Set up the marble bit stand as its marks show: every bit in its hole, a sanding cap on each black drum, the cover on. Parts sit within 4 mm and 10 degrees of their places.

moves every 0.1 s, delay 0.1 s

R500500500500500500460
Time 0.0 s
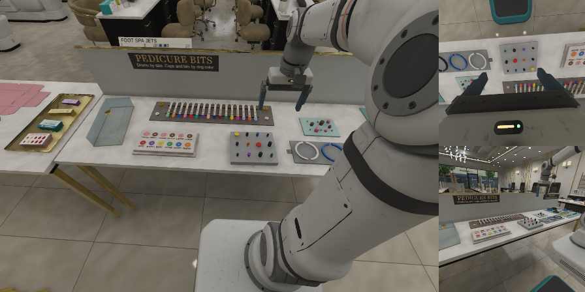C552 R546590362500600500400500504110e537508273

R500508502499500500460
R499520506496501500460
R498534510494502500460
R497543513492503500460
R497548513491503500460
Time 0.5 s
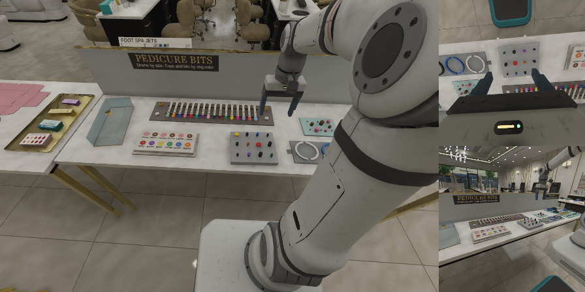C552 R545603366500600492400500507077e538510285

R497549514491503501462
R496550514491503501500
R496550513492503501500
R497549513492503501500
R497548512492503501500
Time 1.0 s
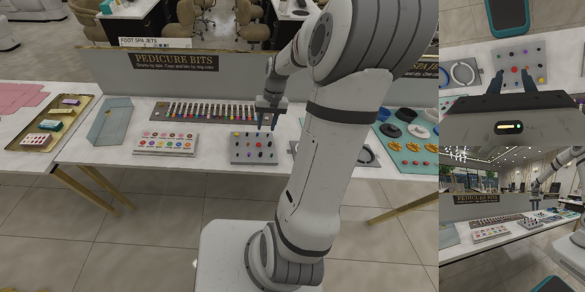C552 R543630373497597476401500512039e540520311

R498543509494502501500
R499534505
R500520502
R500509500
R500503500
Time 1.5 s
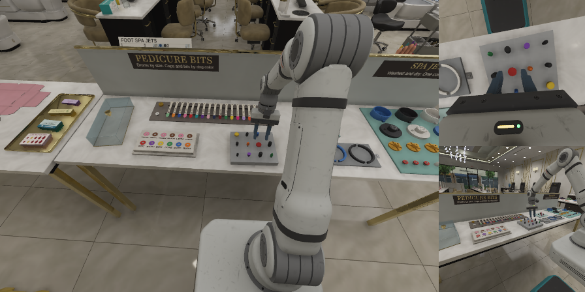C552 R542645376496595471401500514039e540528324

hold
R500500500
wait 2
R500505500
R501514500
R501521500
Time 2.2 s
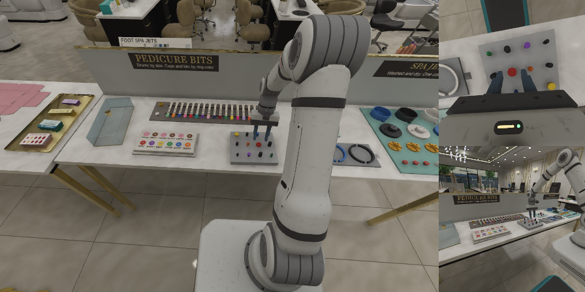C552 R543648377496596471401500514039e541530325

R500523500500500500491
R500520500
R500515500
R500509500
hold
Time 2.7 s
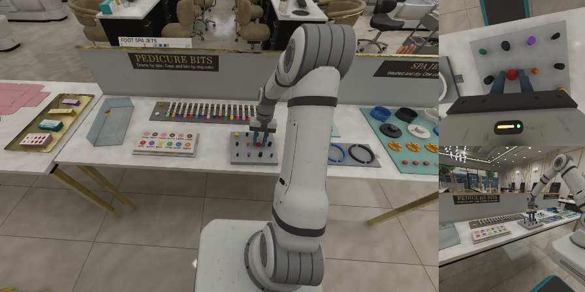C552 R543657377496596471401500514030e541534330

hold
R500500500500500500489
hold
hold
hold
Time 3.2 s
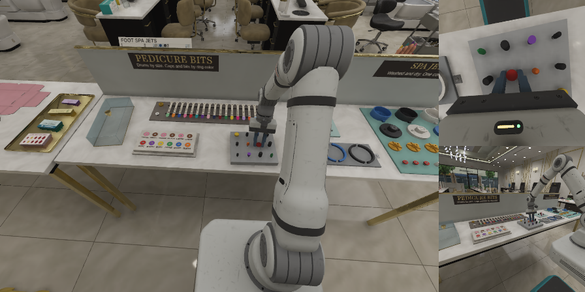C552 R543657377496596471401500514024e541534331

hold
R500491500500500500494
R500479500
R496466500
R490458500500501500500
R476462501500502500500
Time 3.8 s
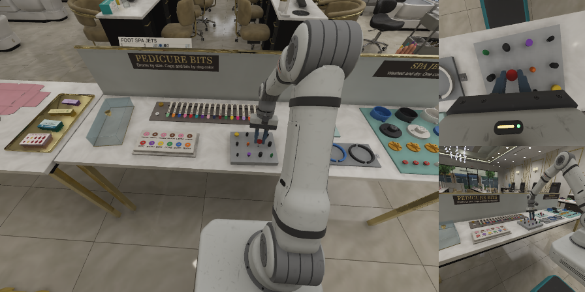C552 R541647377496596471401500514023e540528324

R460475501500503500500
R448489502
R444497502499502500500
R444500502500503500500
R444501502
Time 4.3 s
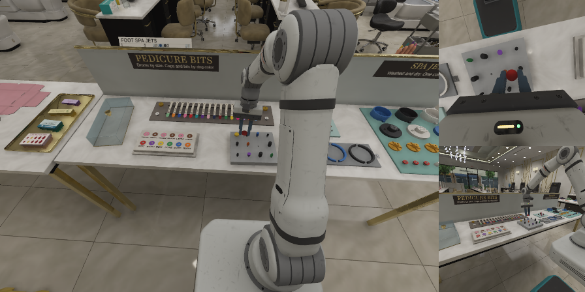C552 R518638377495596471402501518023e528527321

R444500501500502501500
R443500502500502501500
R444500502500503501500
R444500502500503500500
R444500502
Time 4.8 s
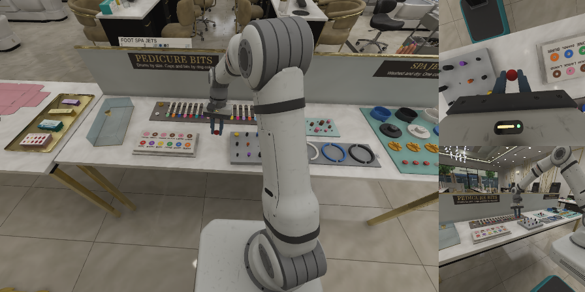C552 R488638378494596471403501522023e515531323

R443501502500502501500
R444501502500503501500
R444500502
R444500502500502500500
R444500502501503500500
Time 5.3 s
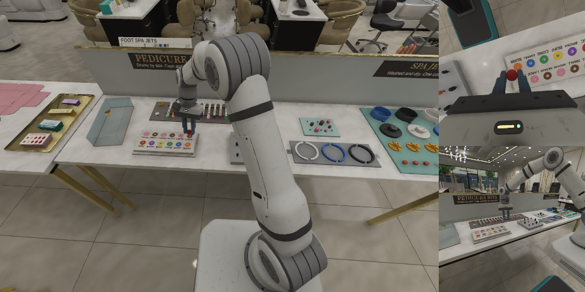C552 R458638379493595471403501526023e500539326

R444500502501503501500
R443500502500502501500
R443501502500502501500
R444501502500502500500
R445502502500502500500
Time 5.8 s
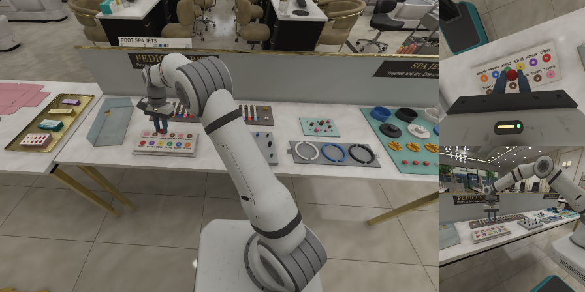C552 R428638380492596472405501530023e485552328

R445505502500503501500
R456512501
R474519501
R489518501
R496510500
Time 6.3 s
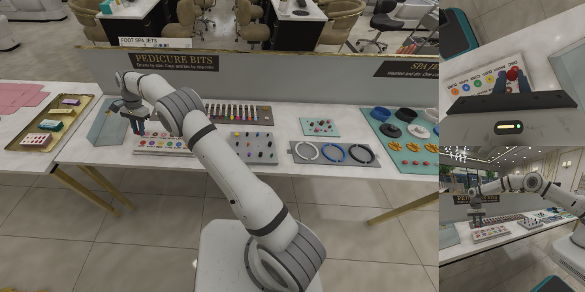C552 R407644381491595472405500533023e474569331

R499503500
hold
hold
hold
hold
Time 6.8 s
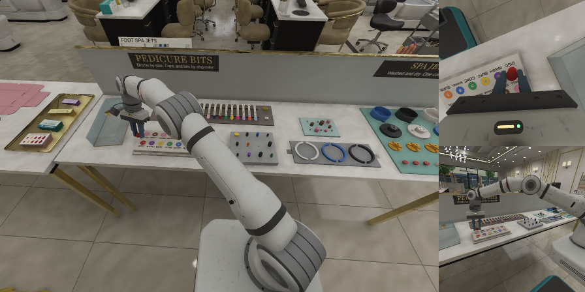C552 R406646381490595472405500533023e473570331

R500504500
R501509500
R501512500
R500511501
R500510500
R500509500
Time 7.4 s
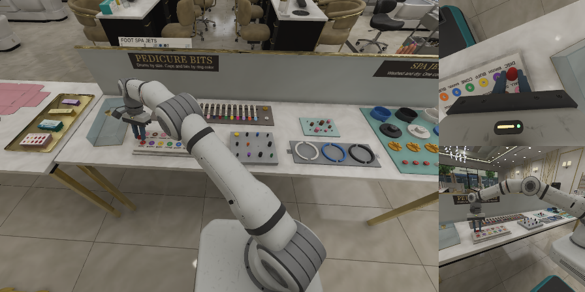C552 R406651381490595472405500533023e473572332

R500509500
R500509500
R501508500
R501505500
R501503500
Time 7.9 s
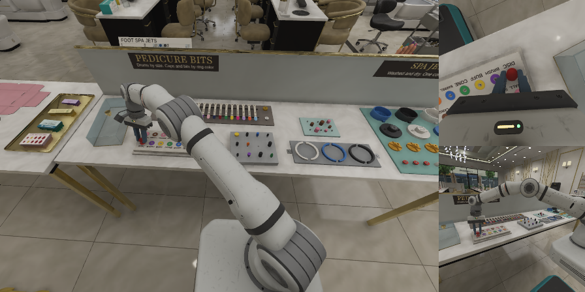C552 R406655381490595472405500533023e473574333

hold
hold
R501500500500500499510
hold
hold
hold
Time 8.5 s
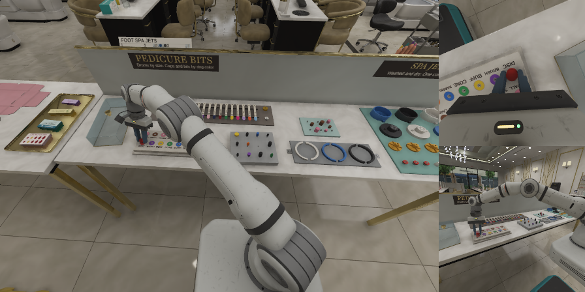C552 R406656381490595472405500533033e472574333

R499497499
R500486499500501500500
R504474499500502500495
R519471497500503500500
R534476495500505500500
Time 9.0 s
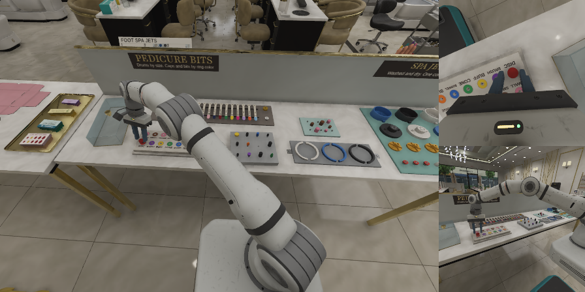C552 R407649381490596472406500534033e475567331

R546485493500506500500
R552493492500506500500
R553498491500506500500
R553498491500505500500
R553498491500505499500
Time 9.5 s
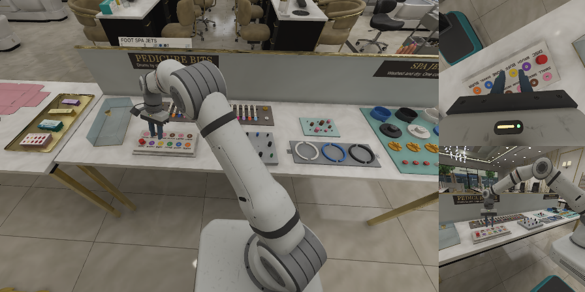C552 R433644377486596474410499544028e491544326

R553498491500506499500
R552498491500506499500
R552498492500506500500
R552498492500506500500
R553498492500505499500
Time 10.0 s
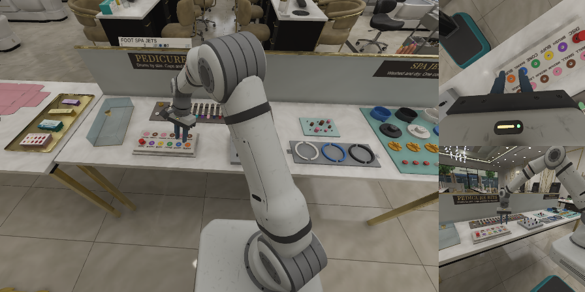C552 R460643373484596476416499554028e507531321

R553498491500505499500
R552499491500506499500
R552498492500506500500
R552498492499506500500
R553498492499505499500
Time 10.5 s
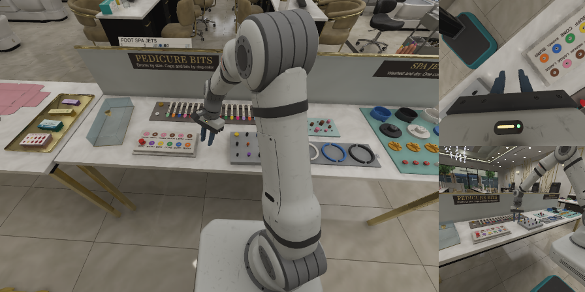C552 R488642368481596478422499563028e521524315

R553499491500505499500
R552498491500506499500
R552499491500506499500
R552500492500505500500
R549503493500505500500
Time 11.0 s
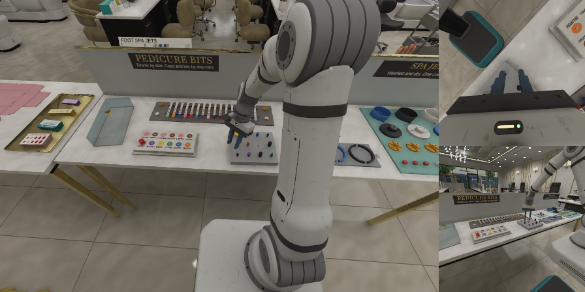C552 R516642364479596479429500570028e534520311

R535511495
R519517497500501499500
R507514499
R503506500
R501502499
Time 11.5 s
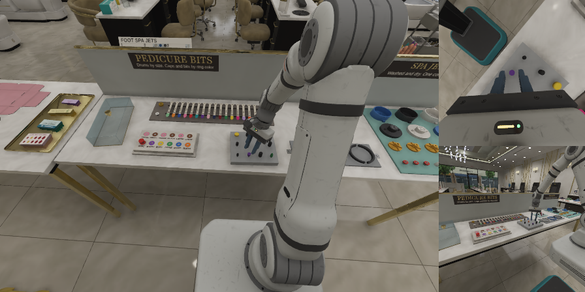C552 R530647362479596480432500573028e539521313

hold
hold
hold
R499506500
R499512500
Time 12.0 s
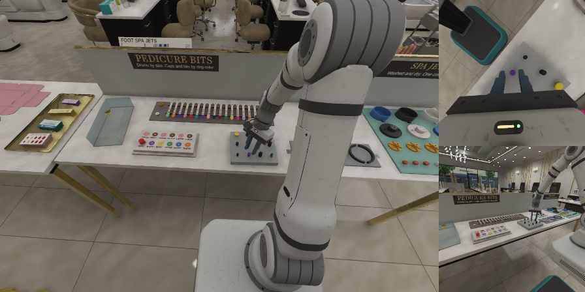C552 R530648362479596480432500573028e539522314

R499516500
R500515500500501500491
R500512500
R500509500500500500500
hold
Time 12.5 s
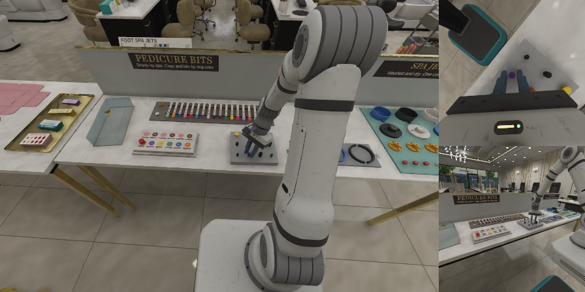C552 R529656362479596480432500574019e539525319

hold
hold
R500500500500500500490
R500500500
hold
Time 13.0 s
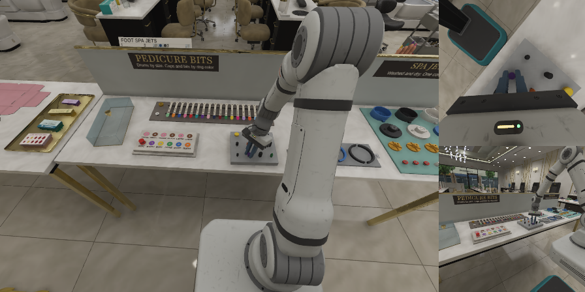C552 R529656362479596480432500573013e539525319

hold
R500494500500500500495
R500482500
R498469501
R493460501
R481463503
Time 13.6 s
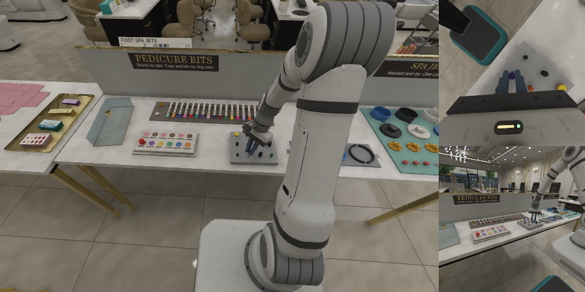C552 R529647362479596480432500573013e538520311

R465473506
R454485509
R449495509
R447499509
R446500509
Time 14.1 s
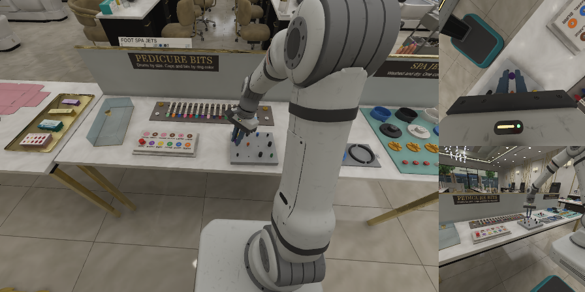C552 R508637366479596480432501573013e529519309

R447501509
R448501509
R447501509
R447500509
R447500509
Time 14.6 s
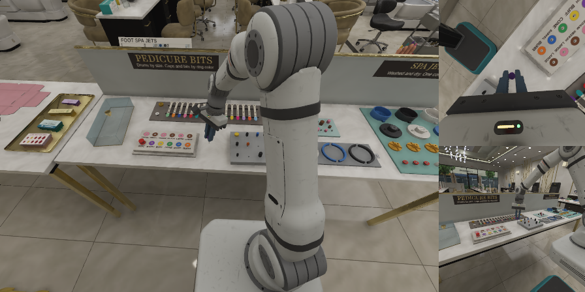C552 R479637370479596480432501573013e516524315

R447500509
R447500509
R447500509
R447500510
R447501509
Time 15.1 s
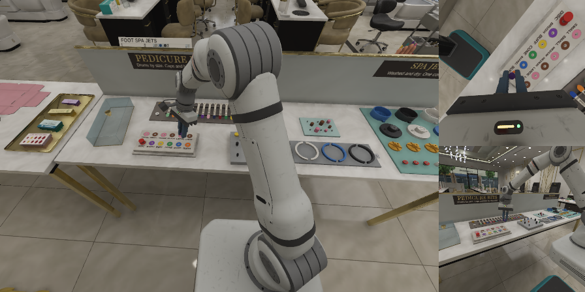C552 R451637375479596480432501573013e502533320

R447501509
R447500509
R449505509501501500500
R453513508
R465520506
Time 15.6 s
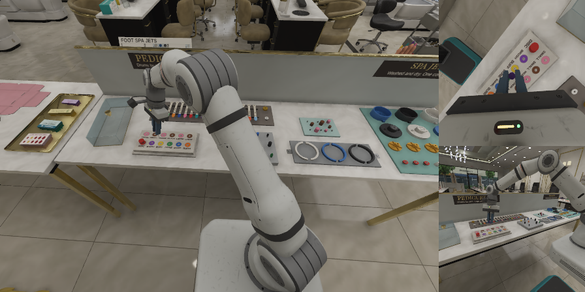C552 R424638380479596480432501574013e487547325

R482524504
R494520501500500501500
R499511500
R500504500
R501501500
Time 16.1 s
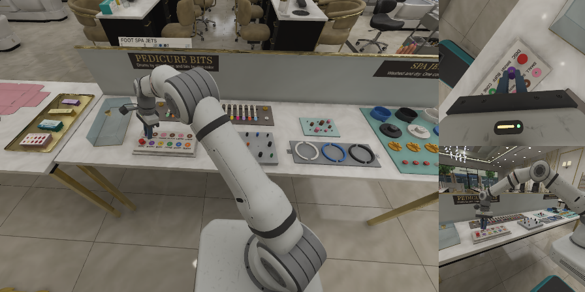C552 R416647381479596480432500574013e483553328

hold
hold
hold
R500504499
R500507498
R500509498
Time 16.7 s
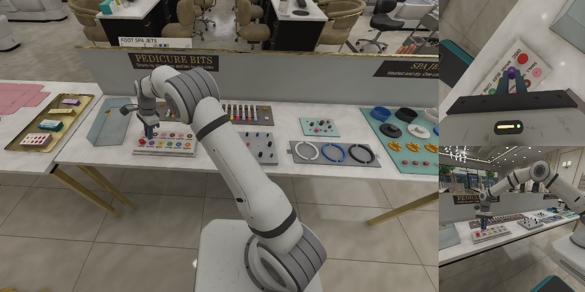C552 R416649381479596480432500574013e482554328

R501509499
R501510499
R500509500
R500507500
R500505500
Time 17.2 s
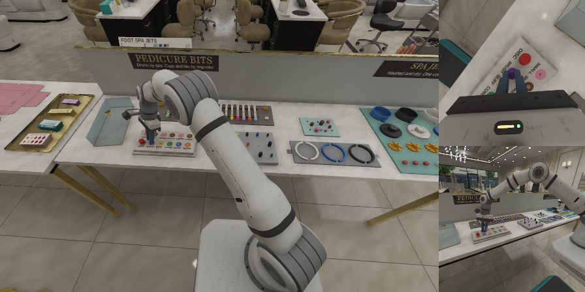C552 R416653381479596480432500574013e482556329

R500503500
hold
hold
R500502500500500500511
hold
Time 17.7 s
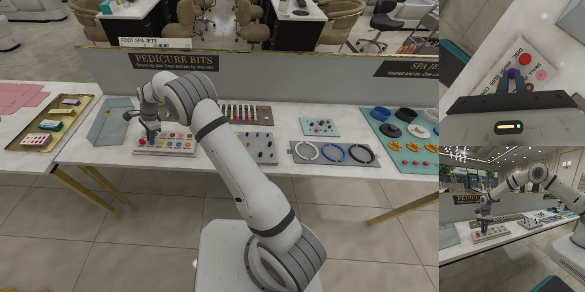C552 R416654381479596480432500574014e482556329

hold
hold
R501492499
R502480500
R512473501500500500512
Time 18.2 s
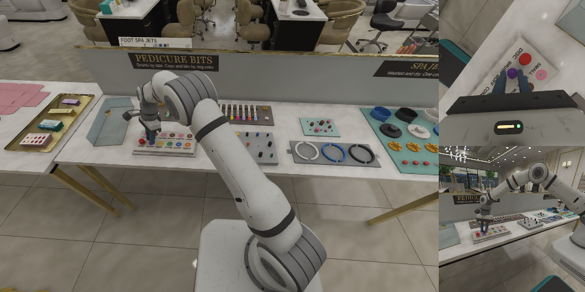C552 R417651380479596480432500574024e482554328

R529476504
R544485505
R550492506
R552497505
R552499506
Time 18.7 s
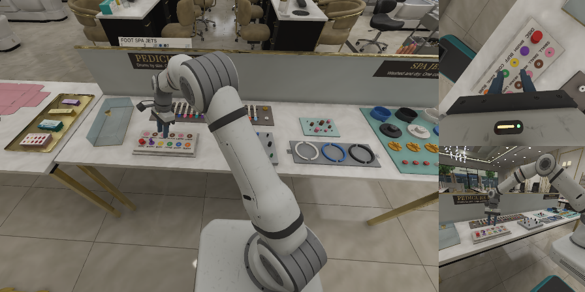C552 R438644383478596480432500574036e495543327

R552499506
R552499506
R553499505
R553499506
R552499506
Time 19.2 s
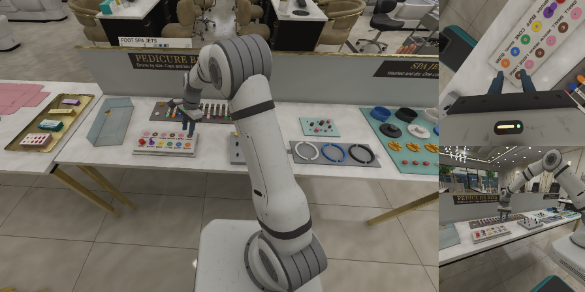C552 R466644386478596480432500574036e509536327

R552499506
R552498506
R552498506500500500500
R552499506
R552500505
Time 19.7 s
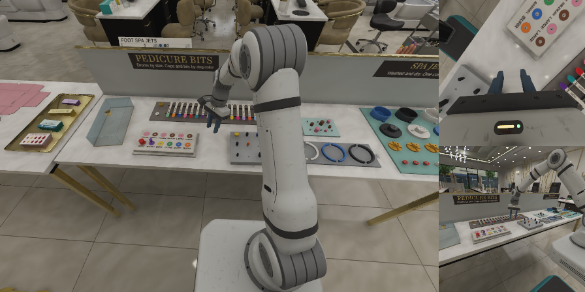C552 R494643390478596480432500574036e523533328

R552500506
R551502506
R541507505
R525515502
R512516501
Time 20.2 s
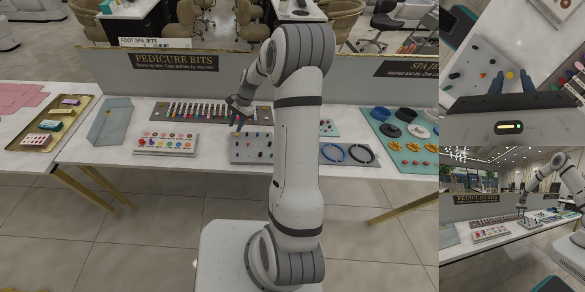C552 R516646392478596480432500574036e533534331

R505510500
R502503500
hold
hold
R500506500
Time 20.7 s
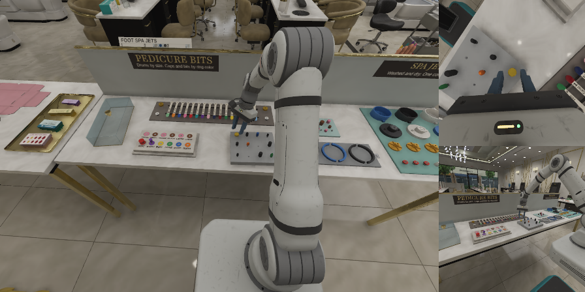C552 R518649392479596480432500574036e534535332

R500513499
R500517499
R500516500500500500491
R500513500
R500509500
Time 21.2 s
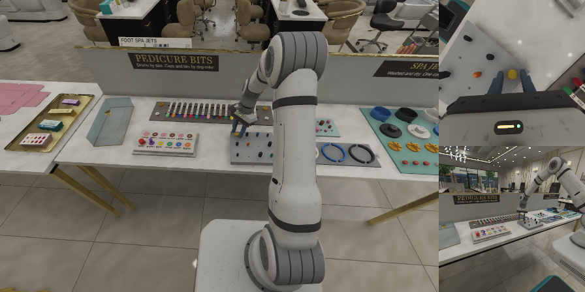C552 R518657392479596480432500574036e534539335

R500505499
hold
hold
R500500500499500500489
hold
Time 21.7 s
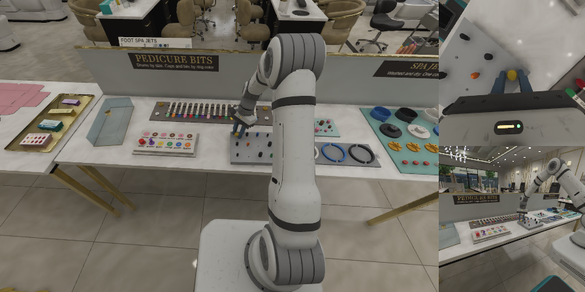C552 R518658392478596480432500574021e534539336

hold
hold
R501498499500500500494
R500488499
R500476500
R496463500
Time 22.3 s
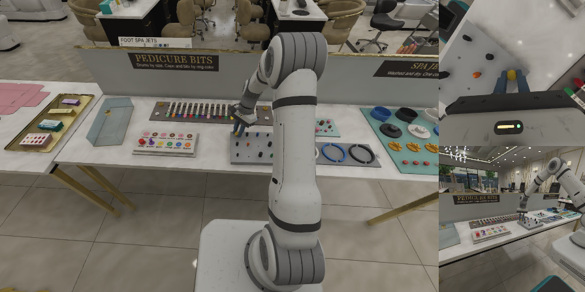C552 R518653392478596480432500574020e534537334

R489459499
R474466496
R459478494
R449490494
R447497493
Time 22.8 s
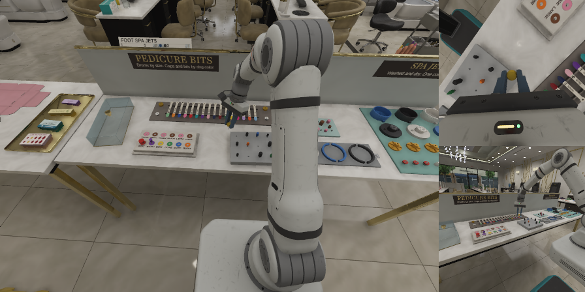C552 R502638390479596480432501574020e527531326

R447500493
R447500493
R446500493
R446500492
R447500492
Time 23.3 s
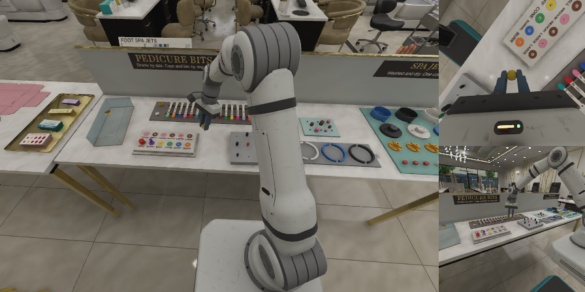C552 R474638386479596480432501573020e513533325

R447500493
R447500493
R447500493501500500500
R447500493
R447501493
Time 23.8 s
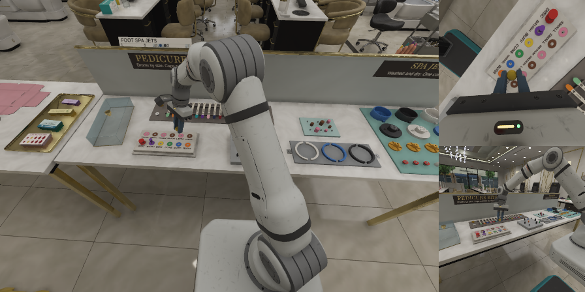C552 R445638382479596480432500573020e500538325

R450508494
R457517494
R473523496
R489523498
R498516500
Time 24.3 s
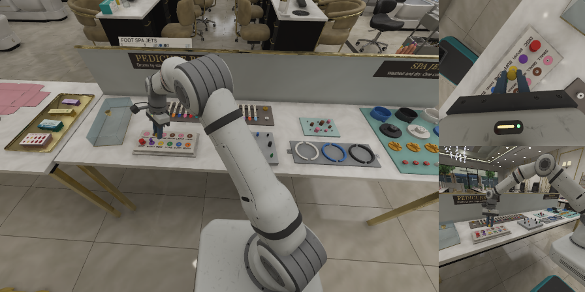C552 R427647380479596480432500574020e489547327

R500508499
hold
hold
hold
R499504501
R499508501
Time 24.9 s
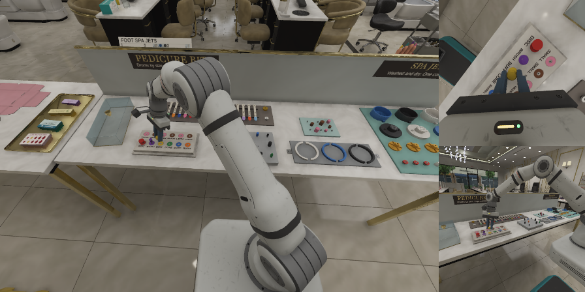C552 R427649380479596480432500574020e488548327

R499510500
R500509499
R500509499
R500510500
R499509500
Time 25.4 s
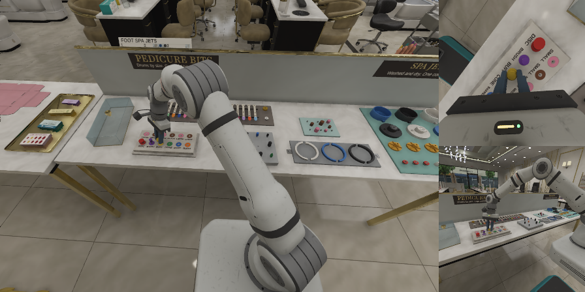C552 R427654380479596480432500574020e487550329

R500505500
hold
hold
hold
R500500500500500500511
hold
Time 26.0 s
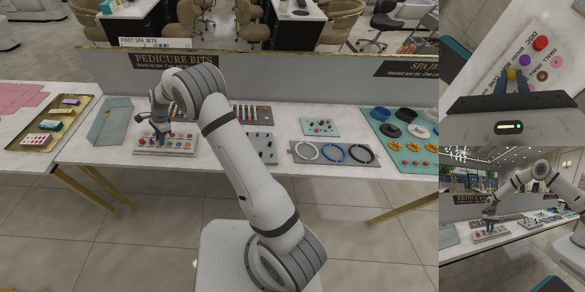C552 R427656380479596480432500574020e487551329

hold
hold
R500497500
R500486500
R504473499500500500495
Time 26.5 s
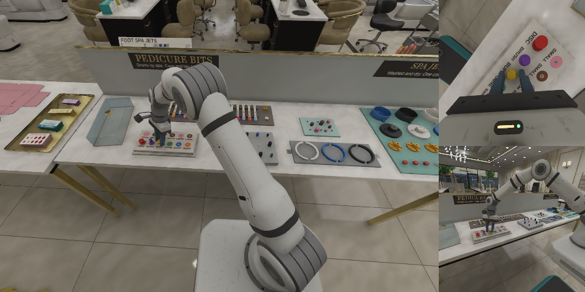C552 R427654380479596480432500574031e487550328

R519470497
R536475495
R548486493
R553494492
R554499492
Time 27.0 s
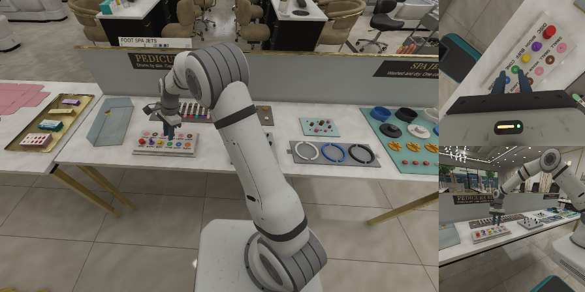C552 R445644377478596480432500574026e499537323

R555499492
R555499492
R555499492
R554500492
R554499492
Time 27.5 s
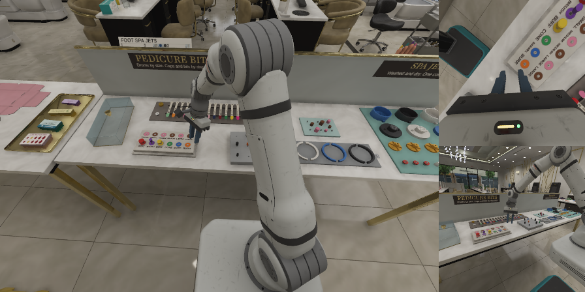C552 R474644373478596480432500574026e514528319

R554499492
R555499492499500500500
R555499491
R554499492
R554499492
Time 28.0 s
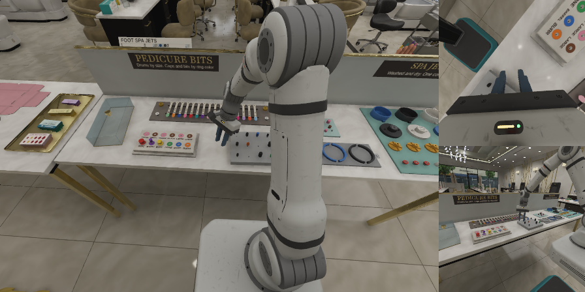C552 R503643369478595480432500574026e528523315

R554499492
R554500492
R554499492
R554499492
R554500492
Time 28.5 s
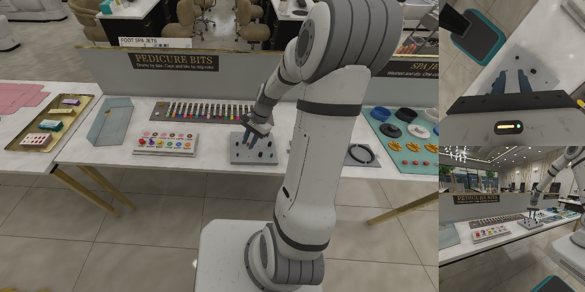C552 R532643365478595480433500574026e540521312

R554501492
R551504493
R537511495
R520517498
R508514500
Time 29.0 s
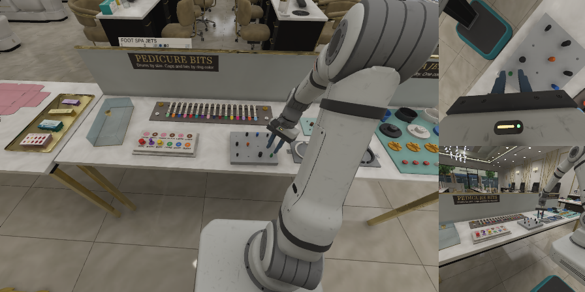C552 R554647362478595480433500574026e550523314

R503507500
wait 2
R500500500
hold
R500501500
R499505500
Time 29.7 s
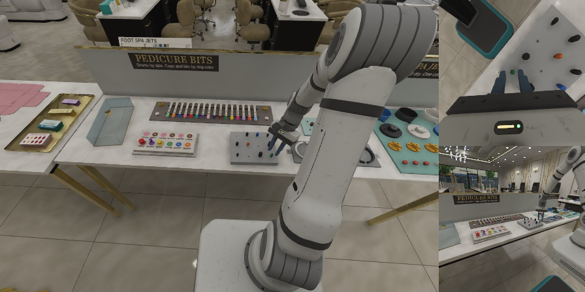C552 R555649362479596480432501574026e551524315

R498511499500500501500
R499514499
R500515500500500500491
R500512500
R500509499
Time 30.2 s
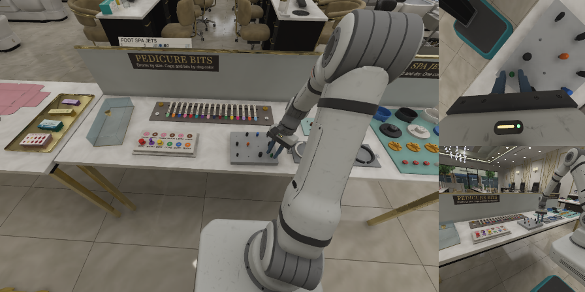C552 R555656362478595480432500574017e552527319

R500504500
hold
hold
R500500499501500500491
hold
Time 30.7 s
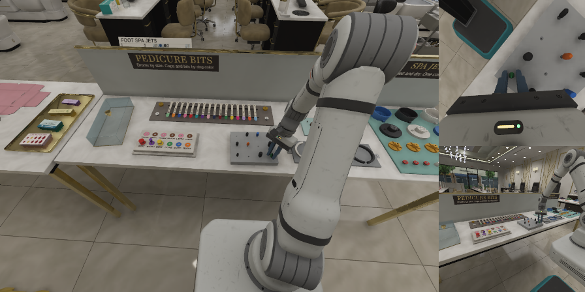C552 R555657361478596480432500574017e552527320

R500499500500500500500
hold
R500498500500500500496
R500488500
R499475501
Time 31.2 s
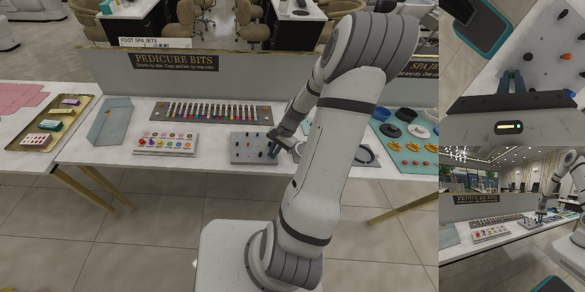C552 R554655361478596480432500574011e552526318

R495463501
R487458502
R471467504
R456481507
R448492508
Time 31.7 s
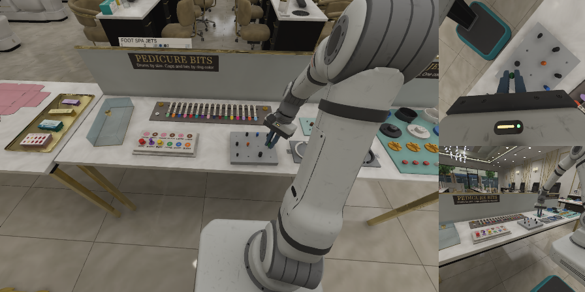C552 R543639363479596480432500574010e544519309

R446497508
R445500508
R445501509
R445500509
R445500508
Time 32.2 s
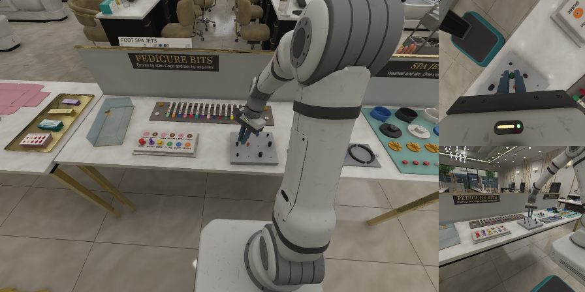C552 R514638367479596480432500573010e532520310

R445500508
R445500509
R445501508
R445501508
R446500508
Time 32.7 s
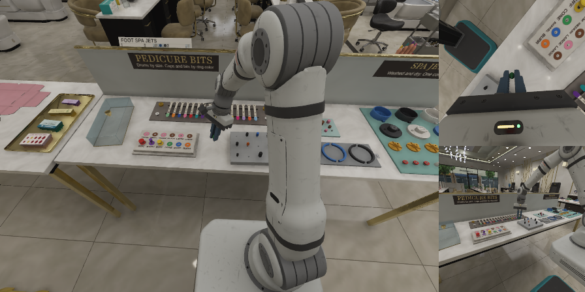C552 R485638372478596480432500574010e520524315

R446500509
R445500509
R445500509
R445500508
R446501508
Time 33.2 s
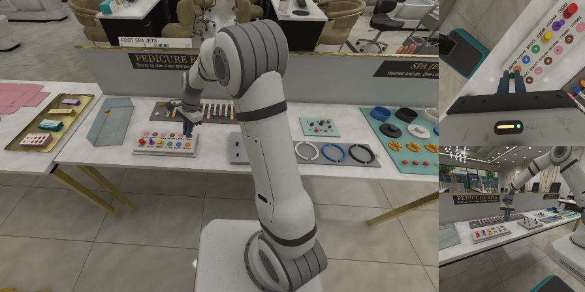C552 R456638376478596480432500574010e506531320

R449509508
R456518507
R472524504
R489524502
R499517500
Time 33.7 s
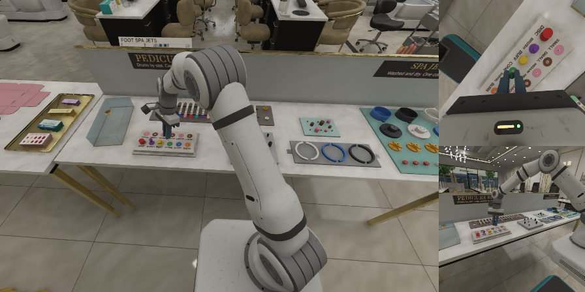C552 R437647379478595480432500574010e494542326

R501508500
hold
hold
R501506501
R502511501
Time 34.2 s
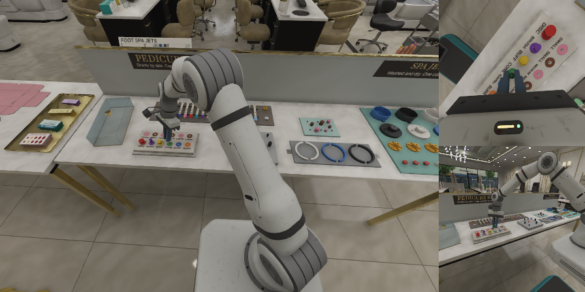C552 R437649379478595480432500574010e494543327

R501512501500500499500
R500510501
R500509500
R501509500
R501508499
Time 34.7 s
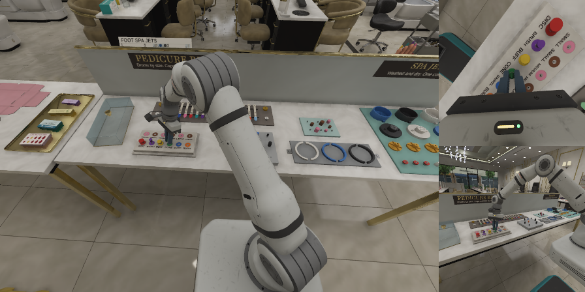C552 R438655379479596480432500574011e493546328

R500506500
hold
hold
R500500500
hold
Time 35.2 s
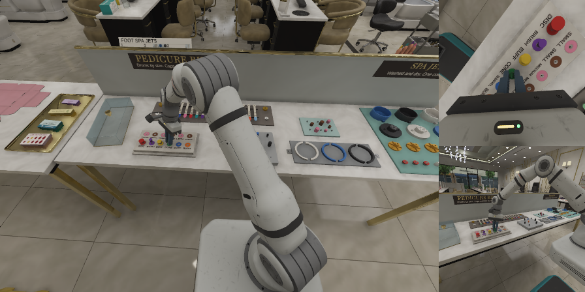C552 R438656379478596480432500574010e493546329

hold
hold
R500500500500500500510
hold
hold
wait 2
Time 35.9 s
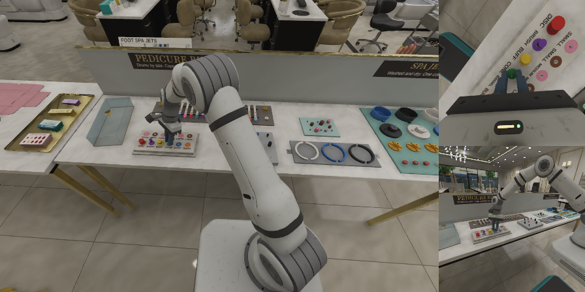C552 R438656379478596480432500574020e493546329

hold
R500496500
R500484500
R507475500500500500505
R524472502
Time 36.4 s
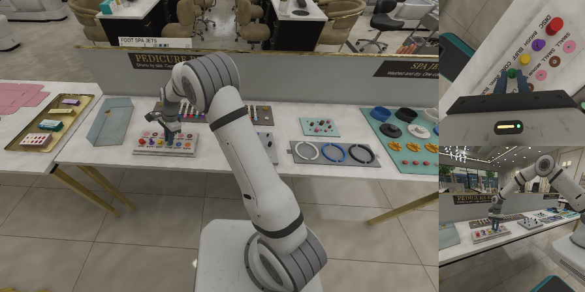C552 R438651379478596480432500574020e494543327

R539477505
R549487506
R553495506
R555498506
R555498506
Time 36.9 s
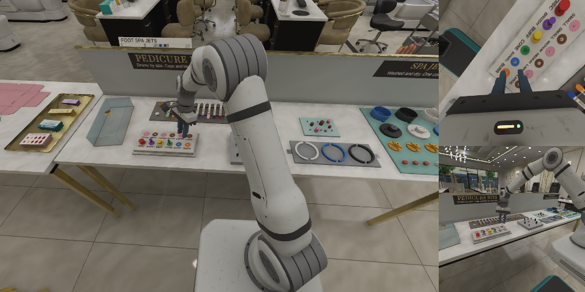C552 R461644382478596480432500574025e508535325

R555498506
R555499507
R555498507
R554499506
R554498506
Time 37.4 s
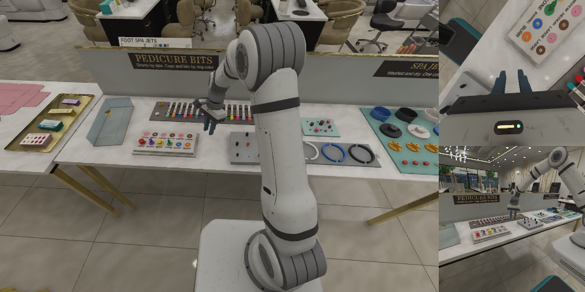C552 R490643386478596480432500574025e522531326

R554498507
R555498507
R555499506
R554499506
R554499506
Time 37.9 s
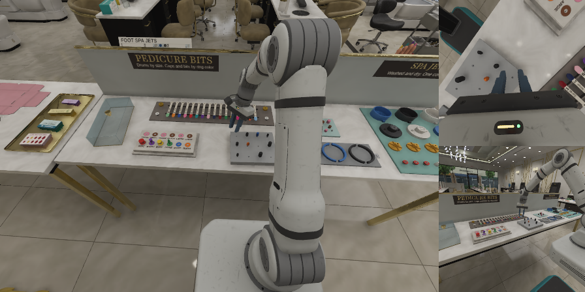C552 R519642389478596480432500574025e536531327

R554500507
R547505506
R532514503
R516517502
R506511501
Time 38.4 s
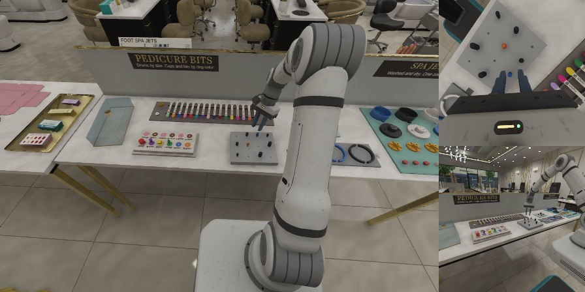C552 R542646392478596480432500574025e545535331

R502504500
R500501500
hold
hold
hold
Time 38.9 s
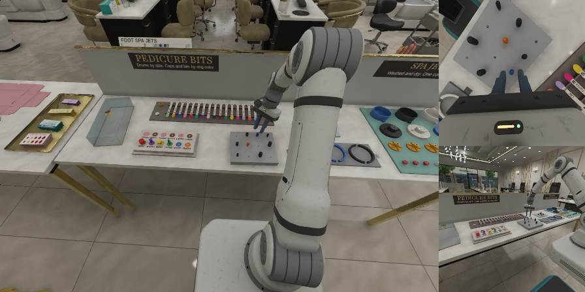C552 R543648392479596480432500574025e546535331

R500505499
R500512498
R500516498
R500516499500500500491
R500513499
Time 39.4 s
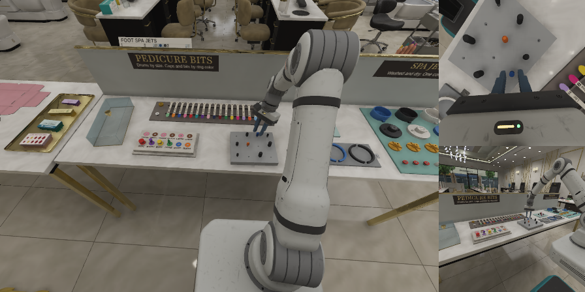C552 R543654392479596480432500574023e546537334

R500509499
hold
R500501500
R500500500500500500491
hold
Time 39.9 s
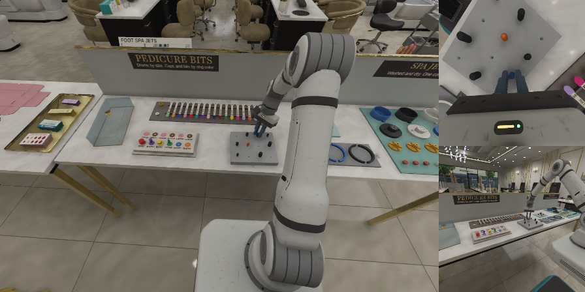C552 R543656392479596480432500574011e546539335

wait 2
R500498500500500500496
R500487500500500500504
R499474500
R494463499
R486458498
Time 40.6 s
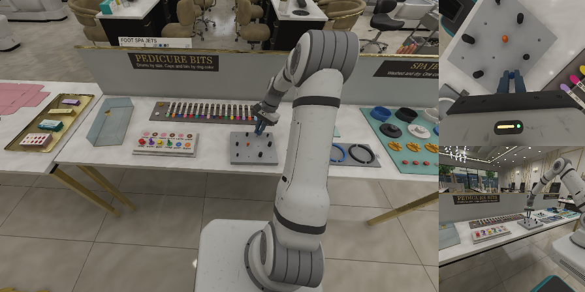C552 R542649392479596480432500574011e545534330

R470467496
R456480494
R447492493
R445498492
R445500492
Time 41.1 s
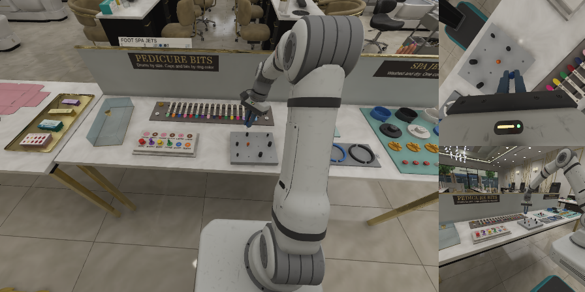C552 R522637389479596480432501574011e534528324

R445500492
R445500492
R446500492
R446500493
R445500492
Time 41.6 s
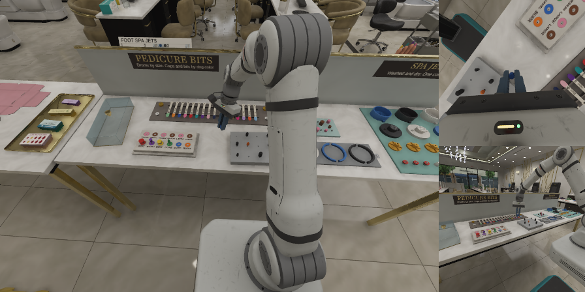C552 R493637385479596480432501574011e521528322

R445500492
R445499493
R445500493
R446502492
R450509493
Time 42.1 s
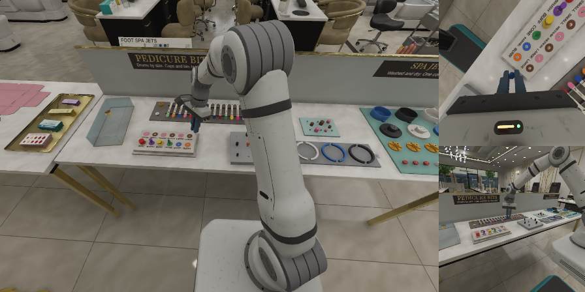C552 R464637380479596480432501573011e508532322

R456518494
R473525496
R489526498
R499517500
R500507500
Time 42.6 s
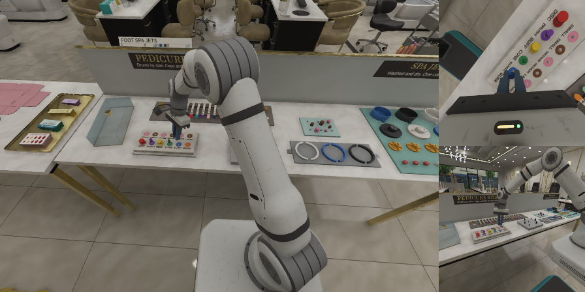C552 R448648378479596480432500574011e499538325

R501502500
hold
hold
hold
R500502501
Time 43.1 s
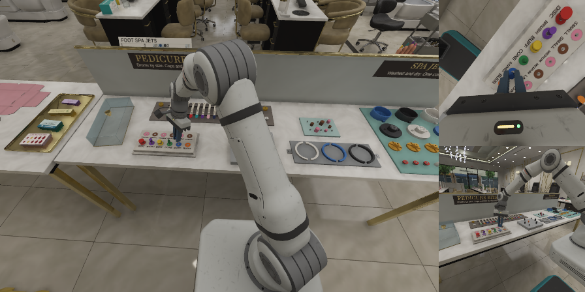C552 R448649378478596480432500574011e500539325

R501505502
R501508502
R501508500
R500509500501500500500
R500510500
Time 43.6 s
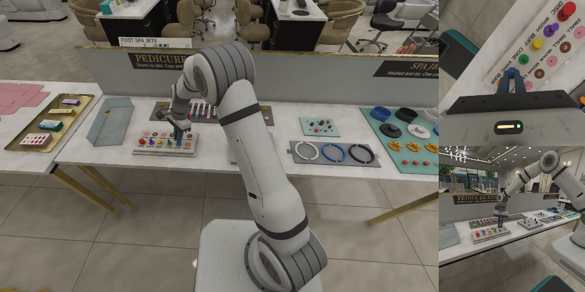C552 R449652379478596480432500574011e499540327

R500508500
R500505500
R500502500
hold
hold
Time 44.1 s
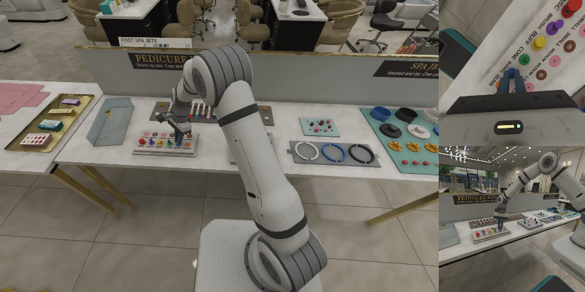C552 R449655379478596481432500574011e498542328

R500502500500500500510
hold
hold
hold
R501496499
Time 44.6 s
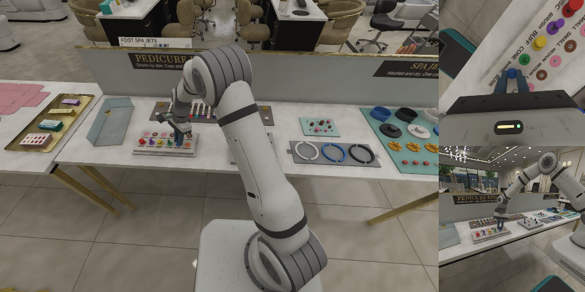C552 R449655379479596480432500574021e498542328

R501484499
R506474500500500500506
R522473500
R538478499
R549487498
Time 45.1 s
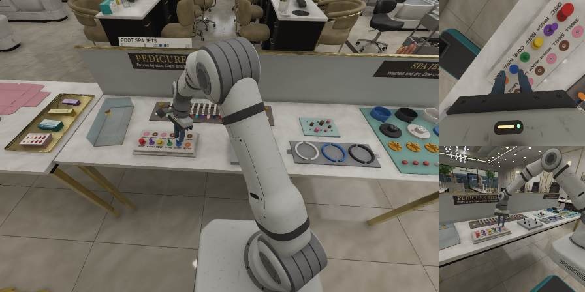C552 R455646379478596481432500574027e505535324

R552495498
R553499499
R554499499
R554498498
R554498498
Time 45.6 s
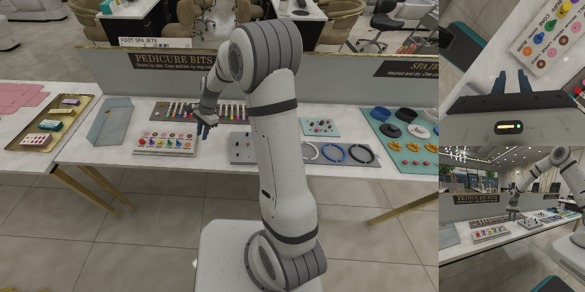C552 R483643378478596481432499574027e519528321

R553498499
R553498499
R553498499
R553499499
R553501498
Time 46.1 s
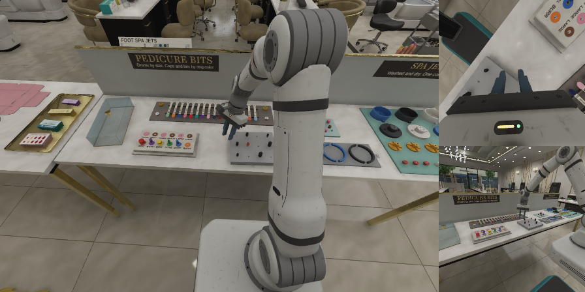C552 R511643378478596481432499574027e532525320

R549504498
R534511499
R518517500
R507513500
R502506500
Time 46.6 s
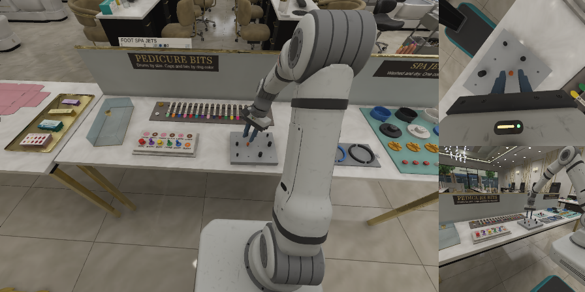C552 R529648377478596481432500574027e539527322

hold
hold
R500500500
hold
R500501500
R500507500
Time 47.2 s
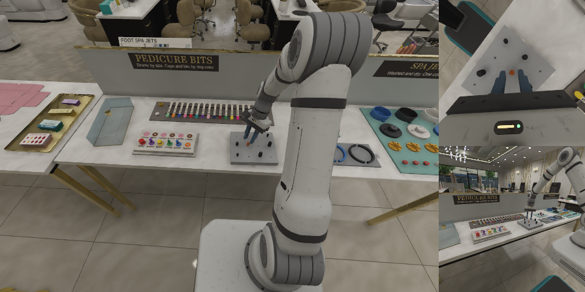C552 R530649377479596481432500574027e539527323

R500512499499500500500
R500515499
R500515500500500500491
R500512500
R500509499
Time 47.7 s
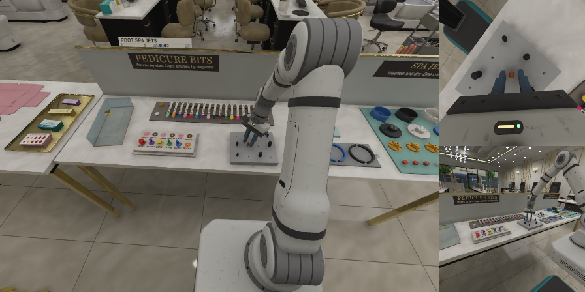C552 R530656377479596480432500574020e539531327

hold
hold
R500499500500500500491
R500500500
hold
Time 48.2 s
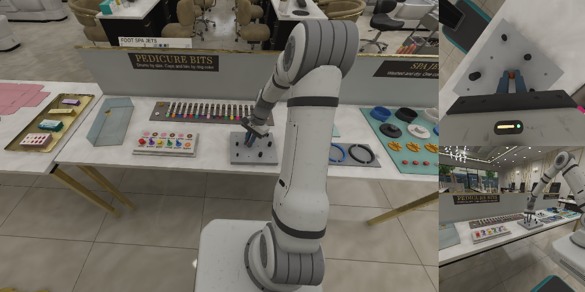C552 R530657377479596480432500574012e540531328

R500492500
R500480500500500500496
R497467500
R492459500
R478463501
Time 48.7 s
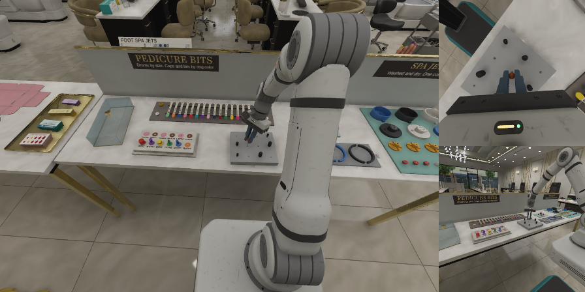C552 R528645377479596480432500574012e538526320

R462475501
R450488501
R446496501
R445499501
R445500501
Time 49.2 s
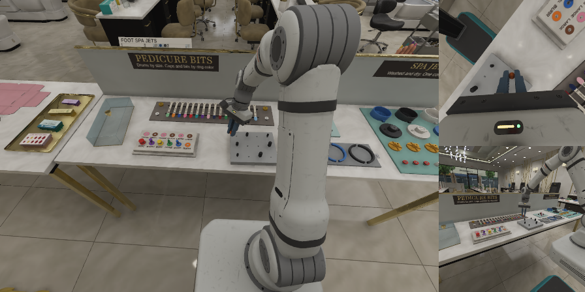C552 R503638378479596480432501573011e527524318

R445500501
R446500501
R446500501
R446500501
R448505501
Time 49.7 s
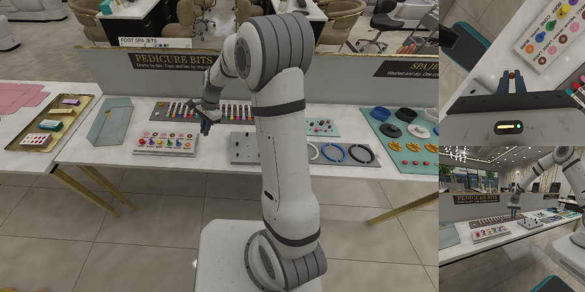C552 R474638378479596480432501573011e514528319

R452514500
R466522500
R483526500
R496520500
R500511500
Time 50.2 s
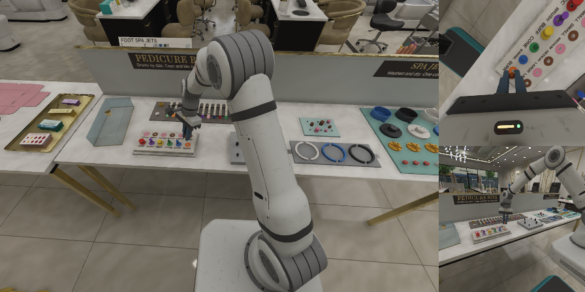C552 R459648378479596480432500573011e505535325

hold
hold
R500501500
R499505500
R499509500
R499511500
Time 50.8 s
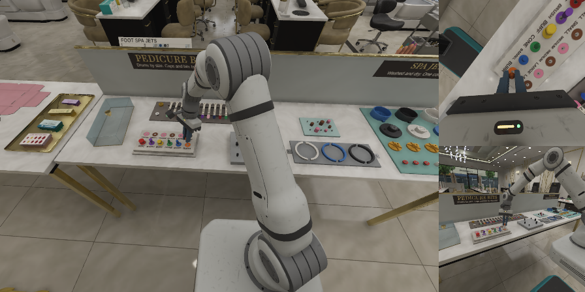C552 R459650378478596480432500573011e505536326

R500510500
R500509500501500500500
R500509500
R500508500
R500506500
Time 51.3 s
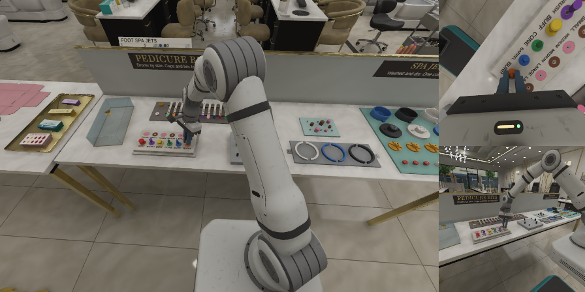C552 R459655378479596481432500573012e504539328

hold
hold
R500506500499500499510
hold
R501494500
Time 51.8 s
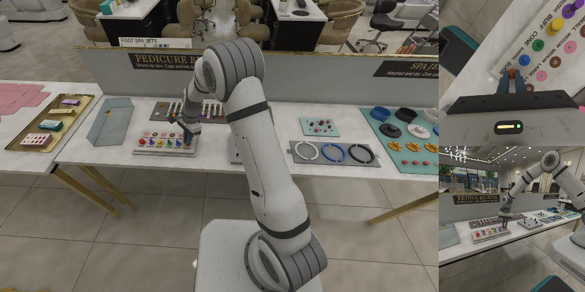C552 R459656378479596480432501573015e503539328

R504479499500500500509
R519469495
R535474490
R546484487
R551492486
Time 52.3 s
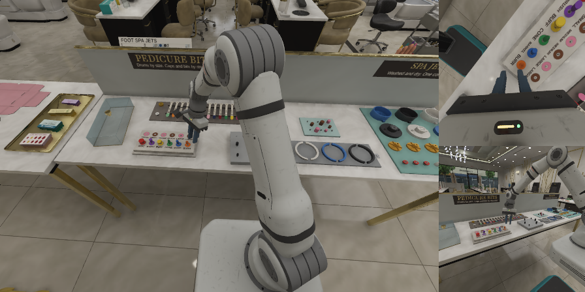C552 R472645375479596480432500573024e512530321

R554497485
R554498485
R553498485
R553498485
R553500485
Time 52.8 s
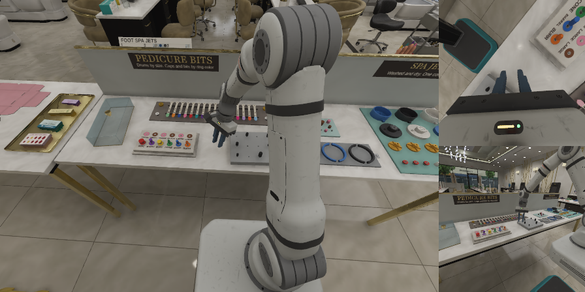C552 R500644367478596480432500574024e526523315

R550503486
R536510490
R521517495
R509515498
R503507500
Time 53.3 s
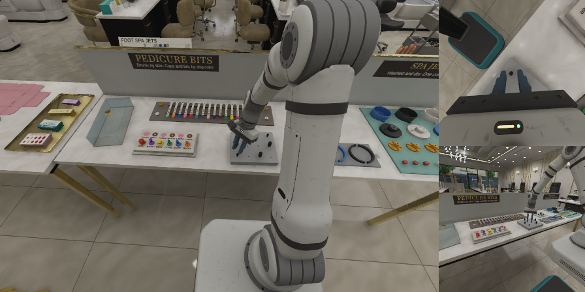C552 R517649362479596480432500573024e533522315

hold
R500500500
hold
hold
R500505499
R500510499
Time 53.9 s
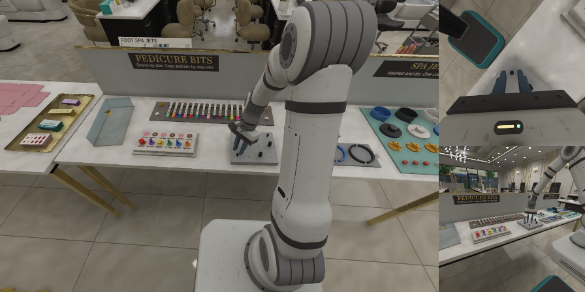C552 R517650363479596480432501573024e533523316

R500513499
R500513500500500501491
R500511500
R501508500
hold
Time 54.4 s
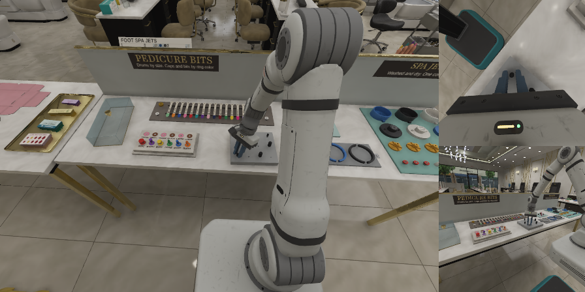C552 R517657362478595480432500573015e533526320

hold
R500500500500500500492
hold
hold
hold
R500498500500500499497
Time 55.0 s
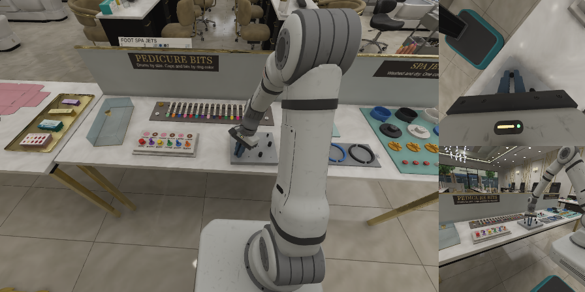C552 R517657363478595480432500574009e533526320

R500488500
R499475500
R495464501
R488459504
R473467509
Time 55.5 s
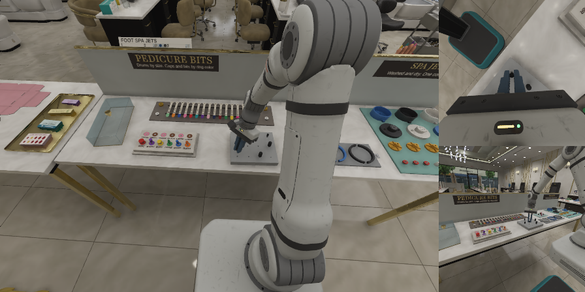C552 R515643363479596480432500574009e532520311

R459480512
R450492515
R448498516
R448500516
R448501515501500501500
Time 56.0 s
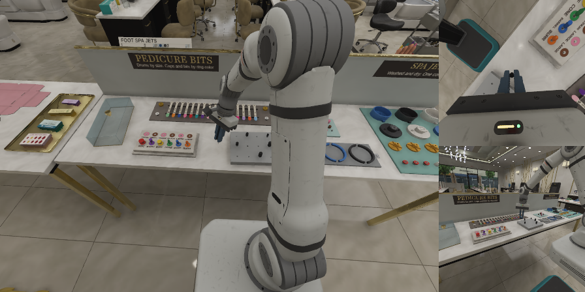C552 R490638370479596480432501573009e522523314

R448501515
R448500515
R448500516
R448500516
R448501516
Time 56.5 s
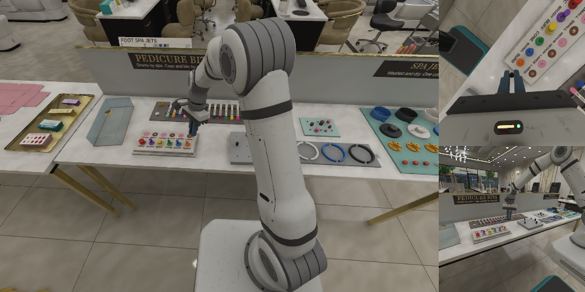C552 R462638379479596480432500573009e508531321

R448501515
R448500515
R448500515
R448500516
R448500516
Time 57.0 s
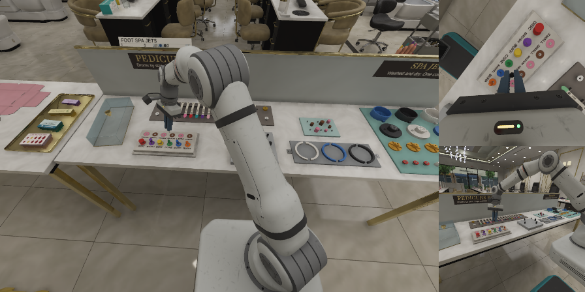C552 R434638387479596480432500573009e494544328

R448500515
R448502515
R452511514
R459520512
R475525508
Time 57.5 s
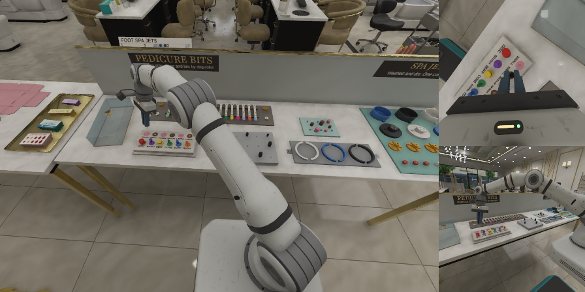C552 R409642394479596480432501573009e479568335

R490525503
R499516501
R500507500
R500502501
hold
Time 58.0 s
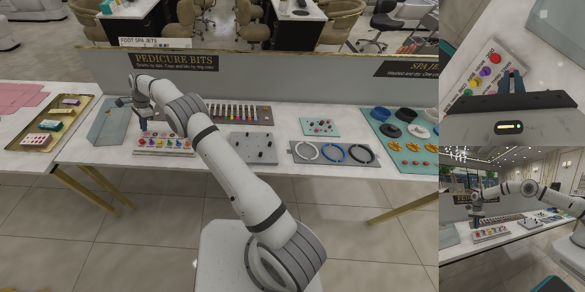C552 R406649395479596480432500573009e476575336

hold
hold
R501501500
R502503500
R502506500
R501508500
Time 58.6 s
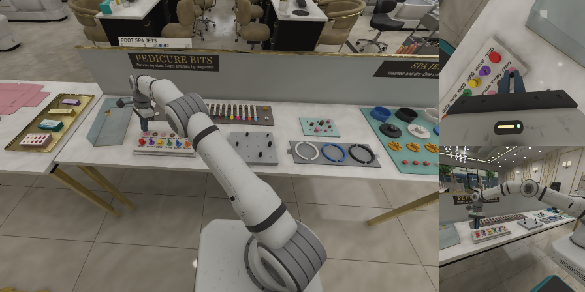C552 R407651395478596480432500573009e477575337

R500509500
R500511500
R500508500
R500505500
R500502500
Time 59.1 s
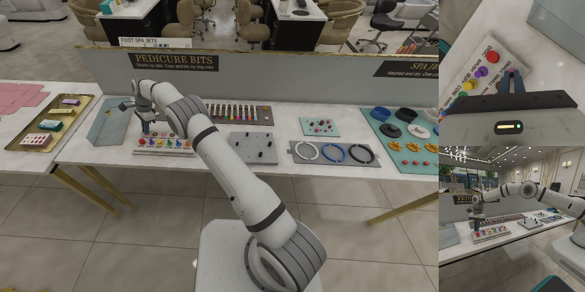C552 R407655395478596480432500573009e476576337

hold
hold
R500500500
hold
hold
hold
R500500500500500500510
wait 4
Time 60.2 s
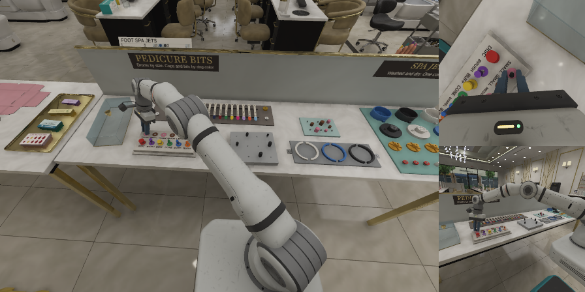C552 R407655395478596480432500573019e476577337

hold
R500494500
R502482500
R510473499500500500505
R529474499
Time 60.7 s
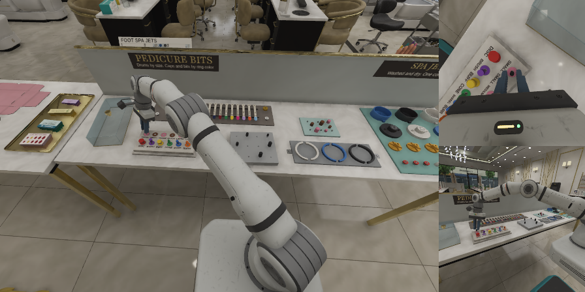C552 R408649395478596480432500573019e478572336

R545481499
R555490498
R557497497
R558499498
R558498498
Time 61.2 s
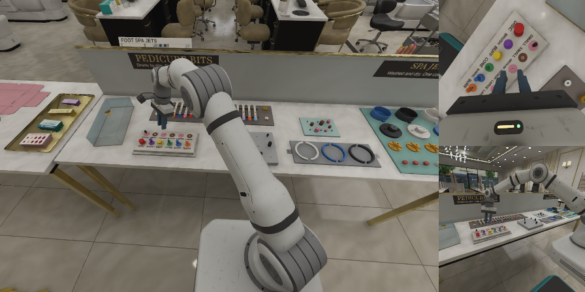C552 R436644394478596480432499573024e493551334

R557498498
R557499498
R558499499
R558499499
R557498498
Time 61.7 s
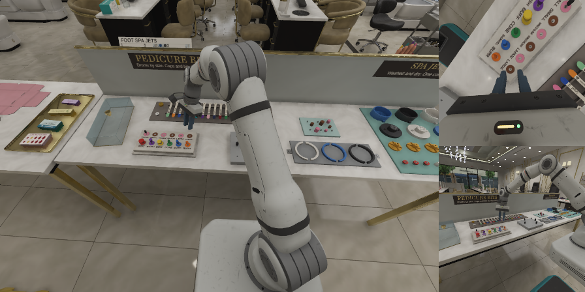C552 R466643394478596480432499573024e509540331

R557499498
R557499498
R557499498
R557498498
R557499498
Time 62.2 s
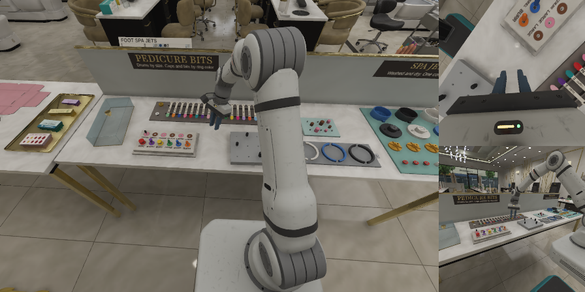C552 R497643393478596481432499573024e524534330

R557499498
R557499498
R557499498
R557499499
R557499499
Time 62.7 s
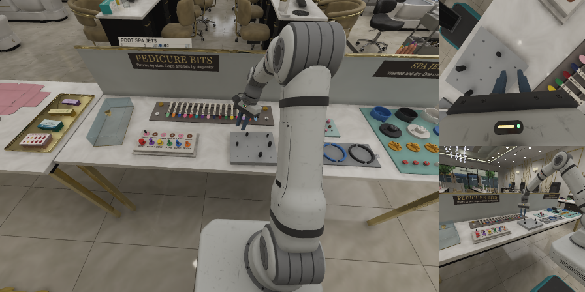C552 R527643392478596480432500573024e538532329

R556500498
R556501498499500500500
R550505499
R534513499
R518517499
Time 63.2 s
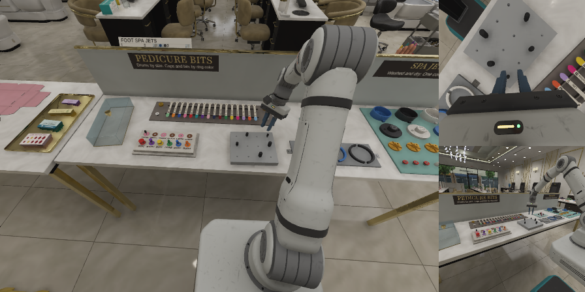C552 R553645391478595480432500574024e551535330

R507512500
R503505500
hold
hold
hold
R500506500
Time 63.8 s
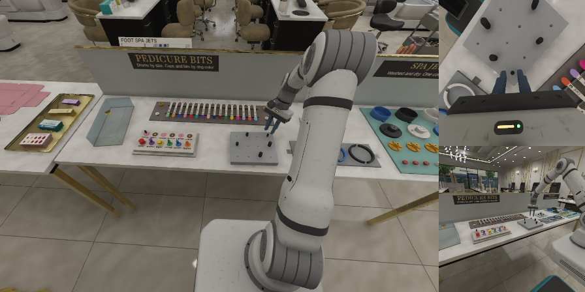C552 R555648391478595480432500573024e552536331

R500513500
R500517500
R500516500500500500491
R500513500
R500509500
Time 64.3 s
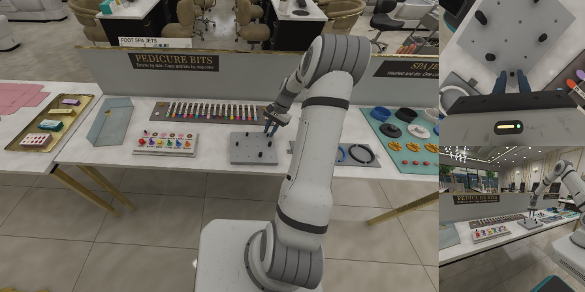C552 R555655391478595479432500573019e553540335

R500504500
hold
hold
R500500500500500500492
hold
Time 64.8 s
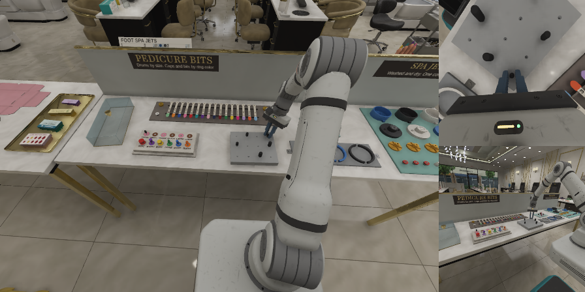C552 R555657391478595480432500573010e553540335

hold
hold
R500493500500500500497
R500482500
R497469500
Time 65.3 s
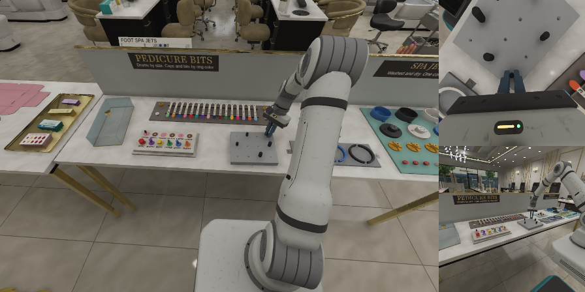C552 R555654391478595479432500573009e553539334

R493460500
R481462501
R465473501
R452486501
R447495501500500500500
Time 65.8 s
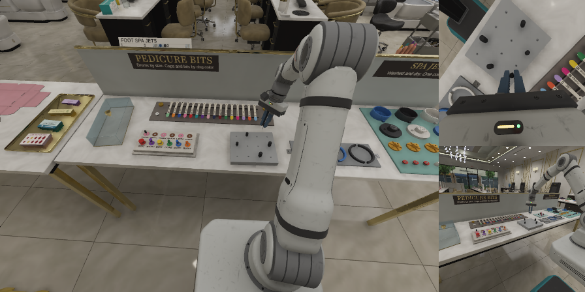C552 R542638392478596480432500573009e545531327

R446499501
R446500501
R446500501
R446500501
R446500502
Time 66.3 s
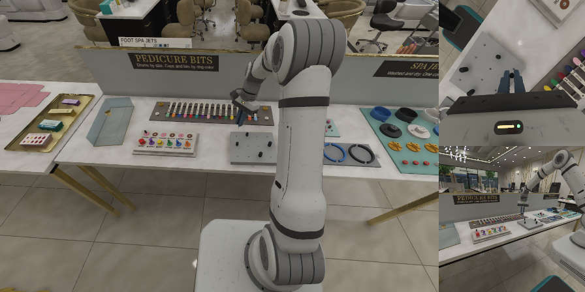C552 R513638392479596480432500573009e531531327

R446500502
R446500501
R446501501
R446500502
R446500501
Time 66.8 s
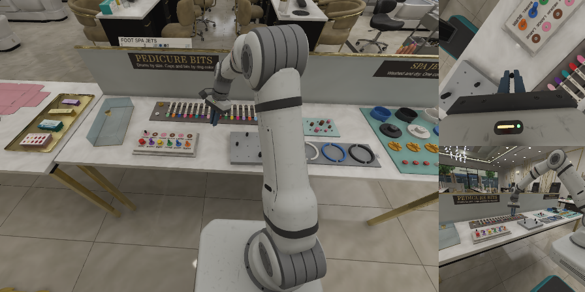C552 R484638393479595480432500573009e518534329

R446500501
R447500501
R447501501
R446500501
R445500502501500500500
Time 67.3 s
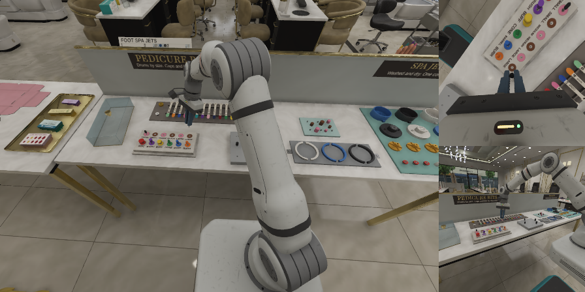C552 R455638393479595479432501573009e504541331

R446500502
R446501501
R446501501
R448505501
R452513501
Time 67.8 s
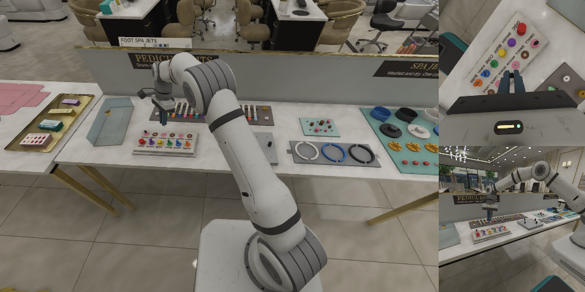C552 R427639394479596480432500573009e489554333

R465521501
R482525500
R495521501
R499512500
hold
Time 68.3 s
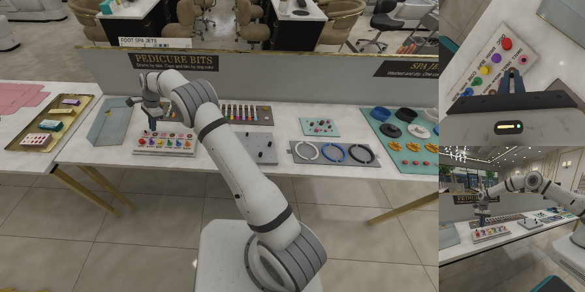C552 R417649394479596480432500573009e482565336

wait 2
R501500500
hold
R500501500
R500502499
R501504499
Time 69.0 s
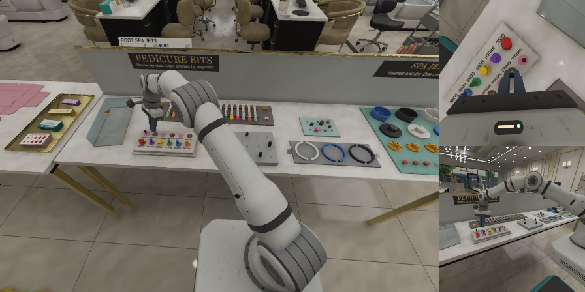C552 R417650394479596480432500573009e482565336

R501506499
R500509500
R500510500
R500509500
R500506500
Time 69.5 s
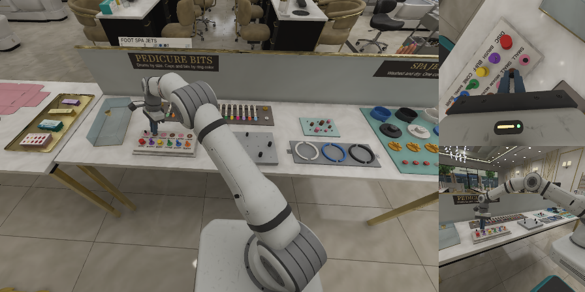C552 R417654394478596480432500573009e482566336

R500504500
hold
hold
hold
R500500500500500500510
hold
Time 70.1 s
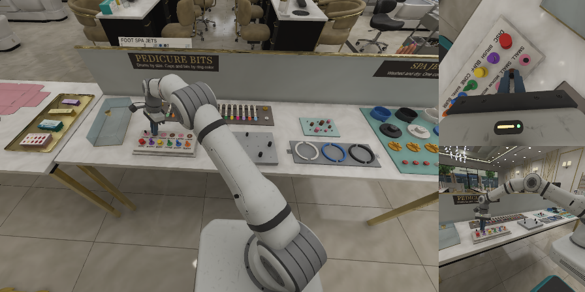C552 R417655394478596480432500573009e482567337

hold
hold
R500496500
R501485500
R506474499500500500508
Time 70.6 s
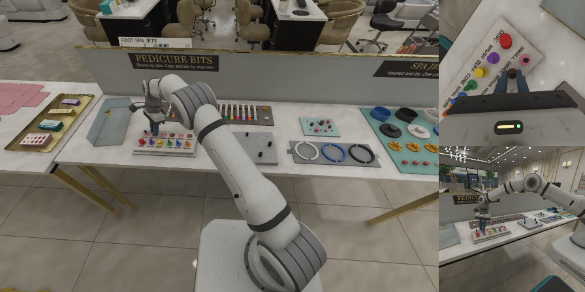C552 R417654394478596480432500573019e482566336

R521472496
R536478494
R547487492
R551495491
R553498491
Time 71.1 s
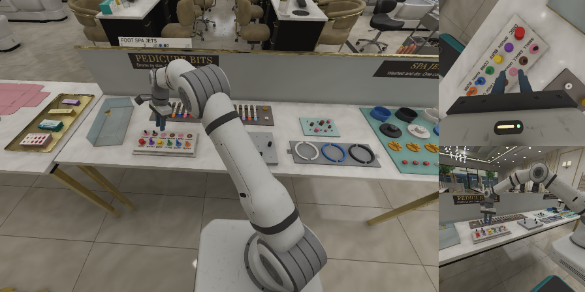C552 R433644392478596480432500573027e494549332

R553498491
R552498491
R552498491
R552498491
R552498491
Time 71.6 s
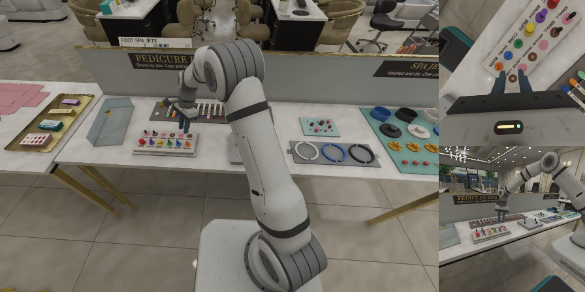C552 R461643387478596480432500573027e508536327

R552499491
R552499491
R552498491
R552498491
R552498491
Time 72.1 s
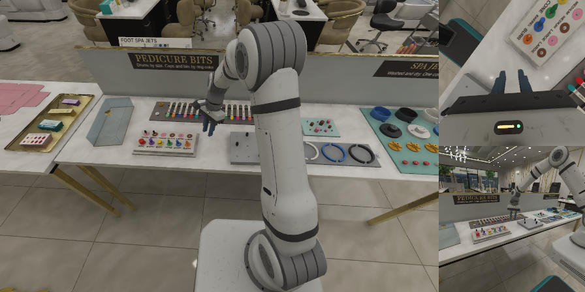C552 R489643382478596480432499574027e522529323

R552499491
R551501491
R547504492499499500500
R532511494
R517517497
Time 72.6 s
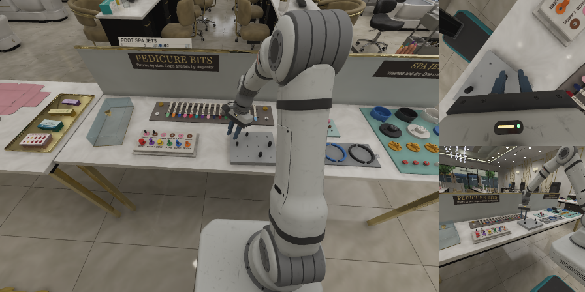C552 R515644378478595480432500573027e533527322

R506514498
R502506499
R501501500
hold
hold
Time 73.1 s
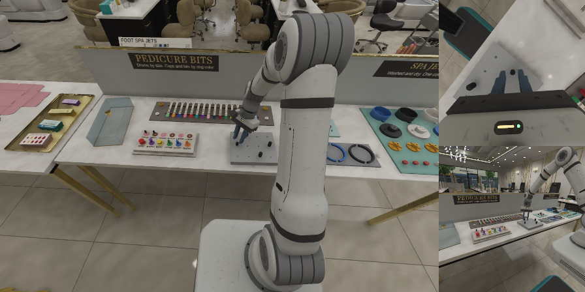C552 R518649378478595479432500573027e534528323

hold
R499505500
R498511499
R498515499
R499514500500500500491
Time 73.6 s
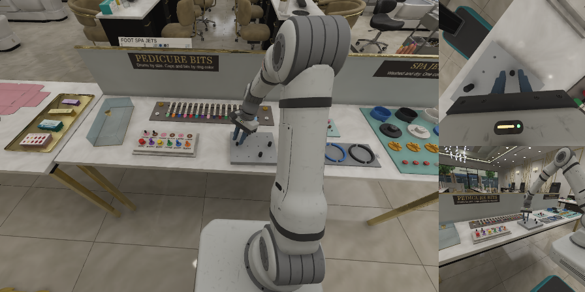C552 R517652377478595479432500573027e533530325

R500512500
R500509500
hold
hold
R500500500501500500491
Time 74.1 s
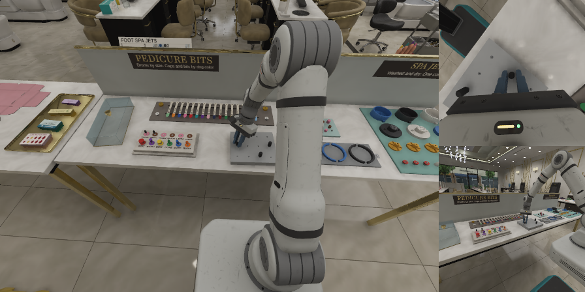C552 R517656378478595479432500573018e533532328

hold
hold
hold
R500498500500500500496
R500488500
R499476500
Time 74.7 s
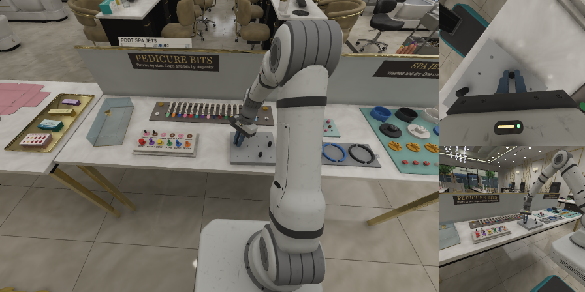C552 R517656377478596480432500573012e533530326

R496464501
R489460502
R474467505
R459479507
R450491509
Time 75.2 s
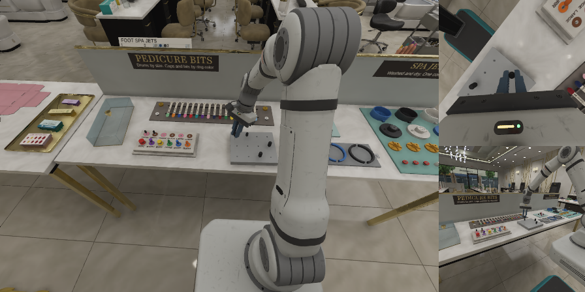C552 R509639379479596480432500573011e529525319

R448497510
R448500510500501500500
R448501510
R448501509
R448500510
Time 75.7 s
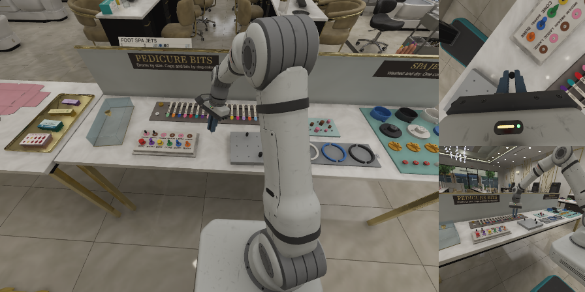C552 R482637384479596480432501573011e516530323

R447500510
R447500510
R448501509
R448501509
R448500510
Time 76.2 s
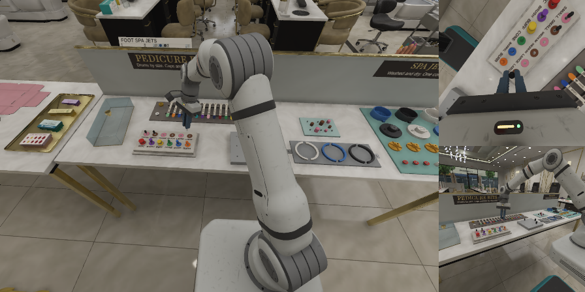C552 R454638389479596480432501573011e502540328

R448501510
R451509509
R457517508
R473523505
R489523502
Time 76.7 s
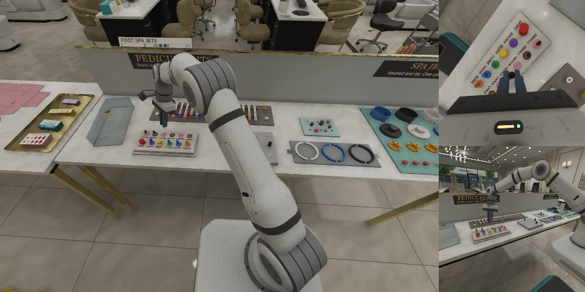C552 R429642393479596480432501573011e489555334

R498515500
R500507500
hold
R501500500
hold
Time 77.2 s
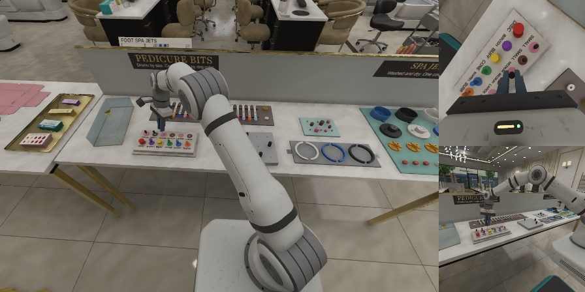C552 R428648394478596480432500573011e488557335

hold
R501503500
R501506500
R501509500
R501509500
R500509499
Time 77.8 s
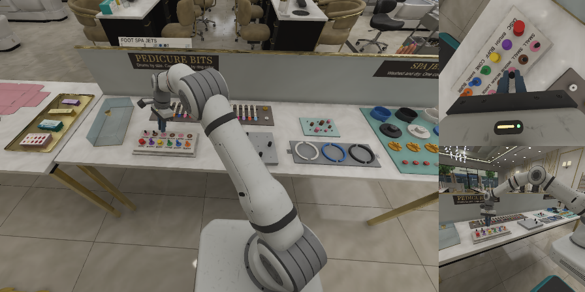C552 R428651394479596480432500573011e488558335

R500510499
R501509500
R501505500
R500502500
hold
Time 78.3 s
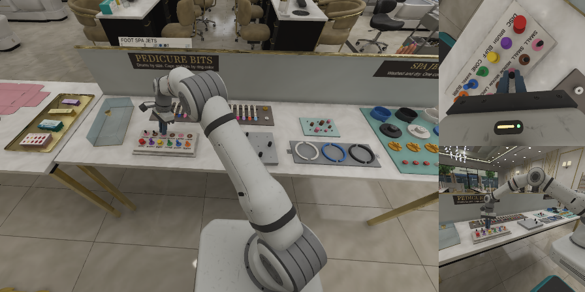C552 R428655394478595480432500573011e488559336

hold
R500500500500500500510
hold
hold
hold
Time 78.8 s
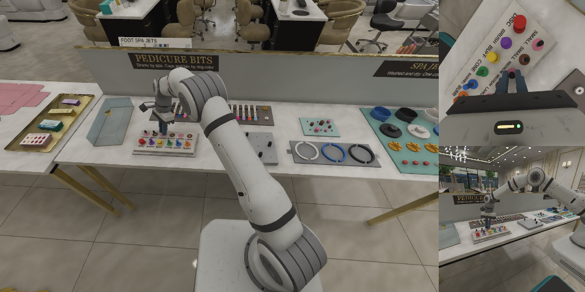C552 R428655394478596480432500573021e488559336

R501497500
R502487500
R505476500500500500505
R520474499
R537479499
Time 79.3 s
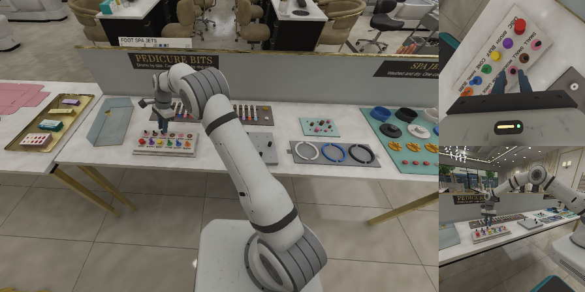C552 R432647394478596480432500573026e491554334

R549488499
R552494499
R552498498
R553498498
R553499499
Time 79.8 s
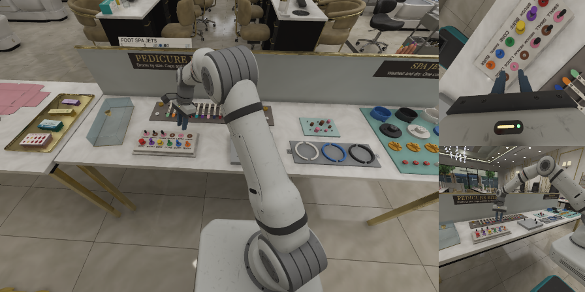C552 R458644393478595480432500573026e505542332

R553499499
R553499499
R553498499
R553499499
R552498499
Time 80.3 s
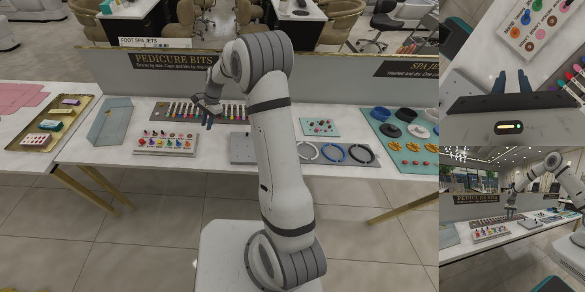C552 R487643393478596480432500574026e519536330

R552499498
R553498498
R553499498
R552499499
R551501499
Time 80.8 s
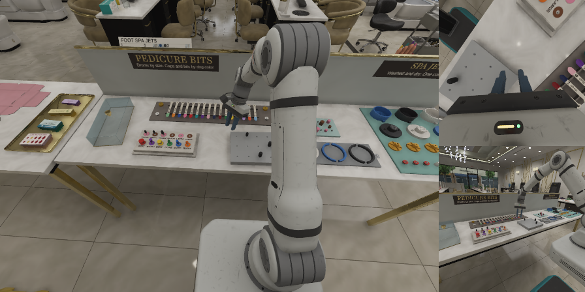C552 R515643392478596480432500574026e532533329

R549503499500500500500
R535511499
R519517500
R507514500
R502506500
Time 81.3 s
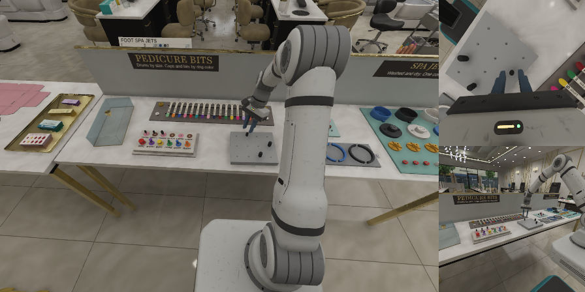C552 R530648392478595480432500574026e540535331

hold
R500500500
hold
hold
R499505499
R498511499
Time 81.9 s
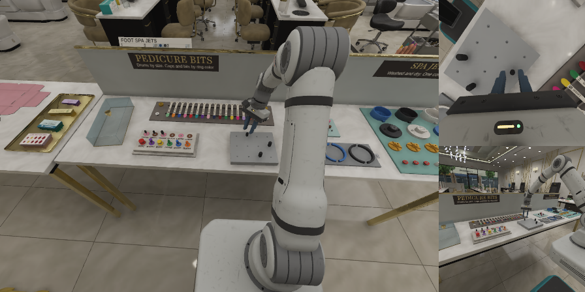C552 R531649392478596480432500574026e540535332

R499515500
R499515500499500500491
R500512500
R500508500
hold
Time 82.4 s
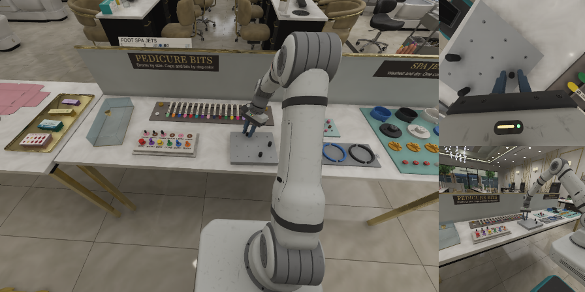C552 R530656392478595479432500574017e540538335

R500501499
R500500500501500500491
hold
R500500500500500500500
hold
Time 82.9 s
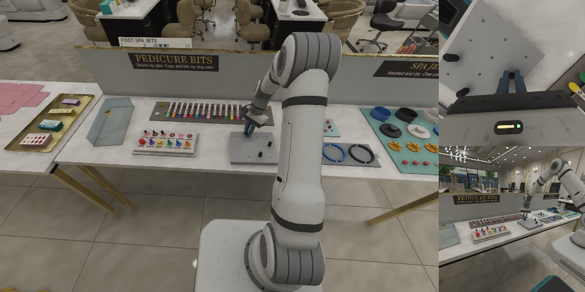C552 R530656392478596480432500574012e540538335

R500498500500500500496
R500488500
R499476500
R495464500
R488459500
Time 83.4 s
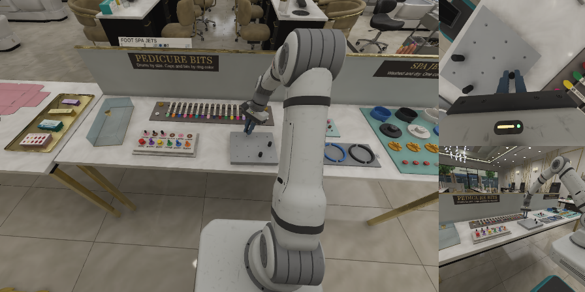C552 R529647392478596480432500574012e539534331

R473467500
R458479501
R449491501
R447497501
R447500500
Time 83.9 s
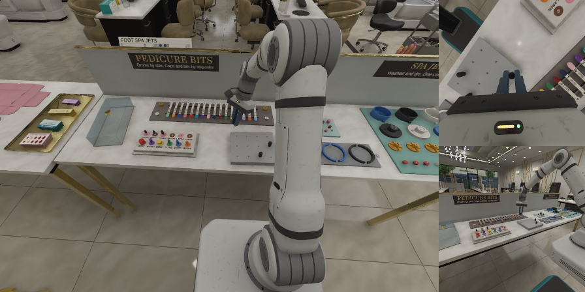C552 R508637392479596480432500573012e529531327

R447500501
R447500501500500500500
R446500501
R446500501
R447500501
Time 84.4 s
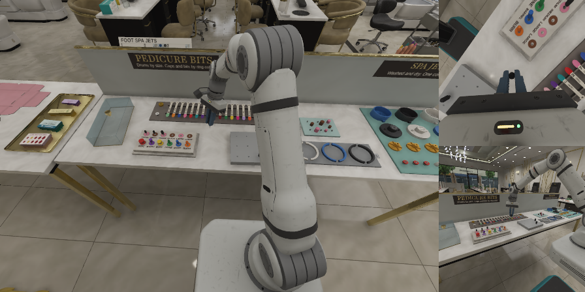C552 R480637393479596480432501573012e516535328

R447500500
R447500500
R447501501
R447502501
R450508501
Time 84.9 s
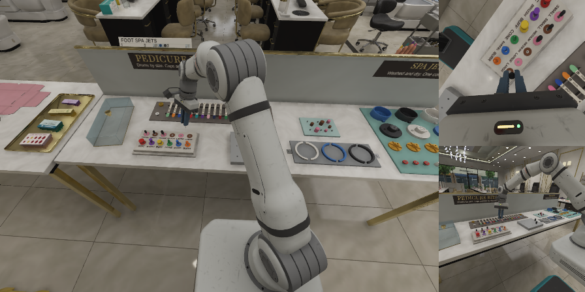C552 R451638393479596479432501573012e502542331

R456516500
R473522500
R489523500
R498515500
R500507500
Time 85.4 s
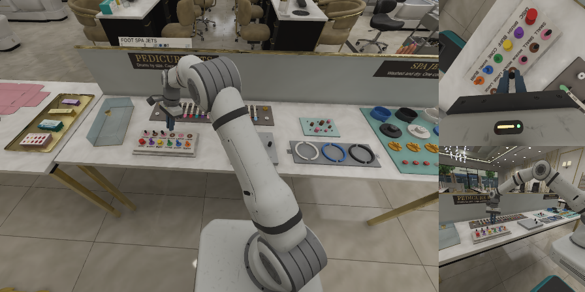C552 R439647393478595479432500573012e494551334

R500502500
hold
hold
R500504500
R499508500
R499510500
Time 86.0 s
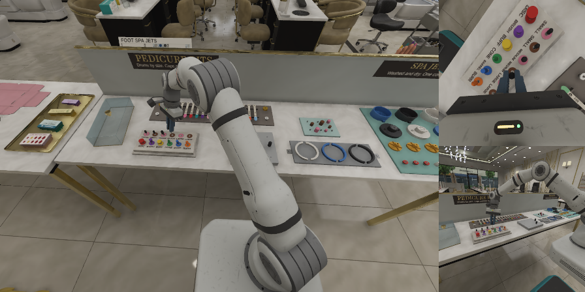C552 R438649393478595479432500573012e494552335

R500509500
R501509500
R500510500
R500508500
R500505500
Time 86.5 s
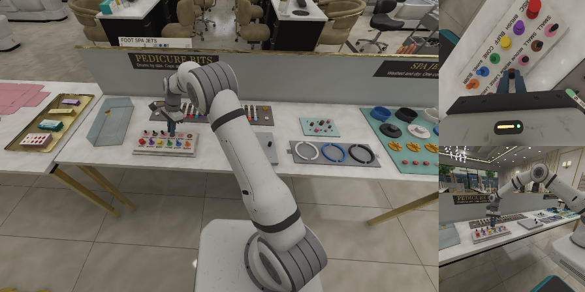C552 R438654393478595479432501573011e493554336

R500502500
hold
R500501500501500500500
hold
hold
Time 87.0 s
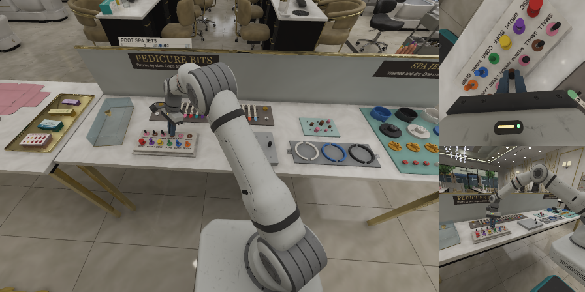C552 R438655393478596480432500573011e493554336

R500501500500500500510
hold
hold
hold
R500497500
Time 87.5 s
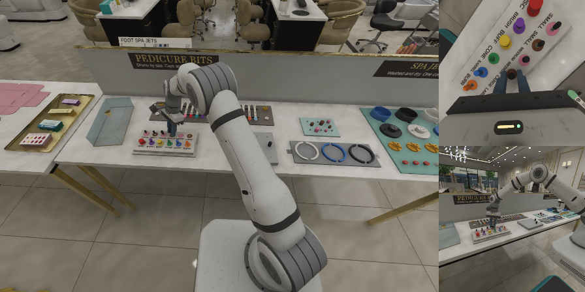C552 R438655393478596480432500573021e493554336

R501486499
R505474498500500500508
R521472493
R538478489
R549487486
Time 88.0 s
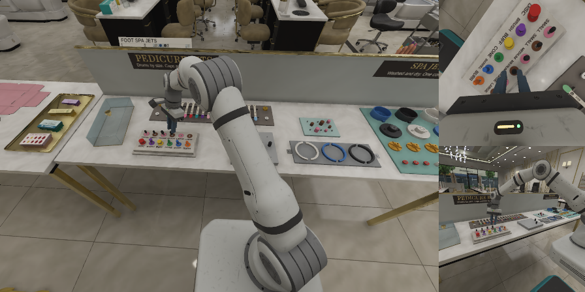C552 R444646391478596480432500573029e499544331

R552494484
R553498483
R553498483
R553498483
R553498484
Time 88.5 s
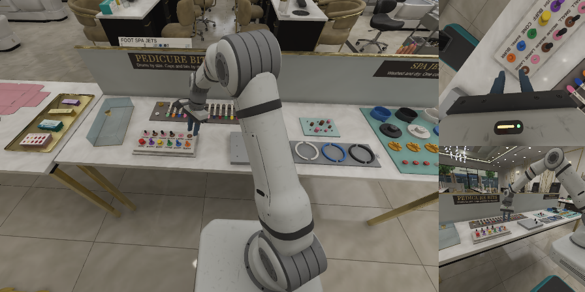C552 R472643383478596481432499573029e514532324

R553498484
R553497484
R553498483
R553498484
R553498484
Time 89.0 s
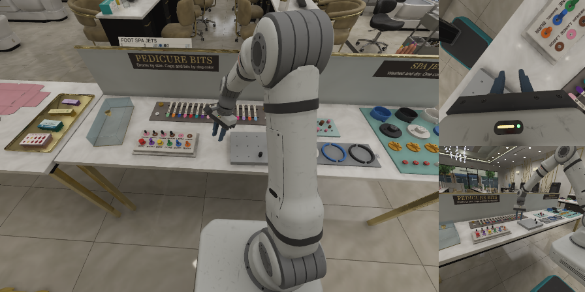C552 R500643374478596480432499574029e527524317

R553498484
R553498483
R553498483
R553499484
R550503485
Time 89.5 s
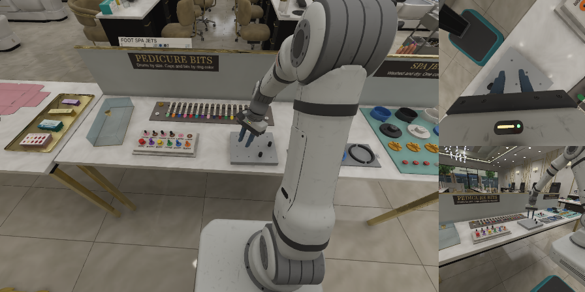C552 R528642366478596481432499574029e540520311

R536511490
R520517494
R508514498
R503506499
R501501500
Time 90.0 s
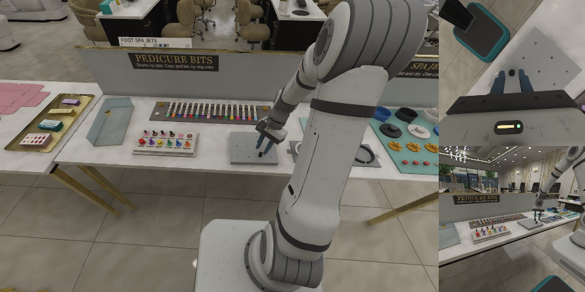C552 R542647362478596480432500574029e545522313

hold
hold
R500506500
R500513500
R501517500
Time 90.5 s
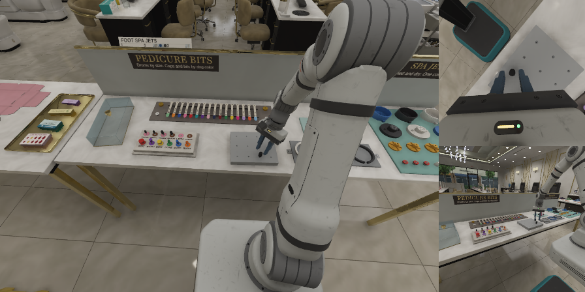C552 R542649362479596480432500573029e545523315

R501517499500500500491
R500513499
R499510500
R500505500
hold
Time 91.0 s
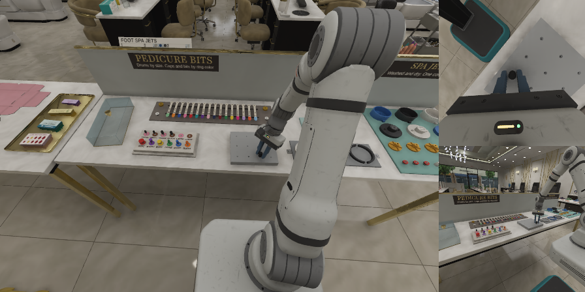C552 R542656362479596480432500573020e546526319

hold
R500500500500500500489
hold
R500500499
hold
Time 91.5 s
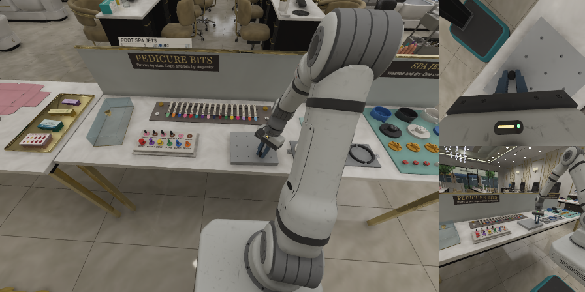C552 R542656362478596481432500574014e546526319

R500498499499500500495
R500487499
R499474500
R495461502
R487457505
R472466510
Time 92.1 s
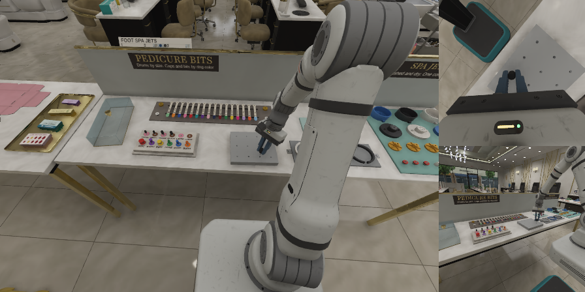C552 R541644362479596480432500574015e543520310

R457481514500500500500
R448493518
R446498518
R446500518
R446501518
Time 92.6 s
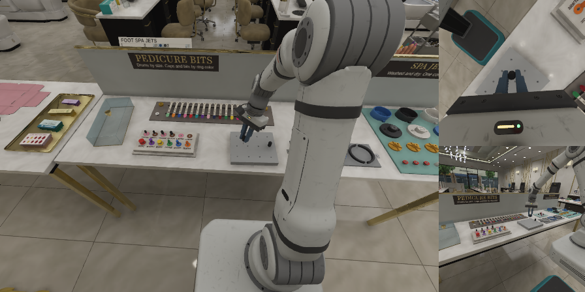C552 R517637370479596480432501573014e532521313

R446501518
R446501518
R446501518
R446501519
R446500519
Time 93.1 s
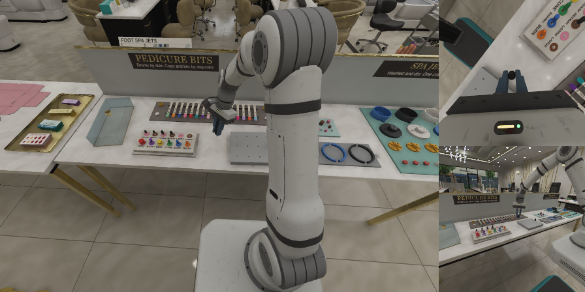C552 R488637380479596480432501573014e519527320

R446500518
R446500518
R447502518
R450509517
R455516515
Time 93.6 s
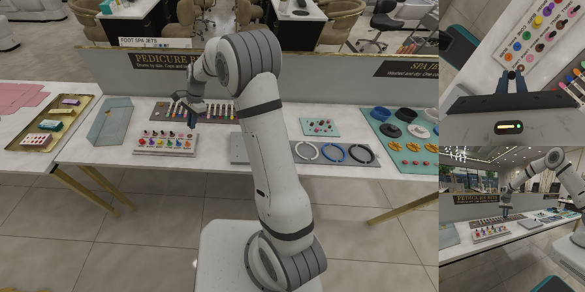C552 R460637389479596480432501573014e505539328

R471523510
R488525504
R498518501
R500508500
hold
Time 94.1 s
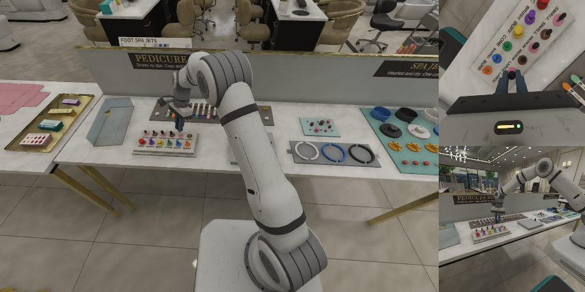C552 R449648393478595480432500573014e499546333

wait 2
R500500500
hold
R501503500
R502505500
R502508500
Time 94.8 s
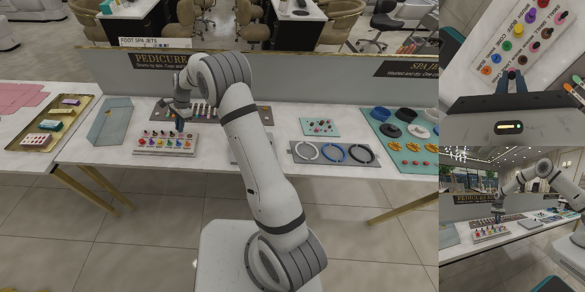C552 R449649393478596480432500573014e500547334

R501509500
R501509499
R501509499
R500508500
R500506500
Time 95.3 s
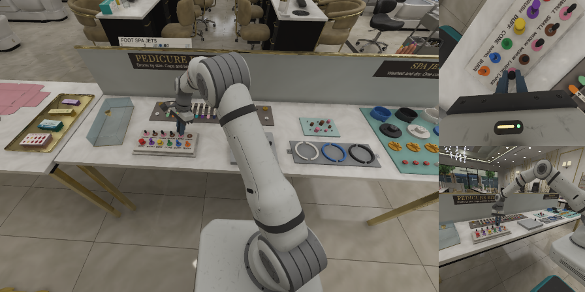C552 R450654393478595480432500573015e499549335

hold
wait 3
R500500500500500500510
hold
hold
hold
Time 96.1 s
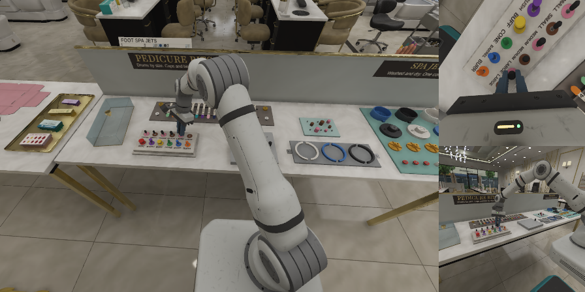C552 R450654393478596480432500573019e499549335

hold
hold
R501497500
R502486500
R506475499500500500505
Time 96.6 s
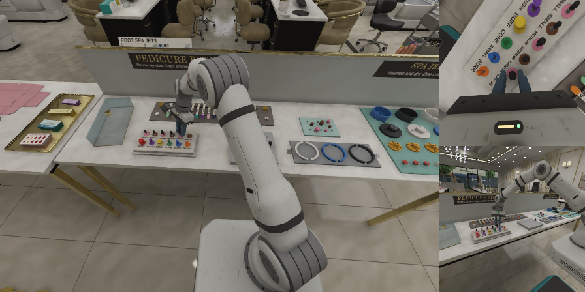C552 R450654393478595480432500573024e499548334

R522474496
R540481493
R551490492
R553495491
R554498491
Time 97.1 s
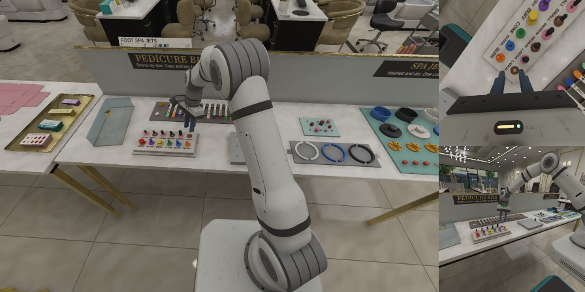C552 R467644390478595480432500574029e511537329

R554498492
R554498491500500499500
R554498491
R554498491
R554499492
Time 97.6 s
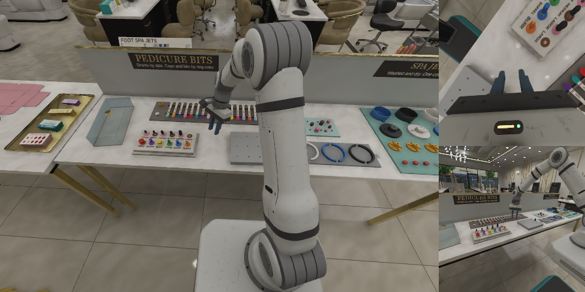C552 R496643385478596480432500574029e525530325

R553498492
R553498491
R553498491
R554499491
R554498492
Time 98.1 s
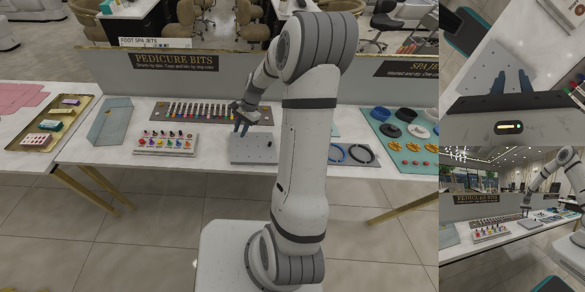C552 R524642381478596480432500574029e538527321

R553498492
R553500492
R550504492
R536511494
R520517496
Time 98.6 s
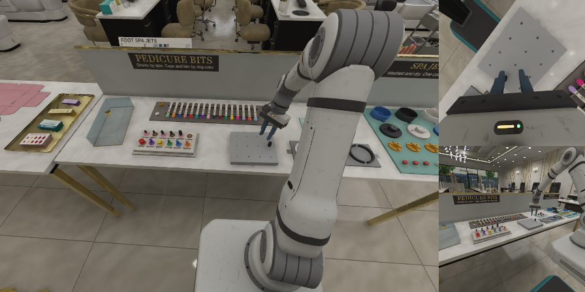C552 R552643377479596480432500574029e550527320

R508514499
R503507500
R501501500500500500500
hold
hold
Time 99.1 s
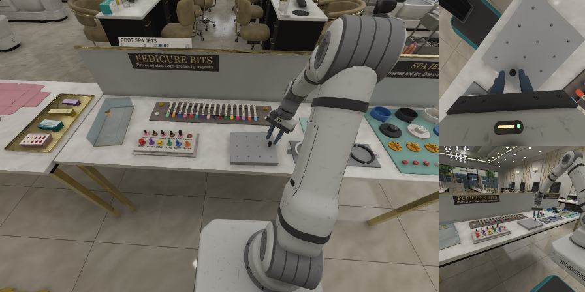C552 R555648376479596480432500574029e551529322

hold
R499505500
R499511500
R499515500
R499515500500500500491
R500512500
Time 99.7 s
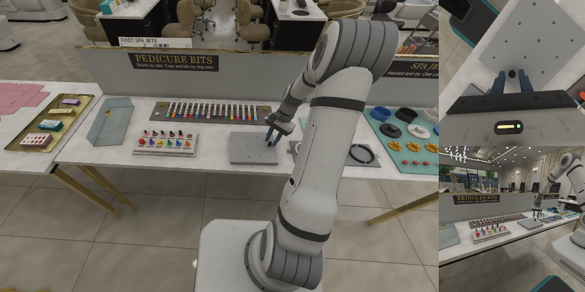C552 R555653376479596480432500574029e552531325

R500508500
hold
R500501499
R500500500500500500489
hold
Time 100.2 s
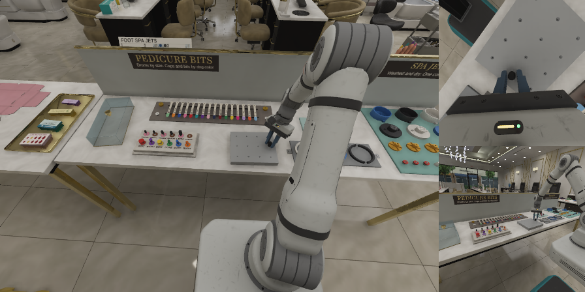C552 R555656376479596480432500574015e552532327

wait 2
R500498500500500500495
R500487500
R499475500
R494463501
R486458502
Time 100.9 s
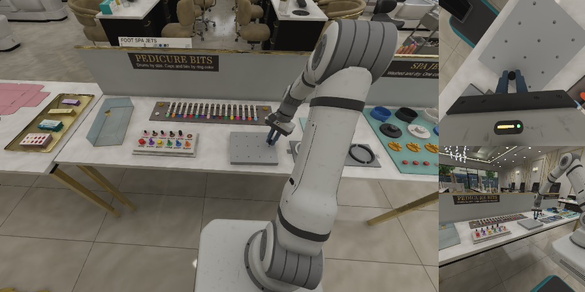C552 R555649376479596480432500574014e551528322

R471467505
R456481507
R447493509
R445498509
R445500509
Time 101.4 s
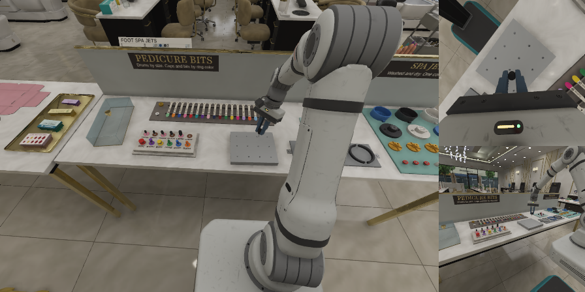C552 R535637380479596480432501573014e540524318

R445500509
R446500509
R446500509
R445500509
R445500509501500500500
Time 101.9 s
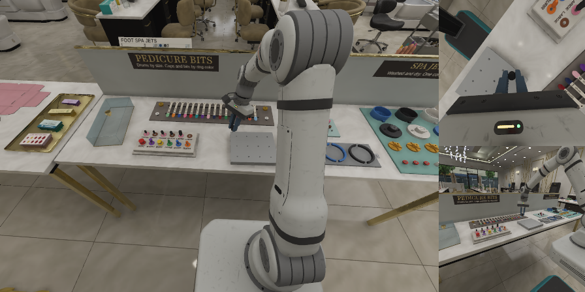C552 R505637384479596480432501573014e527527322

R445500509
R446500509
R446500509
R446502509
R448508508
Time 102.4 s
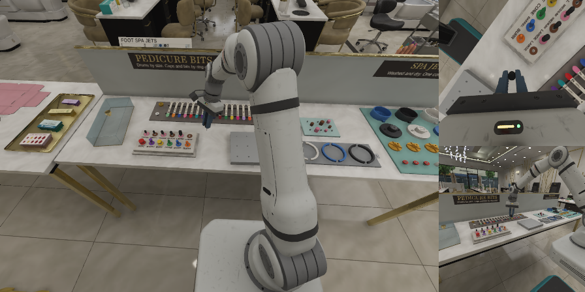C552 R476637389479596480432501573014e513534326

R454515507
R471522505
R488524502
R498517500
R500508500
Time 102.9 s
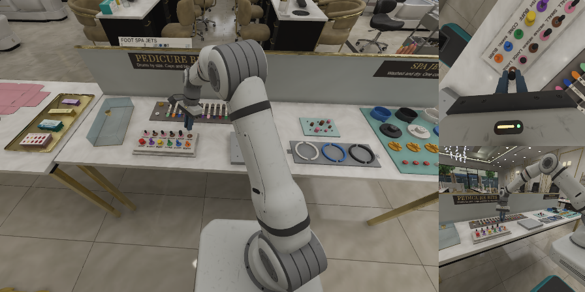C552 R460646392479596480432500573014e505542332

hold
hold
hold
hold
R500503500
R500507500
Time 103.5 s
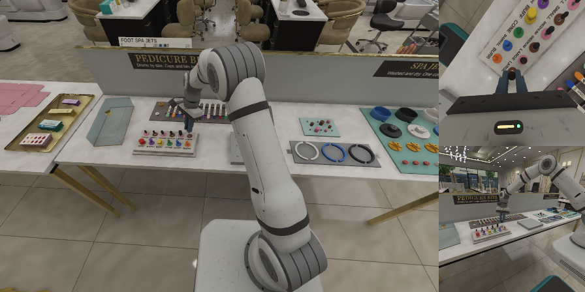C552 R460648392479596480432500573014e505542332

R500509500
R500509500
R500509499
R500509499
R500507500
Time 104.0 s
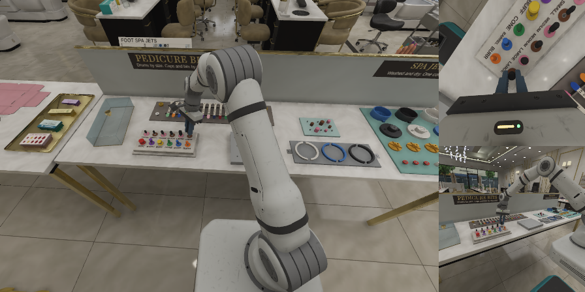C552 R460653392479596480432500573014e504544334

R500505500
R500503500
hold
hold
R500500500500500500510
R501500500
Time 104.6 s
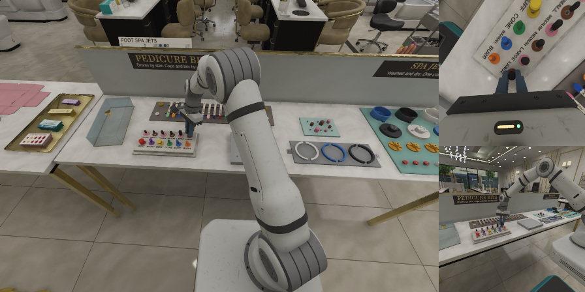C552 R460654392479596480432500573014e504545334

hold
hold
R500497500
R502485500500502500500
R507474501500504500500
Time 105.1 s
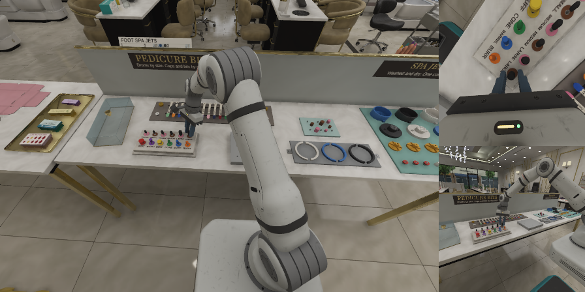C552 R460652392479596480433500574024e505544333

R525474502500507500500
R543483503500509500500
R554492504500511500500
R556497503500511500500
R556499503500511500500
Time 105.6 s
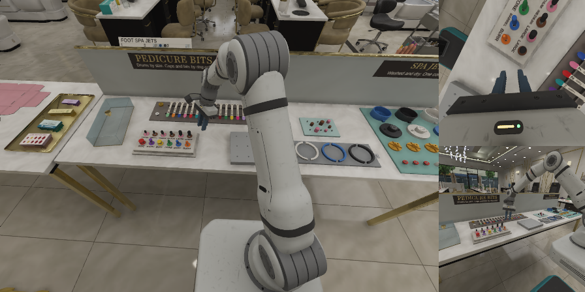C552 R482644394475596485446500584024e517535329

R557500504500511500500
R557500504500511500500
R556500504500511500500
R556499504500511499500
R556499503500511499500
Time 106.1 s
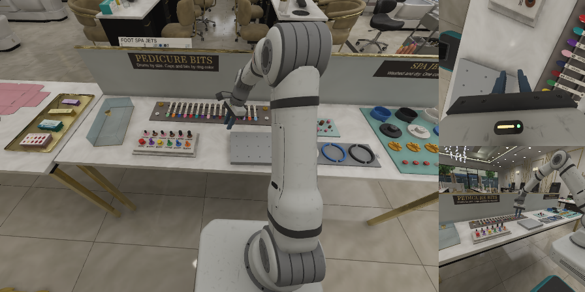C552 R512644396472596490465499593024e533532328

R556500504500510500500
R556500504500510500500
R557500504499511499500
R557500504499511499500
R556500504500511500500
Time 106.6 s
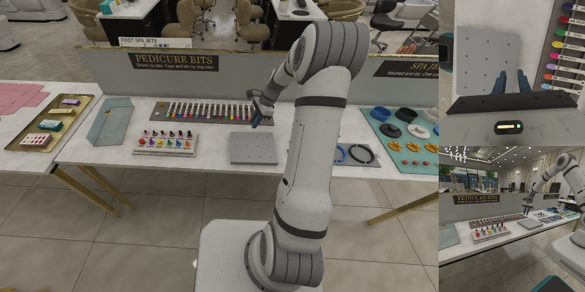C552 R542644398471596495484500599024e547532328

R556500504500511500500
R556499504500511500500
R557500505500511499500
R557500504500511499500
R557500504500511500500
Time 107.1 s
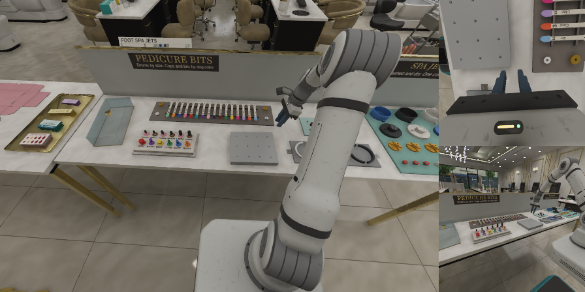C552 R572644400470596501504500600024e562536328

R556500504500511500500
R557500505500511499500
R557500504500511499500
R557500504501511500500
R557500504501511500500
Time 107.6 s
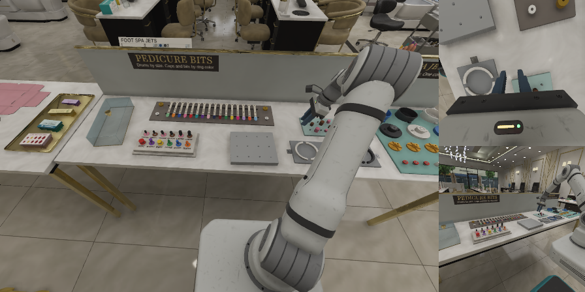C552 R603644402471595507524500597024e577544329

R556500504500511499500
R556502504500511499500
R553505504500510500500
R539512503500507500500
R522517502
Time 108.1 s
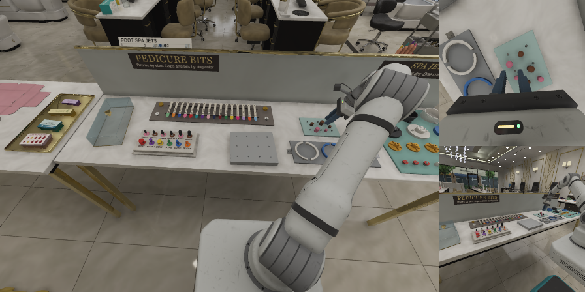C552 R630646404473595512541500591024e591558330

R508513501
R503506500
R501502500
hold
R500500500500501500500
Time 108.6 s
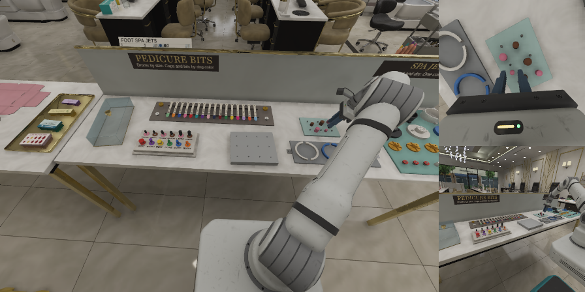C552 R632650405473596512541500591024e593561331

hold
R500500500500500500500
R500500500
R500501500
R500507499
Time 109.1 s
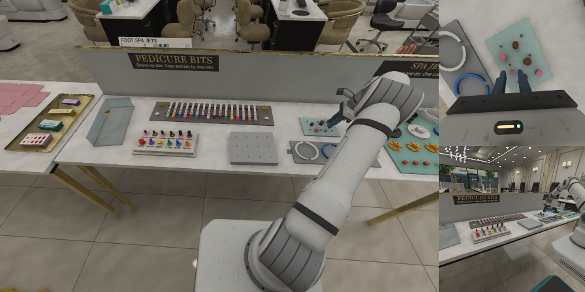C552 R633650405473596512542500591024e593561331

R501515498
R501520498
R500520499500500500494
R499516500
R500511500
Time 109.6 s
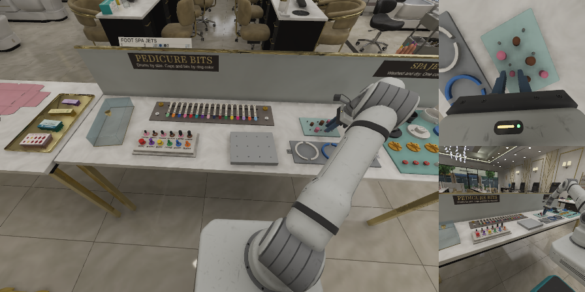C552 R633659404473596512542500591018e595565332

R500505500
hold
hold
R500500500500500500489
hold
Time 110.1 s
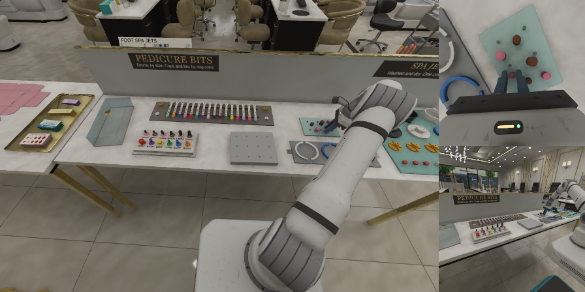C552 R633660404473596512542500591013e595566333

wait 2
R500498500
R500487500
R499473500
R493461500
R484458499
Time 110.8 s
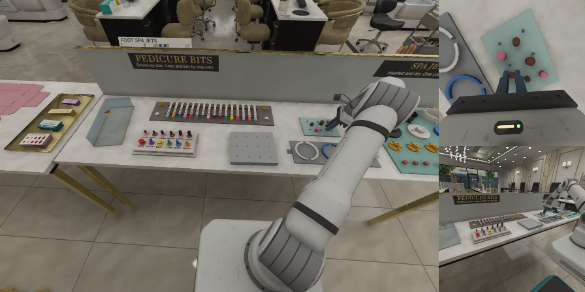C552 R632653404473596512542500591012e593560331

R467468498
R452482497
R444493498
R443497497
R443499497
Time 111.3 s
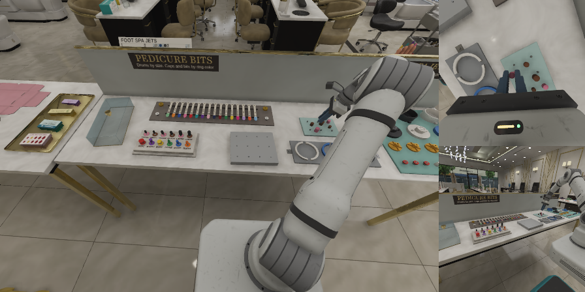C552 R611642403473596512542500591012e578543327

R443499497
R443499497
R443499497
R443499497
R443499497
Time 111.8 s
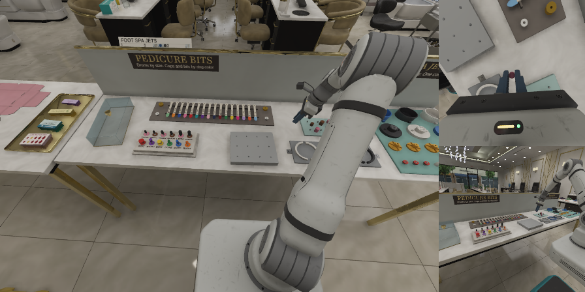C552 R580641402473596512542500591012e563533324

R443499497
R443498497
R443499497
R443499497
R444499498
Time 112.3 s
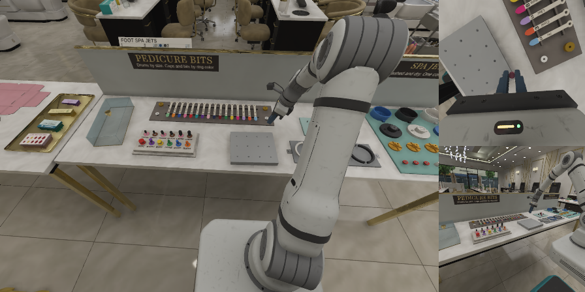C552 R550641400473596512542500591012e548528322

R444499498500500500500
R443499498
R443499497
R443499497
R443499497
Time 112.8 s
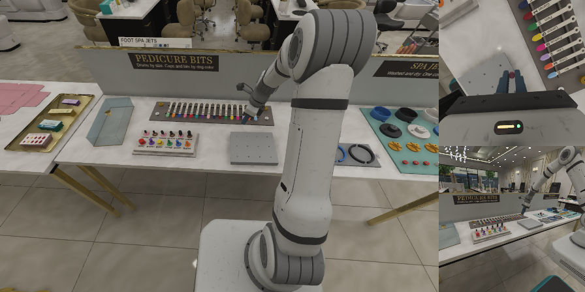C552 R520641399474596512542500591012e535526320

R443499497
R444499498
R443500498
R443500497
R443499497
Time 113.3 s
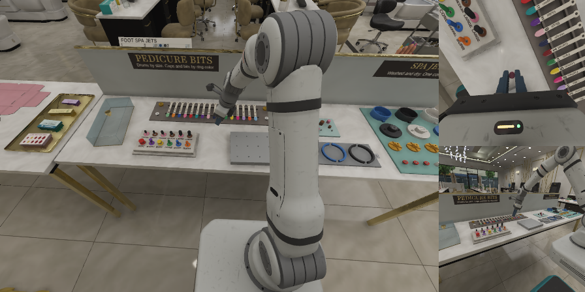C552 R489641398473596512542500591012e521527320

R443498498
R443499498
R443500497
R443499497
R443499498
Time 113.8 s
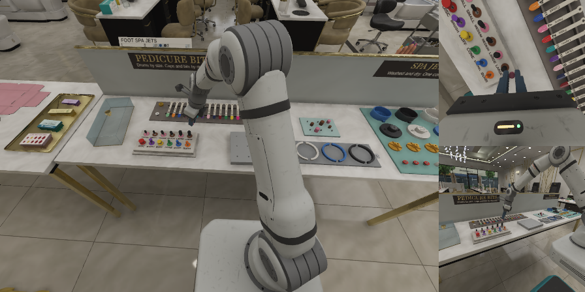C552 R459640396473596512542500591012e506532321

R443500498
R443500497501500500500
R443499497
R444500497
R444502498
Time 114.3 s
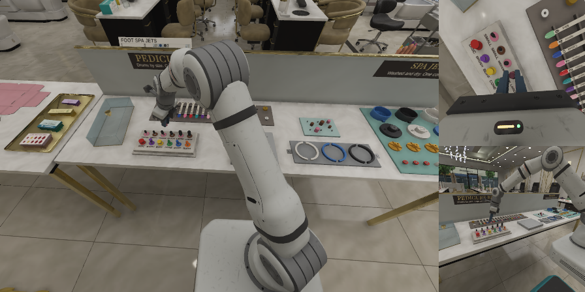C552 R428640395474596512542500591012e491541322

R447506498
R462514498
R480520499
R493515500
R498506500
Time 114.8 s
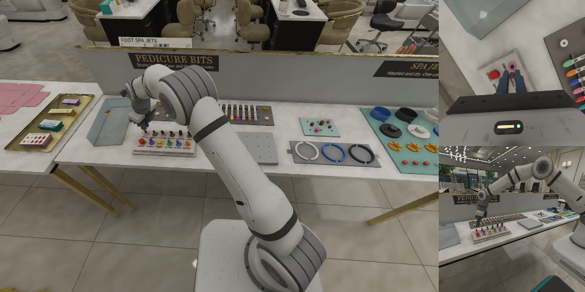C552 R409646394474596512542500591012e481552324

R499501499
hold
R500501500
hold
hold
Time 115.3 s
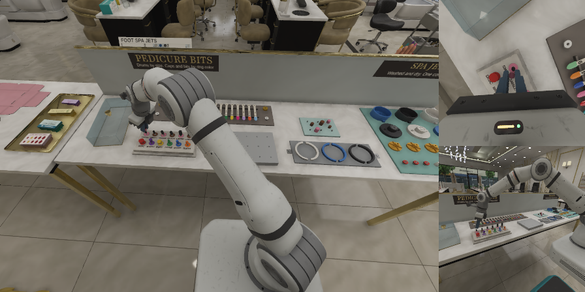C552 R408647394473596513542500591012e480552325

R500499500
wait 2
R497501503
R494503505
R495505505
R497505503
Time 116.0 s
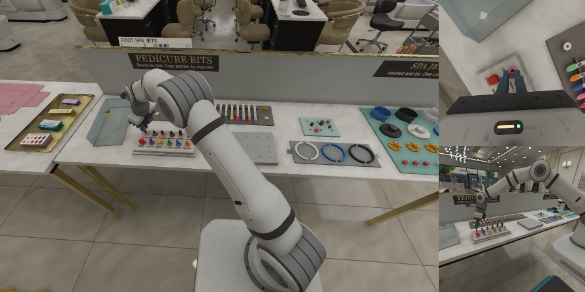C552 R407649395474596512542500591012e479554326

R499504501
R499506500
R499508499
R500509499
R501507499
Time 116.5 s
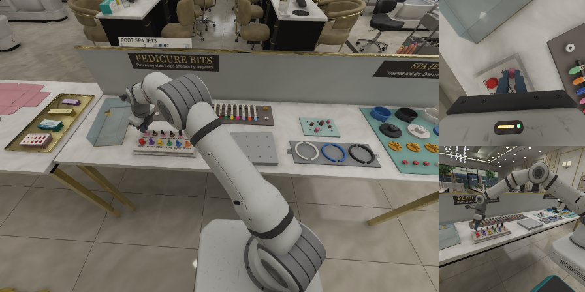C552 R406651396473595513542500591012e478556327

hold
hold
hold
R500509500
R500513500
hold
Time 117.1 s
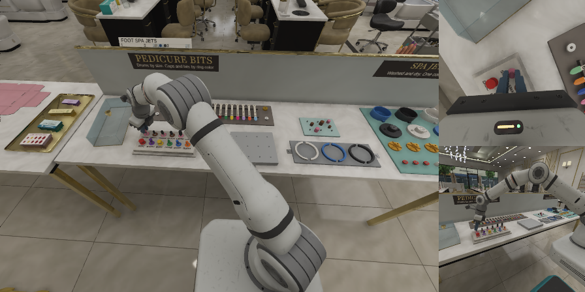C552 R406653396473595513542500591013e478557327

R501508499
hold
hold
R501504499
R501501499499499499510
R501500499
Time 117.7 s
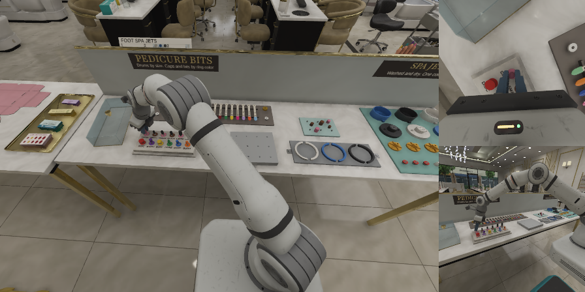C552 R406653396473595513542500591012e478557327

R501500500499500500500
R500500500
R500497500
R502485500
R508473500
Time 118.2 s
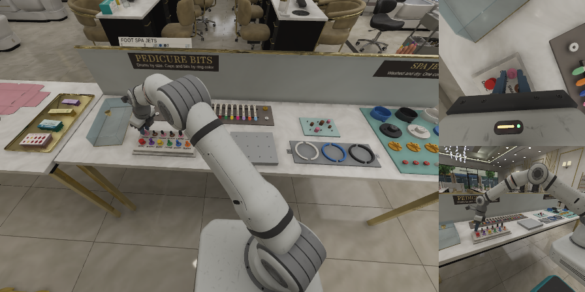C552 R406652395473596512541501591022e479556327

R526474502500501500500
R544483503500502500500
R555493504
R557498504500501500500
R558500504500501499500
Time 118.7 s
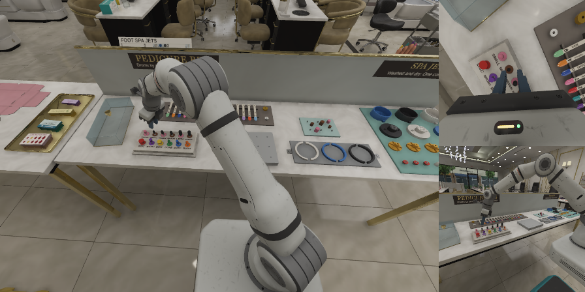C552 R425643397473595513543500590022e492542325

R558500504500502499500
R558500503
R557500503500501500500
R557500504500501500500
R557500504500502500500
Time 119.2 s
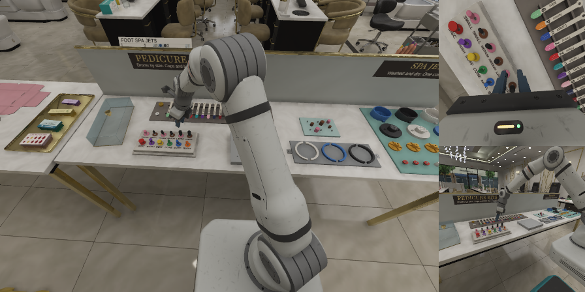C552 R456643399473595514545500589022e507533324

R557500504
R558500504499501499500
R558501504499502499500
R557500504
R557500503500501500500
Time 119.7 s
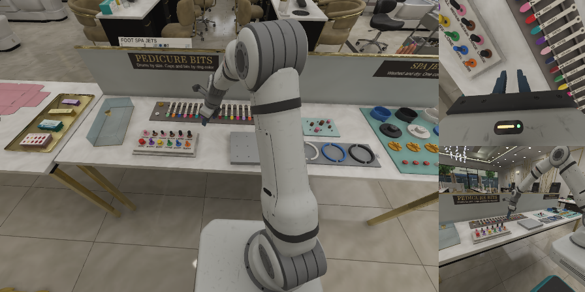C552 R486644401474595514548501588022e522529323

R557500503500501500500
R557501504500502499500
R557500504500502499500
R557500504
R557500504500501500500
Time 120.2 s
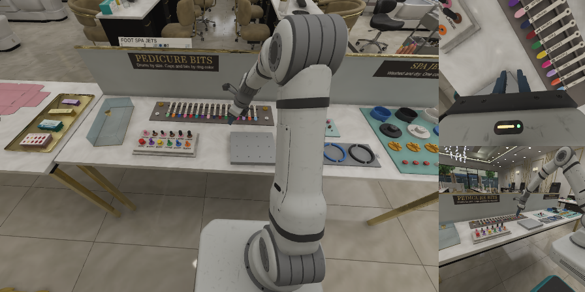C552 R517644403474595515550500587022e536528324

R557501504
R557501504500502500500
R557500504
R557500504500502499500
R557500504
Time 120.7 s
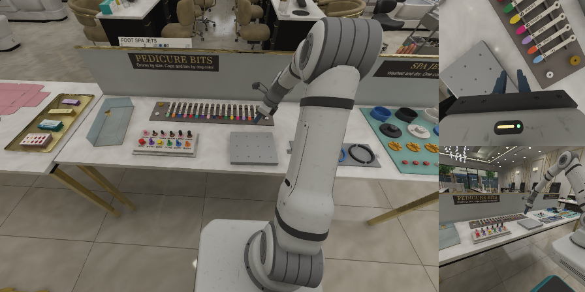C552 R547644406474595515552500585022e550531326

R557501504500501500500
R558501504500501500500
R558501504500502499500
R557500503
R556500504500502500500
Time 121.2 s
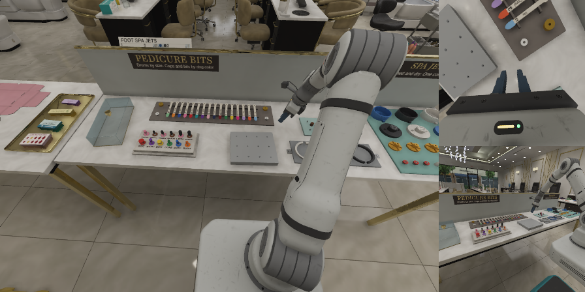C552 R578644408475595516554500584022e565537328

R557501504
R557501504
R557500504500501499500
R557500504500502499500
R558501504500502500500
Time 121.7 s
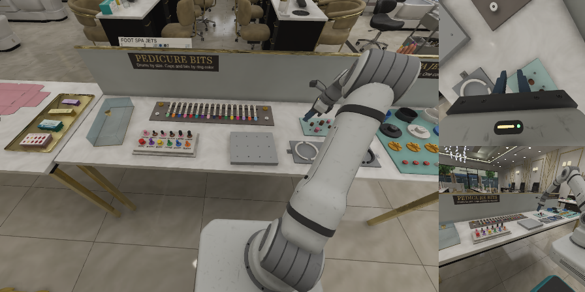C552 R608644410475596516556500583022e580548330

R558502505
R557504505500502500500
R552508504
R536516502
R518521501
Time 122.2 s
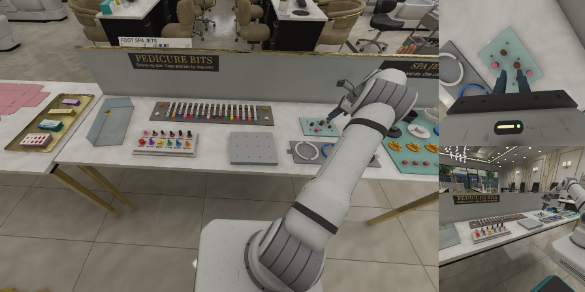C552 R637647412475595517558501581022e596568333

R505515501
R501507501
hold
R500501500
hold
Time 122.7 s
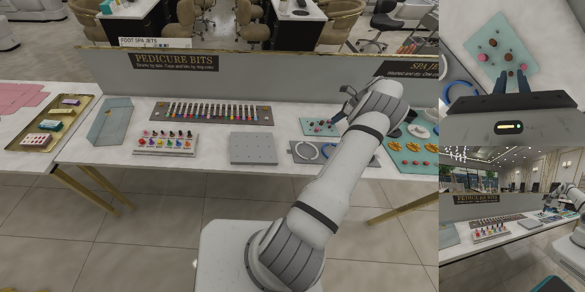C552 R640653412476596517558501581022e597572334

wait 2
R500501498
R500503496501500499500
R501507496
R500510497
R500514499
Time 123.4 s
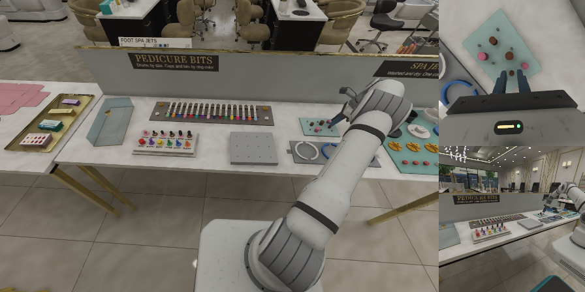C552 R640655411477596518558499581022e597571334

R500513500500500500496
R500511500
R500508499
hold
hold
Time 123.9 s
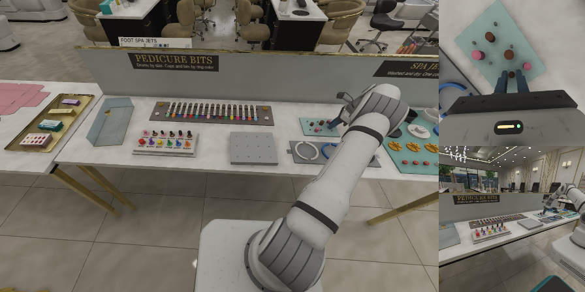C552 R640661411476596518558499581018e598573334

R500500500500500500489
hold
hold
hold
R500498500
R500487500
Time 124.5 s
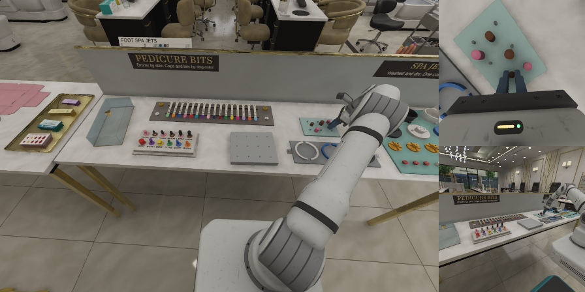C552 R640660411476596518558499581013e598573334

R499474500
R493462499
R484458499
R468467498
R453481497
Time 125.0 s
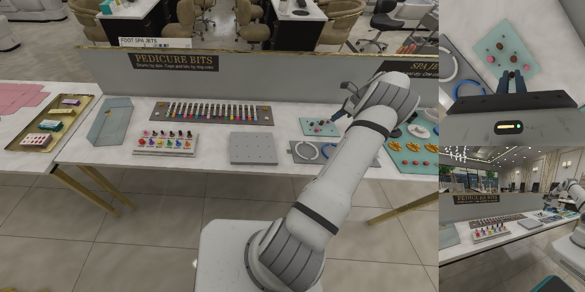C552 R633644410477596518558499581013e592559331

R445492495
R443497495
R444499495
R444499496
R443498496
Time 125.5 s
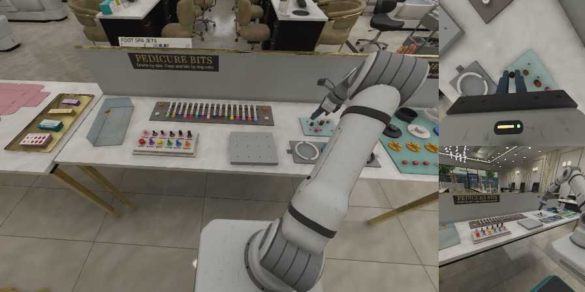C552 R604642408477596518558499581013e575542328

R443499495
R444499495
R444499496
R444499496
R443499495
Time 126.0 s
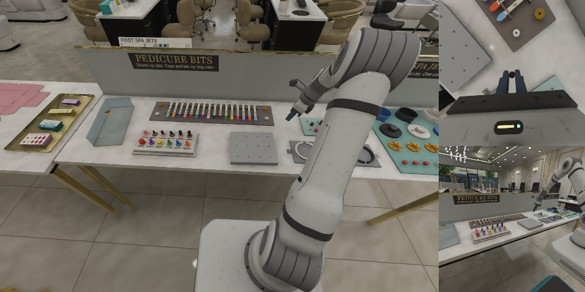C552 R574641406477596518558499581013e560533325

R444499495
R444499496
R444499496
R444499496
R444499495
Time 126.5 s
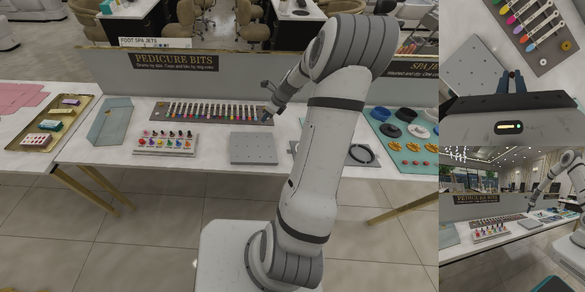C552 R544641403476596518558499581013e546527322

R444499496
R444499496
R443499496
R443499496
R444499495500500500500
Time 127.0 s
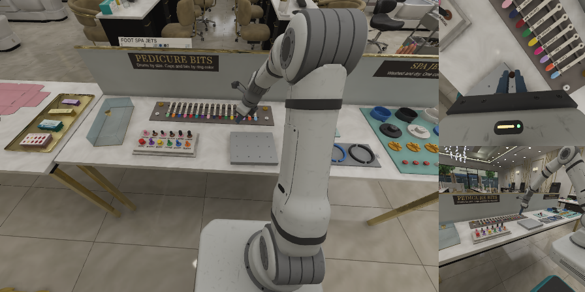C552 R513641401476596517558500581013e532526320

R444499496
R444499496
R444500496
R444500496
R444499496
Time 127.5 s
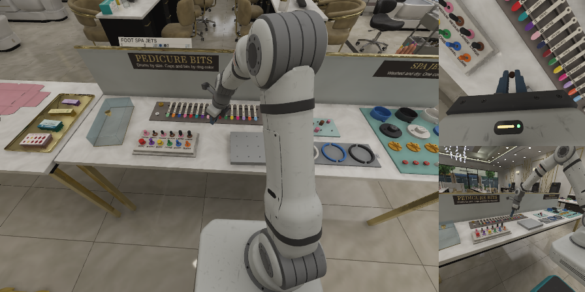C552 R484641399477596517558499581013e519527320

R444499496
R443499496
R443499496
R444499496
R444499495
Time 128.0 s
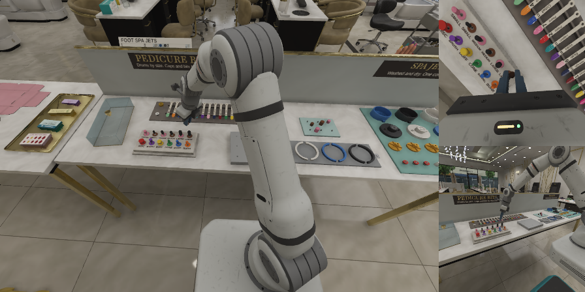C552 R454640397477596517559500581013e505532320

R444500496
R444500496
R444503496
R448506496
R463514497
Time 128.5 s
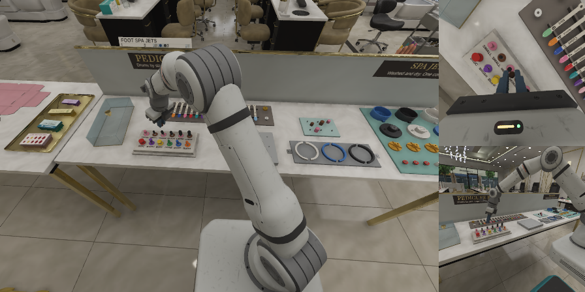C552 R424641394477596517559500581013e489541321

R481519498
R493515500
R497506500
R499502500
hold
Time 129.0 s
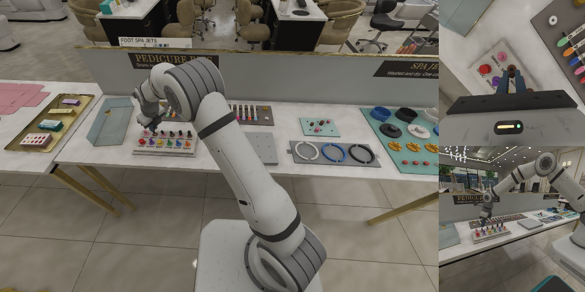C552 R419647394476596517559500581013e485546323

hold
hold
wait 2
R498502501
R495504503
R495505503
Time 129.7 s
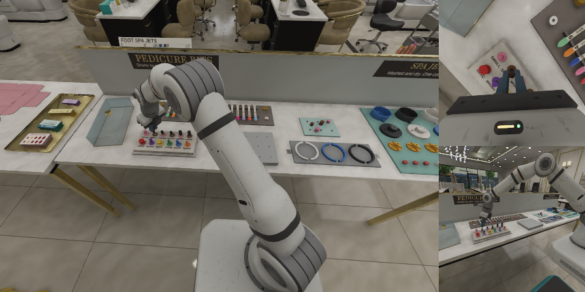C552 R418648395476596517558500581013e484547324

R497504502
R500504500
R501506499
R501508499500501500500
R501510499
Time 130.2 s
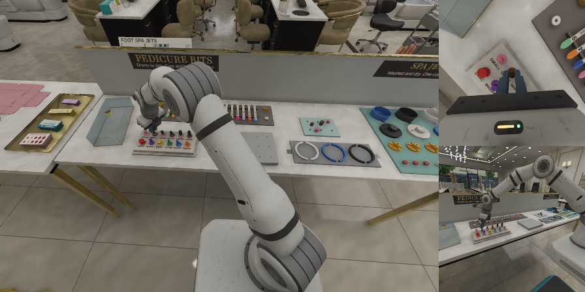C552 R417651395476596518559500581013e484549324

R501512499
R500514500
R500510500
hold
hold
R501505499
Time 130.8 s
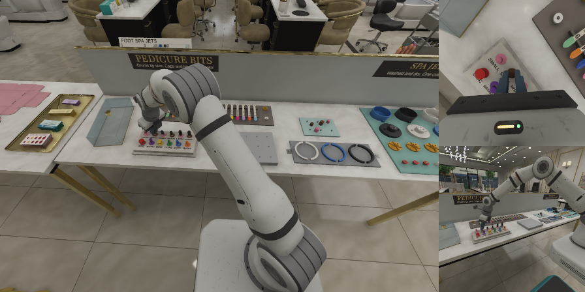C552 R417653395476595518559500581013e483550325

R501501499499500499510
hold
hold
R500500500
R500496500
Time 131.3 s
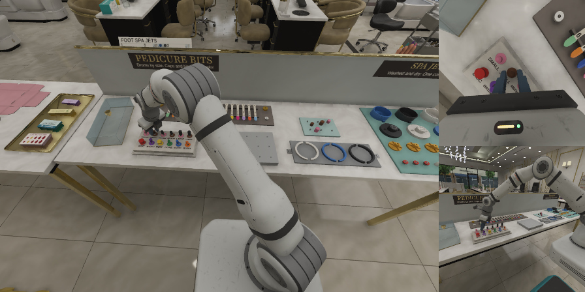C552 R417654395476596517559500581023e483550325

R502485500
R507475501500500500504
R523474503
R541483504500501500500
R552491506500502500500
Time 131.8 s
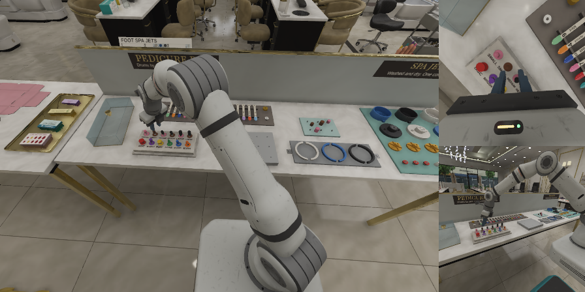C552 R427644396476596518560500580027e490542323

R555497505500502500500
R555500505
R556500505500501500500
R556500506500502500500
R555500506
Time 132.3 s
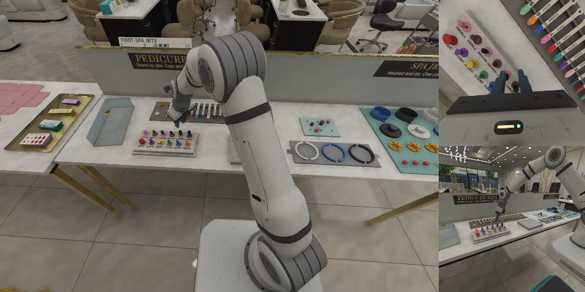C552 R456643399476595519562500579027e505533322

R555500505500501499500
R555500505500501499500
R555500506
R555500506500502500500
R555500506
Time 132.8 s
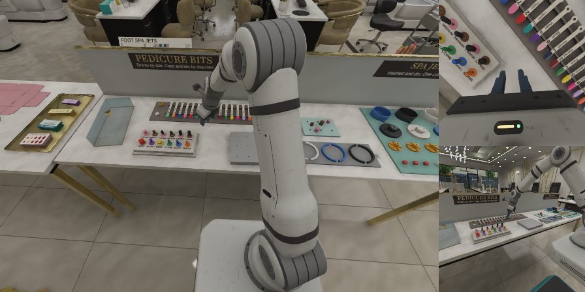C552 R485644402477595519564500577027e519529322

R555500505500502500500
R555500506
R555500506499501499500
R555500506499502499500
R555500505
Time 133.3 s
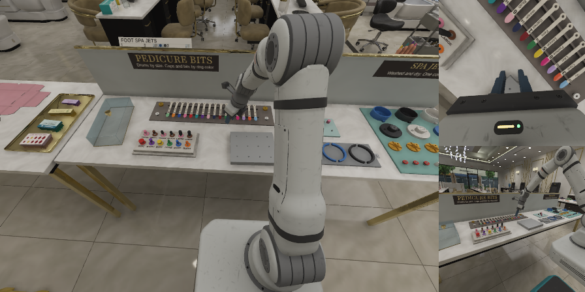C552 R515644405478595519566500575027e533528323

R555500505500501500500
R555500506500501500500
R554501506500502500500
R554500506
R555500505500502499500
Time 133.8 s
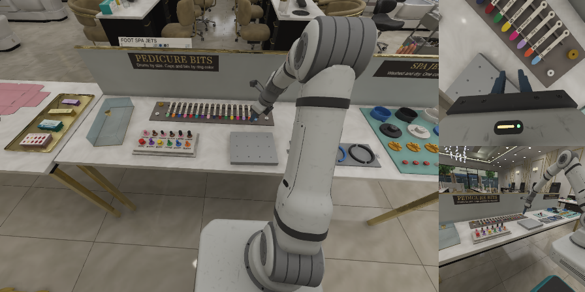C552 R544644408478595520567500574027e546530325

R555500506
R555500506
R555500506500501500500
R555501506500502500500
R555501506
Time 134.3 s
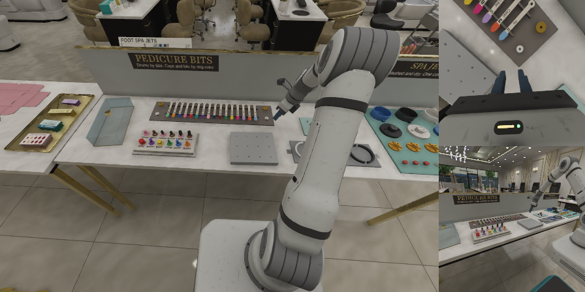C552 R573644412478595520569500572027e560535328

R555500506500502500500
R555500505
R555500505501502499500
R555500506
R555500506500501500500
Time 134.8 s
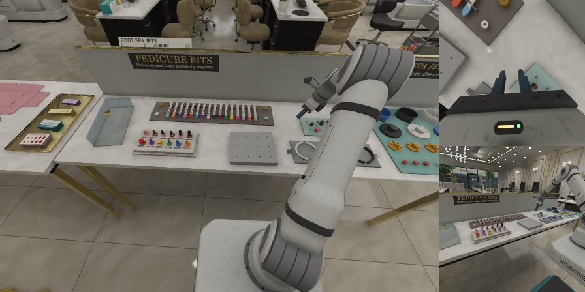C552 R602644415479595522571500570027e575545331

R555501506500501500500
R555501506500502500500
R554501506
R554503506500502499500
R551507506
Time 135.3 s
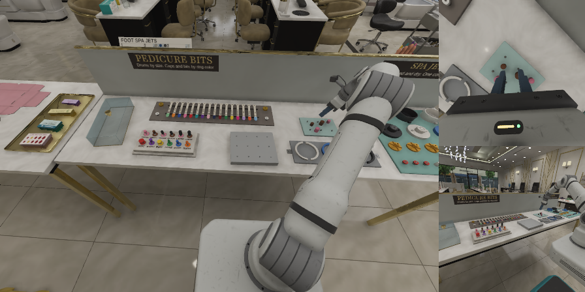C552 R632644418480595522573500568027e590562334

R535514504
R519519503
R506514502501500500500
R502506500
R501501500
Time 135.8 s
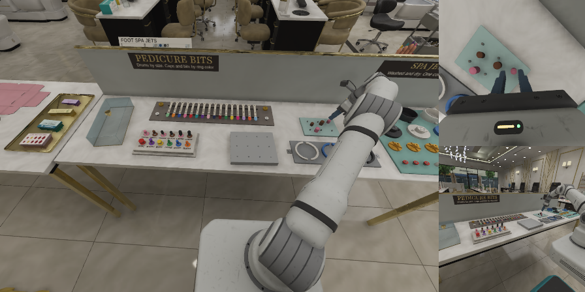C552 R642651419480595522573500568027e596575336

R501500500
hold
hold
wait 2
R500506502
R499512503
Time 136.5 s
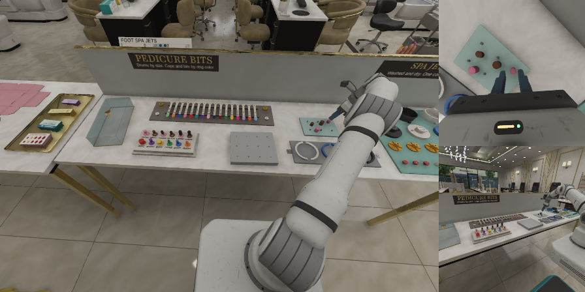C552 R642651419480595522573500568027e597576336

R499516503
R500515502499500500495
R500512500
R500509500
R500504500
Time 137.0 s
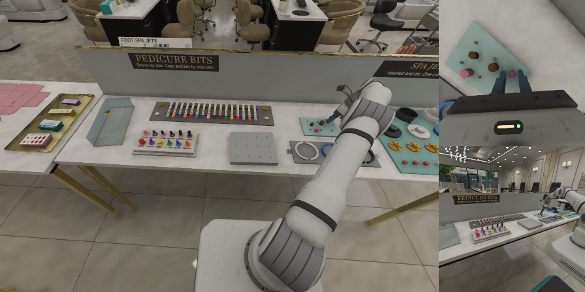C552 R642659420480596521573500568022e597580338

hold
hold
R500499500500500500487
hold
hold
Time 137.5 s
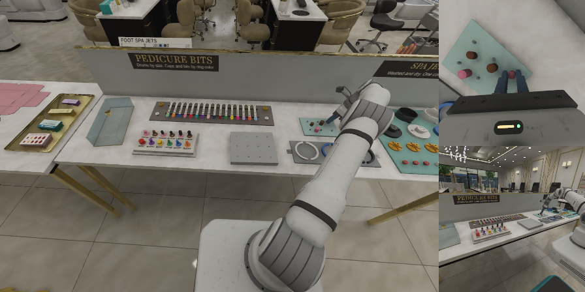C552 R642659420480596521573500568016e597581338

hold
R500493499
R500481499
R496467499
R489457499
R475461498500499500500
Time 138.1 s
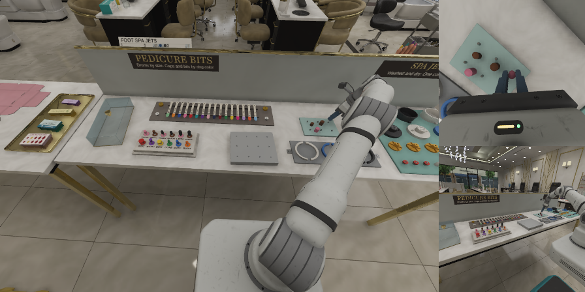C552 R641650420480596522573500568015e595573336

R458474495500498501500
R447488493500498501500
R443495492500498500500
R443498492
R443498492500499500500
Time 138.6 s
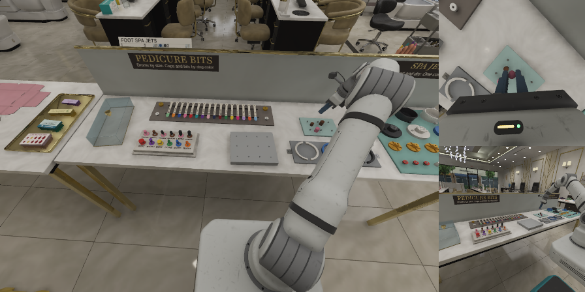C552 R617640417479595522571500570015e580549332

R443498492500498500500
R443498492
R443499493499498501500
R443499493
R443499493500498500500
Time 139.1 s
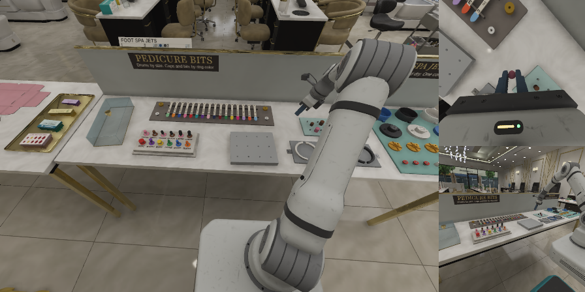C552 R587640413478595521569500572015e565537328

R443498492
R443498493500498500500
R444499493
R443499493500499501500
R443498492500499501500
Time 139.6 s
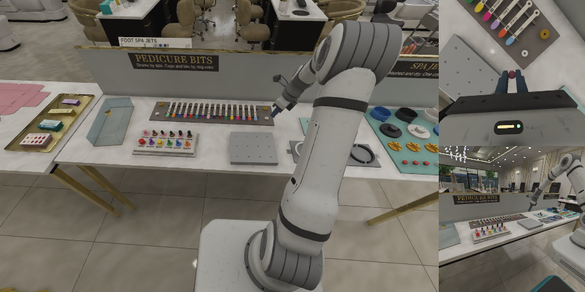C552 R556640409478596520568500574015e550529324

R443498493500498500500
R444498493500498500500
R443499493
R443499493500498501500
R443499493
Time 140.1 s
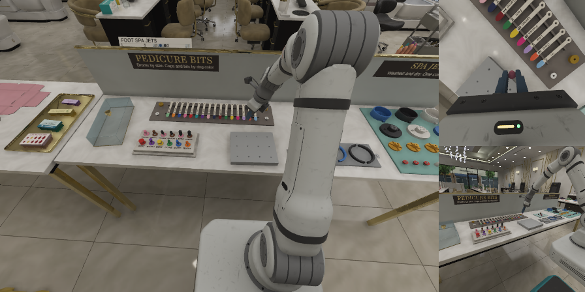C552 R526639406478596519566500575015e536526321

R444499493500498500500
R444499492
R443498492500498500500
R443498493
R443499493500499501500
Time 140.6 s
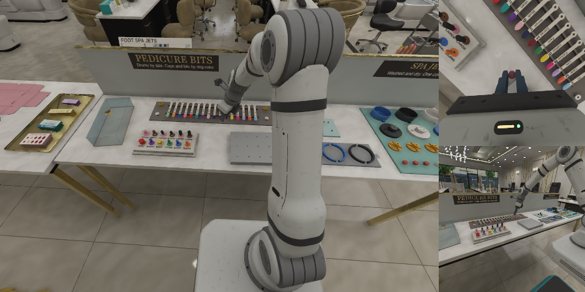C552 R496638402478596519563500577015e523526319

R443499493500498501500
R443499493
R443499493
R443499493500498501500
R443499493
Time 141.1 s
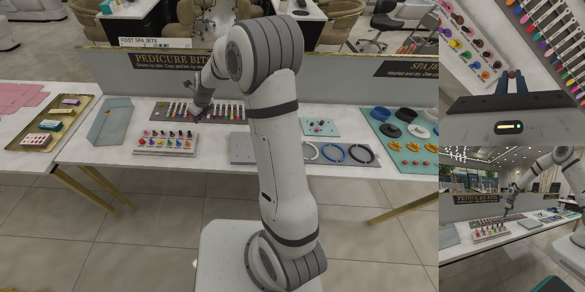C552 R465638398477596518562500579015e509529319

R444499493500498500500
R444500493
R444503493501499500500
R454509494501499501500
R471518496500499501500
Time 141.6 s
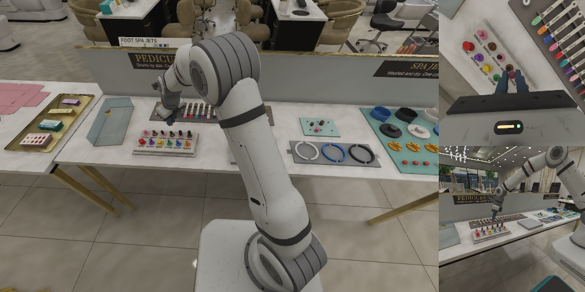C552 R436639394477596518559500581015e495536319

R488518499
R496511500
R498503499
hold
R500500500
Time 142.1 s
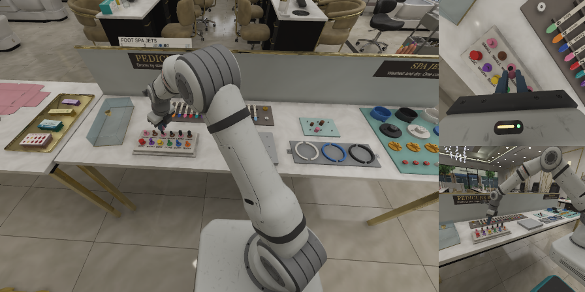C552 R430645393476595517559500581015e492539321

hold
hold
R496503501
R493506503
R493507503
R496506501
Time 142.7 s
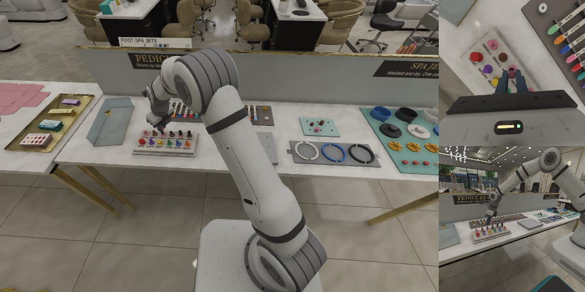C552 R428646394476595517559500581015e490541322

R499506500
R500506500
R501508501
R502508501
R502511500
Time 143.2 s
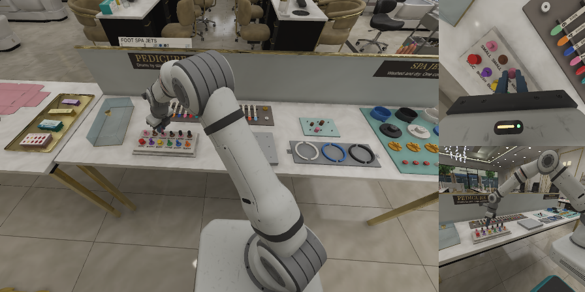C552 R427649395475595518559500581015e490543324

R501513499500500499500
R500515499
R500515499
R501512499
hold
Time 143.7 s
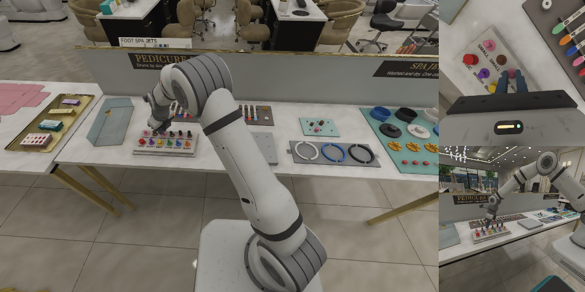C552 R427652395475595519559499581016e489544325

hold
hold
R501506499
R501502499499500499510
R501501499
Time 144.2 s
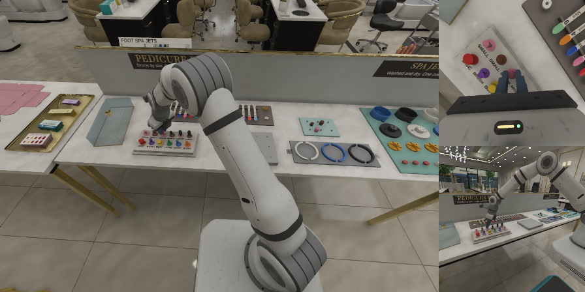C552 R428652395475595519559499581015e489544324

hold
hold
R500497500
R502486500
R507474501
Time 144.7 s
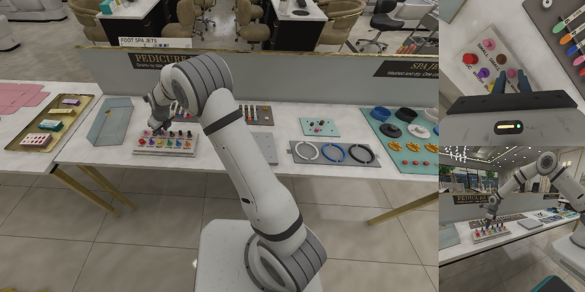C552 R428651394476595518559500581025e490543323

R524474502
R541483504
R552492506
R555497506499500500500
R556500506
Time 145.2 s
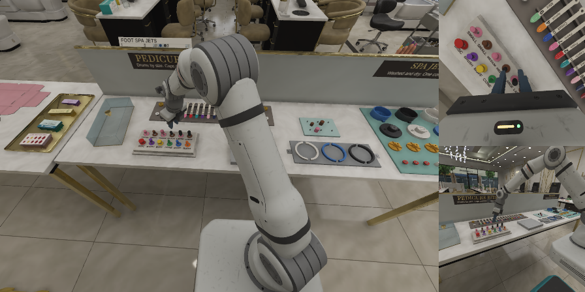C552 R449643397476595518559500581025e502534321

R555501506
R555501506
R555501505
R556500505
R556500506
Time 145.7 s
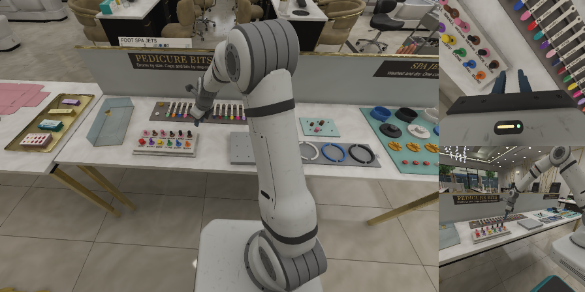C552 R478643400475595518559500581025e516529322

R555500506
R555501506
R555501506
R555501506
R555500506
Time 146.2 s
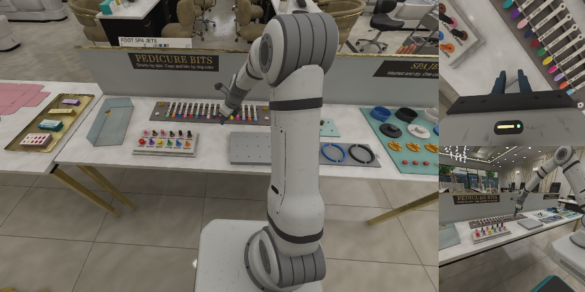C552 R508643403475595518559500581025e530528323

R555500505
R555501506
R555501506
R555501506
R556500506
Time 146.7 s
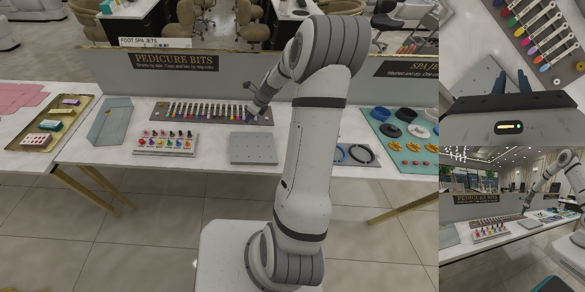C552 R537644406476595518559500581025e544529325

R556500506
R555501506
R555501506
R555501506
R555500506
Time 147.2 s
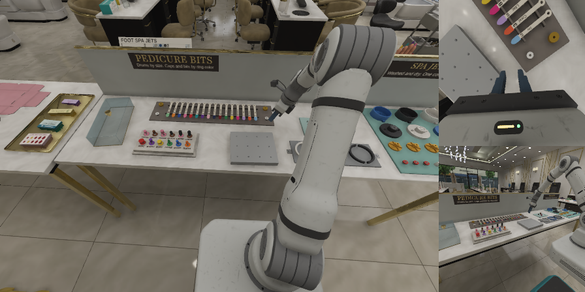C552 R567644410476595518559500581025e558534328

R555500506
R555500506
R555501506
R555501506
R555501506
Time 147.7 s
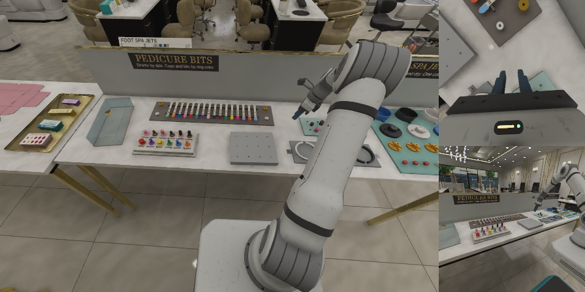C552 R596644413476595518559500581025e573544331

R555503506
R551507506
R536514504
R519519502
R507514501
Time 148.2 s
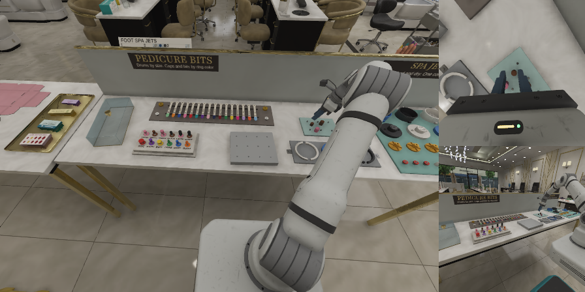C552 R618649415476595518559500581025e585557334

R502506501
R501501500
hold
hold
hold
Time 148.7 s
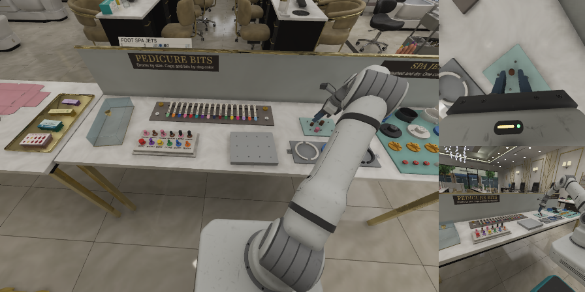C552 R619651416476595518559500581025e585558335

hold
R499506500
R499512499499500501500
R499516499
R500516499500500500496
R500512499
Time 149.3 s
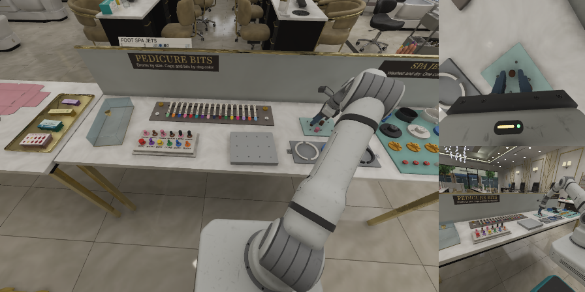C552 R618657415476595517559501581023e586561336

R500509500
R500505500
hold
hold
R500499500500500500487
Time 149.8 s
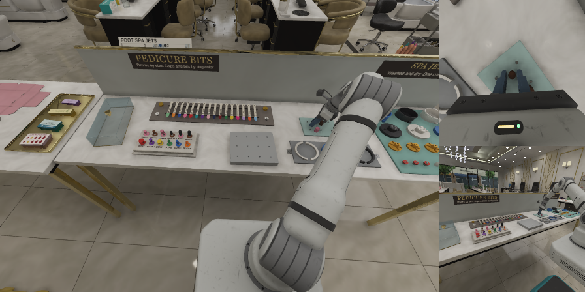C552 R618660415476595517559500581021e586562337

hold
hold
hold
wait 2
R500498500
R500488500
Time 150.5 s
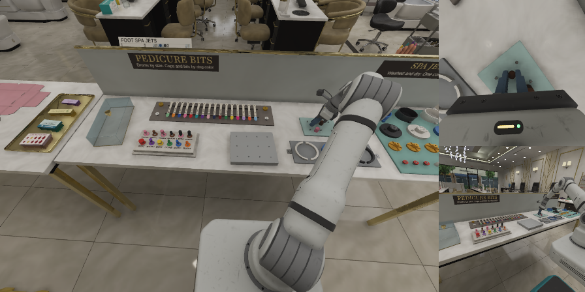C552 R618659415476595517559500581015e586562337

R499475500
R494463499
R487458498
R471466496
R456480494
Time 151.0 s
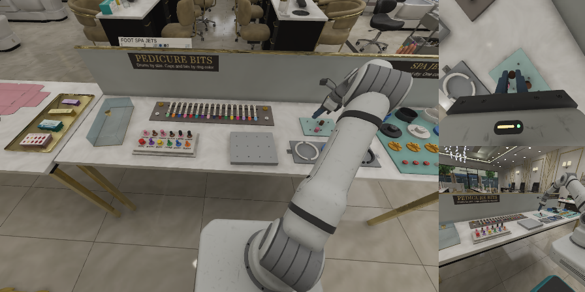C552 R612643415476595517559500581015e581551332

R447491493
R446496493
R446498493
R445498493
R445498492
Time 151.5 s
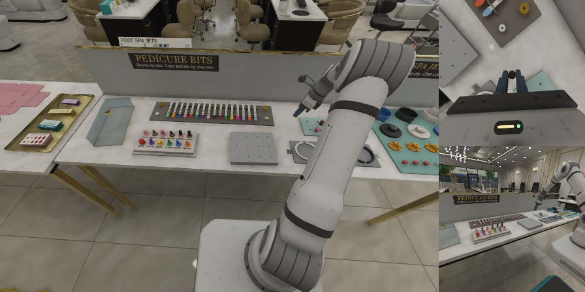C552 R584640411476596517559500581015e565537328

R446498492
R446499493
R446499493
R446498493500500500500
R446498493
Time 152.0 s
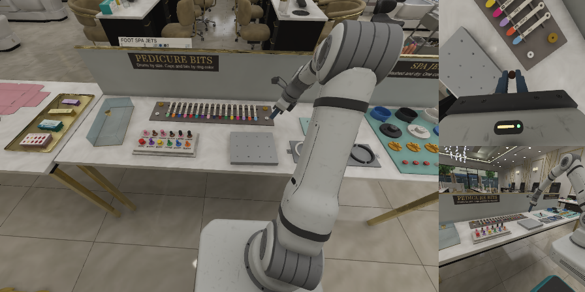C552 R555640407476596517559500581015e551530324

R445498493
R445498493
R446498492
R446498492
R446498493
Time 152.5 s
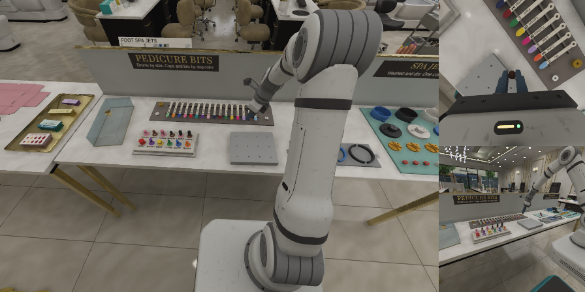C552 R526639403476596517559500581015e538526320

R446499493
R446499493
R446498493
R446498493
R446498493
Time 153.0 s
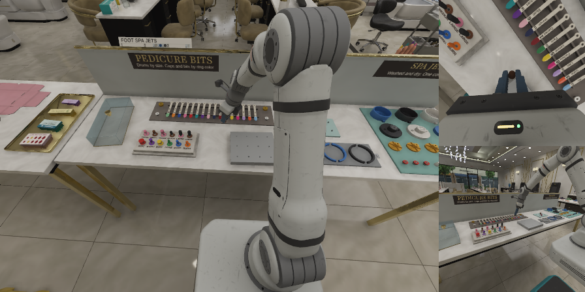C552 R497638399476596517559500581015e525525318

R446499493
R446499493
R446499493
R446499493
R445498493
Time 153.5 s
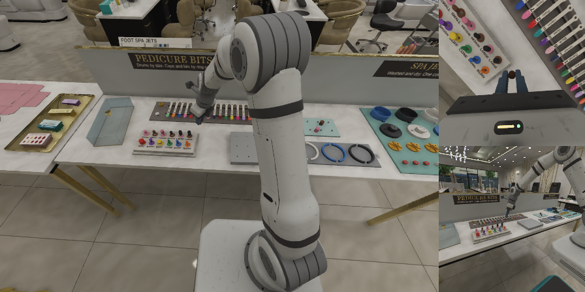C552 R468638396476596517559501581015e512527317

R446499493
R447502493
R450506494
R465513496
R482518497
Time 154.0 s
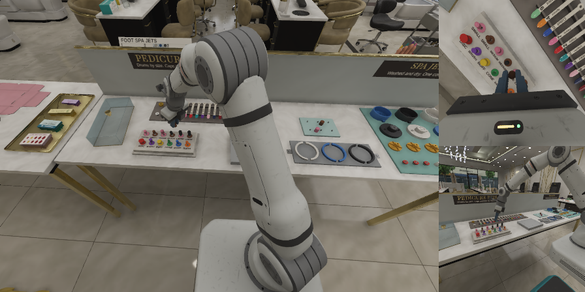C552 R443640392476596517559501581015e500533319

R494514499
R498507499
R499502500
R500501500
hold
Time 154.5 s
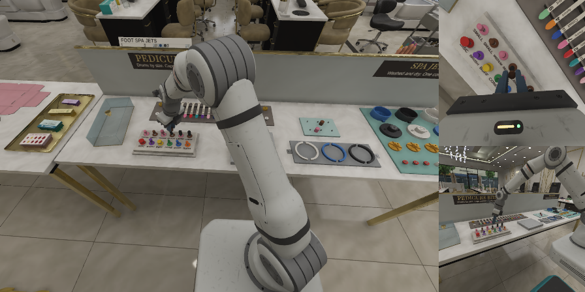C552 R440644392475595517559501581015e498535320

hold
hold
R497502503501500499500
R494505505
R494508504
R497508502
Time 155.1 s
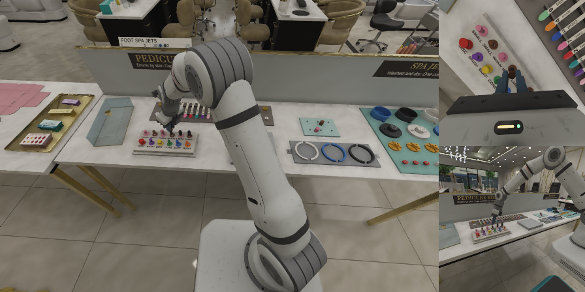C552 R439646393476596518559500581015e496537321

R499507501
R500506500
R501507500
R501509500
R501510500
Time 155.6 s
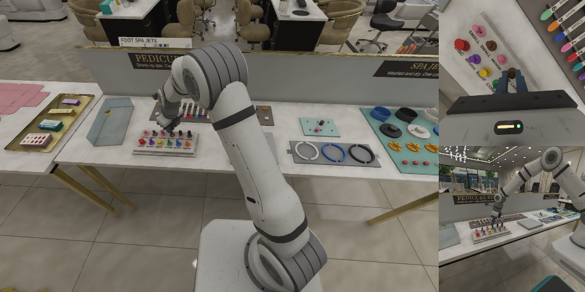C552 R438649394476595518559500581015e495539323

R501512500
R501514500
R500514500
R500510499
hold
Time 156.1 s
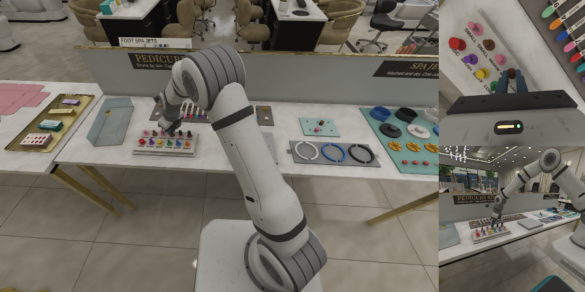C552 R438653395476595518559499581015e494540324

hold
R501505499
R500501500499500499510
R500500500
hold
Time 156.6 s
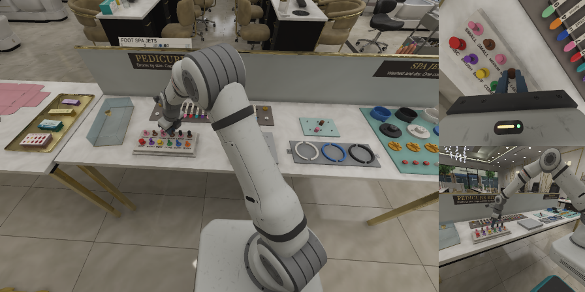C552 R439652394476595518559499581017e494540324

hold
R501497500
R502486500
R507474500500500500504
R525474501
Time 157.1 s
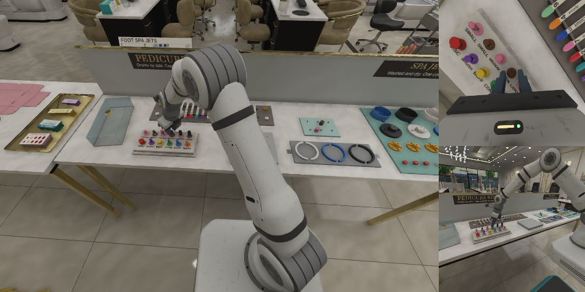C552 R439649394476596518559500581029e496537321

R543483502
R553492504
R556498503
R557501503
R557500503
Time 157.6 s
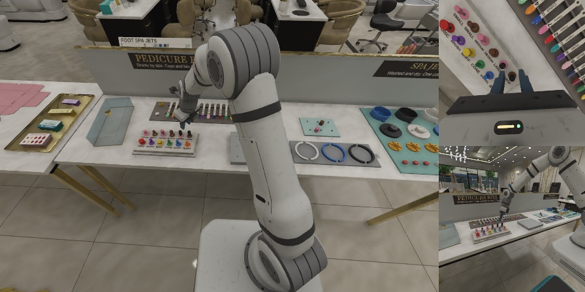C552 R463643395476595518559500581029e511529319

R556500503
R556500503
R556501503
R556500503
R556500503
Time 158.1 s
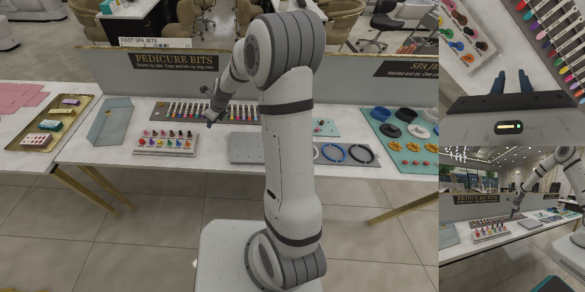C552 R493643397476595518559499581029e525526319

R556500503
R556500504
R556501503
R556501503
R556500503
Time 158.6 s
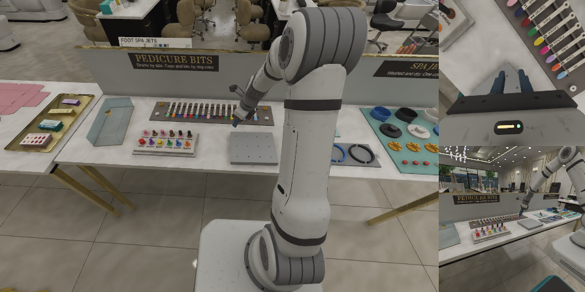C552 R523643399476595518559499581029e538525320

R556500504
R556501504
R556501503
R556500503
R556500503
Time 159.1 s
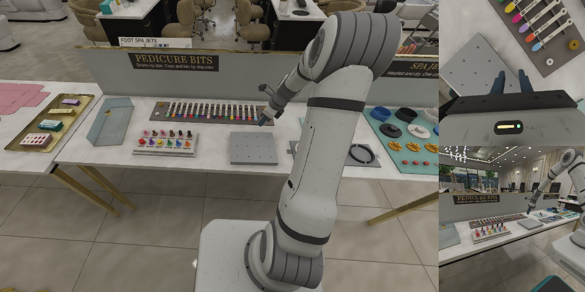C552 R553643401476595518559499581029e552528321

R556501503
R556501503499500500500
R556501503
R556500504
R556500504
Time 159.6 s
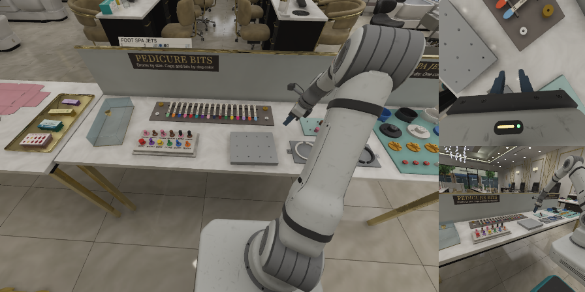C552 R583644403476596517559500581029e567535324

R556501503
R556501503
R555502503
R552505503
R538513502
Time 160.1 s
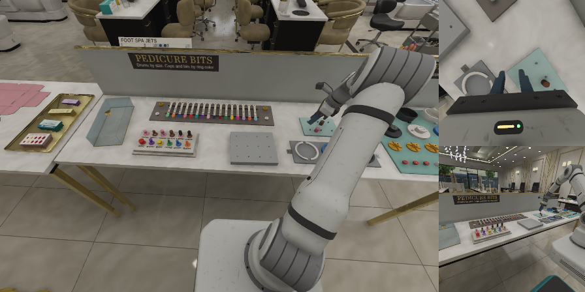C552 R613644404476596517559500581029e582546327

R521518502
R507514501
R502506501
R501502500
hold
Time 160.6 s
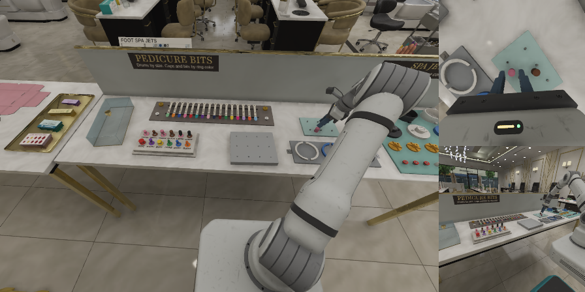C552 R621650405476596517559500581029e586551329

hold
hold
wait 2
R499506499
R498513498
R498517498
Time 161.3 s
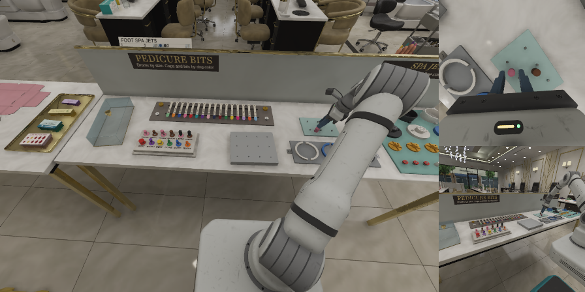C552 R621653405476596517559500581029e586552330

R499515499500500500495
R500512500
R500509500
R500505500
hold
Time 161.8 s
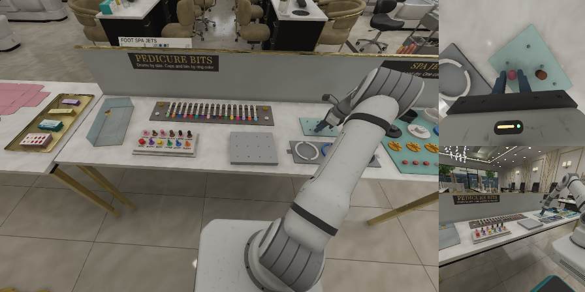C552 R621659405476596517559500581024e587555331

hold
R500499500500500500486
hold
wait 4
R500498500
R500488500
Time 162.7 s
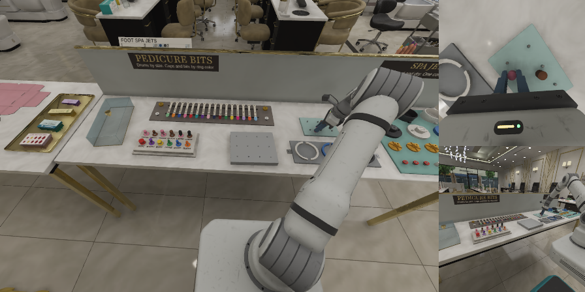C552 R621659405476596517559500581019e587555331

R499475500
R494463499
R486459498
R470467497
R455479496
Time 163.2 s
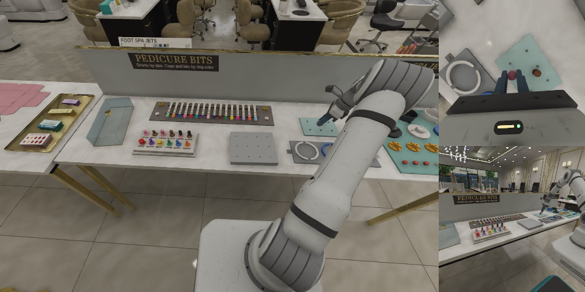C552 R616643404477596518559500581019e581544326

R447490496
R445496496
R445499495
R445498495
R445497495
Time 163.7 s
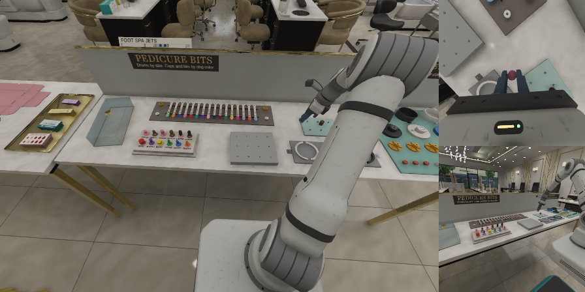C552 R588639402477596517559500581019e565532322

R445498496
R445499496
R445498495
R445497495
R445498496
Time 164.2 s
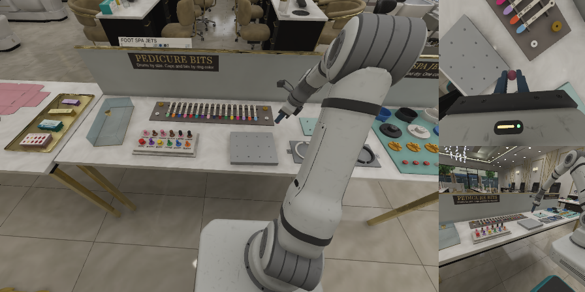C552 R559638400477596517559500581019e551526318

R445499496
R445498496
R446498495
R445498495
R445498496
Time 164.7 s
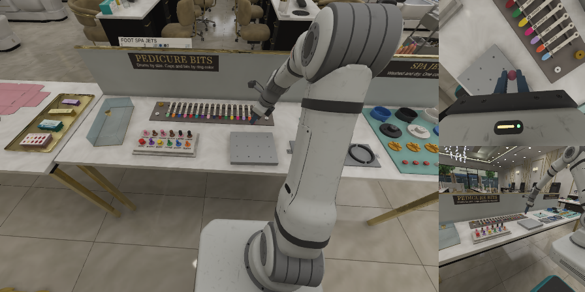C552 R530638397476596517559500581019e538523316

R445498496
R445498496
R445498496500500500500
R445498496
R445499496
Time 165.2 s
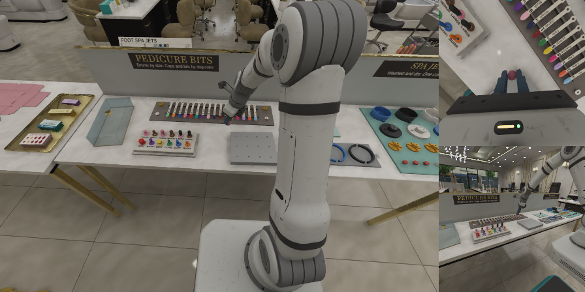C552 R500637395477596517559500581019e526522314

R445498496
R445498495
R445498495
R445499496
R446502496
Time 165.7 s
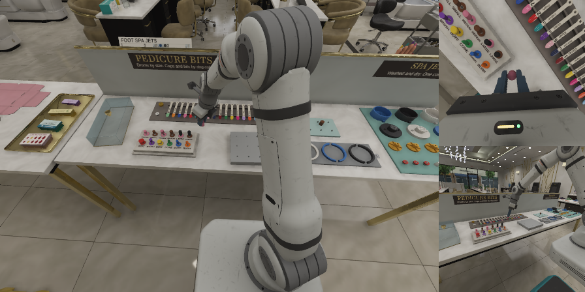C552 R471636393477596517559500581019e513525315

R449506496
R465513497
R481518499
R493514500
R498507500
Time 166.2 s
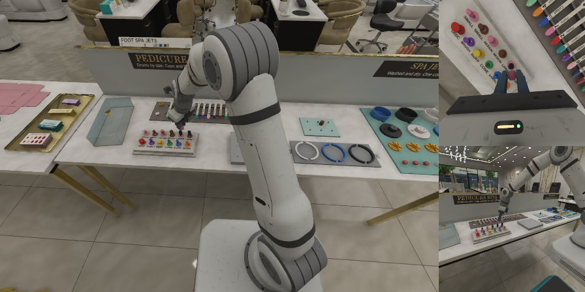C552 R452642391476596517559500581019e504531318

R500502499
hold
hold
hold
R497502503501500500500
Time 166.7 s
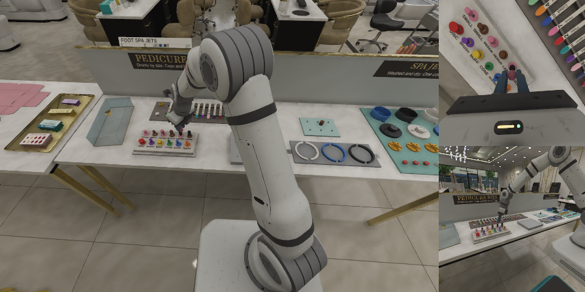C552 R452643391476596517559500581019e504531318

R494504505
R494506504
R496505503
R498505501
R499506500
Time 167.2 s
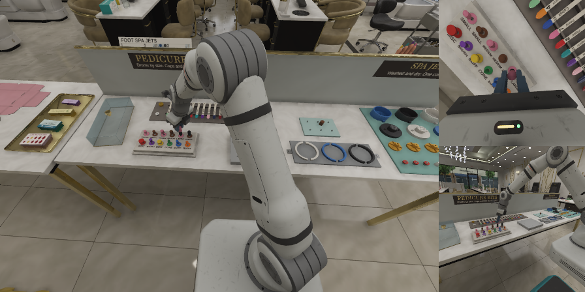C552 R449646393476596518559500581019e502533320

R500509500
R500511500
R500514500
R499516500
R500518500
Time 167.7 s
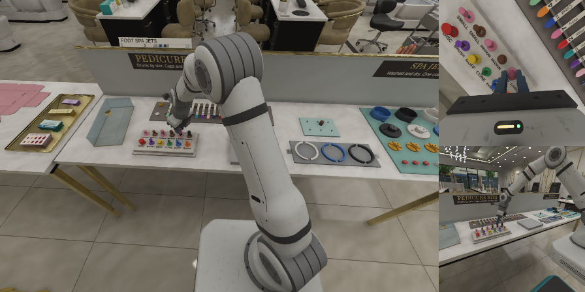C552 R449650394476595518559499581019e500535322

R500517499
R500513499
hold
hold
hold
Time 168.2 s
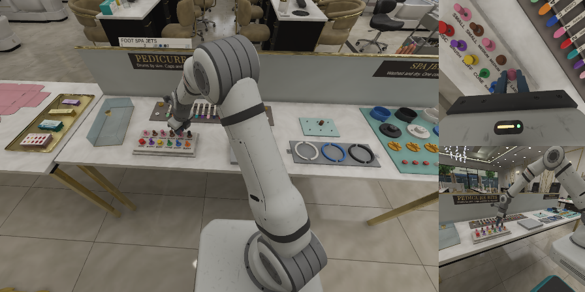C552 R449652394476595519559499581019e500536323

R501505498
R501501498498500499510
R500500499
hold
hold
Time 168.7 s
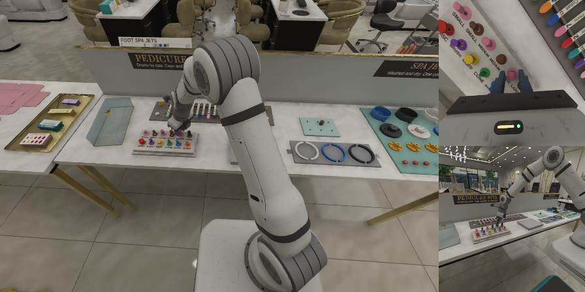C552 R449652393476596518559500581029e500536323

R501498500
R503486500
R507474501
R524474503
R543483505
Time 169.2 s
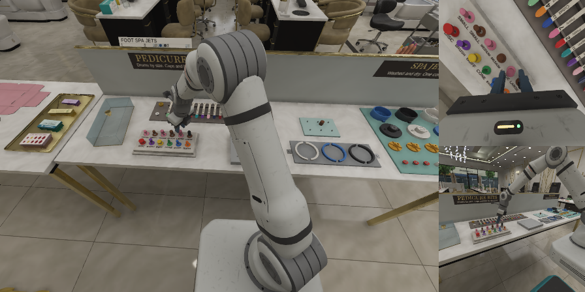C552 R454644394476596517559500581029e504532320

R554493507
R556498507
R556501507
R556500507
R556501507
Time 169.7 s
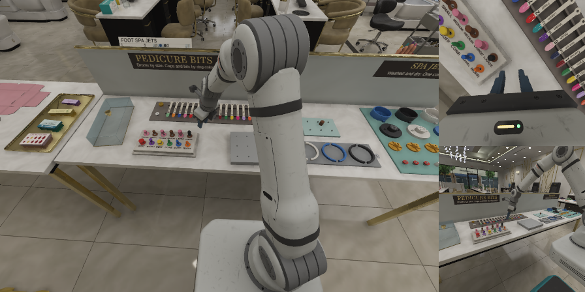C552 R483642398476595517559500581029e518527319

R556501507
R556501507
R556500507
R556500507
R556501508
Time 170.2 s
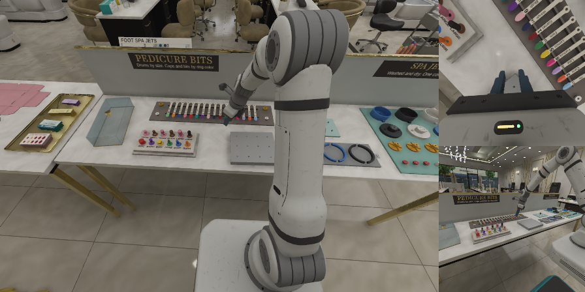C552 R513642401476595518559500581029e532526321

R556501507
R556501507
R556501507
R556501508
R555501507500500500500
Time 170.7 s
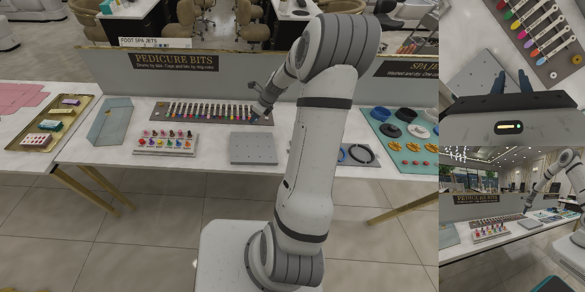C552 R542643406476596518559500581029e546529324

R555500507
R556501507
R556501508
R556501507
R556501507
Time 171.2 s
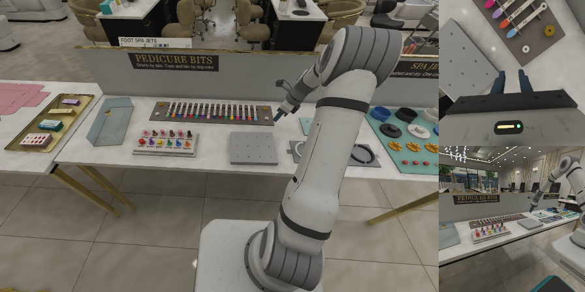C552 R572643409476595518559500581029e560535327

R556501507
R556501508
R556501508
R556501507
R556501507
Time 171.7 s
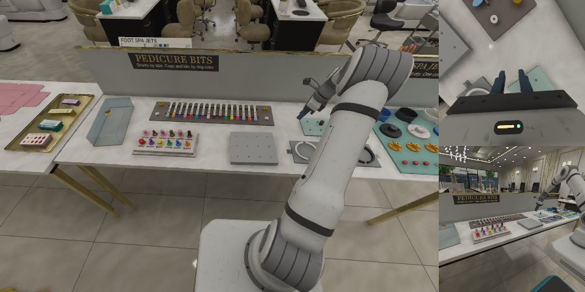C552 R602644413476595518559500581029e575546331

R556501507
R555502508
R552505507
R537513505
R521518503
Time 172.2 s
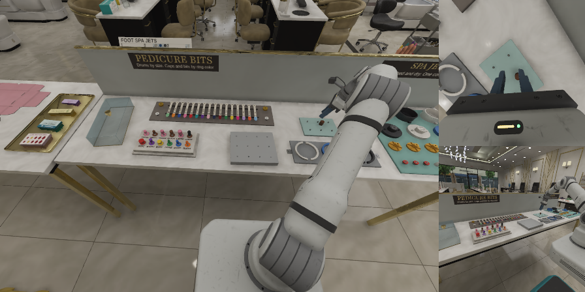C552 R629647417476596517559500581029e590564335

R508513501
R503506500
R501502500
hold
hold
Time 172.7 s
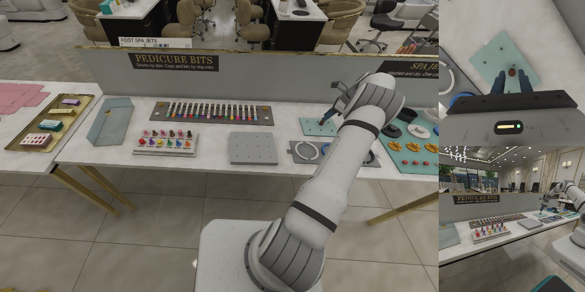C552 R631651417476596518559500581029e592567336

hold
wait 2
R500506499500500501500
R499512499
R500516499
R500514500500500500496
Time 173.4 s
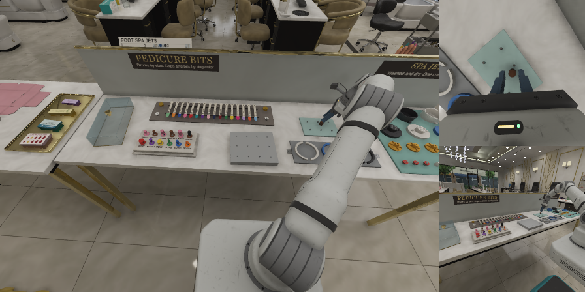C552 R631654417475595518559500581029e592569336

R500512500
R500509500
hold
R500501499
R500500500500500500486
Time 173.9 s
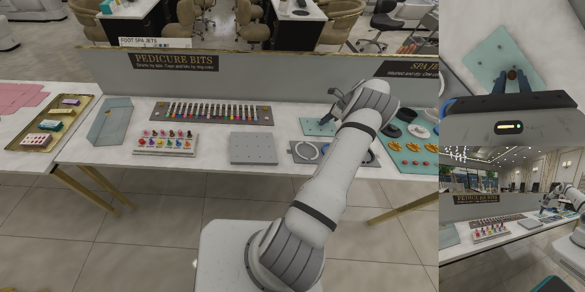C552 R631659417475595518559500581025e593571337

hold
hold
hold
R500497499
R500487499
R499474500
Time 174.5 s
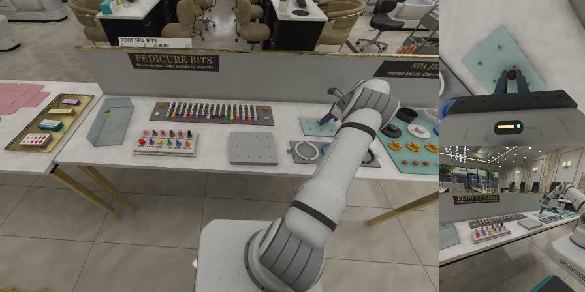C552 R631658417475595517559500581018e593570337

R494463499
R486459498
R470466495
R455479493
R447491491
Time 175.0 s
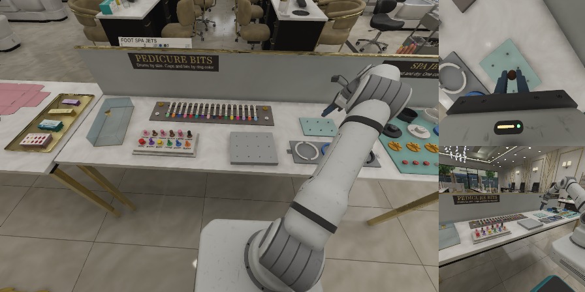C552 R622641416476595518559500581018e584554332

R445496491
R445498491
R445497491500500500500
R445497491
R445498491
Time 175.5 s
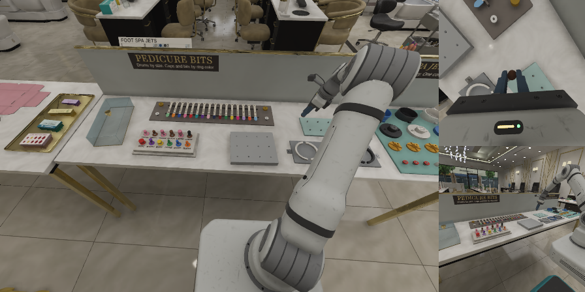C552 R593639411476595518559500581018e568538327

R445498491
R445498491
R445497491
R446498492
R446498492
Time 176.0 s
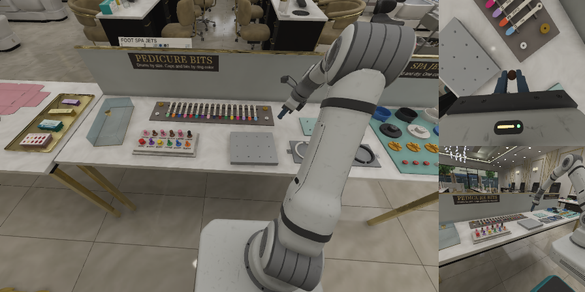C552 R564638406476595518559500581018e554529322

R445498491
R445497491
R445497491
R446498492
R446498492500500500500
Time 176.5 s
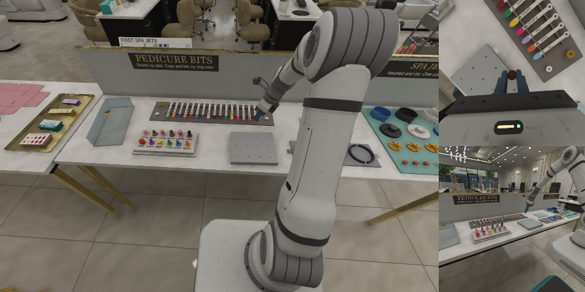C552 R535637402476595518559500581018e540524318

R445498491
R445498491
R445498492
R445498492
R445498491
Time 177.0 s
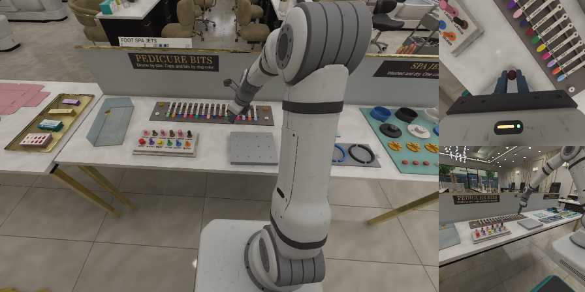C552 R505636397476596518559500581018e528523315

R446498491
R446498492
R445499492
R446501492
R450505492
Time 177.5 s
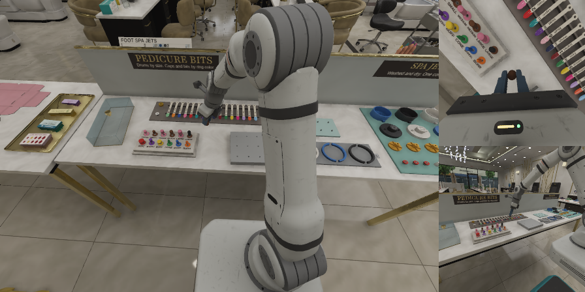C552 R476635393476596517559500581018e516524314

R465513494
R481519497
R493514499
R498507500
hold
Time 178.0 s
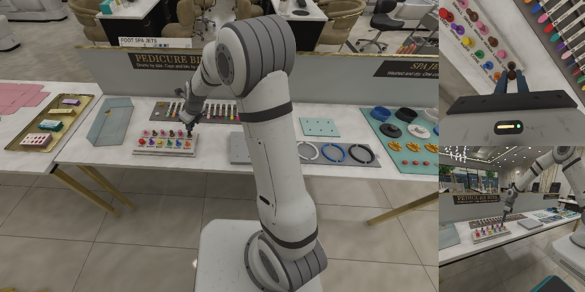C552 R463642391476595517559500581018e510527316

R500501500
hold
hold
hold
R496503502
R492506505
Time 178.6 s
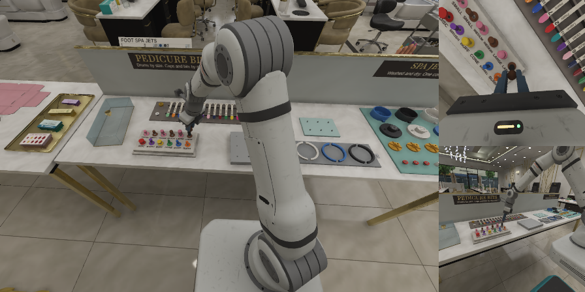C552 R463642391476595517559500581018e509528317

R493507505
R496506503
R499506501
R499507500
R499509500
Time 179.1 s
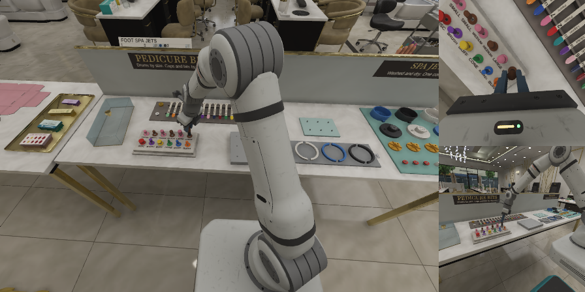C552 R460646393476595517559500581018e507531320

R499510500
R500513500
R500516500
R501517499
R501517499
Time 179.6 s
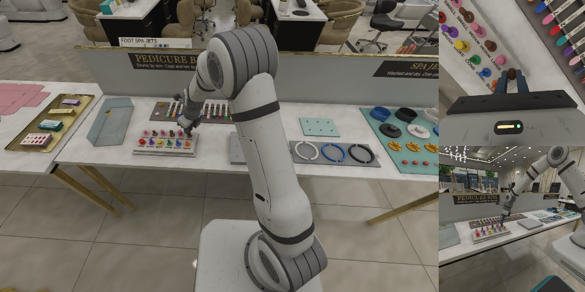C552 R460651393475595518559500581018e506533322

hold
R500511499
hold
hold
R500511499499500498500
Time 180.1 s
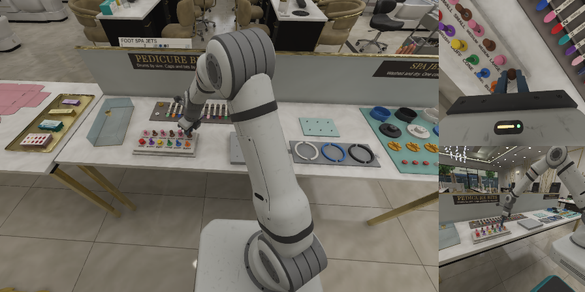C552 R459652393475595519559500581018e505533323

R500511499498500498500
hold
R500511498498500499510
hold
hold
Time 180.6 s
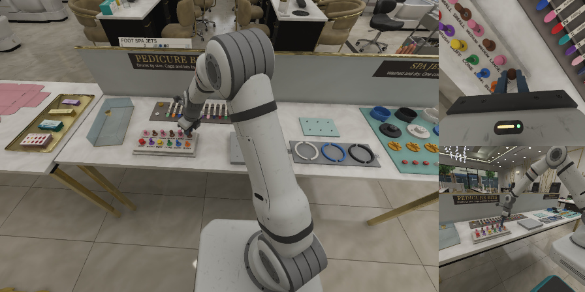C552 R459652393476595518559500581019e505534323

hold
R500497500
R500486500
R500474503500500500514
R501463510
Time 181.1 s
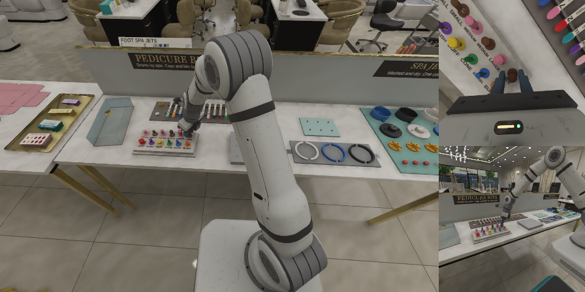C552 R460651392477596517559500581032e506532321

R501458519
R502464531
R503472540
R504481546
R504485549
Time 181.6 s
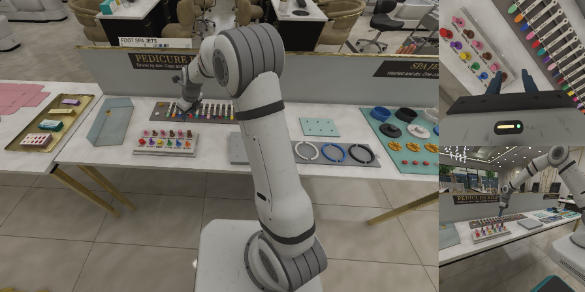C552 R461633407477596517559500581042e509534325

R504487550
R504488548
R503490540
R502492530
R501495516
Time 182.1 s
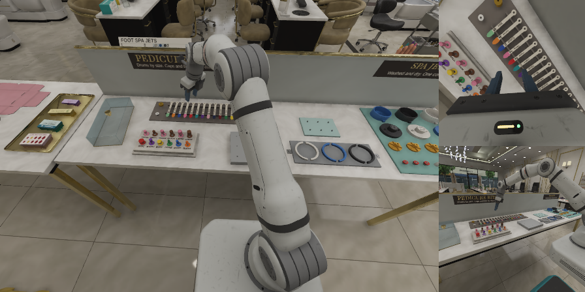C552 R463626431477596516559500581042e508548338

hold
hold
hold
B501500501
B507500510
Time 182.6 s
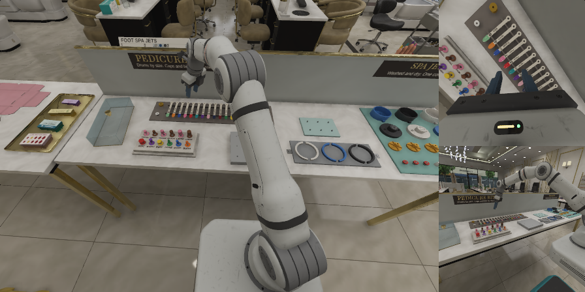C552 R463626433477596517559500581042e508549339

B517500525
R499501501 B526501544
B532502559
R498500499 B534503565
B530505559
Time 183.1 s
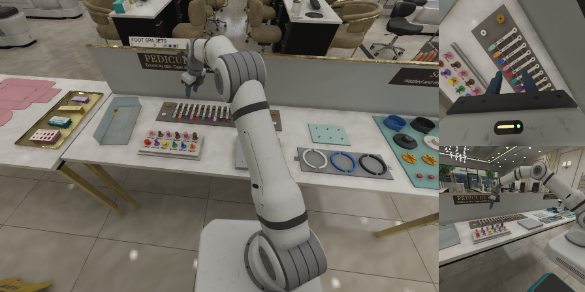C552 R463626433477596517559500581042e506549340

B521506541
hold
R503498500 B501510496
B499511495
B501510498
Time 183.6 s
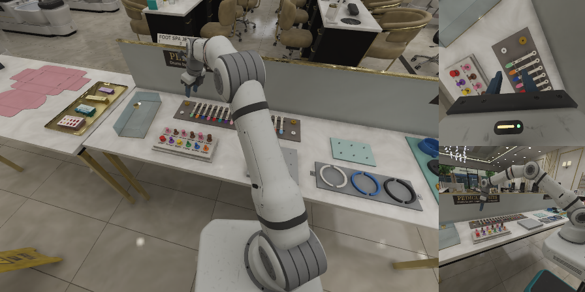C552 R463626433477596517559500581042e508549339

B503510501
B505510505
B506510508
B507510512
B509511514
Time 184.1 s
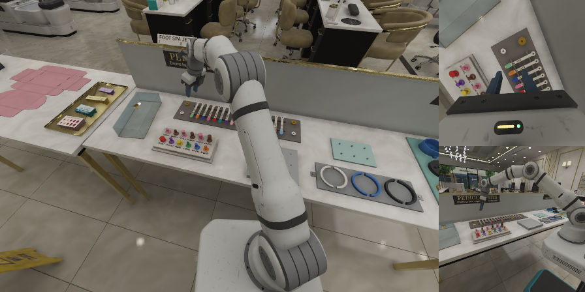C552 R463626433477596517559500581042e508549339

B510511515
B511512513
B512512512
B512513510
B513513510
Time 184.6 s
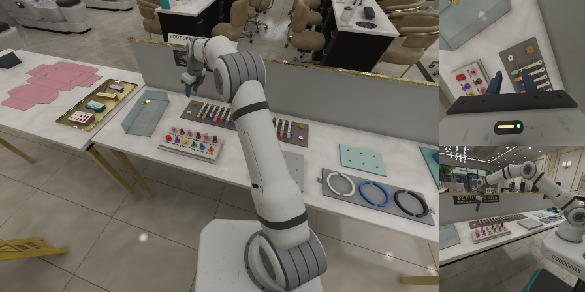C552 R463626433477596517559500581042e508549340

B513514511
B514514512
B514515511
B514515511
B515516510
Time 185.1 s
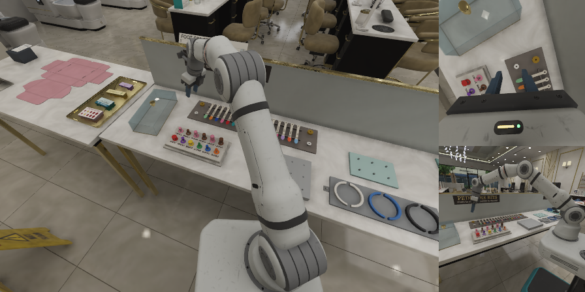C552 R463626433477596517559500581042e508549339

B515516511
B515517509
R501500500 B515517507
R500499500 B515518507
R499500500 B515518505
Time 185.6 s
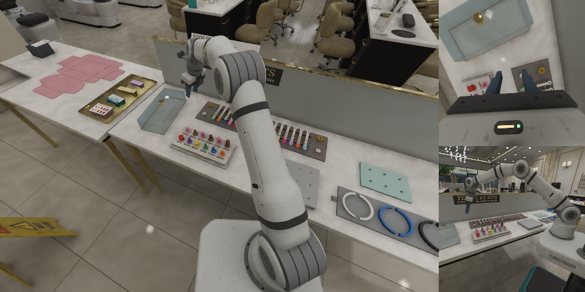C552 R463626433477596517559500581042e508549340

B514519504
B514519503
B513520502
B512520501
B511521500
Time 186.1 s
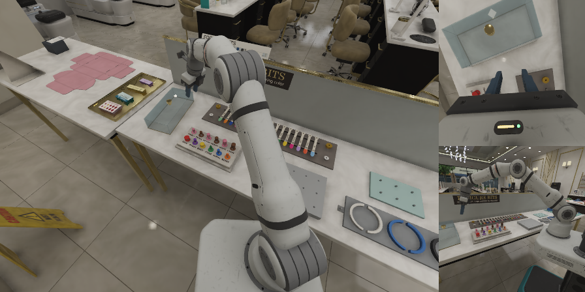C552 R463626433477596517559500581042e508549339

B510521501
B509522500
B508522501
B507522501
B506522501
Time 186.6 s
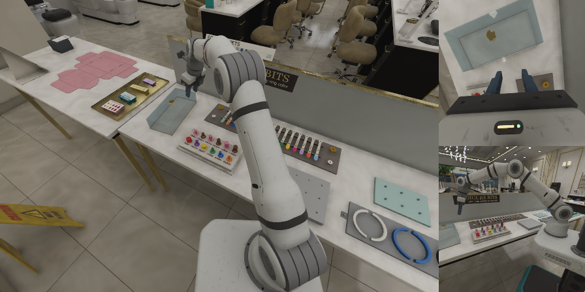C552 R463626433477596517559500581042e508549339

B505522502
hold
hold
B500500500
hold
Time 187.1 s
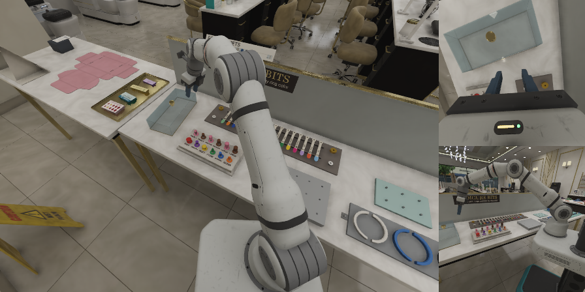C552 R463626433477596517559500581042e508549339

hold
hold
hold
hold
hold
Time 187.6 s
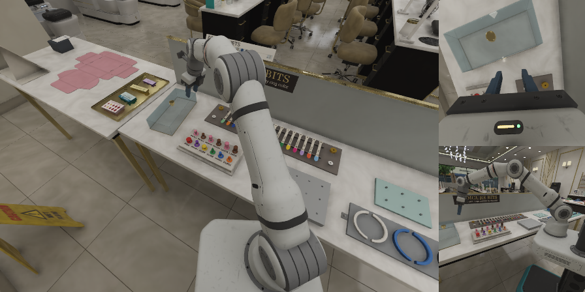C552 R463626433477596517559500581042e508549339

hold
hold
hold
hold
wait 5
B496500500
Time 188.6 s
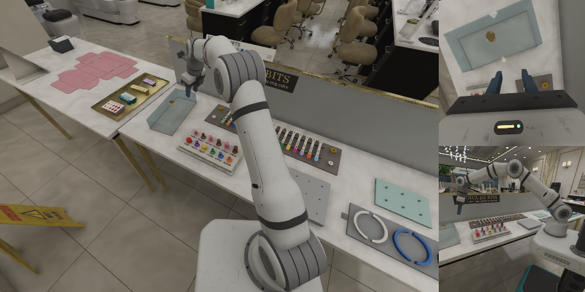C552 R463626433477596517559500581042e508549339

B490500500
B488500500
hold
hold
hold
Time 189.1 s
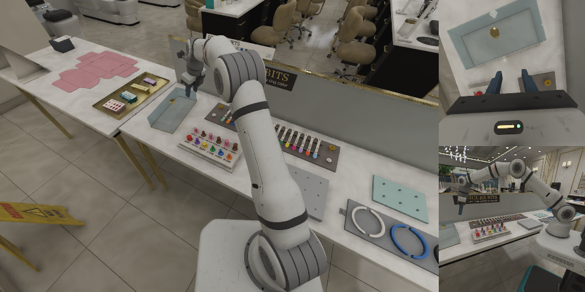C552 R463626433477596517559500581042e508549339

hold
hold
hold
hold
hold
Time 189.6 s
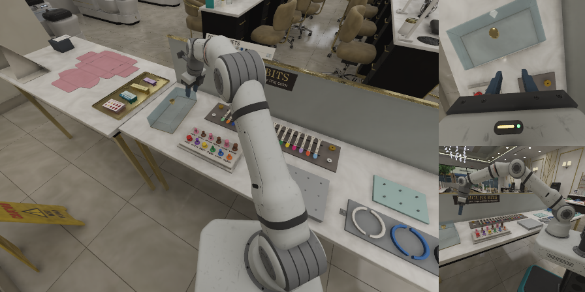C552 R463626433477596517559500581042e508549339

R487501504502500503500 B500500500
R473502509504500505500
R460503512506500508500
R453503514507500510500
R451505516508500510500
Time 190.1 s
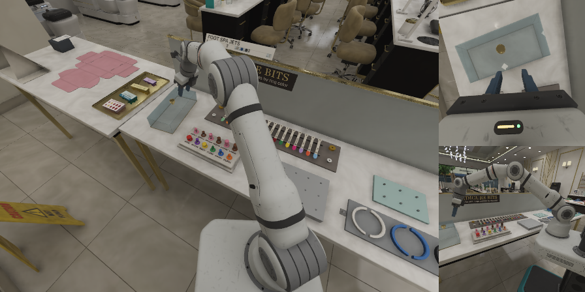C552 R448627438467591524559500581042e503554341

R453509515508500510500
R467514510505500507500
R484516505
R494513502
hold
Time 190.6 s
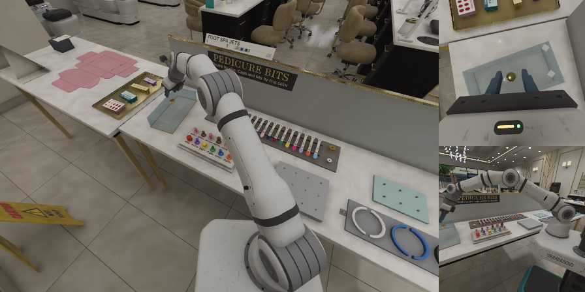C552 R433634442459586530559500581042e497563344

R499501500
hold
hold
R501502498
R501504496
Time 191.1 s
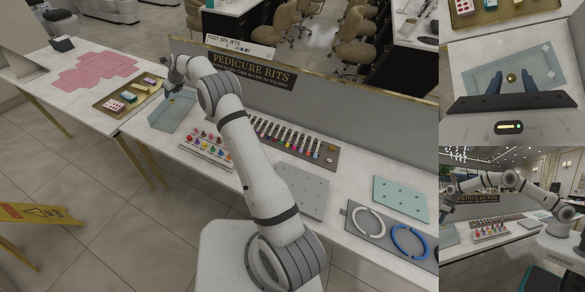C552 R433634442458586530559500581042e497563344

R500510496
R500515497
R500519499
R501518499500500500491
R500515499
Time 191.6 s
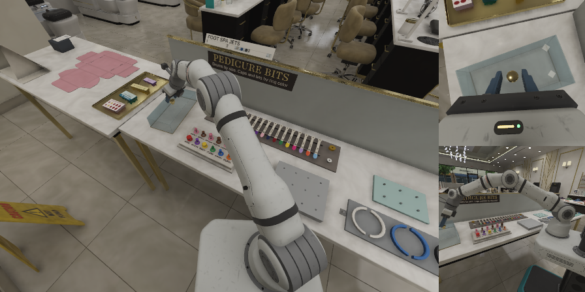C552 R433642441458586530559500581042e497564344

R500511500
R500506500
hold
hold
R500499500500500500483
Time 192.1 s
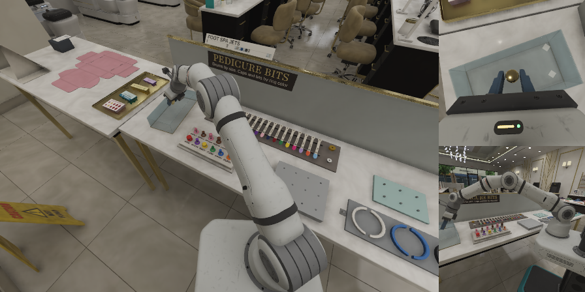C552 R433645441458586530559500581033e496566345

hold
hold
hold
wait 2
R500487500
R500474500501498500500
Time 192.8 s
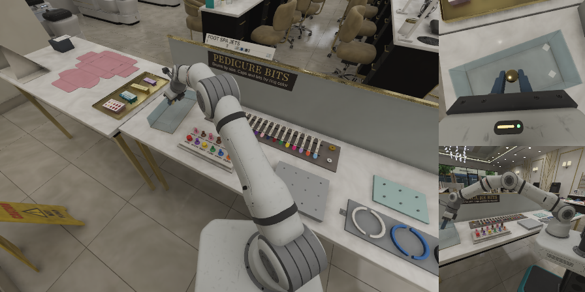C552 R433644441459586530559500581027e497565344

R499460499501492500500
R500456497500485500500
R502455495500482500500
R507457490500481500500
R514465481500481501500
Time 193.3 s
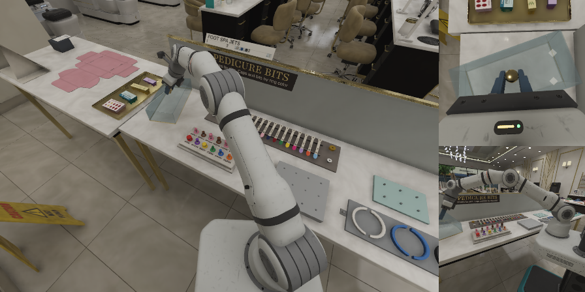C552 R434623438453586519536500593027e500561344

R522476473500481501500
R527486467500482500500
R529491464500482500500
R530495463500481500500
R531496464500481500500
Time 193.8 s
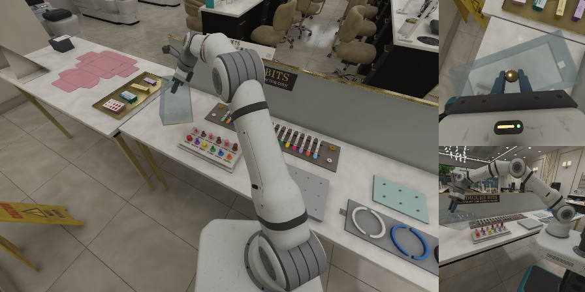C552 R447615422448586502502499600027e509545336

R530496464499481499500
R530495464499481499500
R531495464499481500500
R531495464500481500500
R531496464500481500500
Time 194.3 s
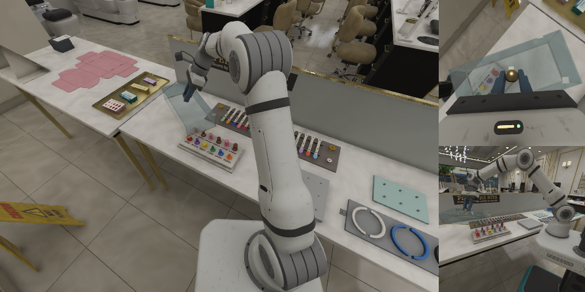C552 R463613403451586484468499595027e517535328

R531496464499481500500
R532495464499481499500
R532496464500481499500
R531500464500481500500
R530507467499482500500
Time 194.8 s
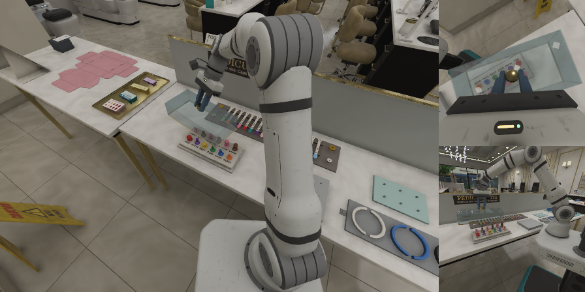C552 R479612385460586469437499578027e523527320

R523522475499488499500
R515536484499495499500
R508540491
R503535497
R501528499
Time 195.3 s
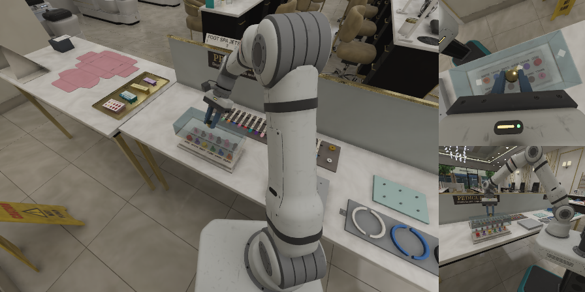C552 R486628377464586464429500570027e524528322

R500523499
R500514500
R500505500
R500500500
hold
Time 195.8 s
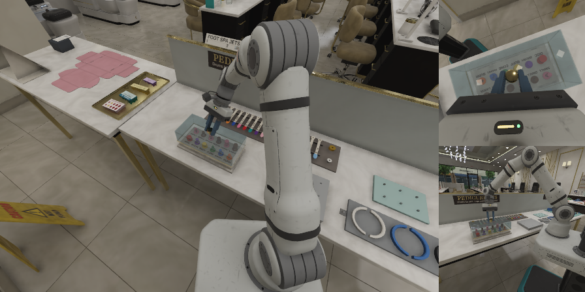C552 R486636377464586464429500570027e523531326

hold
R500501499
R500504499
R500508499
R500511500
R500512500
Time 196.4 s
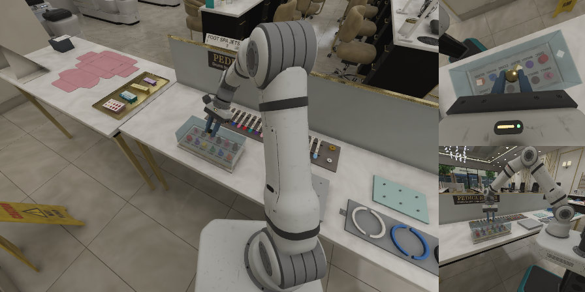C552 R486639377464586464429500570027e523532327

R500511500
R500510499
R501509499
R501505500
hold
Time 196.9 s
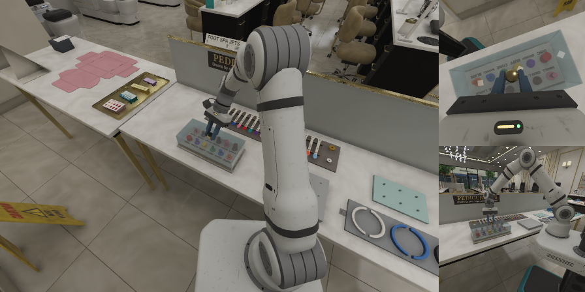C552 R486643378464586464429500570027e522534330

hold
R501504500
R501503500500499500515
hold
hold
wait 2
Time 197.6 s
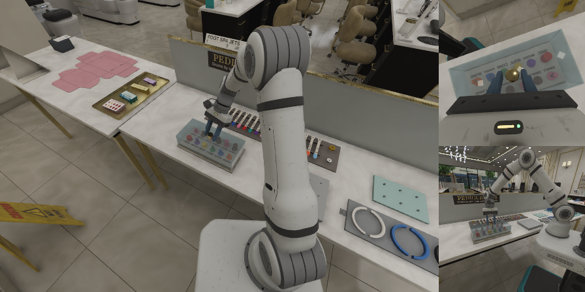C552 R486644377464586463428500570041e522534330

R499501500
R499499500
R499490500
R500478500
R500468499
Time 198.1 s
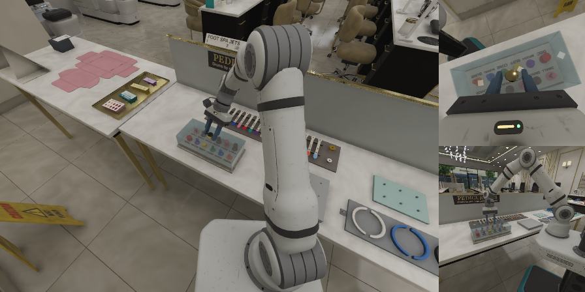C552 R486639377464586463428500570042e523532327

R500462500
R500457500
R500454500
R500459500
R500469500
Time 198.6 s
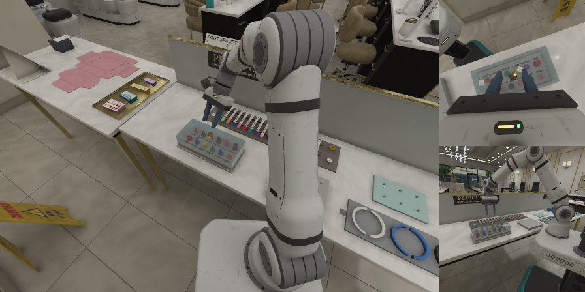C552 R486618377464586463428500570042e525525318

R500484500
R500495500500501500500
hold
R500500500500500500500
hold
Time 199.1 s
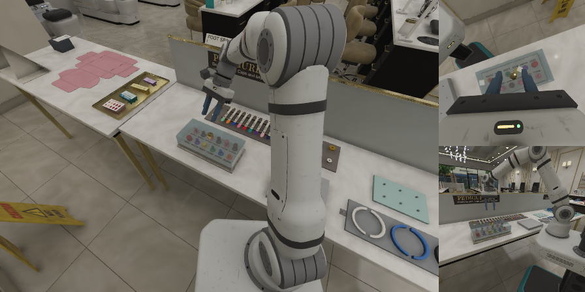C552 R486613377464586464429500570042e525524316

hold
hold
hold
hold
hold
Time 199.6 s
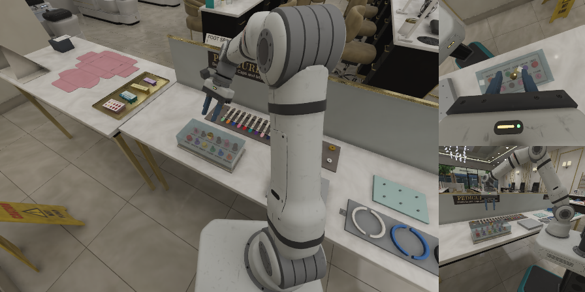C552 R486613377464586464429500570042e525524316

hold
hold
hold
hold
hold
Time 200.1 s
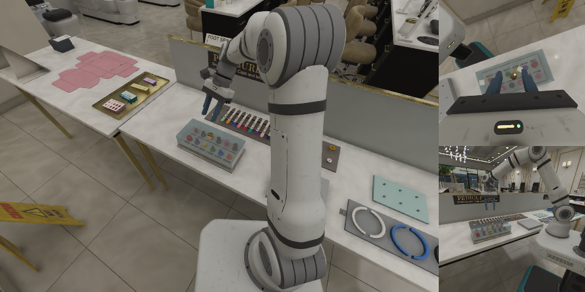C552 R486613377464586464429500570042e525524316

done
